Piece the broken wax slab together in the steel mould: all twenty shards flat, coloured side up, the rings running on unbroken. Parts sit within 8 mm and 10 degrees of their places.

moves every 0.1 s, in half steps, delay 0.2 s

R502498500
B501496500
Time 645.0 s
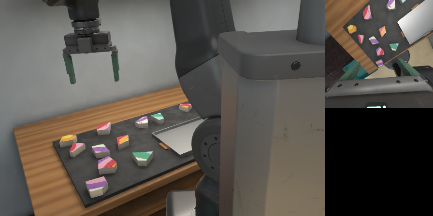C523 R450554432500600500600500500110e504455369

B505487500
B509474500
B514462500
B517452500
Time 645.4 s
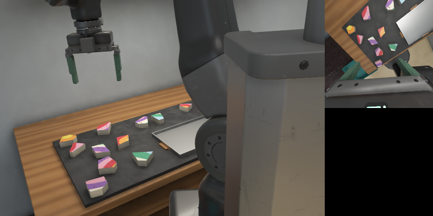C523 R455554433500600500600500500110e510455371

B519445500
B520442499
B520443499
B519446500
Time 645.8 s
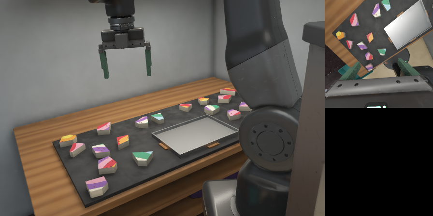C523 R478554442500600500600500500110e533455379

B517452500
B514460500
B510472500
B506485500
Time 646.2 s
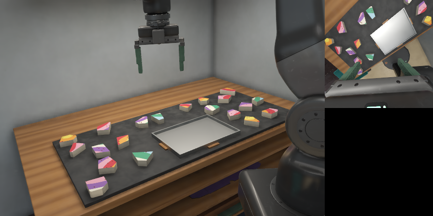C523 R500554449500600500600500500110e554455386

hold
hold
hold
hold
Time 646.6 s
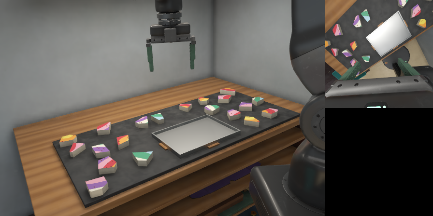C523 R503554451500600500600500500110e558455388

hold
hold
hold
R496502502500496500500
R489510505500490500500
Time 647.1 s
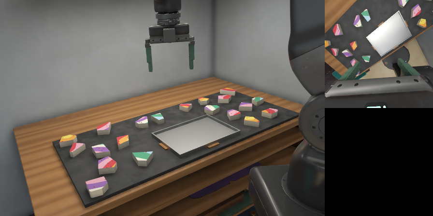C523 R503554451500600500600500500110e557455388

R466526516500474500500
R443542529500458500492
R421558542500444500500
R407570550500432502486
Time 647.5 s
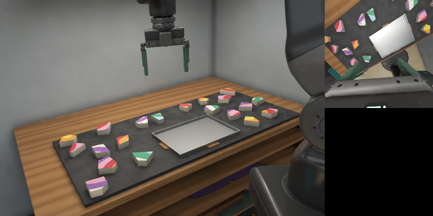C523 R497558453500600500599500514110e554456390

R399574551500426502500
R399574551500426502483
R399574551500426502500
R400576553502426502497
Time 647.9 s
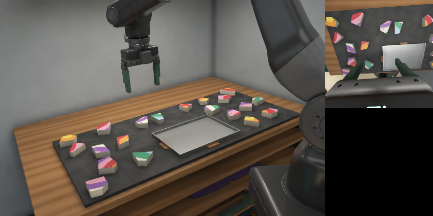C523 R474575465500600499575500566089e529471406

R398576553502424502500
R399572551500426502500
R407566546500432502500
R418558540502440502500
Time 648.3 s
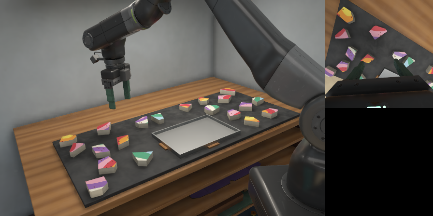C523 R454589475501600500535500594086e515486415

R443542529502456502500
R466524516500474502500
R485506508500488502500
hold
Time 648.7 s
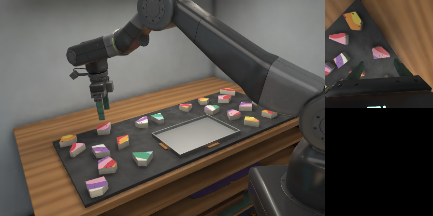C523 R439601483501600500497500600086e501507422

hold
R502498498
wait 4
R504496498
R503494496
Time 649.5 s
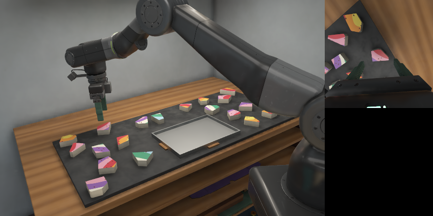C523 R438602484500600500494500600086e500511423

hold
hold
hold
R504512501500500500496
R504526503500500500492
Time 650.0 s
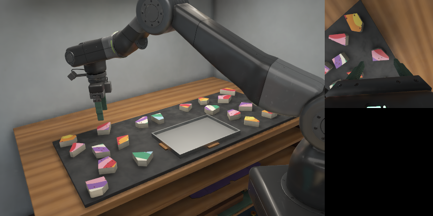C523 R438601483500600500494500600086e500510423

R505536505
R505540505
R504540501
R502534498
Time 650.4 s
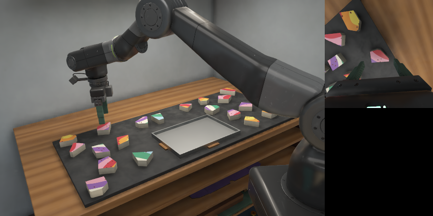C523 R438606484500600500494500600078e499513424

R502522498
R502514498
hold
hold
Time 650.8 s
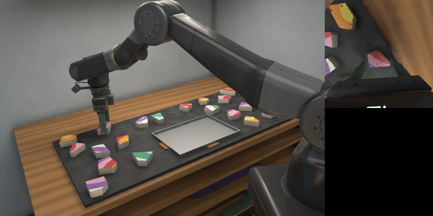C523 R438614485500600500494500600078e498517425

R502498498502500500480
R502498498
hold
hold
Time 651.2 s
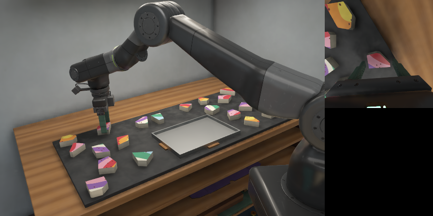C523 R438615485500600500494500600078e498517425

hold
hold
R502498500500500500495
hold
hold
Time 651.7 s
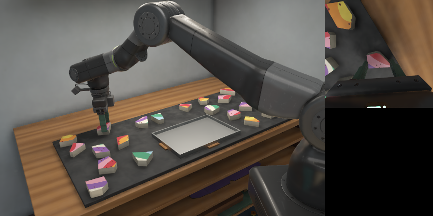C523 R438615485500600500494500600063e498517425

hold
R502484498
R502468498
R504456498
R505456495500504500500
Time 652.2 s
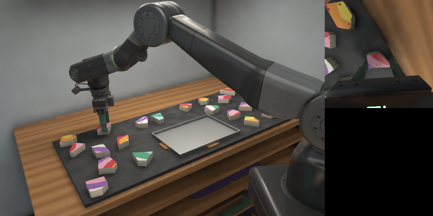C523 R438613485501600500494500600063e498515425

R515460492500520500500
R529468486500538500500
R546480480500558500500
R558490477500576500500
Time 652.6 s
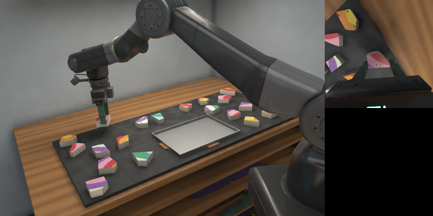C523 R440606484500600500500500600063e500511424

R563496474500588500500
R565498472500594500500
R567498470500594500500
R569498469500594500500
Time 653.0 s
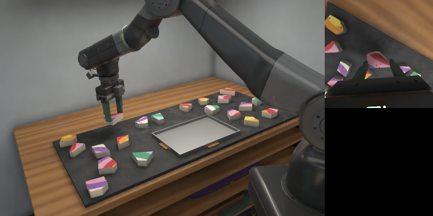C523 R451603480500600500551500586063e507499421

R569500471500594500500
R569502471500594500500
R567504472500594500500
R567504472500594500500
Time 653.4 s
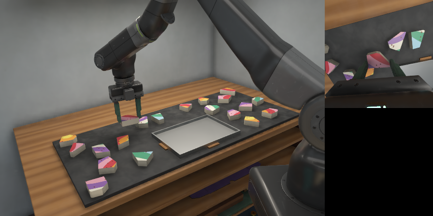C523 R465604474500600500595500532063e514489418

R567506472500594500500
R567506472500592500500
R561506474500586500500
R554506477500576500500
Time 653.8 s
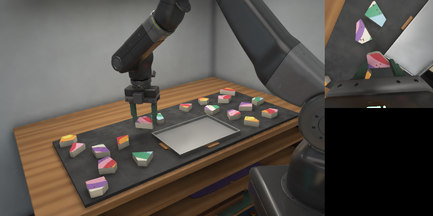C523 R479605468500600500593500462063e521482416

R540504483500554500500
R525502489500532500500
R511502495500516498500
R504500498
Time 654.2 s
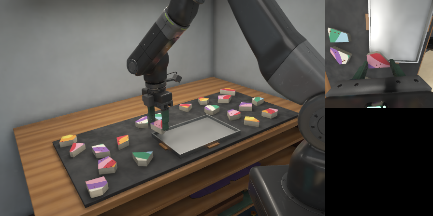C523 R491607464500600500559500420063e525477414

R502498498500500500500
hold
hold
hold
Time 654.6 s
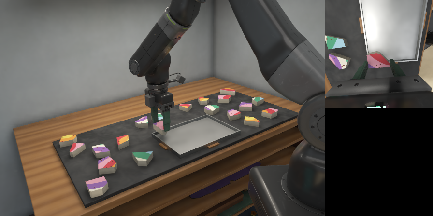C523 R492607463500600500553500416063e526477414

R500502500
R500506500
R502512500
R502518500
R500522500
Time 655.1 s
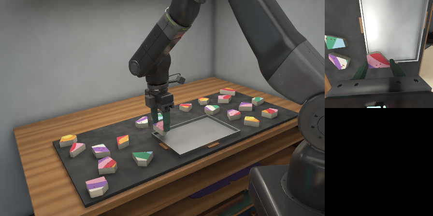C523 R492608463500600500554500416063e525478415

R496522500
R498516498
R500508498500500502510
R502502498500500502505
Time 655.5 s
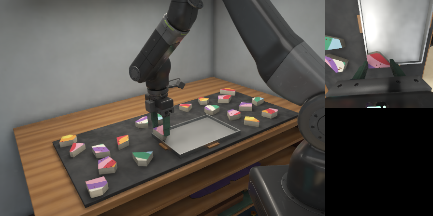C523 R491613463500600500554500416063e523481417

hold
hold
hold
hold
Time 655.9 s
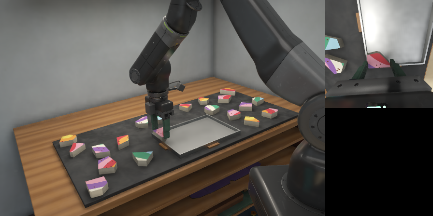C523 R491614463500600500554500416073e522481417

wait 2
R502490500
R504480501
R515472506500496500500
R530472514500490500500
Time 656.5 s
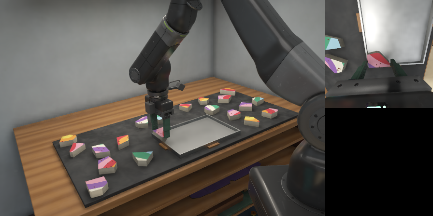C523 R491612464500600500554500416068e523480417

R556476531500482500500
R579480549500474500500
R598488560500468500500
R607494563500466500500
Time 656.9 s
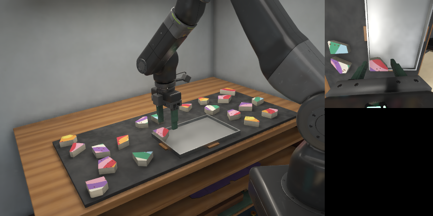C523 R502607470500600500564500423068e531477419

R609498565500464500500
R611498567502464498497
R611498567502464498500
R611498565502464500500
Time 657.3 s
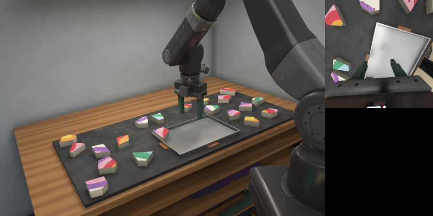C523 R522607483499600499580500440068e540476426

R609500565500464500500
R609500565500464498500
R609502565502464498500
R611502565502464500500
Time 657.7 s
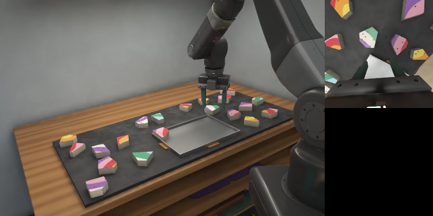C523 R546607498499600499593500464065e552478436

R611504565500464500500
R609504567500464500500
R609506567502464500500
R607506563502464498500
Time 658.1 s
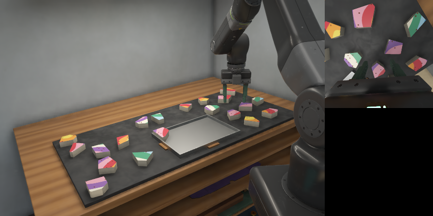C523 R570608513499600499600500490065e564483445

R600504558502468498500
R587504552500472500500
R561504537500480500500
R535502522502488500500
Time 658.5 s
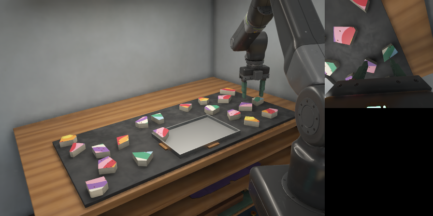C523 R592609526500600500599500515065e577492454

R515498508502494498500
R504498501
hold
hold
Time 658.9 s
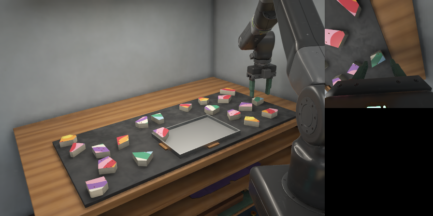C523 R599609531500600500597500524065e582496458

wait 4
R498498498
hold
hold
hold
R500508498
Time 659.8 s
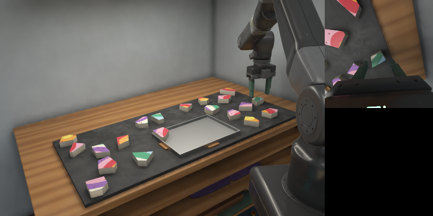C523 R599610531500600500597500524065e581496458

R498518498
R498522498
R498520500
R500516500
R500508498
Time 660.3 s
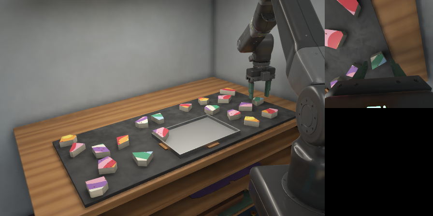C523 R598613531500600500597500524065e581498459

R500502498
hold
R500498498500500500479
hold
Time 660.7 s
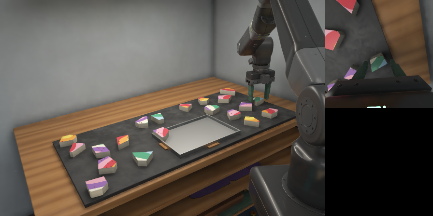C523 R598615531500600500597500524065e581499460

hold
hold
hold
hold
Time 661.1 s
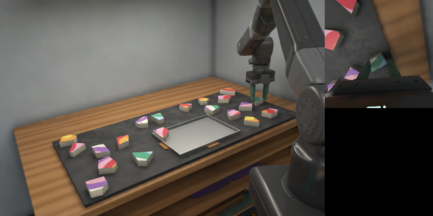C523 R598615531500600500597500524048e581499460

R500484498500500500495
R500470498
R500458498500498500500
R495456495500496500500
R478460485500486500500
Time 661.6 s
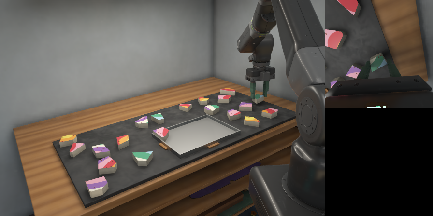C523 R598611531500600500597500524048e581498459

R459470475500474500500
R433482460500456500500
R413492446500444500500
R402496440500436500500
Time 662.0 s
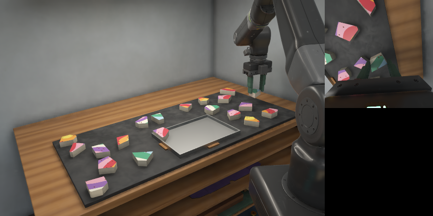C523 R592604527500600500593500538048e579492454

R399498436500434502500
R397502436498432502500
R397504436498432500500
R398508438500432500500
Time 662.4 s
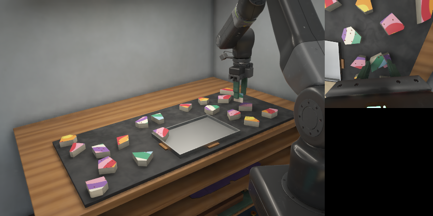C523 R568604513500600500559500581048e565482444

R400508438500434500500
R406508441500440502500
R419508447500446502500
R443508463498462500500
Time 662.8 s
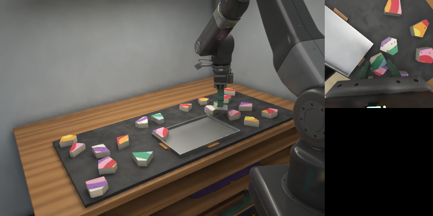C523 R546606500500600500514500599048e553479437

R465504478498478500500
R487502490500490502500
hold
R502498498
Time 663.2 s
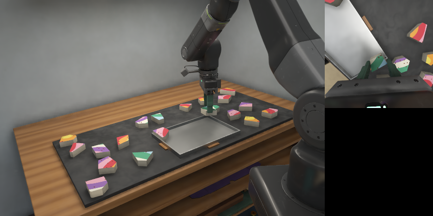C523 R537607494500600500494500600048e549479435

R500498500500500500500
hold
R502498498
hold
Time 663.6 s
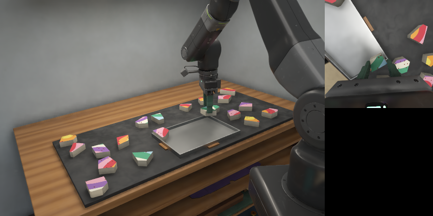C523 R537607495500600500493500600048e549479435

hold
hold
R504498498
hold
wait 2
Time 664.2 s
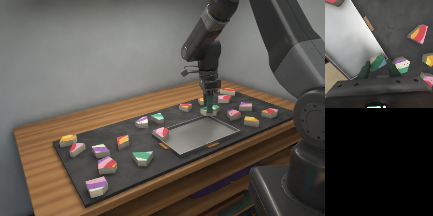C523 R537607494500600500493500600048e549479435

R502502500
R502506500
R502512500
R502518498
R502522500
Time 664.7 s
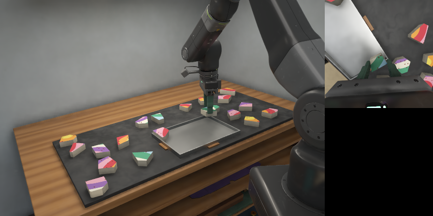C523 R538608494500600500493500600048e549479435

R502522502
R502516502
R502510500500500500510
R502504498500500500505
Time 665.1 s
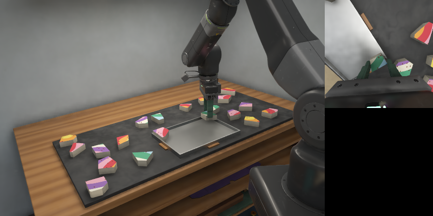C523 R538613495500600500493500600048e547482438

hold
R502498498
hold
hold
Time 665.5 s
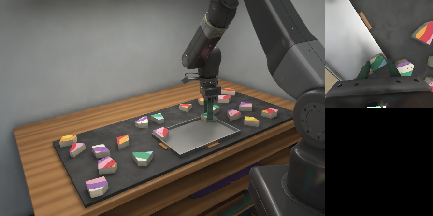C523 R538614495500600500493500600048e547483439

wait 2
R502490498
R498480498500502500500
R484472498500510500500
R463472496500524500503
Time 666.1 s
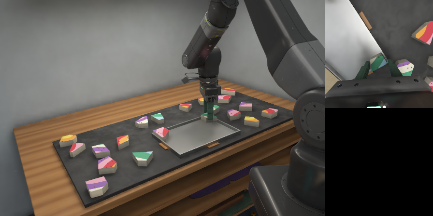C523 R538614495500600500493500600053e547482438

R429474495500548500500
R395480495502570500508
R370488494500586500500
R360496493500594500509
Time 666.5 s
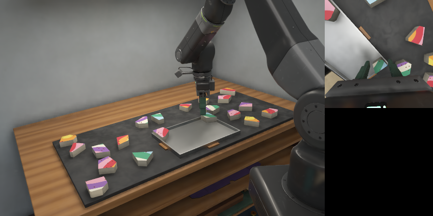C523 R529608495500600500513500599053e544481435

R356502492500598500500
R358506491500598502500
R368508492500590502500
R386508494500580502500
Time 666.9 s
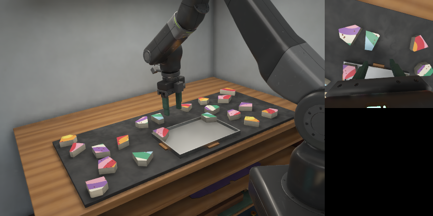C523 R499607493501600500573499569063e529487431

R419508496500558502500
R453506498500534502500
R480502498500516502500
hold
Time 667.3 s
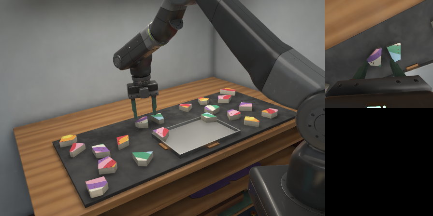C523 R475609492501600500598499518063e517496430

hold
hold
R504508498
R504516498
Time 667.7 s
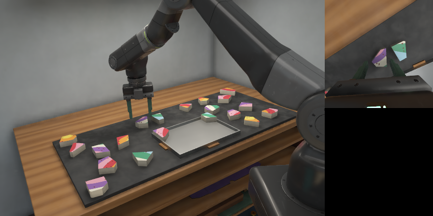C523 R472610492500600500599500511063e515497430

R502522498
R502520500
R502514498
R502506498
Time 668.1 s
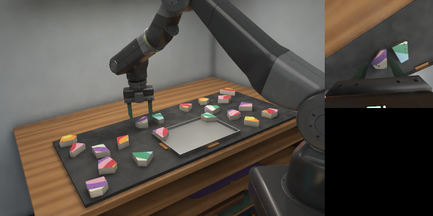C523 R472614492500600499599500511063e515499431

R502502498
hold
R502498500502500500480
hold
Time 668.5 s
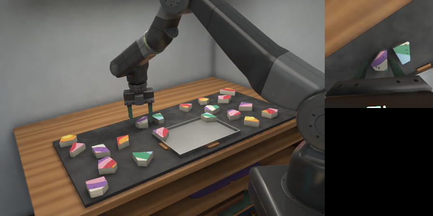C523 R472615492500600500599500511063e514500431

R502498498500500500500
hold
hold
hold
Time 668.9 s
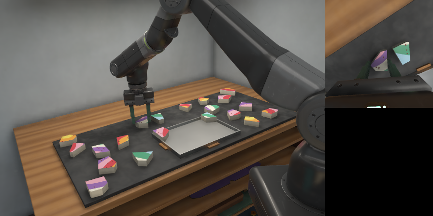C523 R472615492500600500599500511048e514500431

R502498498500500500495
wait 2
R502484498
R502468498
R504458498
R508456499500494500500
R522460497500480500500
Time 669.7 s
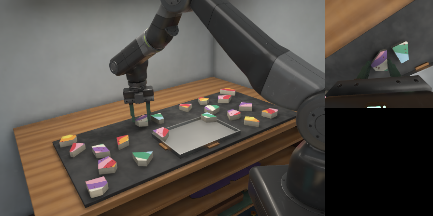C523 R472612492500600500599500511048e515499431

R538468495500462500500
R562480492500438500500
R580490492500418500500
R592496491500408500500
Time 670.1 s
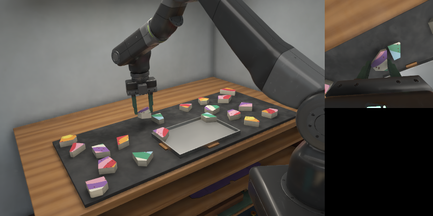C523 R476605492500600500597500526048e519493429

R596500490500404500500
R596502490500402500500
R596504490500402498500
R596506490500402498500
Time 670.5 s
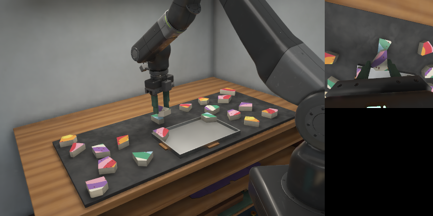C523 R495604490500600500560500580048e528485428

R594508491500402500500
R588508491500410500500
R578508492500422500500
R556506495500444500500
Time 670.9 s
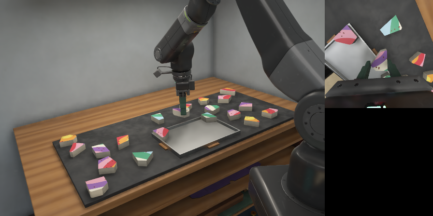C523 R515606489500600500491500600048e538479429

R534502496502466500500
R516500496502482500500
hold
hold
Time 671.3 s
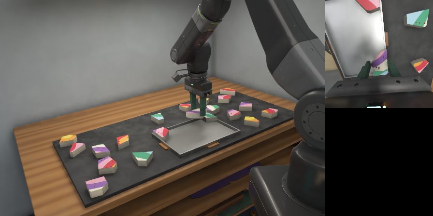C523 R527607488500600500450500587048e544478430

hold
R500504498
R500508498
R502512498
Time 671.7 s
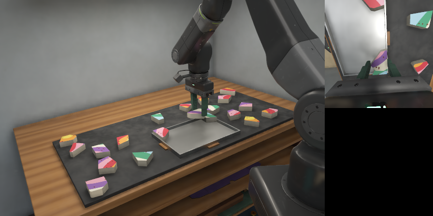C523 R528607488500600500447500585048e544477430

R502516500
R502520502
R502522502
R502518502
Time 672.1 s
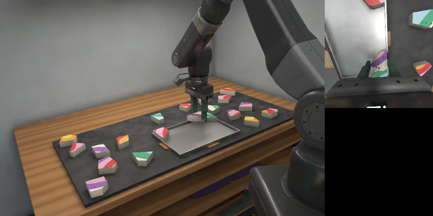C523 R528612488500600500448500585048e542480433

R502508500500500500510
R502502500500500500505
hold
hold
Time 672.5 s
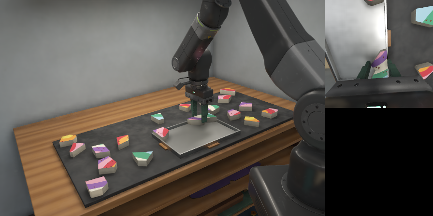C523 R528614488500600500448500585048e542482434

hold
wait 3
R502490498
R502482498500502500500
R506476503500512500500
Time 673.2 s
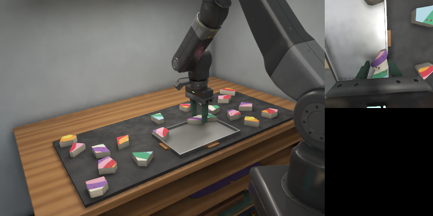C523 R528614488500600500448500585053e542481434

R509474511500526500504
R517478522500548500500
R524482531500570500511
R529488541500586500500
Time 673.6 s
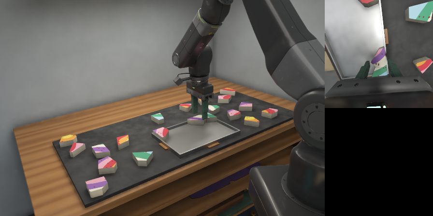C523 R529610490500600500456500590053e543480433

R532496544500592500507
R532500544500596500500
R532500544502598500503
R534500544502598500500
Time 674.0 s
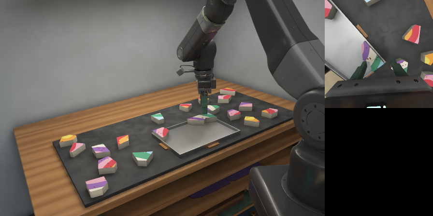C523 R534608498500600499515501599071e547481437

R532502544500596500500
R529504541500588500500
R524506535500578500500
R519504524500556500500
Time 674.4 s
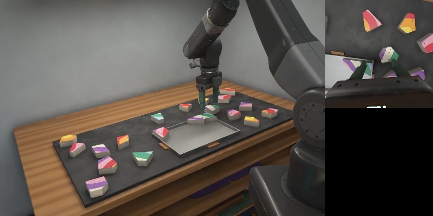C523 R542609510500600500582500557074e551486444

R512502515500532500500
R507500505502514500500
R502498502502506500500
hold
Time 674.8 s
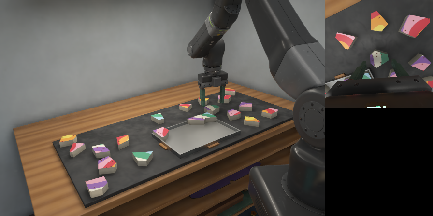C523 R545610514500600499597500526074e553488447

hold
hold
R502508498
R501516496
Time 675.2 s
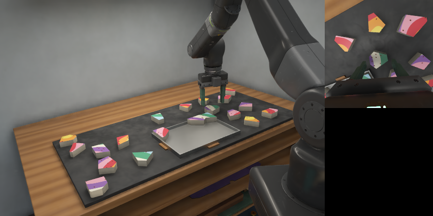C523 R545610515500600500597500523074e553488447

R501522496
R502520498
R502514498
R500508500
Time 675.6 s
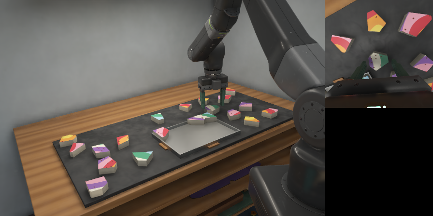C523 R545614514500600500597500523074e552490448

hold
hold
R502498498500500500481
hold
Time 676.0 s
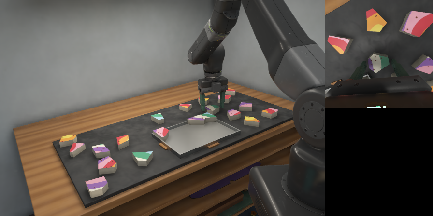C523 R545615515500600500597500523074e552491449

R502498498
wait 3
R502498498500500500494
hold
hold
R500486498
R500472498
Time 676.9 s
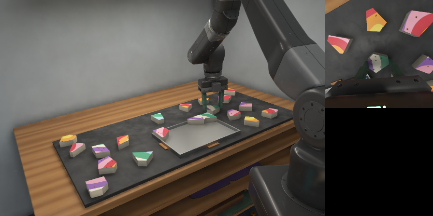C523 R545615515500600500597500523059e552491449

R501462496
R501460492500498500500
R499464472500496500500
R494470450500492500500
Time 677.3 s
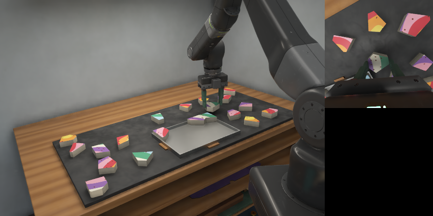C523 R545611514500600500597500523059e552489447

R490484419500488500500
R485496395500486500500
R485504391500486500500
R488508401498486500500
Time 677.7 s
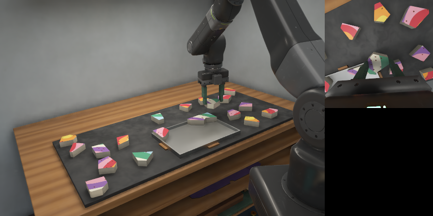C523 R544605504500600500596500529059e552481439

R491510429498490500500
R495508456
R498504480500498500500
R501500492
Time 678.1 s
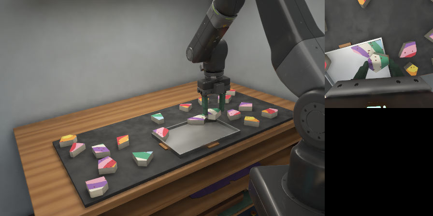C523 R541607484500600500593500538059e550474429

hold
hold
R502502498
R502506498
R502512498
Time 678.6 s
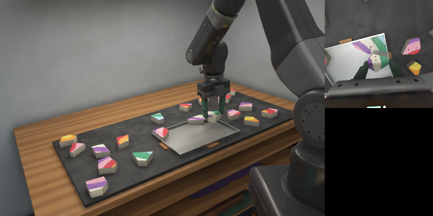C523 R540607481500600500592500539059e550474428

R502516500
R502520502
R502522504
R500518502
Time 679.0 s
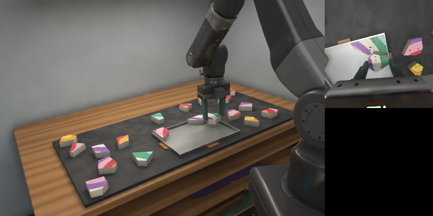C523 R540611482500600500592500538059e549476431

R500510500500500502510
R502502498500500502505
hold
hold
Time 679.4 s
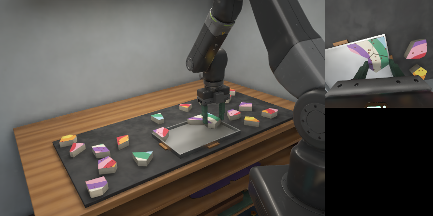C523 R540614482500600500592500539059e548478433

hold
hold
hold
hold
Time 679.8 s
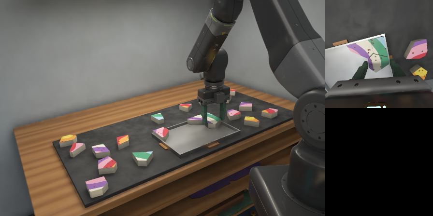C523 R541614482500600500592500538064e548478433

R502490498
R500480496
R491472489500494500500
R475470479500486500500
R452474457500474500500
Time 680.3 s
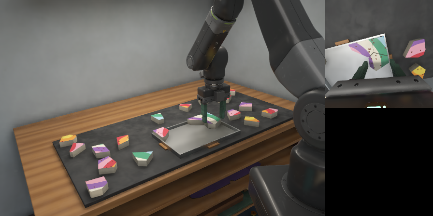C523 R540612482500600500592500539064e548476432

R432480440500464500500
R417488428500456500500
R410494420500452500500
R407498417500450500500
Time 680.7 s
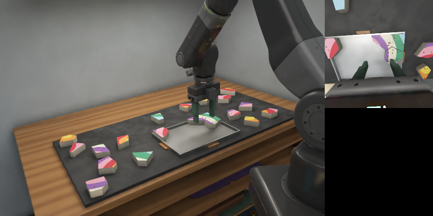C523 R528607472500600500582500558064e545472423

R407500417500450500500
R405502419500450502500
R405504419498450502500
R407506419498450500500
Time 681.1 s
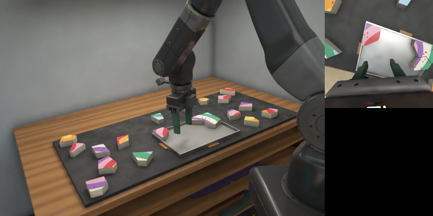C523 R508607454501600501555499584064e535471412

R408506421498450500500
R414506426500452502500
R425506435500460502500
R448506452498472502500
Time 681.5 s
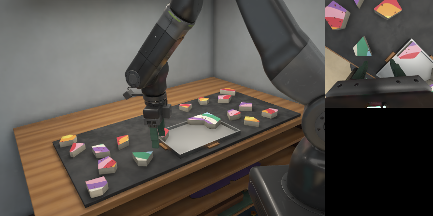C523 R485608435501600500516499599064e522473399

R469506474498482502500
R487502490
R498500496500498500500
hold
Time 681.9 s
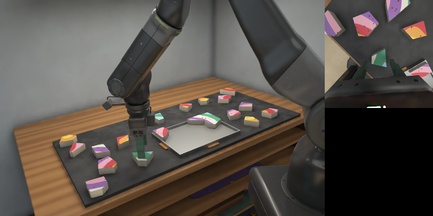C523 R477610428500600500501500600064e518475395

hold
hold
hold
R502500502
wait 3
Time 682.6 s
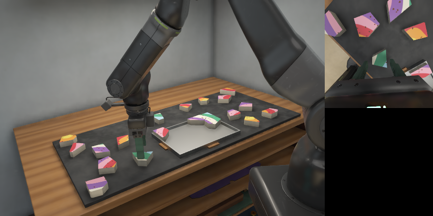C523 R477610428500600500501500600064e518475395

R500508500
R500516500500498500500
R502522498
R502520498
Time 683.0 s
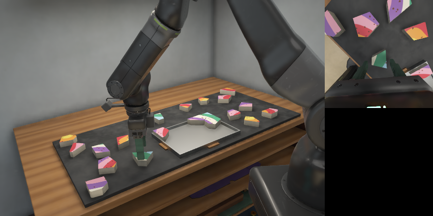C523 R477612429500600500500500600064e516476395

R502514500
R502508500
hold
hold
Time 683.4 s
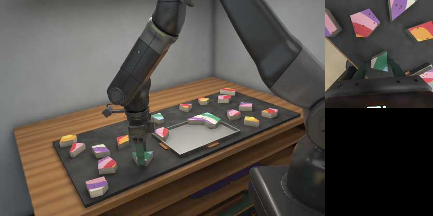C523 R477615428500600500500500600064e514478396

R502498500500500500479
hold
hold
hold
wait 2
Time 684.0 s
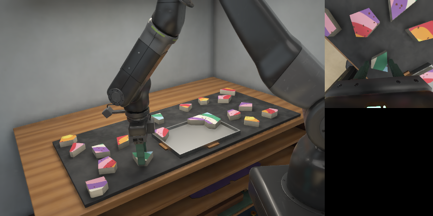C523 R477615428501600500500500600048e514478396

R502500500500500502494
hold
hold
R500486500
R502470500
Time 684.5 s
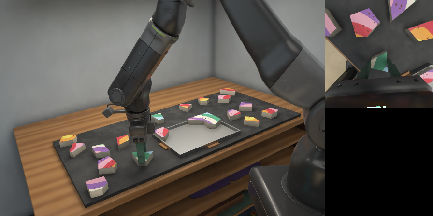C523 R477615428500600500500500600047e514478396

R504458500
R508456503500502500500
R526460515500510500500
R548468530500520498500
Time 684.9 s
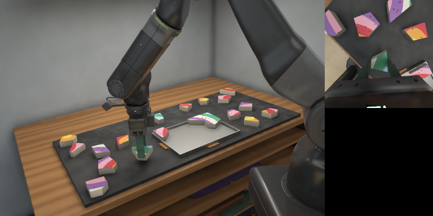C523 R477609429500600500500500600047e518475395

R577482549500532500500
R600494562500542500500
R615498570500546500500
R620500574500548498500
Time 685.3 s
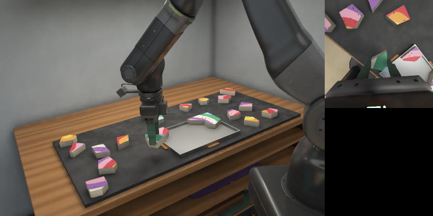C523 R493603439500600500523500597047e529469399

R620502576500550498500
R620504576502550500500
R620508574502550500500
R620508572502550498500
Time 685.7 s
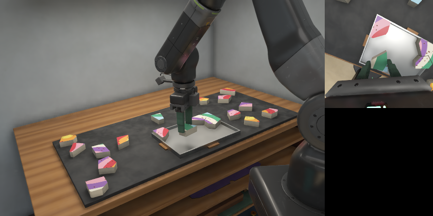C523 R518604455499600499556501583047e540467410

R611510569502546498500
R596510561502540498500
R570508544500530498500
R541504525500518500500
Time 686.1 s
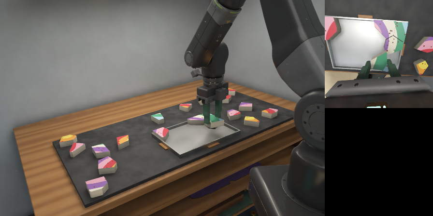C523 R539606468500600500579501562047e549468419

R517502510
R506500503
hold
hold
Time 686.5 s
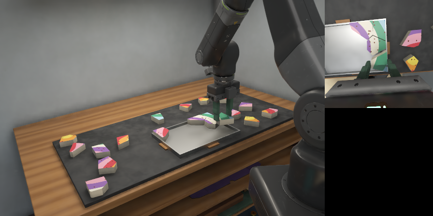C523 R547607473500600500585501552047e553470425

hold
R500498498
hold
R500498496
R500498496
hold
R500498498
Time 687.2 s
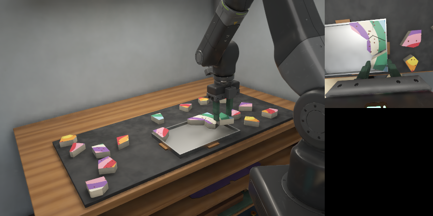C523 R547607473500600500585500552047e553470425

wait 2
R502502498
R502506498
R502512498
R502518500
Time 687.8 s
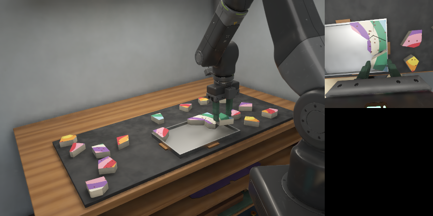C523 R547608473500600500585500552047e553470425

R502522502
R502524504
R500518502
R502510500500502500510
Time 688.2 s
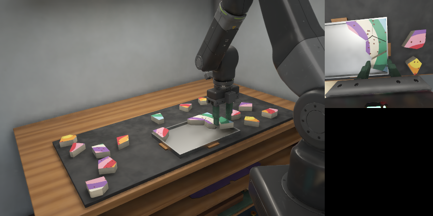C523 R547612473500600500585500552047e552472428

R502502500502502500505
R502498500502500500500
R500498498
hold
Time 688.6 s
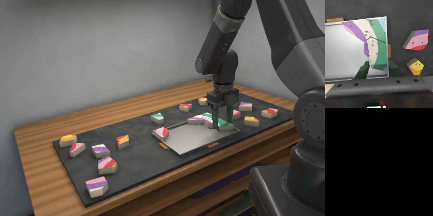C523 R547614474500600500586500552057e551474430

hold
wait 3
R502490498
R498480498500498500500
R485472496500492500500
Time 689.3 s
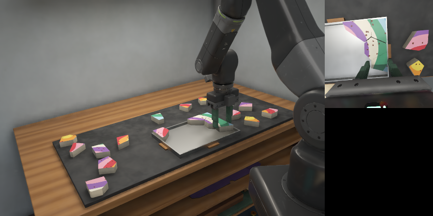C523 R547614474500600500586500552052e551474430

R469472492500484500500
R438476485500470500500
R409480481500456500500
R386488478500446500500
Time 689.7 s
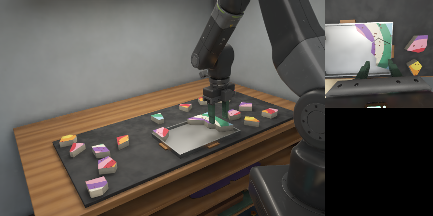C523 R542608473500600500581500559052e551471426

R376494477500442500500
R372500477500440500500
R374500477498438502500
R374498475498438502500
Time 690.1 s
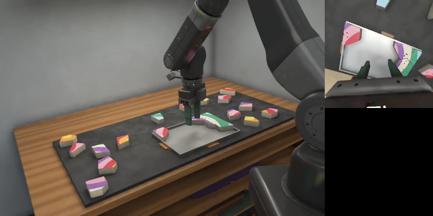C523 R513607468501600500545499589052e536473418

R374498475500438502500
R374500475500438502500
R374500477500440500500
R374502477500440500500
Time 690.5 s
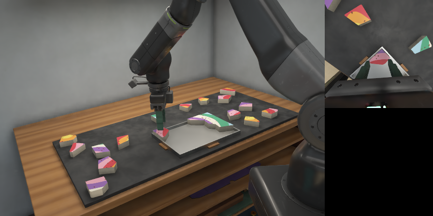C523 R485607463500600500500500600052e523479414

R374504477500440502500
R374504477500438502500
R374504477500438502500
R372506477498440502500
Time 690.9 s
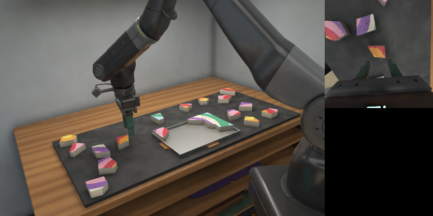C523 R461607459501600500461500592052e512486411

R374506477498442502500
R384504478500444502500
R401502480500450502500
R430502486500466502500
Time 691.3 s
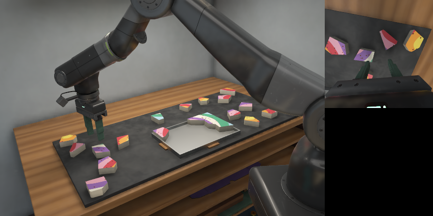C523 R433609454501600500424501565052e499499408

R459502493500480502500
R483500496
R496498499500498500500
hold
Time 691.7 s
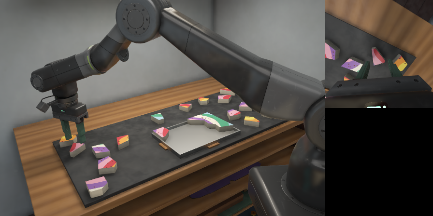C523 R420610451500600500411500546052e490511406

hold
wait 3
R504498500
R506498499
hold
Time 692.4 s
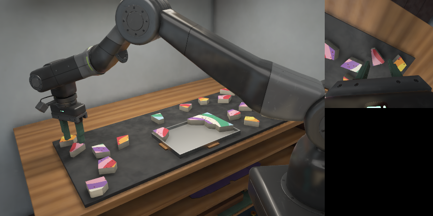C523 R419610451500600500411501546052e490512406

hold
hold
R500508500
R502518500500502502500
R502522500
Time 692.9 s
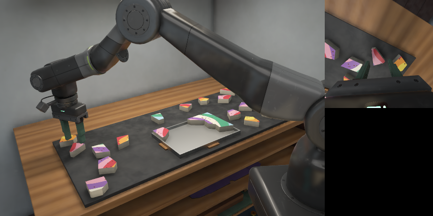C523 R420610451500600500411500546052e490512406

R502520498
R502514498
R502506498
R502500500
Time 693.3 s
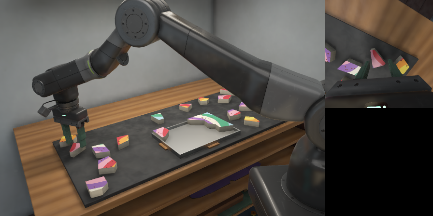C523 R420614451500600500412500547052e490514406

R502500500
R502498500500500500482
hold
hold
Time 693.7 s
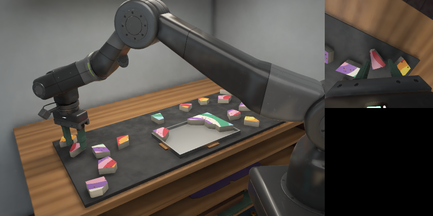C523 R420615451500600500412500547052e489514406

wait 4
R502498498500500500494
hold
hold
R502484500
R502470500
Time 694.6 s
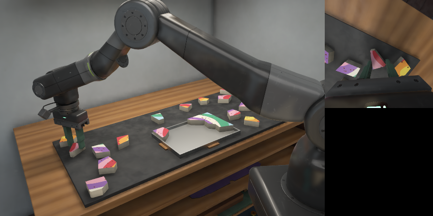C523 R420615451500600500412500547039e489514406

R504458500500502500500
R510456499500506500500
R532460498500522500500
R558468497500540500500
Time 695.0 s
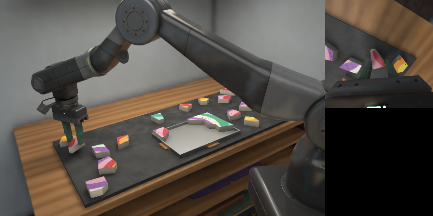C523 R420610451500600500412500547039e490511406

R592480495500564500500
R618490494500584498500
R634496494500596498500
R640498493500600498500
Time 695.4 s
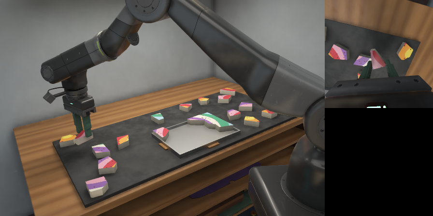C523 R431604451499600500430500571039e498499405

R642502495500602498500
R642504493500602498500
R642506493500602500500
R640508493500602500500
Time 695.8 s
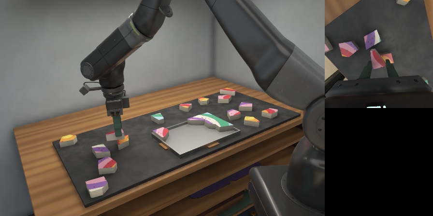C523 R461604450500600500496500600039e513482405

R630510494500594498500
R612508494500582498500
R580506496500558498500
R550504498500534500500
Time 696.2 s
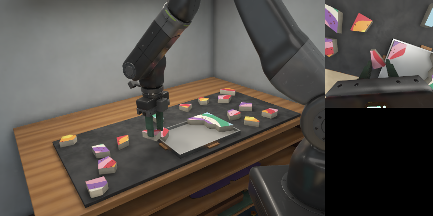C523 R491606449500600500565500576039e526473406

R524504499500516500500
hold
hold
hold
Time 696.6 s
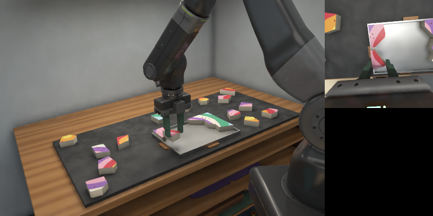C523 R503607448500600500585500553039e531471407

R502502498
R502506498
R502512498
R502518500
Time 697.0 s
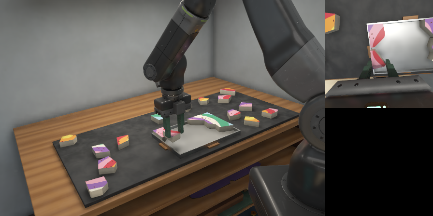C523 R503608448500600500585500553039e531471407

R500522500
R498522498
R498516498
R500510500500500500510
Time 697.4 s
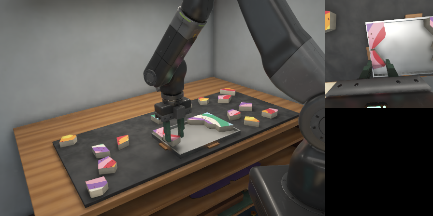C523 R503612448500600500585500553039e528473409

R502504500500502500505
hold
R502498498
hold
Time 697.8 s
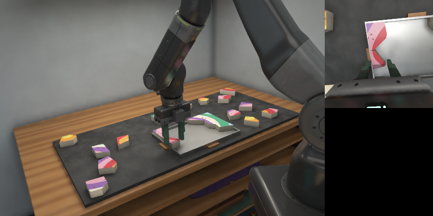C523 R502614448500600500585500552049e526475410

hold
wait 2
R502490500
R500480502500502500500
R497472512500512500500
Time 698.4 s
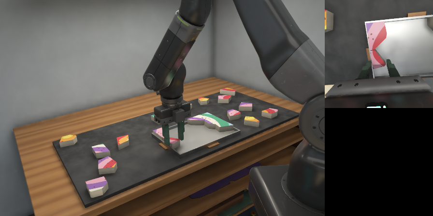C523 R502614448500600500585500552044e526475410

R493472529502526500509
R487476556500552500500
R482480581500574500520
R476488602500590500500
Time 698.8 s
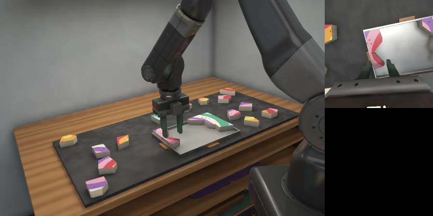C523 R500608455500600500595500533052e529473411

R473496610500600500507
R474504614502604500500
R473506612502602500500
R474508602502596502500
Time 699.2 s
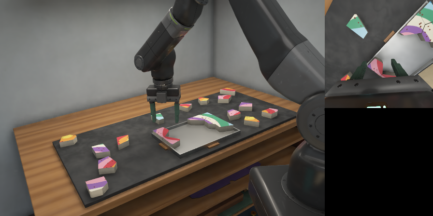C523 R495607475500600499596499471071e528479420

R479508589502584502500
R485508562502560500500
R492506537500536500500
R498502514500516502500
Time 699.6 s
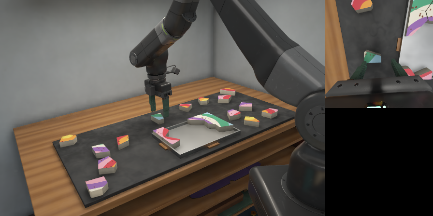C523 R490609497500600500557499418071e525491432

R500498504502504502500
hold
hold
hold
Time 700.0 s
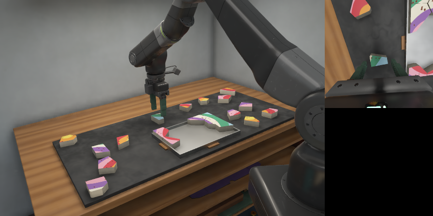C523 R489610500500600500547500412071e524494435

R502498498500500500500
R502500498
R502508498
R502516498
R502520498
R502520498500498500500
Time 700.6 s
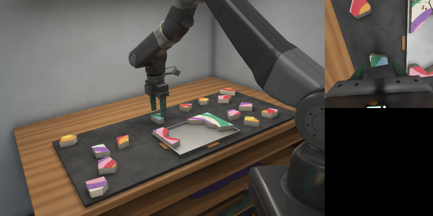C523 R489611500500600500547500412071e524495435

R502514498
R502506498
R502502498
hold
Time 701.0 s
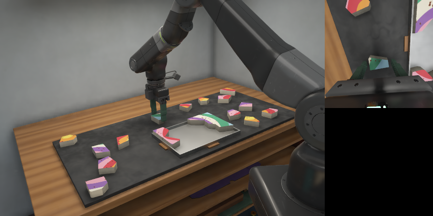C523 R489615500500600500548500412071e523497437

R502498500500500500481
hold
hold
hold
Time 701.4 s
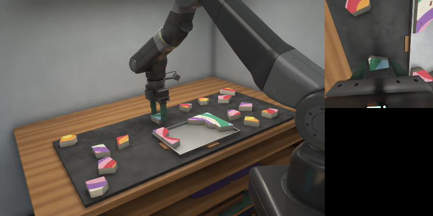C523 R489615500500600500548500412071e522497437

hold
hold
R502498498500500500495
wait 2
R502484498
R502468498
R504458498
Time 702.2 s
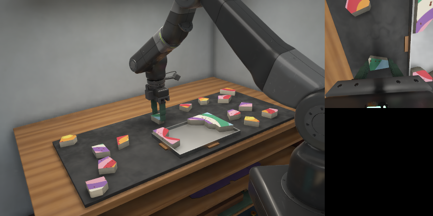C523 R489614500500600500548499412056e523497437

R507456495500496500500
R528460482500482500500
R553466469500464500500
R583480452500442500500
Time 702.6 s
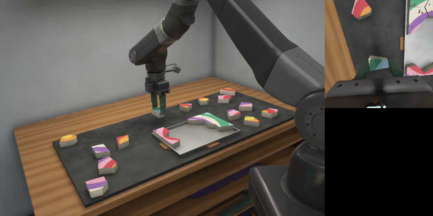C523 R490607499500600500551500414056e525493435

R607492438500426500500
R622498431500416500500
R628502426500412500500
R628506426500410498500
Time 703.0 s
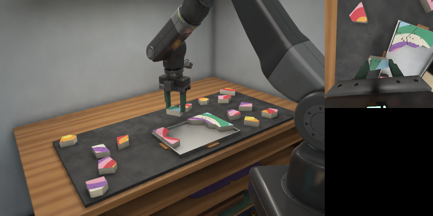C523 R509604488500600500584500446056e534481429

R626508426500410498500
R616508431498418498500
R604510441498428498500
R575508456500448498500
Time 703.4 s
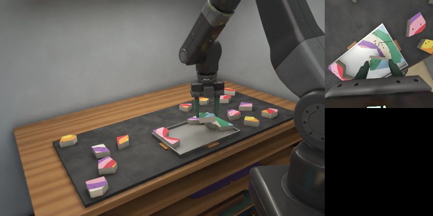C523 R536605473500600500600500509056e547471423

R545506474500468500500
R519502488500486500500
R505502495500496500500
hold
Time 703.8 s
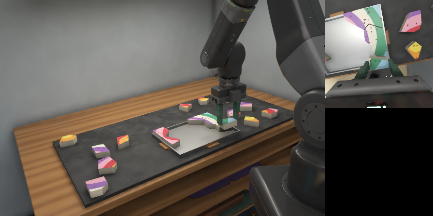C523 R550607465500600500591500542056e555467421

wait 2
R502498500
hold
R502502500
R500506498
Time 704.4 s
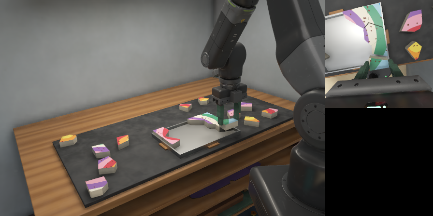C523 R550607465500600500591500542056e555467421

R500512498
R502518498
R506522499
R508524499
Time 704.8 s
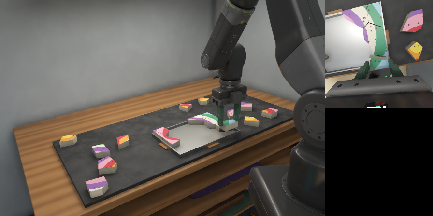C523 R550609465500600500591500542056e554469423

R506518499
R502508500500500500510
R502502498500500500505
R502500498
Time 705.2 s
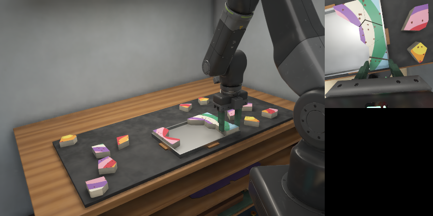C523 R551614465500600500591500542056e553471426

hold
hold
hold
hold
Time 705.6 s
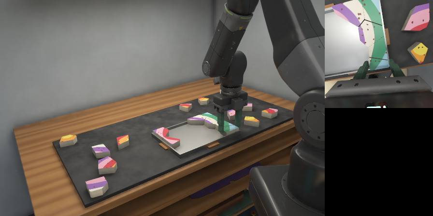C523 R551614465500600500591500542061e553471427

hold
hold
hold
R500500498
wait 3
R500488498
R498480496
R487474494
R469472492
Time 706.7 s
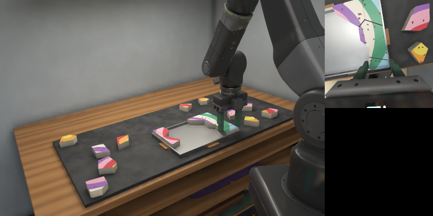C523 R551613465500600500591500542061e553470425

R438474487500498500500
R411480481
R390488477500498500500
R380494474500496500497
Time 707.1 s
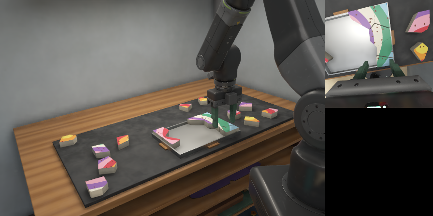C523 R544608464500600500590500543061e551468420

R378498475
R378500475500498502500
R378500475500498502496
R376500475
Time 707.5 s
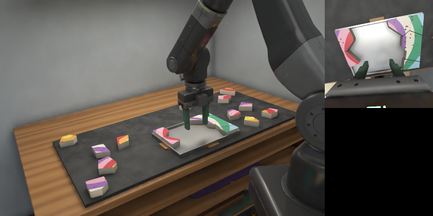C523 R515606458501600500589499545058e535470412

R376502475500496502500
R378502475
R378504475
R378506475498498502500
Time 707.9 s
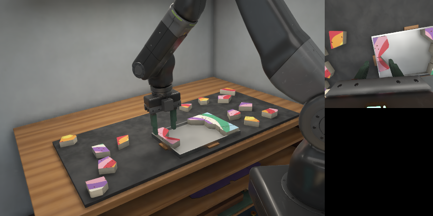C523 R492607453501600500589499546057e526474409

R378506475498496500497
R380506474
R388506477500498502500
R403504480
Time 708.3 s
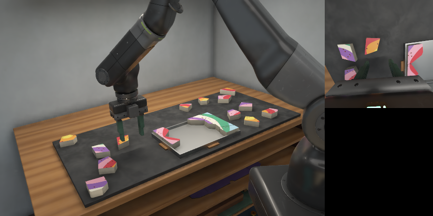C523 R461608447501600500588499548057e509486404

R432504486500498502500
R461502491
R483500496
hold
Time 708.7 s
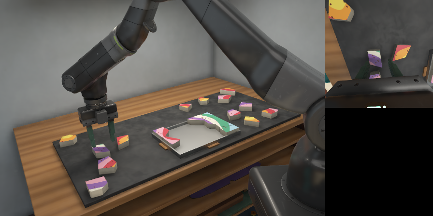C523 R444610443501600500587499549054e502492402

hold
hold
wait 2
R502498500
hold
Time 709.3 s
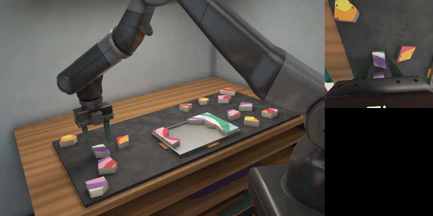C523 R441610443500600500587500549054e501493402

hold
R502506502
R504516501
R502522500
R502520498
R502514498
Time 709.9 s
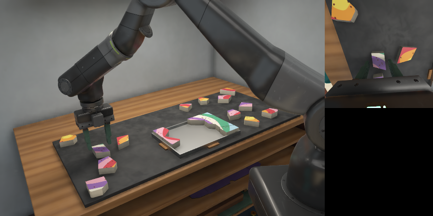C523 R442612443500600500587500549054e500494402

R502508500
R502502500
hold
R502498500500500500480
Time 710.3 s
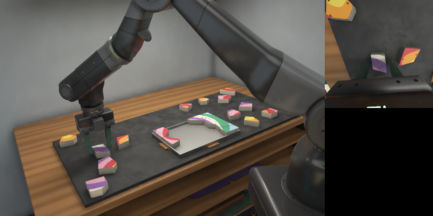C523 R441615443500600500587500549054e499496403

hold
hold
hold
hold
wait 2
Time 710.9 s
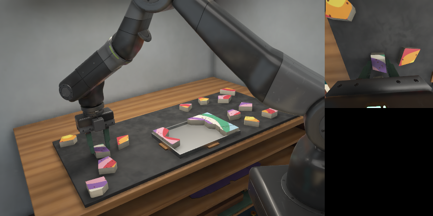C523 R442615443500600500587500549039e499496403

R502498498500500500495
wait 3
R502484500
R502468500
R504458500
R510458501500504500500
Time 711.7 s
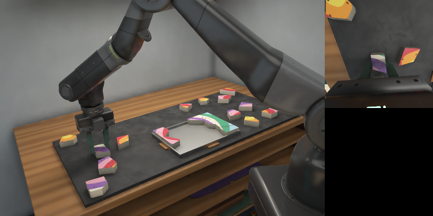C523 R442614443500600500587500549039e499496402

R531460504500514500500
R557468507500526500500
R590480513500540500500
R617492518500554500500
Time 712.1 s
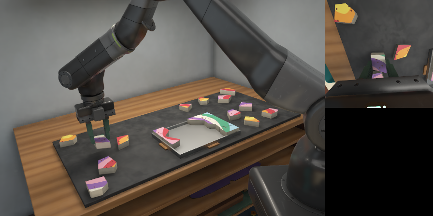C523 R446605444500600500590500543039e506487402

R633496518500562500500
R637498519500564500500
R639500519500564498500
R639502519500564498500
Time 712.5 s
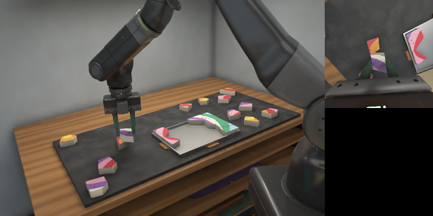C523 R471603448499600500600501503039e520476404

R640504521502564498500
R640506521502564498500
R639506519500564500500
R637506519500564500500
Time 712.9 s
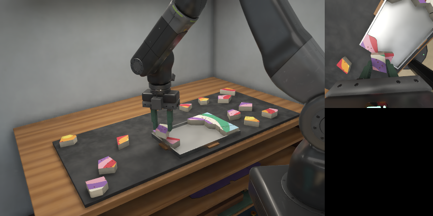C523 R497604452500600500592500462039e530471407

R629508518500560498500
R613508516502552498500
R580506510502536498500
R547504506500522498500
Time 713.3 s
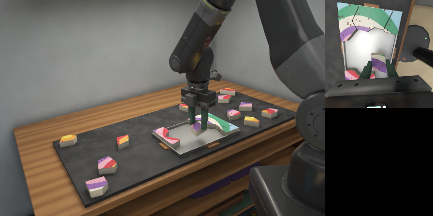C523 R526606456499600499565500424039e543467413

R521502504
R506500501500502500500
hold
hold
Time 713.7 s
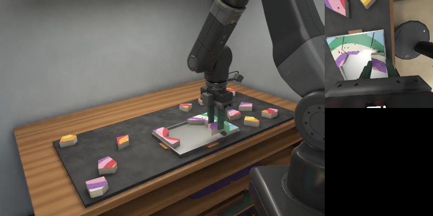C523 R538607458500600500549499413039e548467416

hold
R502504500
R502508498
R502514498
R502518498
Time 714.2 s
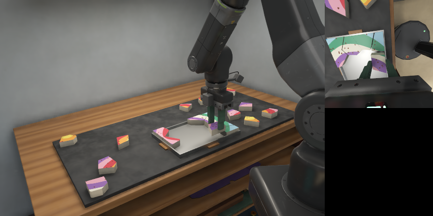C523 R538608458500600500549500413039e548467417

R504522498
R506522497
R506516497
R504510498500500500510
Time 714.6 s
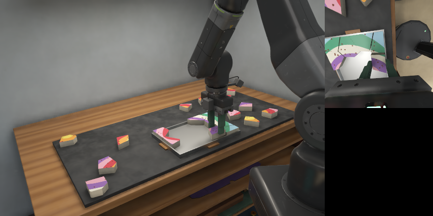C523 R539612458500600500549500413039e546469419

R502504498500500500505
hold
hold
hold
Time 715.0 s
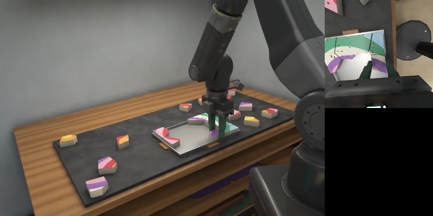C523 R539614458500600499549499413039e545471421

hold
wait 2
R502490500
R504480501
R511472511502506500500
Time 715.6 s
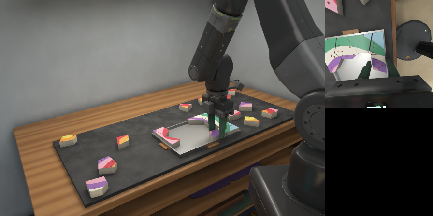C523 R539614458500600499549499413044e545471421

R521472526502514500503
R539476552500526500500
R554480578500536500509
R566488595500544500500
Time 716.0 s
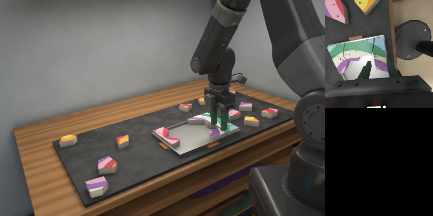C523 R542609462500600500542500409044e549468419

R573496602500550500504
R575500604500552500500
R575502604502550500503
R575504604502550500500
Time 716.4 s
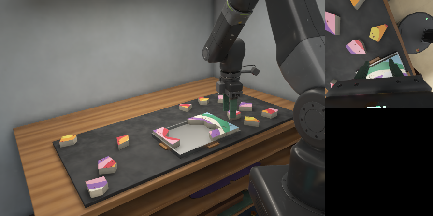C523 R557607483500600499509499400057e557471429

R573508604502550498500
R568508596502546498500
R561508583500540500500
R543506557500528500500
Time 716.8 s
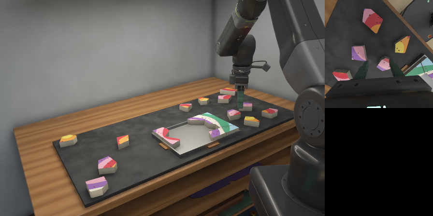C523 R572608506500600500472500404060e566480442

R524506533502518500500
R510502515
hold
hold
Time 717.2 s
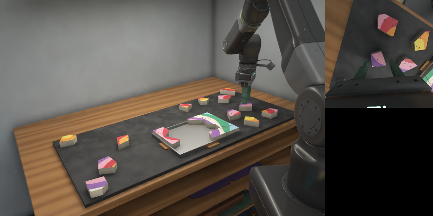C523 R580610517500600500454499411060e572487450

hold
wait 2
R498498496
hold
hold
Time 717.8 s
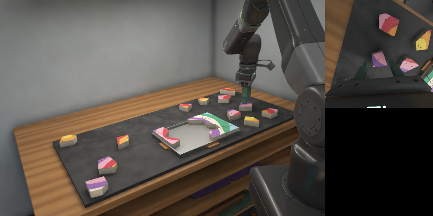C523 R580610518500600500454500411060e572488450

hold
R500508498
R500518498
R500522498
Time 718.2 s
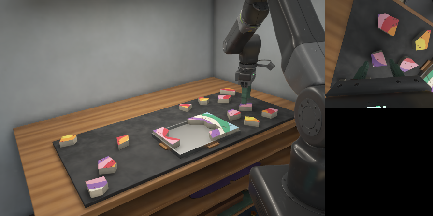C523 R580610517500600500454500411060e572487450

R500520500
R500514498
R500508498
hold
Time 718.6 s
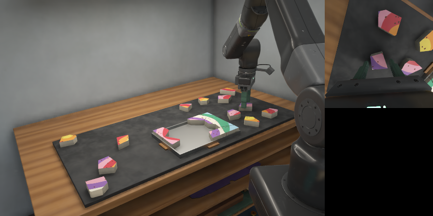C523 R580615518500600500454500411060e571490452

hold
R502498498500500500480
hold
hold
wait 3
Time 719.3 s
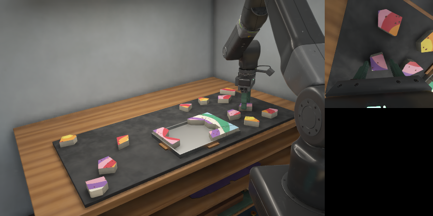C523 R580615517500600500454500411060e571491453

hold
R500498500500500500495
hold
R500498498
hold
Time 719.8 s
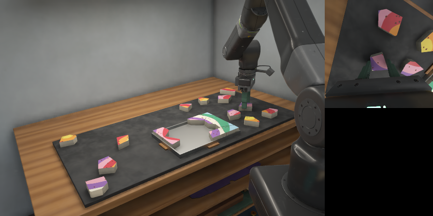C523 R580615518500600500454500411044e571491453

R500496498
R500484498
R500470498
R500460496
R495458493500496500500
R481462480500482500500
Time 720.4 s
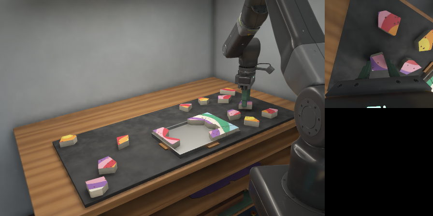C523 R580612517500600500454500411044e571489451

R465470462500464500500
R444480438500440500500
R427490418500422500500
R416496408500414500500
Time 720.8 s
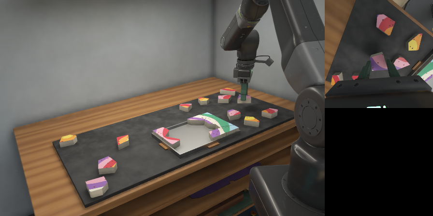C523 R575604512500600500472500404044e568481443

R414498406500410500500
R414500404498408500500
R414500404498408500500
R412500404498408502500
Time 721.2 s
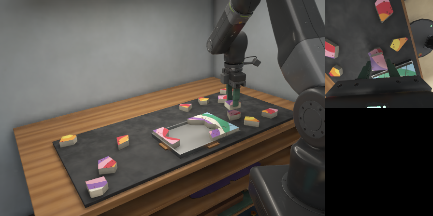C523 R559603495501600501529500404044e560474434

R412502404498408502500
R414506404498408500500
R414506404500408500500
R412508404500408502500
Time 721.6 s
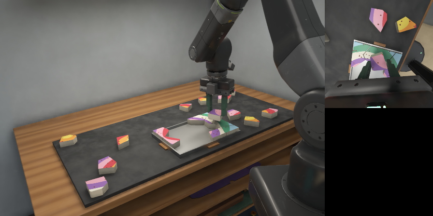C523 R537604472500600500588500453044e548469419

R414508406498410502500
R421508413498416500500
R430506424498426500500
R451504444498446502500
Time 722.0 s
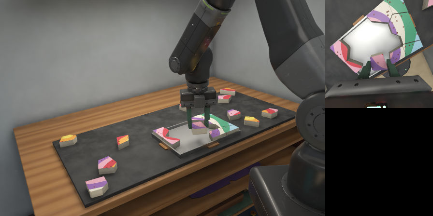C523 R521606454500600500599499511044e540467411

R472504467498468502500
R488502485500486500500
R496500497500496500500
hold
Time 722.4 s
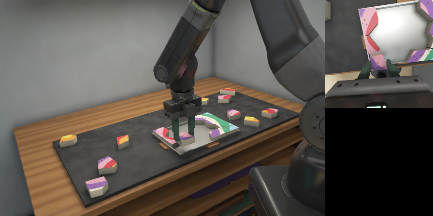C523 R510607441500600500586500551044e534467404

hold
hold
hold
hold
hold
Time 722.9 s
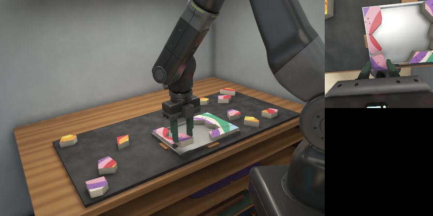C523 R509607441500600500585500552044e533468403

R504500500
hold
R502498500
hold
R502498500
R502500500
R502504500
R502510500
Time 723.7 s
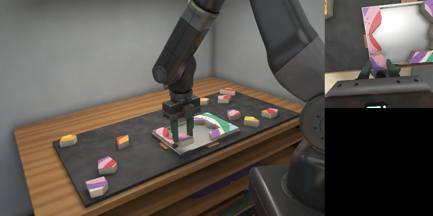C523 R509607441500600500585500552044e533468403

R502514498
R502520498
R497524494
R495522495
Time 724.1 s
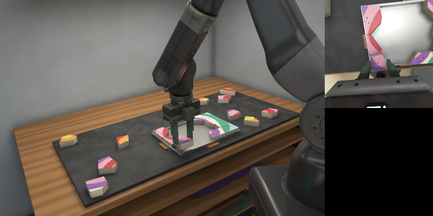C523 R509610441500600500585500552044e532469405

R500512496
R502504498500500500510
R502500500500500500505
hold
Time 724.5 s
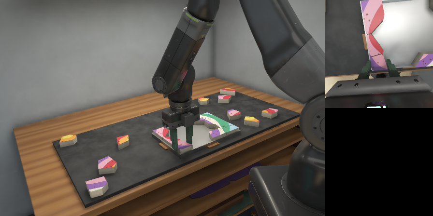C523 R508614440500600500585500552044e528472406

hold
hold
hold
hold
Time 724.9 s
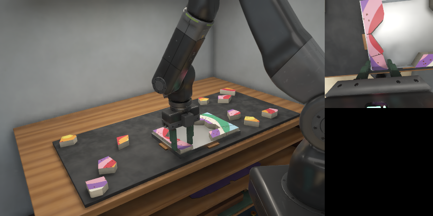C523 R508614440500600500585500552049e528472406

hold
R502490500
R504480501
R510474513500502502500
R518472528500506500500
R531474559500514500500
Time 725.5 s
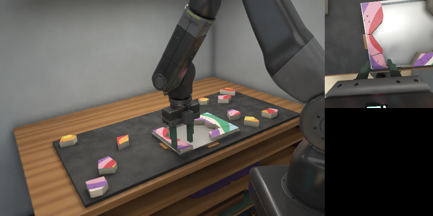C523 R509611441500600500586500552049e531470406

R547480585500520500505
R559490604500522500500
R562496611500524500509
R563498615502526500500
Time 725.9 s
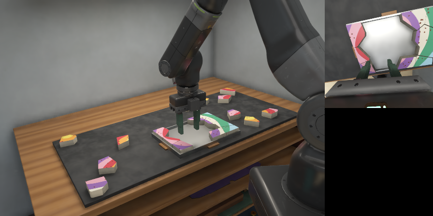C523 R516607455500600500591500542049e537469410

R565498615502526500511
R565500615500524498500
R565500615500526498504
R565502615502526500500
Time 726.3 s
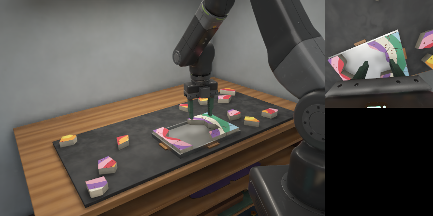C523 R531607483500600499598500522061e546475428

R565502615502526500503
R565504615502526500500
R563504615502524500500
R563506615502524500500
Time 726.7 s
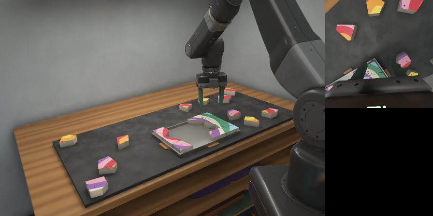C523 R545607509500600499600500503068e553484443

R562506613502526500500
R559506604502524500500
R551504590502520500500
R536502564502514500500
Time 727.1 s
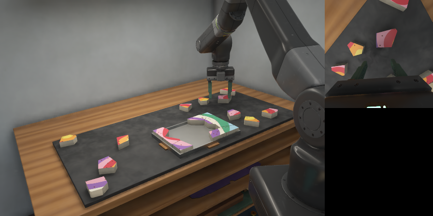C523 R558609534500600500599500484068e560498457

R521502538500508500500
R508500515
R502500504502502500500
hold
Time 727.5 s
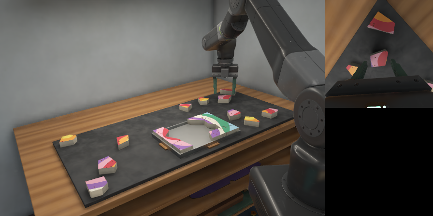C523 R563610543500600499597500477068e563506462

hold
hold
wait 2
R500496496
hold
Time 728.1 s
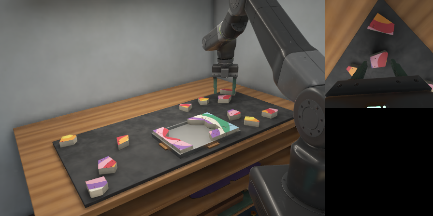C523 R563610544500600500597500476068e563506462

hold
hold
R502508498
R502518498
R502522498
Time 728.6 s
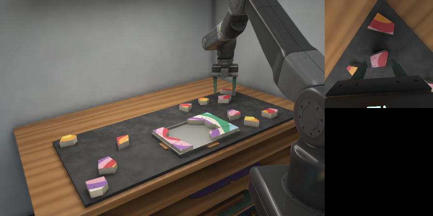C523 R563610543500600500597500477068e563506462

R500520498
R500514498
R500508498
hold
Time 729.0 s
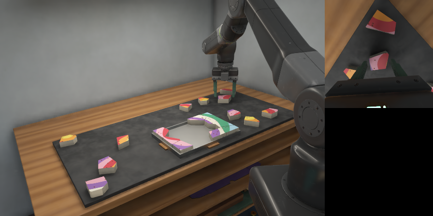C523 R563614543500600500597500476068e562508463

R502500498
R502498498500500500481
hold
hold
hold
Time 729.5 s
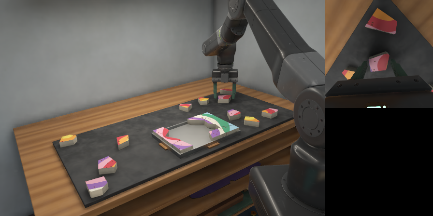C523 R563615543500600500597500477068e562509464

hold
hold
R500498498500500500494
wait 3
R502484498
R502470498
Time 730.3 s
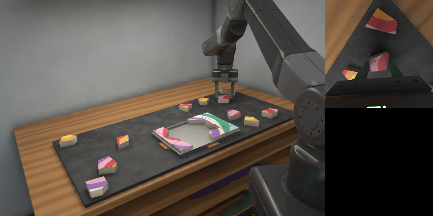C523 R563615543500600500597500477054e562509464

R500458498
R497456492500496500500
R489460473500482500500
R478468450500466500500
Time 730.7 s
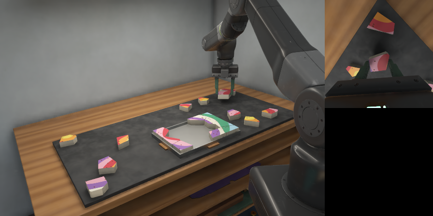C523 R563608543500600500597500478054e563504461

R464480422500448500500
R452490401500432500500
R446496386500422500500
R445498380498416500500
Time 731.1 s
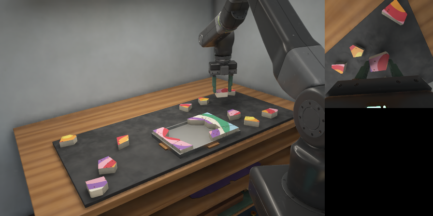C523 R556604528500600500599500515054e559491451

R445498380498416500500
R443498382500416500500
R443500380500416500500
R443502380498418500500
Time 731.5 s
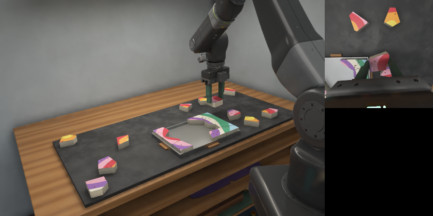C523 R545604505500600500577500564054e554482441

R445506380498418500500
R445506380500416500500
R445506380500416500500
R445506382498418500500
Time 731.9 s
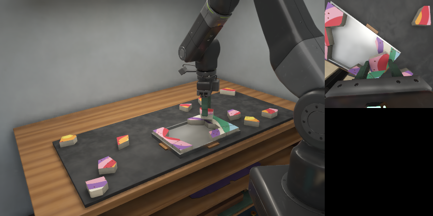C523 R532605479500600500524500597054e547473427

R448508391498424500500
R456506405498434502500
R469504431498452502500
R481502460500472500500
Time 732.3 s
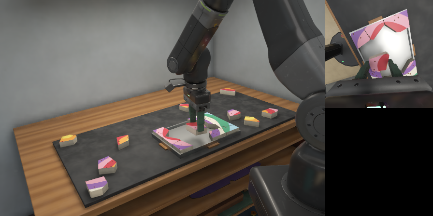C523 R520607453501600500460500592054e539468411

R492502483500488500500
hold
hold
R502498500
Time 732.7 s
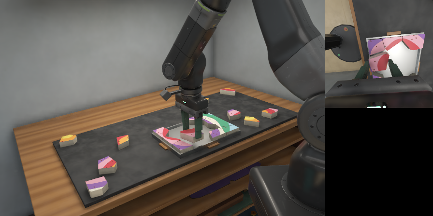C523 R517607447500600500448500586054e537467408

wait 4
R504500500
hold
hold
R502498500
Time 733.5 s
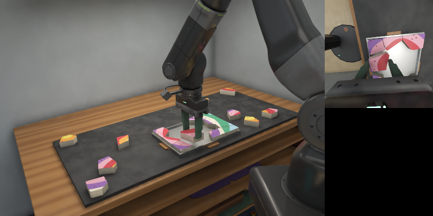C523 R517607447500600500449500586054e537467408

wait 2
R502502500
R502506500500498500500
R502512498
R502516498
R501522496
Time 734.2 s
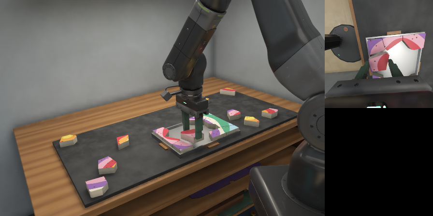C523 R517609448500600500448500585054e536468409

R501524496
R501516496
R500508498500500502510
R502504498500500502505
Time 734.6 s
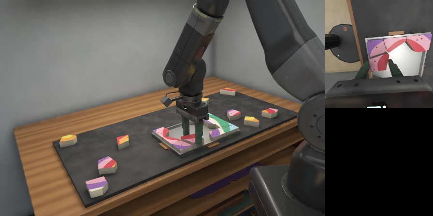C523 R517613447501600500448500585054e534471411

hold
hold
hold
hold
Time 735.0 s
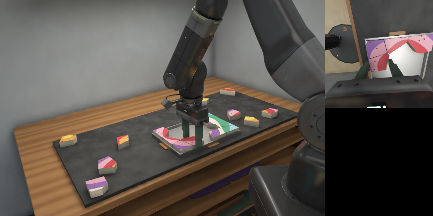C523 R517614447500600500448500585064e533471412

hold
hold
R500488500
R498478498
R489474493
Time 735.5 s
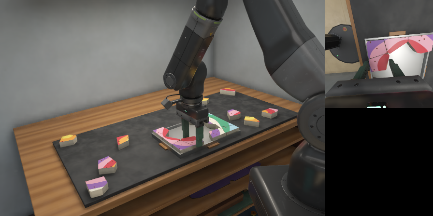C523 R517614447500600500448500585059e533471412

R472472487500498500504
R443474477
R417480468500496500510
R398488460500494500500
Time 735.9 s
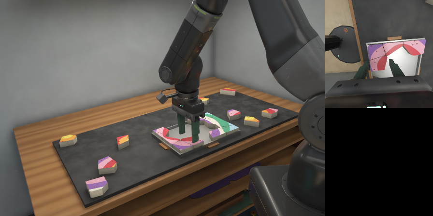C523 R512609445500600500447500585059e535469408

R388496457500494500507
R386500456500494500500
R386502456500494500504
R386506456498494502500
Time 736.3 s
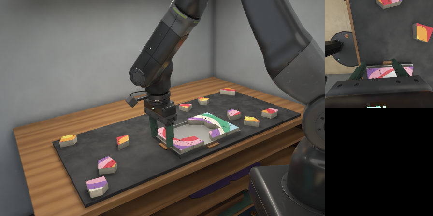C523 R486607435501600501444500583075e523472398

R388508455498496502500
R396508458500496502500
R409508465500496502500
R435506476498496502500
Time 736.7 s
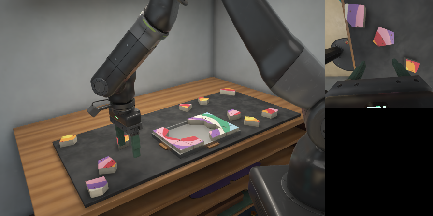C523 R462608426501600500441500580079e512479392

R462504485
R485502494
R498500498
hold
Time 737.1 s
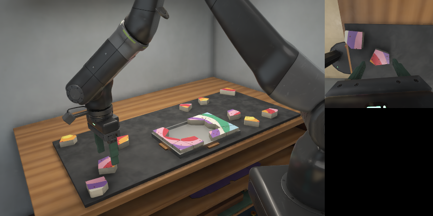C523 R452610422500600500439500579079e507483390

hold
R500508500
R500518502
R502522502
R502520500
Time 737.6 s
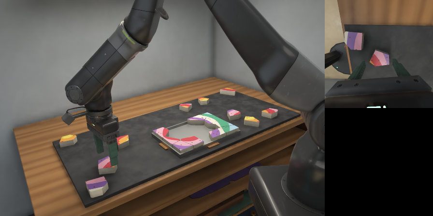C523 R452610422500600500439500579079e506483390

R502516500
R502508500
R502502500
hold
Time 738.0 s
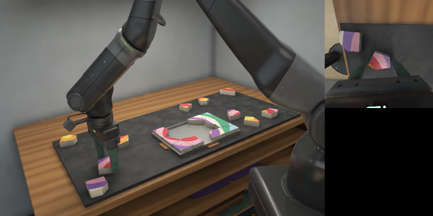C523 R452615422500600500439500579079e504486391

R502498500502500500480
hold
R502498500500500500500
hold
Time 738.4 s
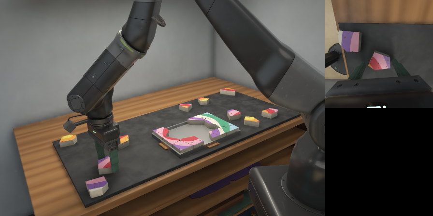C523 R452615422500600500439500579079e504486391

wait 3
R502500500500500500495
hold
hold
R502484500
R502470500
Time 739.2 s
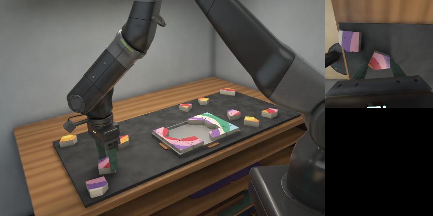C523 R452615422500600500439500579063e504486391

R502458500
R506456501500506500500
R515460506500520500500
R530470512500536500500
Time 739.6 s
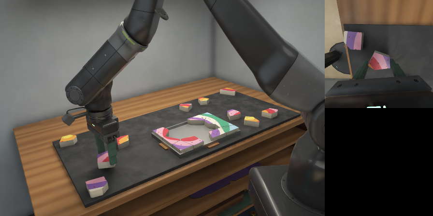C523 R452609422500600500440500580063e506483390

R547482520500556500500
R562492527500574500500
R570496530500584500500
R574498529500590500500
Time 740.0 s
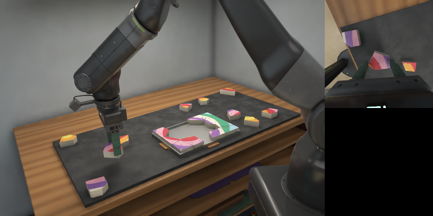C523 R461603426500600500477500597063e514477392

R574500531500592500500
R572500531500590500500
R572498531500590498500
R574498531500590498500
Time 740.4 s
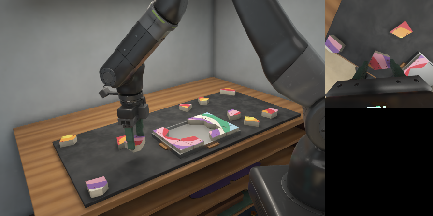C523 R475604432500600500535500594063e520473395

R574500531500590500500
R574502529500590500500
R572504529500592500500
R572504531502592500500
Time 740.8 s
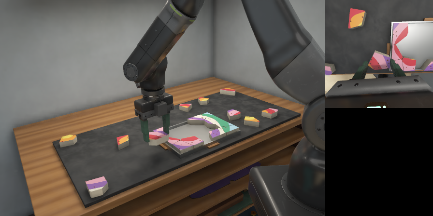C523 R491604439500600500586500551063e527470399

R574506531502590498500
R574506531500590500500
R572506531500590500500
R570506532500590500500
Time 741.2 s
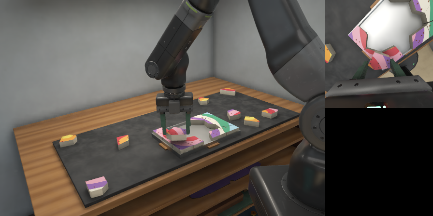C523 R506605446500600500599500484063e533468404

R568506526500582498500
R559504523502572498500
R542502517502552500500
R525502509500532500500
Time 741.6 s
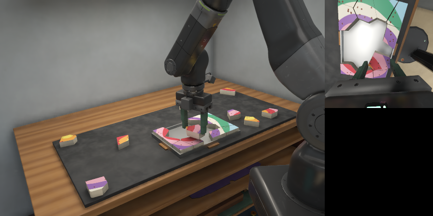C523 R521607453500600499570499428063e539468410

R512500503500514500500
hold
R502498500
hold
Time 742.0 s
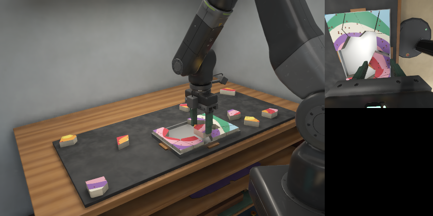C523 R525607455500600500553500415063e542468413

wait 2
R502502498
R502508498
R502514498
R502516498
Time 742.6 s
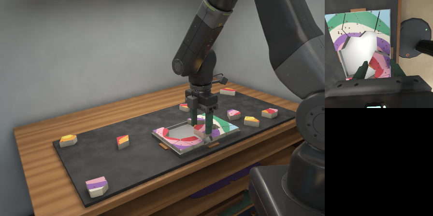C523 R525608455500600500553500416063e541468413

R503520496
R503524492
R501518494
R501508496500500500510
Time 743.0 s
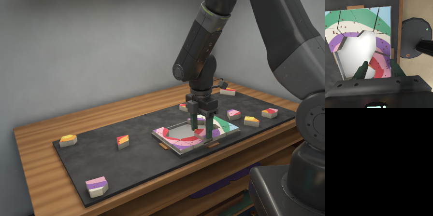C523 R526612454500600500554500416063e539470415

R504502498500500500505
hold
hold
hold
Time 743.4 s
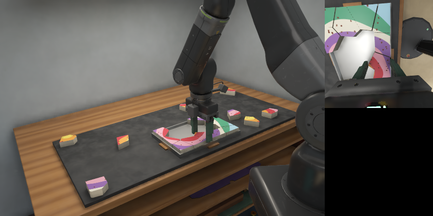C523 R526614454500600500554500416069e538472417

hold
hold
hold
R502490500
R500480500500498500500
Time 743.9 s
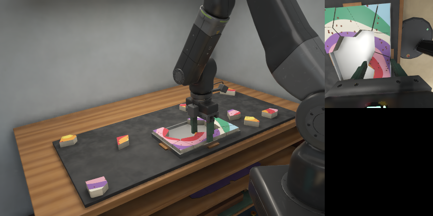C523 R526614454500600500554500416068e538472417

R499474508500490500500
R499472522500476500500
R498476547500454500500
R496480565500432500497
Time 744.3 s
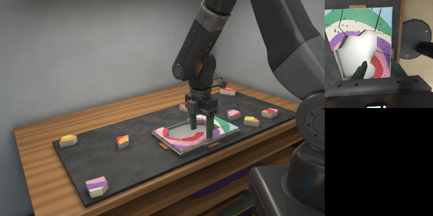C523 R525609456500600500561500421068e540469415

R492488580500416500500
R491496588500410502500
R493500590500406502500
R493498590502406500495
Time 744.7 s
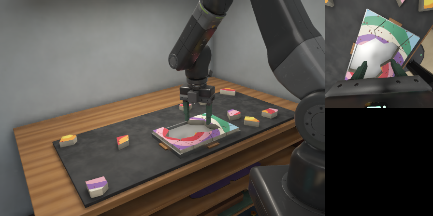C523 R524607470500600500591500459066e542471419

R491498588502406500500
R491502588500404500500
R493504590500404500500
R493504590502406502497
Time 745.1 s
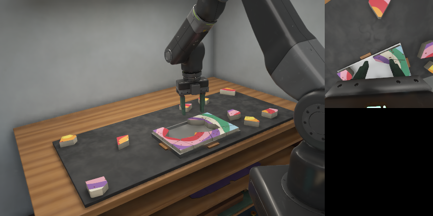C523 R522607490500600499596500528060e541478430

R491504588502406502500
R492506586502406500500
R492506580500412500500
R495506571500424500500
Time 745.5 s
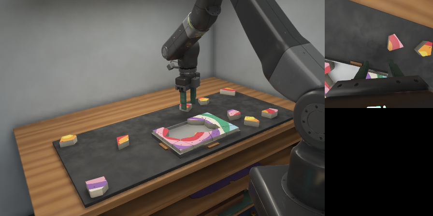C523 R519608512500600500546500589057e539491443

R496504551502446500500
R497502529502468502500
R499500510502486502500
R502498502500496500500
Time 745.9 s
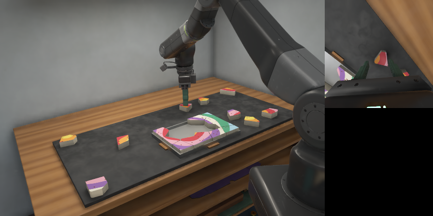C523 R518610523500600500508500600057e539499449

hold
R502498500
hold
hold
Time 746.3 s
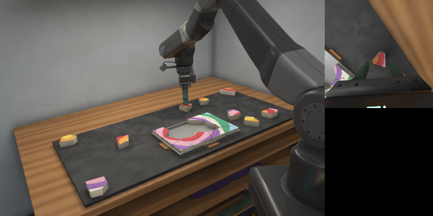C523 R518610524500600499504501600057e539500450

hold
hold
R501498496
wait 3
R502506498
R502514498
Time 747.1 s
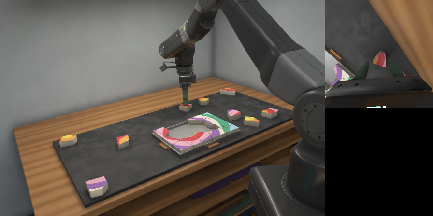C523 R518610524500600499504501600057e538500450

R502520500
R502520500
R502514498
R502506498
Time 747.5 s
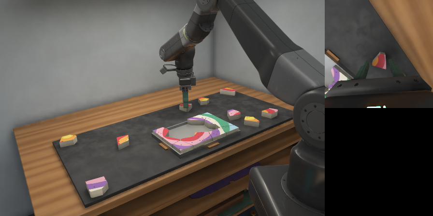C523 R518614524500600499504501600057e538502451

R502502498
hold
R502498498502500500480
hold
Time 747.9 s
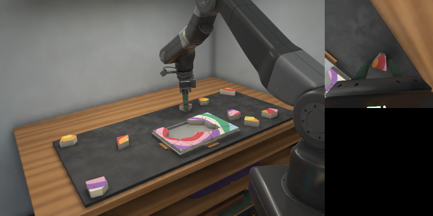C523 R518615524500600499504501600057e538503451

hold
hold
hold
hold
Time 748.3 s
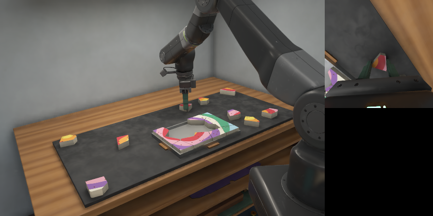C523 R518615524501600500504500600042e538502451

R502498498500500500495
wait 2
R502484500
R502468498
R501456496
R503456492500504502500
R505460473500514500500
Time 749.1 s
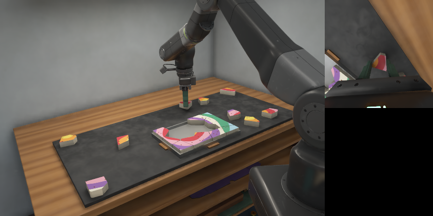C523 R518611524500600500504500600041e538501450

R508468451500526500500
R508480420500542500500
R511492396498554500500
R514498381498562500500
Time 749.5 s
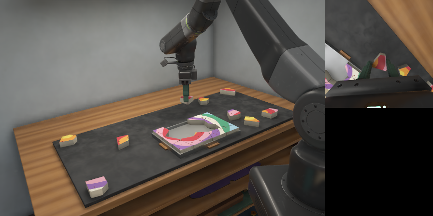C523 R519604517500600501518499598041e540493445

R515502377500566500500
R517504377500566500500
R515508379498566500500
R514510387498562500500
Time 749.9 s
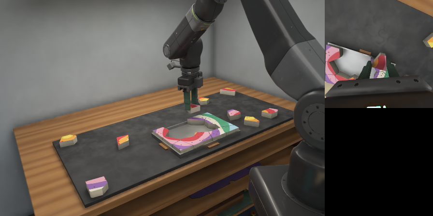C523 R521604491500600501561499579041e541480432

R514510400500554500500
R509508428500538500500
R507504457498524500500
R504502481
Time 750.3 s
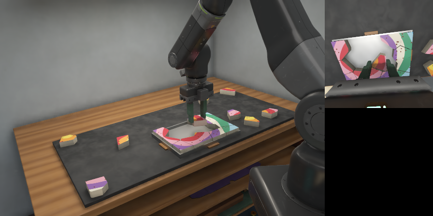C523 R524606469500600501588500547041e542472420

R501500494
R502500498500500500500
hold
hold
R502502500
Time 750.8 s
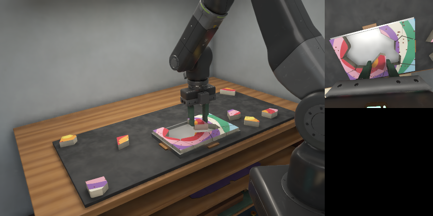C523 R525607465500600500592500540041e542471418

R502508500
R502514498
R502516498
R502514498
R501512496
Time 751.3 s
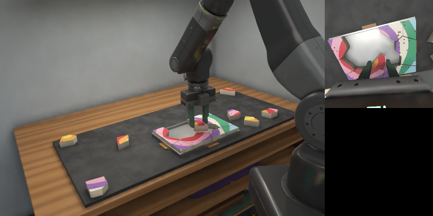C523 R525609465500600500592500540041e541472419

R501510496
R501506496500500500510
R502502498500500500505
hold
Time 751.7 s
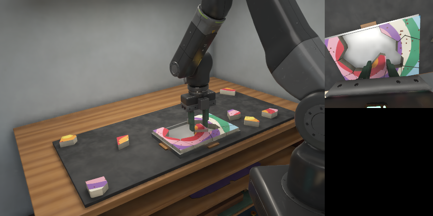C523 R525612465500600500592500540041e539473421

hold
hold
hold
hold
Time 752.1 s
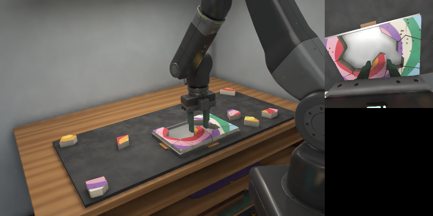C523 R525613465500600499592500540046e539474421

hold
R504490503
R510482515502498502500
R525476537502496502500
R540476560500494500500
R553478584500492500500
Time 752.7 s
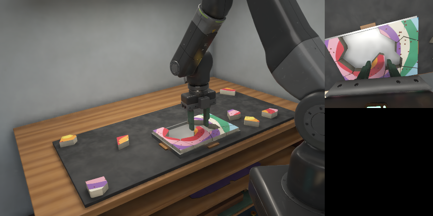C523 R525611466500600500591500541046e540473421

R561482601500490500503
R566490609500488500500
R566496609500488500504
R567498607500490498500
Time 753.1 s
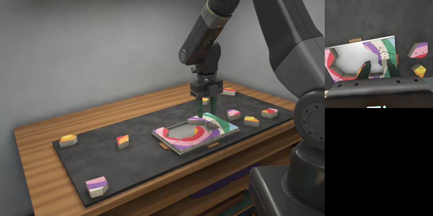C523 R537606486499600500588501547046e550476432

R567498607502490498500
R566500609502490500500
R566500609502490500500
R566502609502488500500
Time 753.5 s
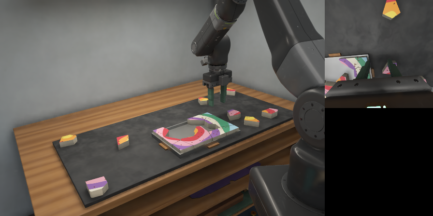C523 R551606510500600499584500554050e557485445

R566504607502488500503
R566506609500490500500
R564508607500490500500
R560508597502490500500
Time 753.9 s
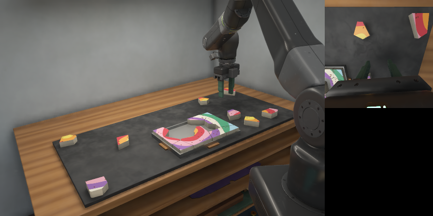C523 R565607534500600499579500561050e565500459

R553506586502492500500
R538502562502494500500
R521502536502496500500
R510498515
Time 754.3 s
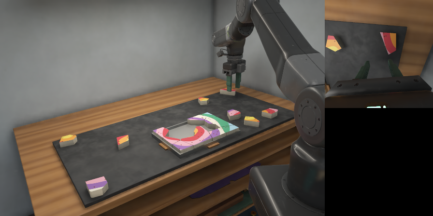C523 R577608553500600499575501566053e570515468

hold
hold
hold
hold
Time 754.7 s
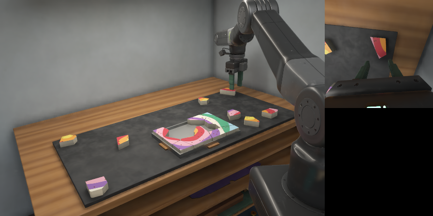C523 R580609558500600500574500567053e571521470

hold
R498498498
hold
R498500498
hold
R500498498
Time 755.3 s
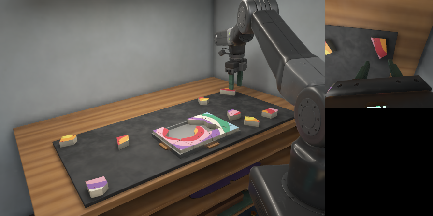C523 R579609558500600500574500567053e571521470

B501501500
B508505500
B519512500
B526516500
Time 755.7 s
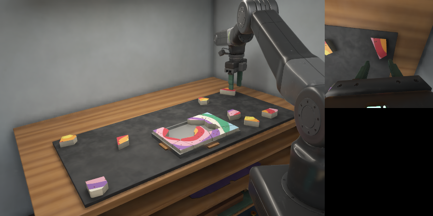C523 R579608559500600500574500567053e570521472

B523514500
B511507500
hold
hold
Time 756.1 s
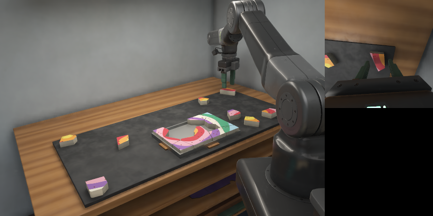C523 R572610569500600499574500567053e565521480

hold
hold
hold
hold
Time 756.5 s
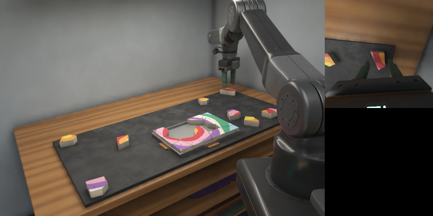C523 R573609568500600500574500567053e565521480

hold
R502508498
R502520498
R501526496
R500524496500502500500
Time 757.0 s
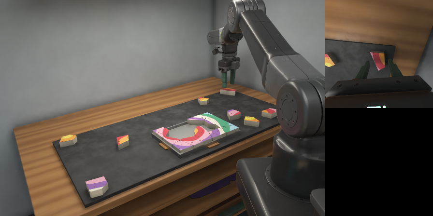C523 R573610568500600500574500567053e565522480

R500516498
R500508498
hold
R500500498
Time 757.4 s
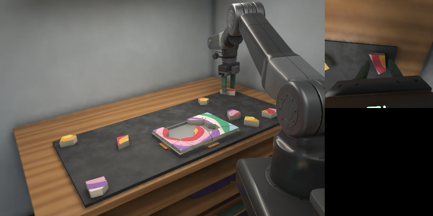C523 R573615568500600500575500566053e565524481

R500498498500500500480
hold
hold
hold
hold
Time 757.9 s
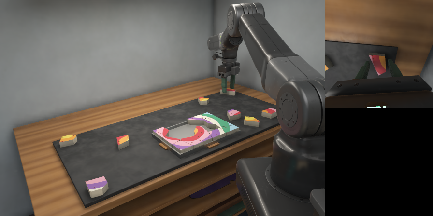C523 R573615568500600500575500566053e565524481

hold
hold
R500498498500500500495
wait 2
R502484498
R502468498
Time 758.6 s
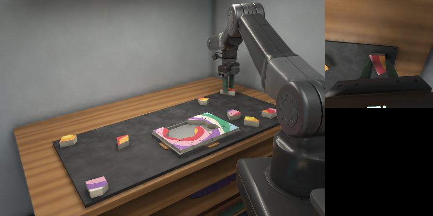C523 R573615568500600499575500566037e565524481

R500458498
R495456493500502500500
R483460476500512500500
R471466457500526500500
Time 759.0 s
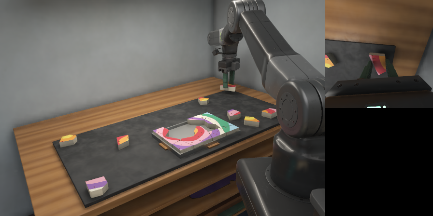C523 R573609567500600500575500566037e565521480

R452480433500540500500
R437492415500552500500
R428496404500560500500
R425496398500564500500
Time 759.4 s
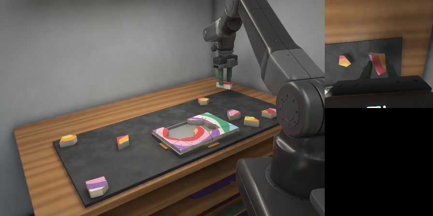C523 R563604554500600500591500542037e560504471

R425498396498564500500
R425498398498564500500
R425498398500564500500
R425500398500564500500
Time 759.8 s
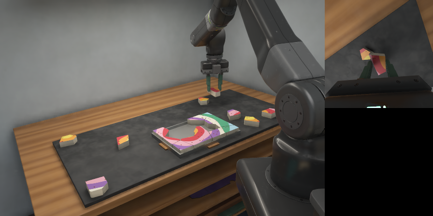C523 R549603535500600500600500502037e554492461

R425502398500564500500
R425504398498564502500
R425504398498564502500
R425504398500564500500
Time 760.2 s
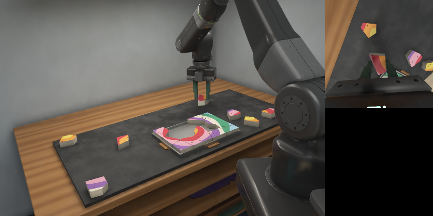C523 R532604513501600500589499455037e545482449

R425506398500564500500
R427506400500564500500
R432506408500558502500
R442504419500550502500
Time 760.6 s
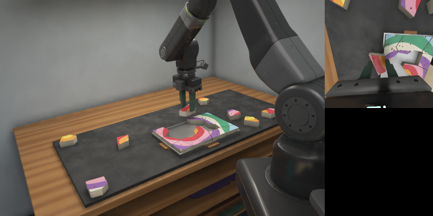C523 R514606489501600500554500416037e534475434

R460502440498538500500
R476502465498524500500
R490502485
R499500494500502502500
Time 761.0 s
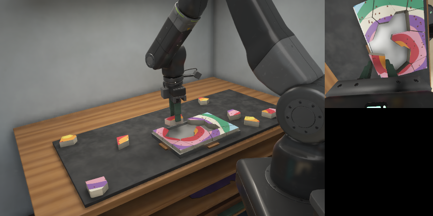C523 R505607476501600500529499404037e529474428

R502498498
hold
hold
hold
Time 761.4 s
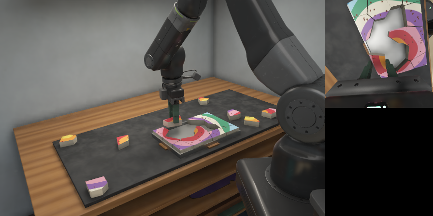C523 R504607475500600500527500404037e528473427

hold
hold
R504498500
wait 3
R502502498500502500500
R502508498
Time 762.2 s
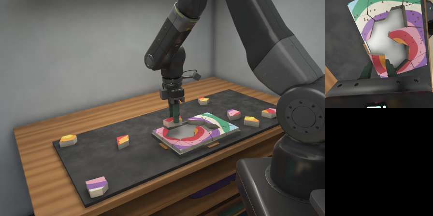C523 R504607475500600500527500404037e529474427

R502514498
R502516500
R502520502
R502524502
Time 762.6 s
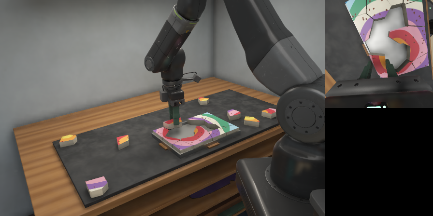C523 R504610475500600499526499403037e527475428

R500518500
R500508500502500500510
R502502498502500500505
R502500498500500500500
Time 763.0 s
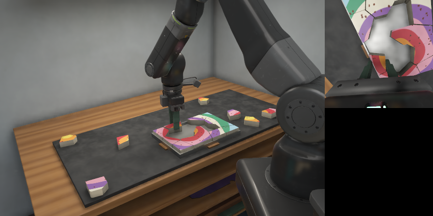C523 R504614476500600500526500403037e525478430

hold
hold
R502498498
hold
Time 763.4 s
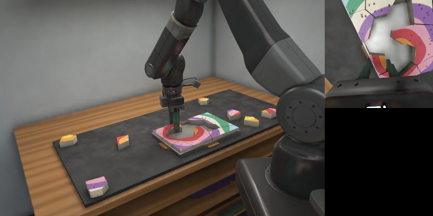C523 R504614476500600500526500403042e525478430

hold
R502490498
R504480500
R516472502500504500500
R535472506500508500503
R566474512500516500500
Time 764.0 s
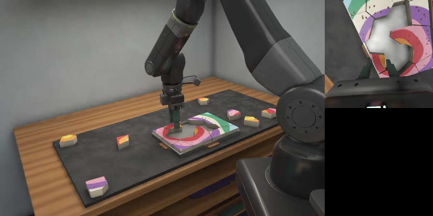C523 R504612476500600500526500403042e526477429

R593480517500524500507
R612488523500528500500
R622494525500530500506
R626498527500532500500
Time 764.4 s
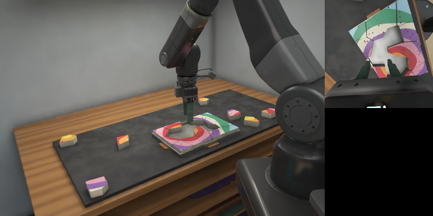C523 R523607480500600500509500400049e538471431

R628500525500532500506
R628500525502530498500
R626500525502530498504
R626502527500532498500
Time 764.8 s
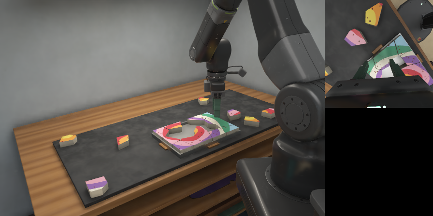C523 R550607486499600500486499401061e552470436

R626506527500532498500
R628506527500530498500
R626506525502530498500
R616508524502530498500
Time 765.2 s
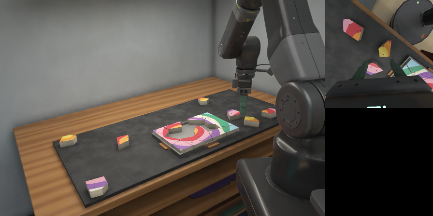C523 R574608491500600499465499406065e563471441

R599506522502526500503
R572506515500518500500
R543502507500510498500
R519500504
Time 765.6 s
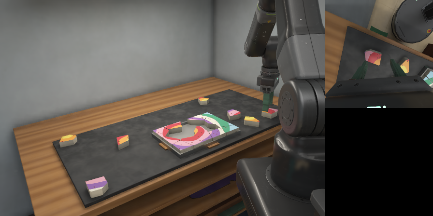C523 R597609496499600500447499415065e577474446

hold
hold
hold
hold
hold
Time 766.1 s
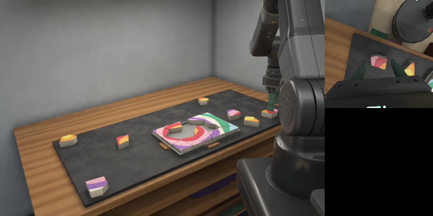C523 R601610497500600500445500417068e581475448

R498500498
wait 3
R498508498
R498516498
R500522498
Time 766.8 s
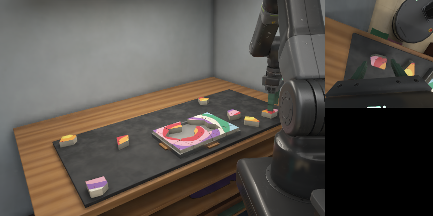C523 R601610497500600500445500417068e580475448

R500520498
R500514498
R500508498
hold
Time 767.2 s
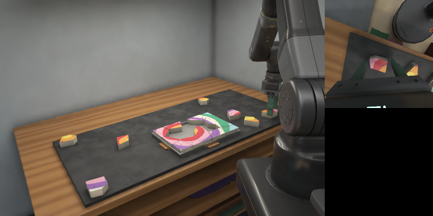C523 R601615497500600500445500417068e580478450

hold
R500498498500500500479
hold
hold
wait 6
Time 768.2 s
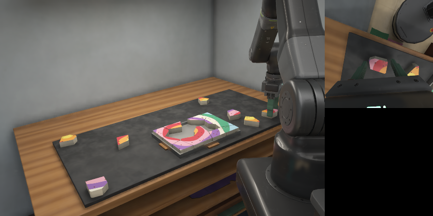C523 R601615497500600500445500417068e581479451

hold
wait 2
R500484498
R500470498
R498460498
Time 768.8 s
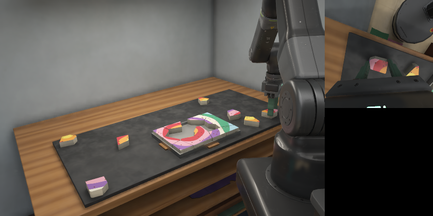C523 R601615497500600500445500417052e581478451

R492458497500498500500
R475460493500490500500
R452468490500482500500
R422480485500472500500
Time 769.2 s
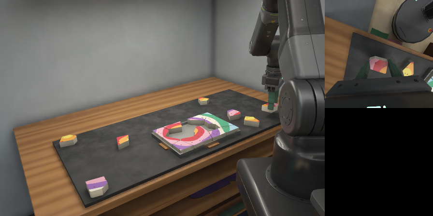C523 R599607497500600500446500416052e579473445

R399492480500462500500
R386498476500456500500
R382498474500454502500
R380500474500452502500
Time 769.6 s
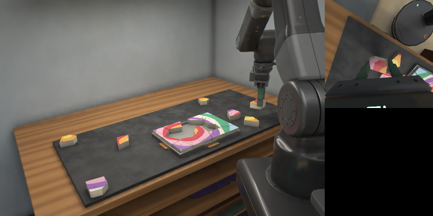C523 R585603494501600500463500407052e571470441

R380502474500452502500
R380504474500454502500
R380506474498454502500
R380508474498454500500
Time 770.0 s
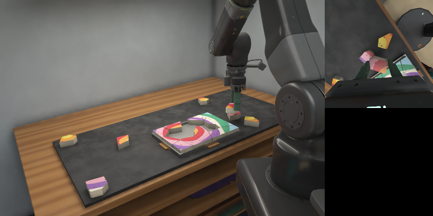C523 R559604489501600500498500400052e557469436

R382508474500454502500
R390508477500458502500
R405508479500462502500
R432506486500474502500
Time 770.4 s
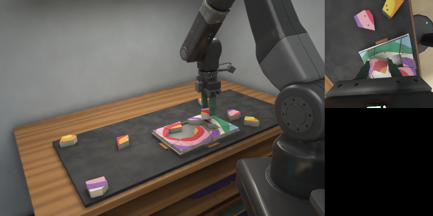C523 R530606483501600500536500407052e540471432

R461504491500484502500
R485502496
R496500499
hold
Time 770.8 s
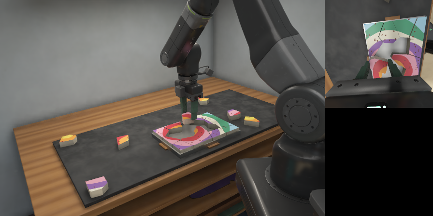C523 R517607480500600500551500414052e535472430

R502498498500500500500
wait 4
R504498500
hold
hold
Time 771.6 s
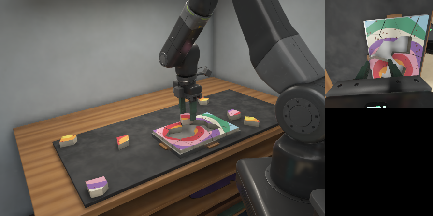C523 R516607480500600500552500414052e535473430

hold
R502500498
R502506498
R502512498
R502518498
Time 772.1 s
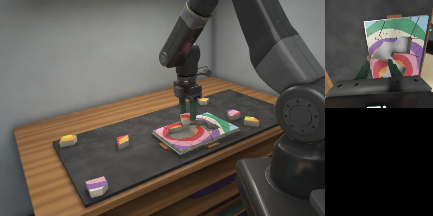C523 R517607480500600500552500414052e535473431

R500522498
R498522500
R500516500
R502510500500500500510
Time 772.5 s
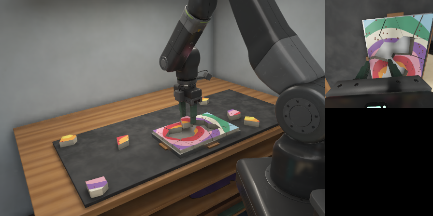C523 R517611480500600500552500414052e533475433

R502502498500500500505
hold
hold
hold
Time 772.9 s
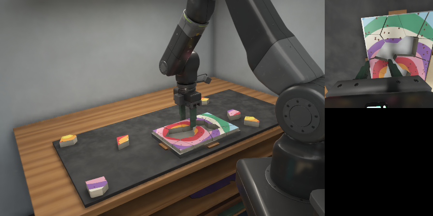C523 R516614480500600500552499414062e532477434

hold
hold
hold
R502490500
R502480502500498500500
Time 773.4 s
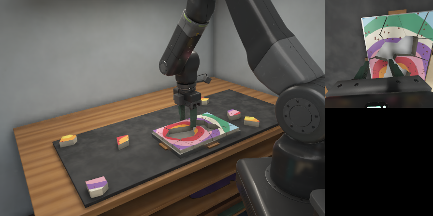C523 R516614480500600500552500414057e532477434

R508472515500496500500
R516472532500492500500
R526476565500484500500
R538480596500478500504
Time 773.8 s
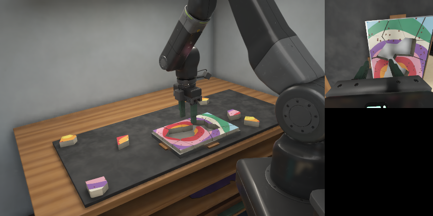C523 R518609484500600500555499416057e534475434

R547490619500474500500
R550496631500470502505
R553502633500468500500
R552506631502470500500
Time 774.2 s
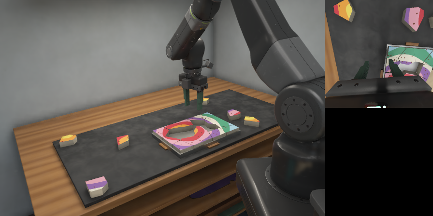C523 R525607505500600499567499426059e539479442

R547508621502472500500
R541508606502476500500
R529508573502482500500
R517506542502490500500
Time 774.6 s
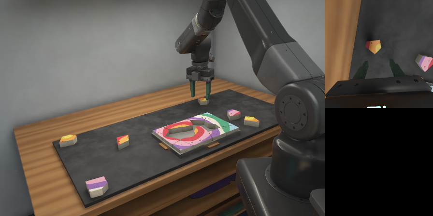C523 R535608533500600499582499443062e545492458

R508502519
hold
hold
hold
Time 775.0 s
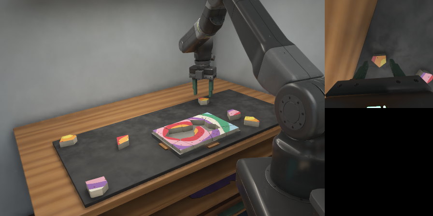C523 R539610541500600499586500448062e547499465

hold
R500506498
R500514498
R500520498500498500500
R502518498
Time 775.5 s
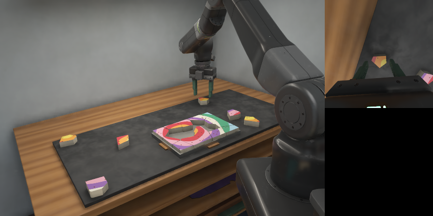C523 R539611541500600500586500448062e547499465

R502512498
R502506498
hold
hold
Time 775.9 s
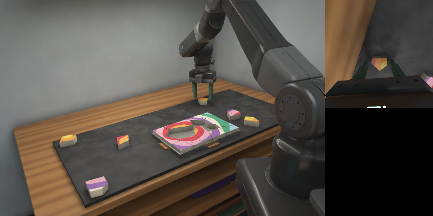C523 R539614541500600500586500449062e546501466

R502498498500500500480
hold
hold
hold
hold
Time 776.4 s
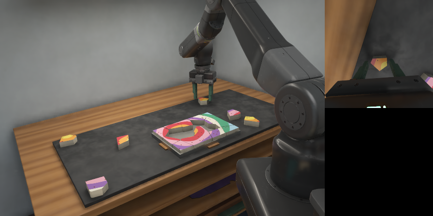C523 R539615541500600500586499449052e546502466

hold
R500484498
R500468498
R500458496500502502500
R501458492500504500500
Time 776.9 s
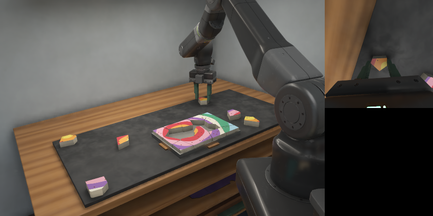C523 R538613541500600500586500449047e546500465

R495460474500514500500
R486468449500526500500
R478480420500542500500
R471492397500554500500
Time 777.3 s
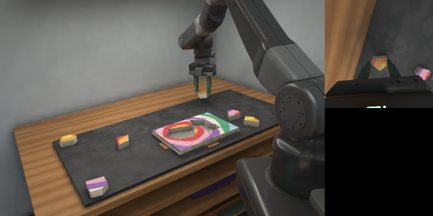C523 R538605539500600500583500445047e547495462

R468496383500562500500
R465498377498566500500
R465502375498566500500
R467504375500566500500
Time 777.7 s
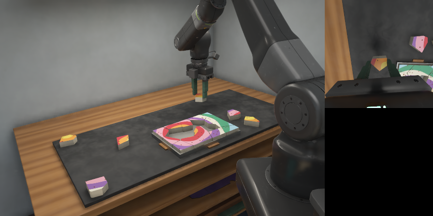C523 R532603519500600500557500418047e544483450

R467506377500566500500
R467508379500566500500
R468508387498560500500
R474508400498552502500
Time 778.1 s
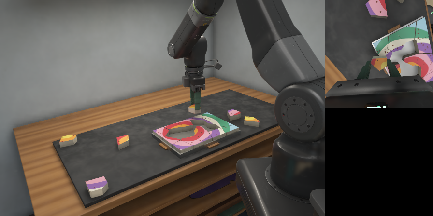C523 R524604492500600500511500401047e540473435

R481506430500538502500
R489504457500524500500
R496502480498512500500
hold
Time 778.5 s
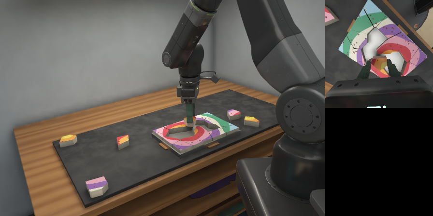C523 R518606471500600500473500404047e536469425

R502498500
hold
hold
R502504498
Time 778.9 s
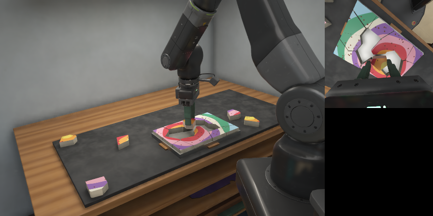C523 R518606469500600499468499405047e535469424

R502508498
R502514500
R502518500
R504518500
R506516499
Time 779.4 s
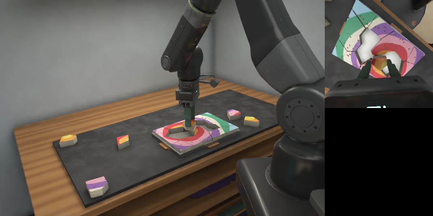C523 R518609469500600499468499405047e534471426

R506512499
R502508500502500500510
R502502500502500500505
hold
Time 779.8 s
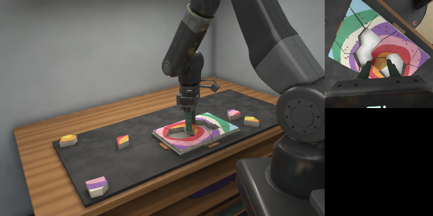C523 R518612469500600499468499405047e533472428

hold
R502498498
hold
hold
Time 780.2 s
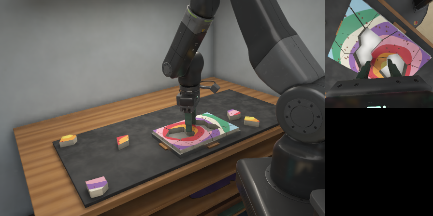C523 R518613469500600500468500405052e532472428

hold
R496492499500498500500
R484484498500492500500
R455478497500480500500
R427478497500468500503
R401480496500454500500
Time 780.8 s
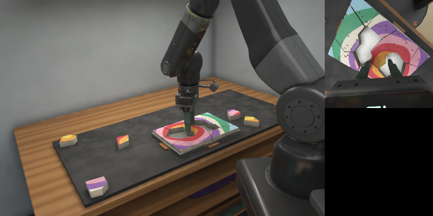C523 R516611469500600500470500404052e532472427

R382484494500446500505
R372490494500444502500
R372496494498442502503
R373498496498442502500
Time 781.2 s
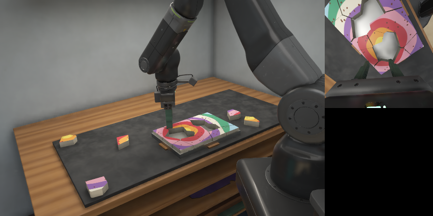C523 R492607468501600500507500400057e521475421

R373500496500442502503
R373500496500442502500
R373500496500442500500
R373502496500444500500
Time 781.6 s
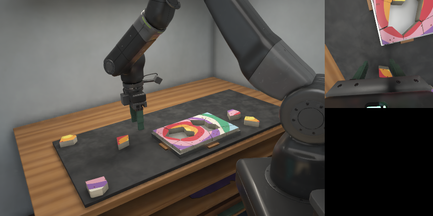C523 R468607467500600500544500410063e511481420

R372506494500444502504
R372506494500442502500
R374506495500442502500
R385506496500448502500
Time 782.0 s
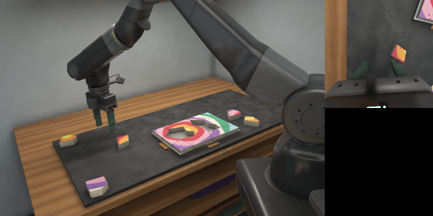C523 R439608466501600500578499437067e497495419

R399506496500454502500
R427504497500468502500
R457504497500480502500
R484500500
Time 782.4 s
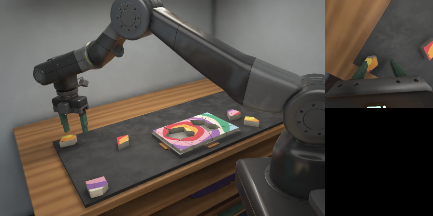C523 R414609465501600500596499472067e484513418

R496498500
hold
R502498498500500500500
hold
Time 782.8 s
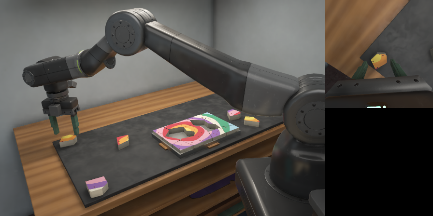C523 R408610465500600500598500481067e481520418

hold
R502506500
R502514500
R502518500
R502518500
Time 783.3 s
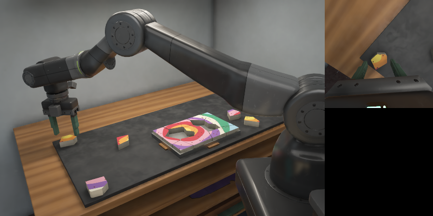C523 R408611465500600500598500481067e481521418

R502514500
R502506500
hold
R504498498500500500480
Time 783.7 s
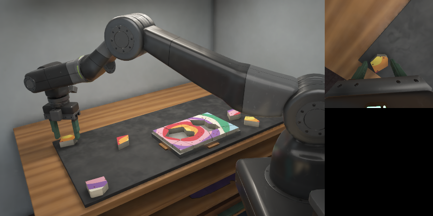C523 R408615465500600500598500481067e480523418

hold
hold
hold
hold
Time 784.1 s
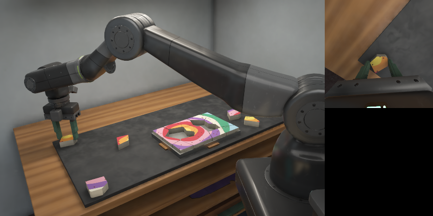C523 R408615465500600500598500481050e481522418

hold
R502484500500500502495
R502470500
R504458500
R510456497
R528458497
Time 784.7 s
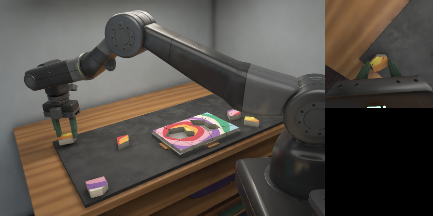C523 R408611465500600500598500481050e482519418

R554468495
R586480493500502498500
R610490491
R624496491
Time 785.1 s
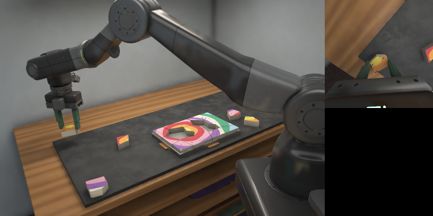C523 R414604465500600500598500481050e486510417

R630496490
R634498490500502500500
R632498488
R632500490
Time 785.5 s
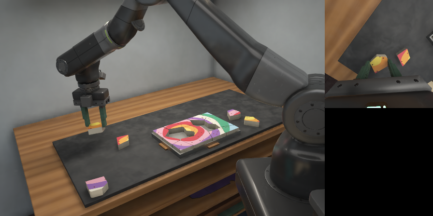C523 R439603464500600500598500480050e499491416

R632502490
R632504490500502498500
R630506490
R630508490
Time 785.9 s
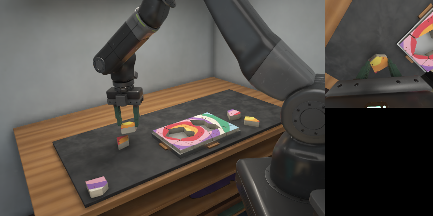C523 R468603461499600500598501480050e513478416

R630508490
R620506489
R606506491500502498500
R576504493
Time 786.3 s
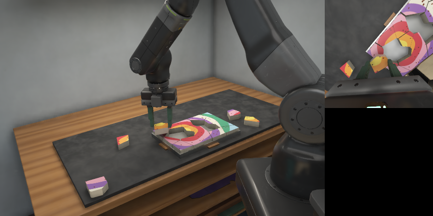C523 R495605460500600500598500479050e526470417

R546502496
R520502498500500500500
hold
hold
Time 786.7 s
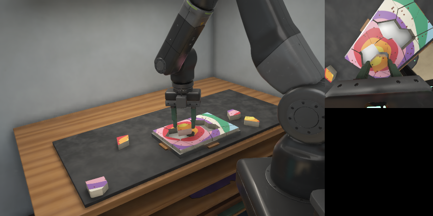C523 R512606458500600500598500478050e533467418

hold
R502502500
R502506498
R502512498
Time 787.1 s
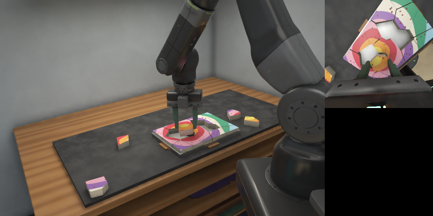C523 R513607458500600500598500478050e533467418

R502516498500498500500
R504518500
R506516497
R506512497
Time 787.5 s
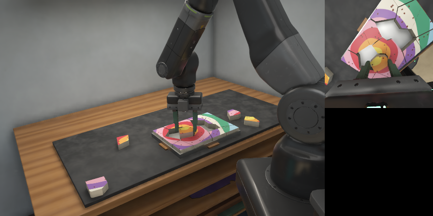C523 R513610458500600500598500479050e530469420

R504508498500500500510
R504504500500500500505
R502500500
hold
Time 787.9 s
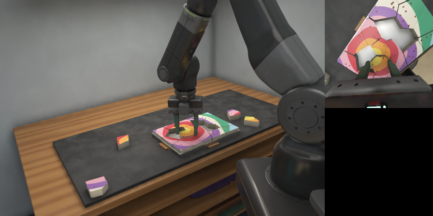C523 R514613458500600500598499479050e529470421

hold
R502498498
hold
hold
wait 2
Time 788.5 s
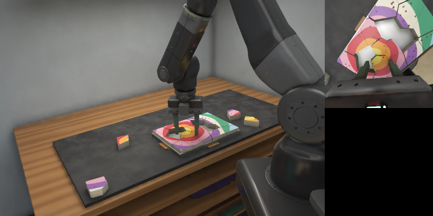C523 R514613458500600500598500479055e529470421

hold
R496492499500502500500
R484484498500506500500
R456478499500514502500
R423478499500524502505
R395480497500532500500
R377486497500538500507
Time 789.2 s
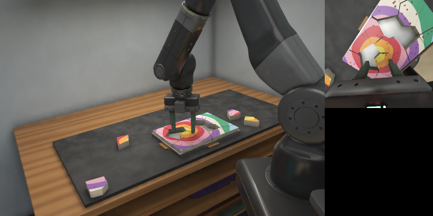C523 R509610458500600500596500473055e529470419

R367494498500542500500
R367502498500542500500
R377506497500538502500
R393510497500532502500
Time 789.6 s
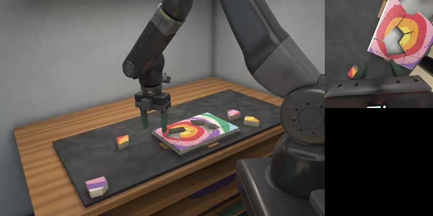C523 R483607458501600500586499448062e518474415

R425510499500524502500
R456508499500514502500
R482504498500506502500
R496500499
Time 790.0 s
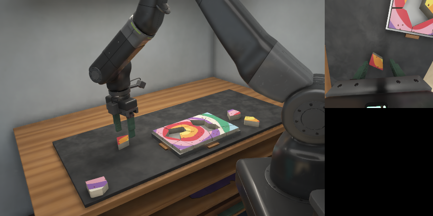C523 R460609457501600500571499429062e507483415

hold
hold
hold
R502506500
R504514500
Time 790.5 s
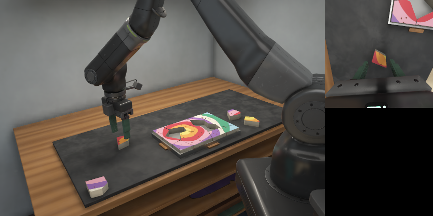C523 R457610457500600500569500427062e505484415

R504520500
R502518500
R502512500
R502506500
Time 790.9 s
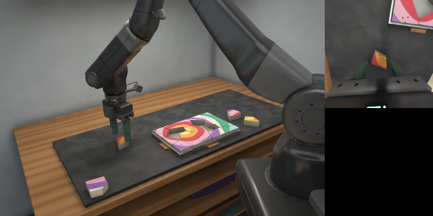C523 R458612457500600500569500427062e504485415

hold
hold
R502500498500502500480
hold
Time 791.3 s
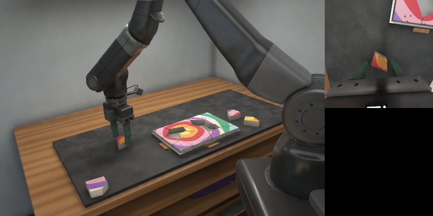C523 R458615457500600500569500427062e503487416

R502498500500500500500
R502498500
hold
hold
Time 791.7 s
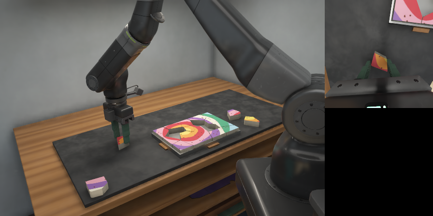C523 R458615457500600500568500427047e503487416

R502498498500500500495
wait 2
R502484500
R502470500
R502460500
R508458499500496500500
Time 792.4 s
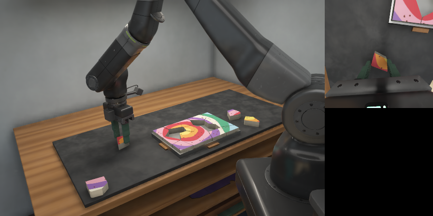C523 R458613457500600500568500427047e504485415

R526462499500486500500
R548470500500474500500
R577482501500458500500
R599492502500446500500
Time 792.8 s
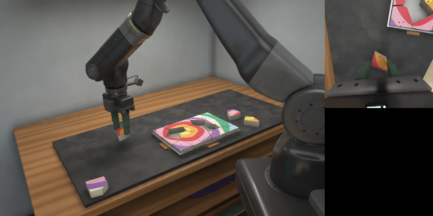C523 R461605457500600500573500432047e510479414

R613502500500438500500
R617506500500436498500
R609510501500440498500
R595510500500448500500
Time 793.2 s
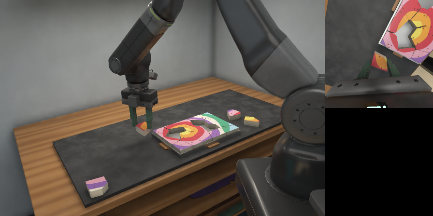C523 R479604458499600500592500462047e519473414

R568510500500462500500
R540506499500476500500
R518504498500488498500
R508500499
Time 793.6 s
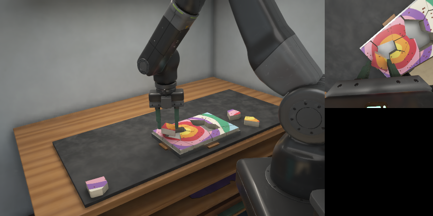C523 R499606458499600500600501499047e527469416

hold
hold
hold
R502502498
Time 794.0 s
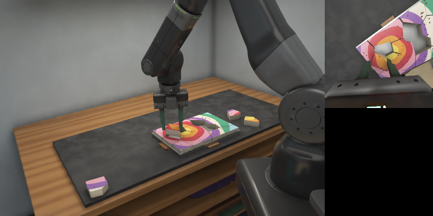C523 R501607458500600499600500504047e527469417

R502508498
R500514498
R500516498
R502516498
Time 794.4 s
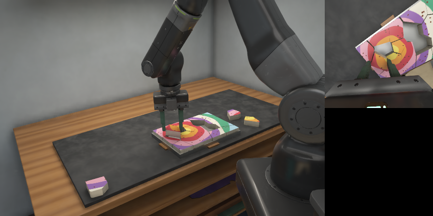C523 R501608458500600499600500504047e527470417

R502516498
R500512498
R500508498502500500510
R502502498502500502505
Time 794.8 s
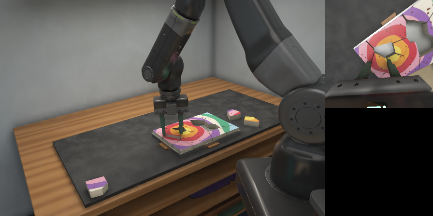C523 R501612458500600499600500504047e524472419

hold
R502498500
hold
hold
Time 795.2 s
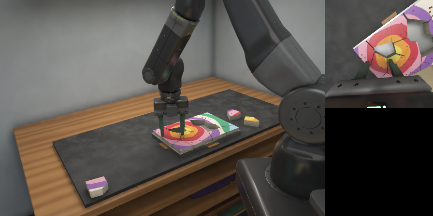C523 R501613458500600500600500504051e524472419

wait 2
R508492501500498500500
R519484504500494500500
R542478513500484500500
R569478522500472500500
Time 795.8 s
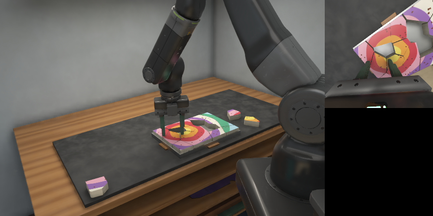C523 R502612458500600500600500505052e524472419

R596480530500462500500
R611484535500456500500
R619490538500452498500
R622496539500452498500
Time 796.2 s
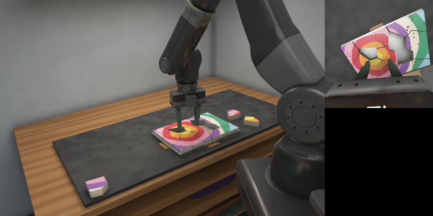C523 R521607464499600500595501532052e537467422

R622500539500452500500
R622502539502452500500
R621506537502450498500
R619508538500452498500
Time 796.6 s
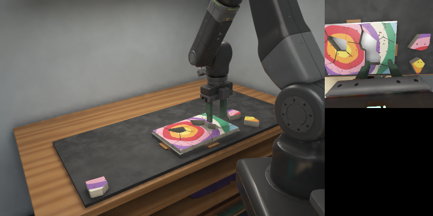C523 R547607473499600500577501564052e551467430

R611508537500456498500
R599510532502460498500
R569508522502472498500
R542506513502484498500
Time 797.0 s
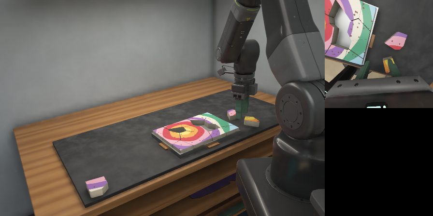C523 R568609480499600499555501584052e560468436

R519502504500492498500
hold
hold
hold
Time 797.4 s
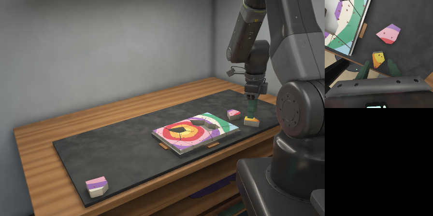C523 R576610483500600499545501589052e566470440

hold
hold
R500500498
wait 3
R500506498
R500514498
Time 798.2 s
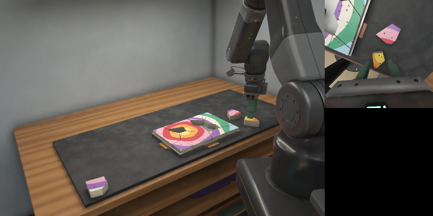C523 R576610483500600499545500589052e566470440

R500518498
R500518498
R500514498
R500508500
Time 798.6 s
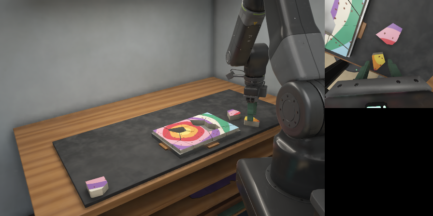C523 R576613483500600499545500589052e566471442

hold
hold
R500498496500500502481
hold
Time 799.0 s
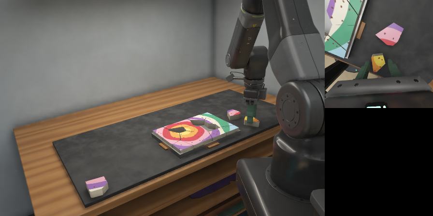C523 R576615483500600499545500589052e565473444

R502498498
hold
hold
hold
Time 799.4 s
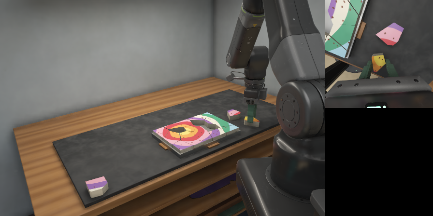C523 R576615483500600499545501589037e566473444

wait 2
R500484498
R500470498
R498460498
R496458497500504498500
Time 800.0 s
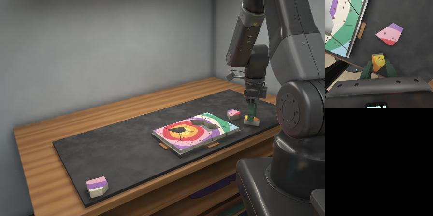C523 R576613483500600499545501589037e566472443

R479460494500520498500
R460468489500540500500
R436482484500564500500
R417492478502582500500
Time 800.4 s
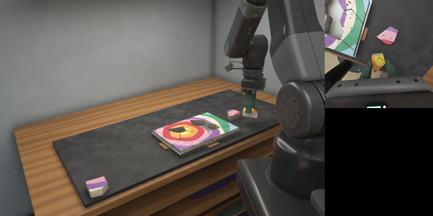C523 R573604482500600499554500584037e565467436

R404498475500592500500
R402498474500598502500
R400500476500600502500
R400502474500600502500
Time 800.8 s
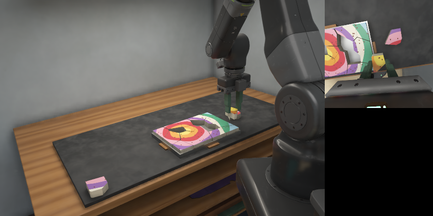C523 R555603478501600500593499537037e557465430

R400504474500602502500
R400506476500602502500
R400508476500600502500
R402510476500598500500
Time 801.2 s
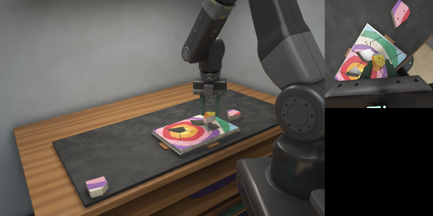C523 R533603472500600500593500463037e546466426

R409508477500592500500
R421508479500582502500
R446506485500558502500
R469504490500534502500
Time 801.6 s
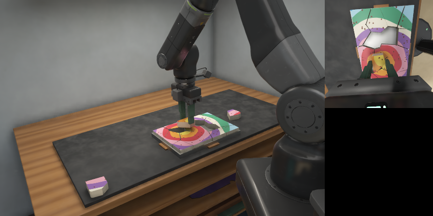C523 R512606467501600500547499412037e534469423

R485502496500518502500
hold
R502498500
hold
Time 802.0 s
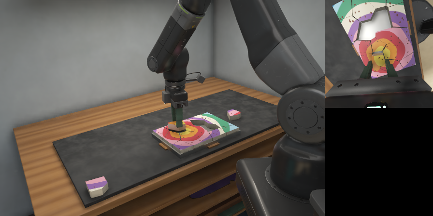C523 R506607466500600500525500403037e530470421

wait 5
R504498500
hold
hold
hold
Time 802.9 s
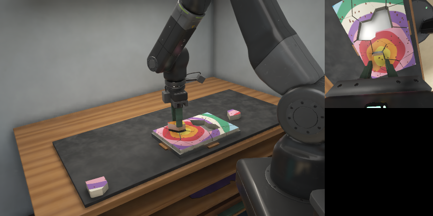C523 R506607466500600500525500403037e530470422

R502504498
R502508498500498500500
R502514498
R502516500
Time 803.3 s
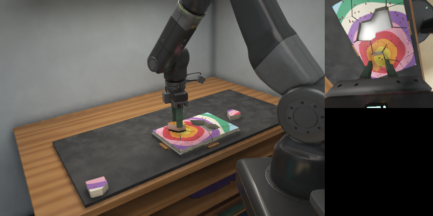C523 R506607466500600500525500403037e530470422

R502518500
R504516500
R504512498
R502508498500500500510
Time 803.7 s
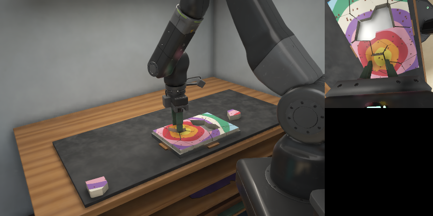C523 R506611466500600500526500403037e528472424

R500502500500500500505
R502500500
hold
R502498498
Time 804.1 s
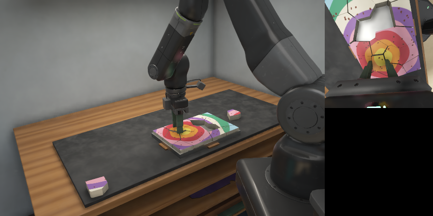C523 R506613466500600499526499403041e526474425

hold
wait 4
R497492494500496500500
R490484483500490500503
R471478461500472500500
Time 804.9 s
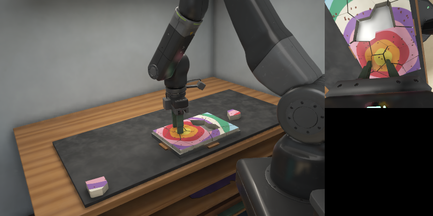C523 R506613466500600499526499403042e526474425

R450478438500454500507
R429480416500436502500
R417484399500426502506
R412490392500420500500
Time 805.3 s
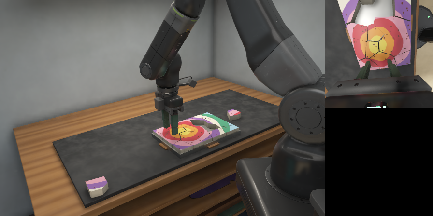C523 R498608456500600500550500413049e525471418

R410494390500418500506
R410500392498418500500
R410502392498418500503
R410504392498418502500
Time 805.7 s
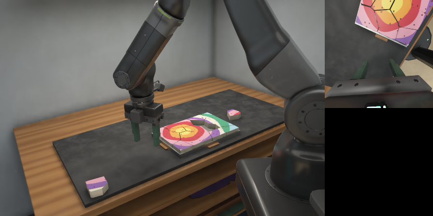C523 R478607433501600501590500457061e518470403

R410508392498420502500
R415508402498426500500
R427508414498434500500
R448508438498452502500
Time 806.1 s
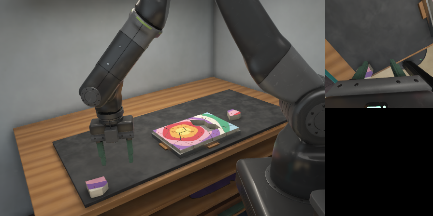C523 R459608410500600500599499516064e509473389

R469506463498472502500
R486502486498488500500
hold
hold
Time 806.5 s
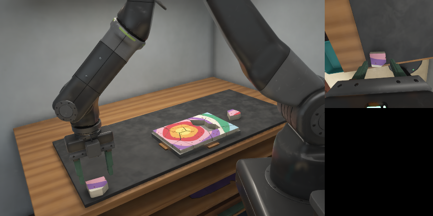C523 R449609398500600500589500545064e504477381

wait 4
R502500502
hold
hold
R502498502
R502500502
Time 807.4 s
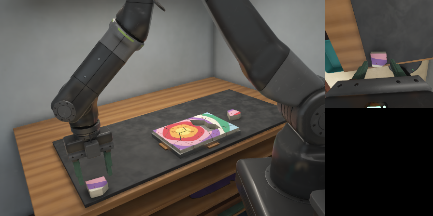C523 R449610398500600499589500545064e503478381

R502506500
R502514500
R502518500
R502518502
R502514500
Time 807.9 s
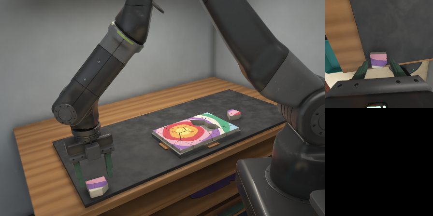C523 R449612398501600500589500545064e502479381

R502508500
hold
hold
R502498502500500502481
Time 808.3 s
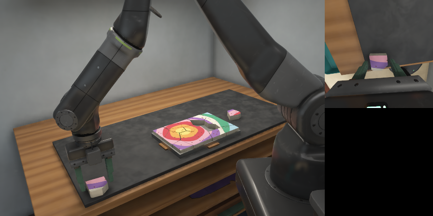C523 R449615398500600500589500545064e500481381

hold
hold
hold
hold
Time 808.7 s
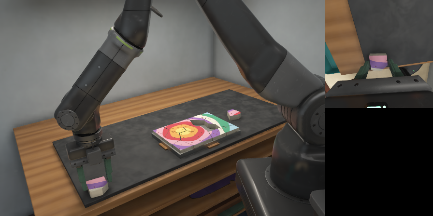C523 R449615398500600500589500545050e500480381

hold
R502500500500500500495
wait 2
R502484500
R502470502
R502460502
R507456505500498500500
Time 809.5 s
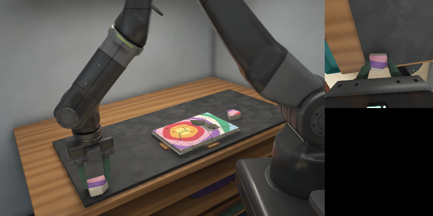C523 R449612398500600500589500545050e501480381

R523460519500488500500
R545468537500478500500
R572482558500464500500
R592492573500452500500
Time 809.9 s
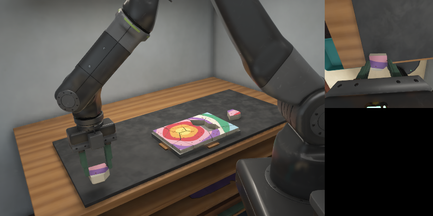C523 R452604401500600500586500551050e507475382

R603498584500446498500
R605498588502444498500
R608500590502444500500
R610500589502444500500
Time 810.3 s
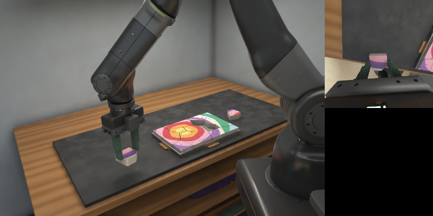C523 R472603417500600499563501578050e516468390

R610502589502442500500
R610504589502442500500
R610506589502444498500
R608506590502444498500
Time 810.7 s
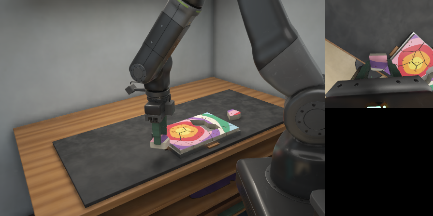C523 R498603439499600499520501598050e529464404

R607508588500442498500
R607508588500442500500
R601508582502448500500
R587508572502454500500
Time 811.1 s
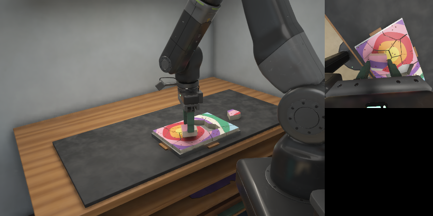C523 R521605458499600499477501597050e538465418

R563506551502466498500
R538504532502480498500
R516500514
R504500503502498500500
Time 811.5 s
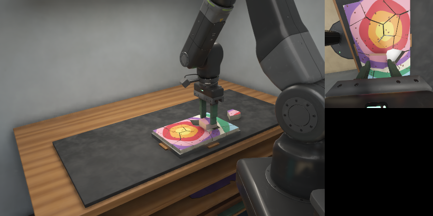C523 R534606469500600499454501589050e543466425

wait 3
R502498500
hold
R502502498
R502506498
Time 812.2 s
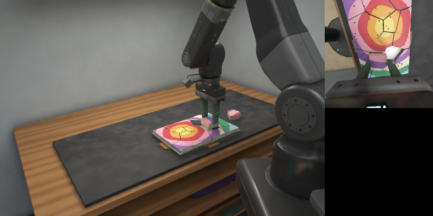C523 R535607470500600500452500588050e544467426

R502512498
R502516498
R502518498
R502518498
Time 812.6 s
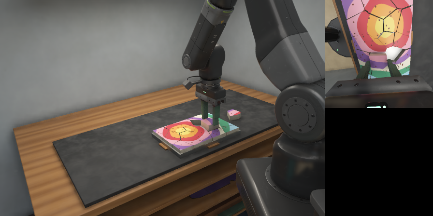C523 R535609470500600500452500588050e543468428

R502514498
R502508498500500500510
R502502498500500500505
hold
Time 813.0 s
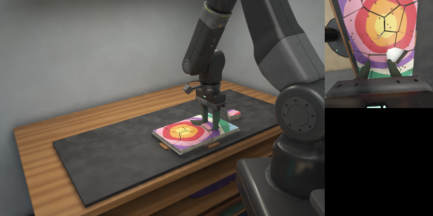C523 R535612470500600500452500588050e541470431

hold
hold
hold
hold
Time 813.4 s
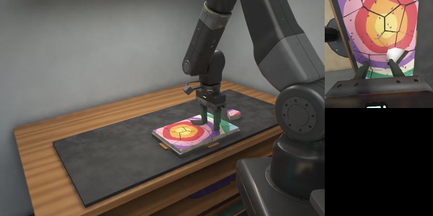C523 R535613470500600500452500588055e541470431

hold
hold
hold
R502498498
R501498496
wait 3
R506492503
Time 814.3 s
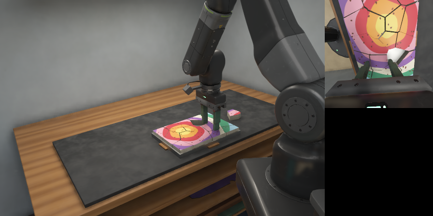C523 R535612469500600500452500588055e541470431

R514484512500498500505
R532480534
R553480556500498500511
R574484578500498500500
R586490590500496500500
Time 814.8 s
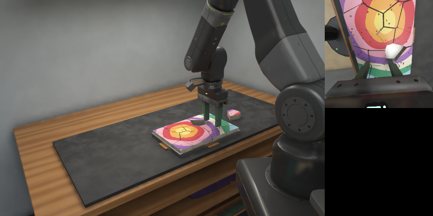C523 R539610473500600500452500587055e544469431

R585498588500496500500
R576506579500496500500
R555510556
R532508532502498500500
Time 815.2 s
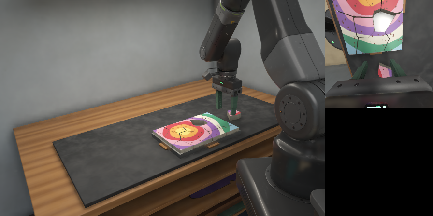C523 R556608491500600499449501586066e555472440

R514504512
hold
hold
hold
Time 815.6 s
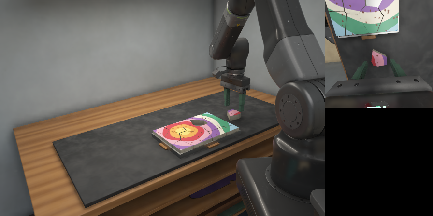C523 R564610500499600499448500585066e559476446

hold
hold
R500498498
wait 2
R500506498
R500516498
R500520498
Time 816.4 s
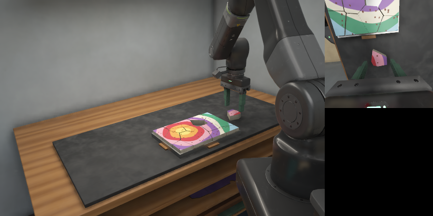C523 R564610500500600500448500585066e559476447

R502518498
R502512498
R500508500
R500502500
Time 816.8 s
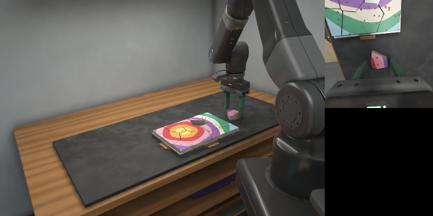C523 R564614500500600500448500585066e559478449

hold
R502498498500500500480
hold
hold
hold
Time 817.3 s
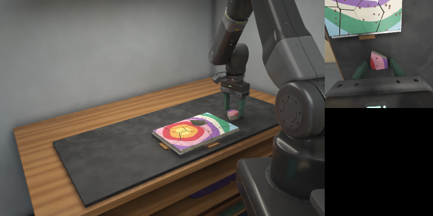C523 R564615500500600500448500585066e559479450

R500498498
hold
hold
R500498498500500500495
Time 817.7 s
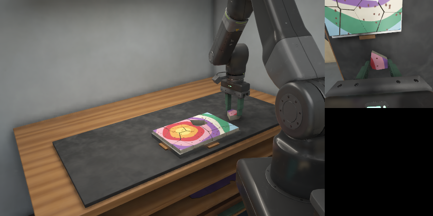C523 R564615500500600500448500585050e559479450

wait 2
R502484498
R502470498
R500462498500502500500
R496460497500506500500
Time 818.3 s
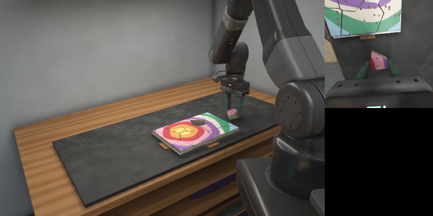C523 R564612500500600500448500585050e559477447

R485462490500522500500
R471470479500540500500
R452482470500564500500
R435492462500584500500
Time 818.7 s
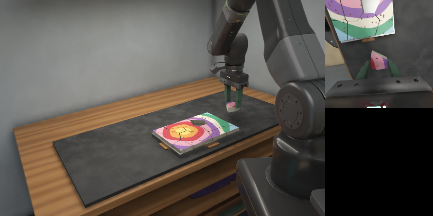C523 R561605498500600500459500591050e559473443

R426498457500596500500
R424502455500600500500
R424506453500602500500
R426508455500602500500
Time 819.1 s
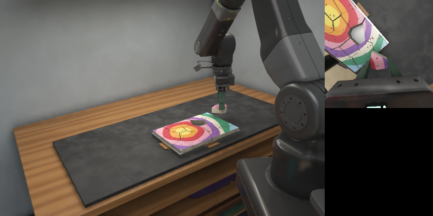C523 R547603490500600500521500598050e553470437

R432508456500596502500
R439508463500584502500
R456506473500560502500
R476506483498536500500
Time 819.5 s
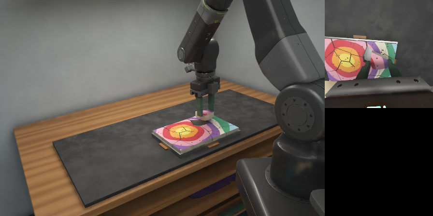C523 R531605481500600500580500559050e544470432

R491502491498516500500
hold
hold
hold
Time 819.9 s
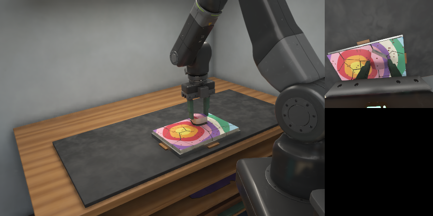C523 R526607478500600499592500539050e540470430

hold
hold
R504498498
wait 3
R502504500
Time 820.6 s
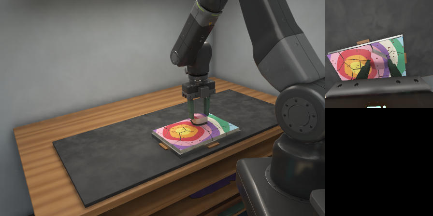C523 R527607478500600499592500539050e540470430

R502508500
R502512500
R502516498
R501518496
R501516496
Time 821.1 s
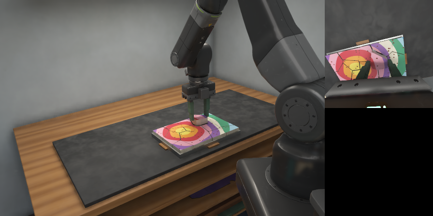C523 R527609478500600499592500539050e539472432

R502512498
R502508498502502502510
R502502498502502502505
R502498498500500500500
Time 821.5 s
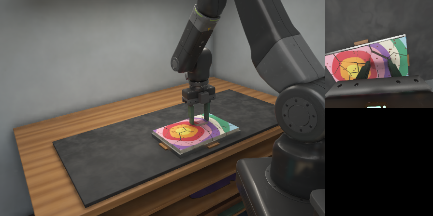C523 R527612478500600499592500539050e537473433

hold
hold
hold
hold
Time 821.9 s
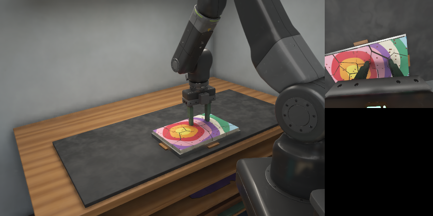C523 R527613478500600500592500539055e537473434

hold
R502490498
R502476498500500500504
R501458494
R500444486500500500517
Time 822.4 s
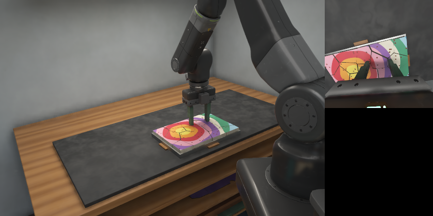C523 R527612478500600500592500539055e538473433

R499430472
R499422460500500500517
R498420450
R497422446500500500514
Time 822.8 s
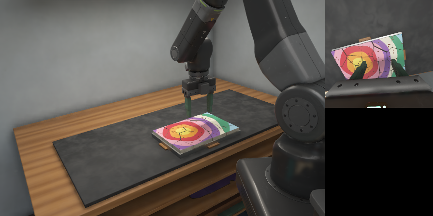C523 R526598474500600500592500539082e545464420

R498428448
R498438452500500500506
R500454464
R501470476
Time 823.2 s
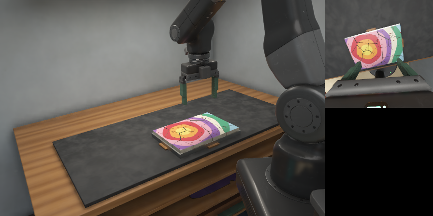C523 R526584464500600500592500539103e552457407

R501486488
hold
hold
hold
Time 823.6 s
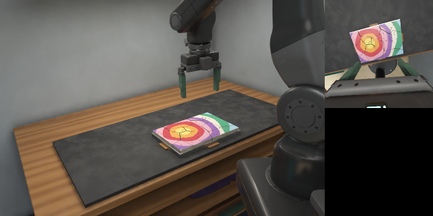C523 R525577458500600500592500539109e557454399

hold
hold
R500500502
hold
hold
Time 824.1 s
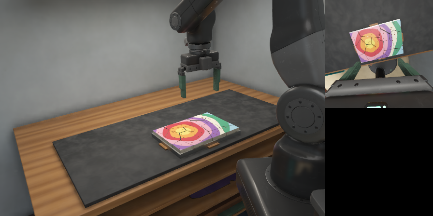C523 R525577459500600500592500539109e556454400

hold
hold
hold
hold
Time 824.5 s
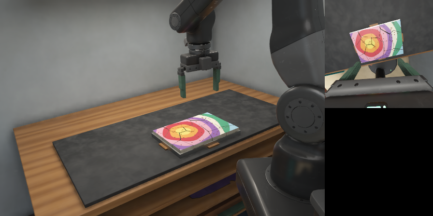C523 R525577459500600500592500539109e556454400

hold
hold
hold
hold
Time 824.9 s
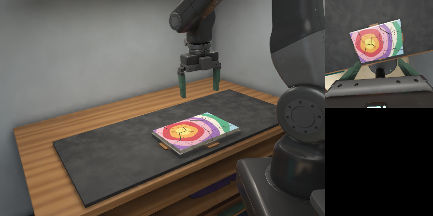C523 R525577459500600500592500539109e556454400

done
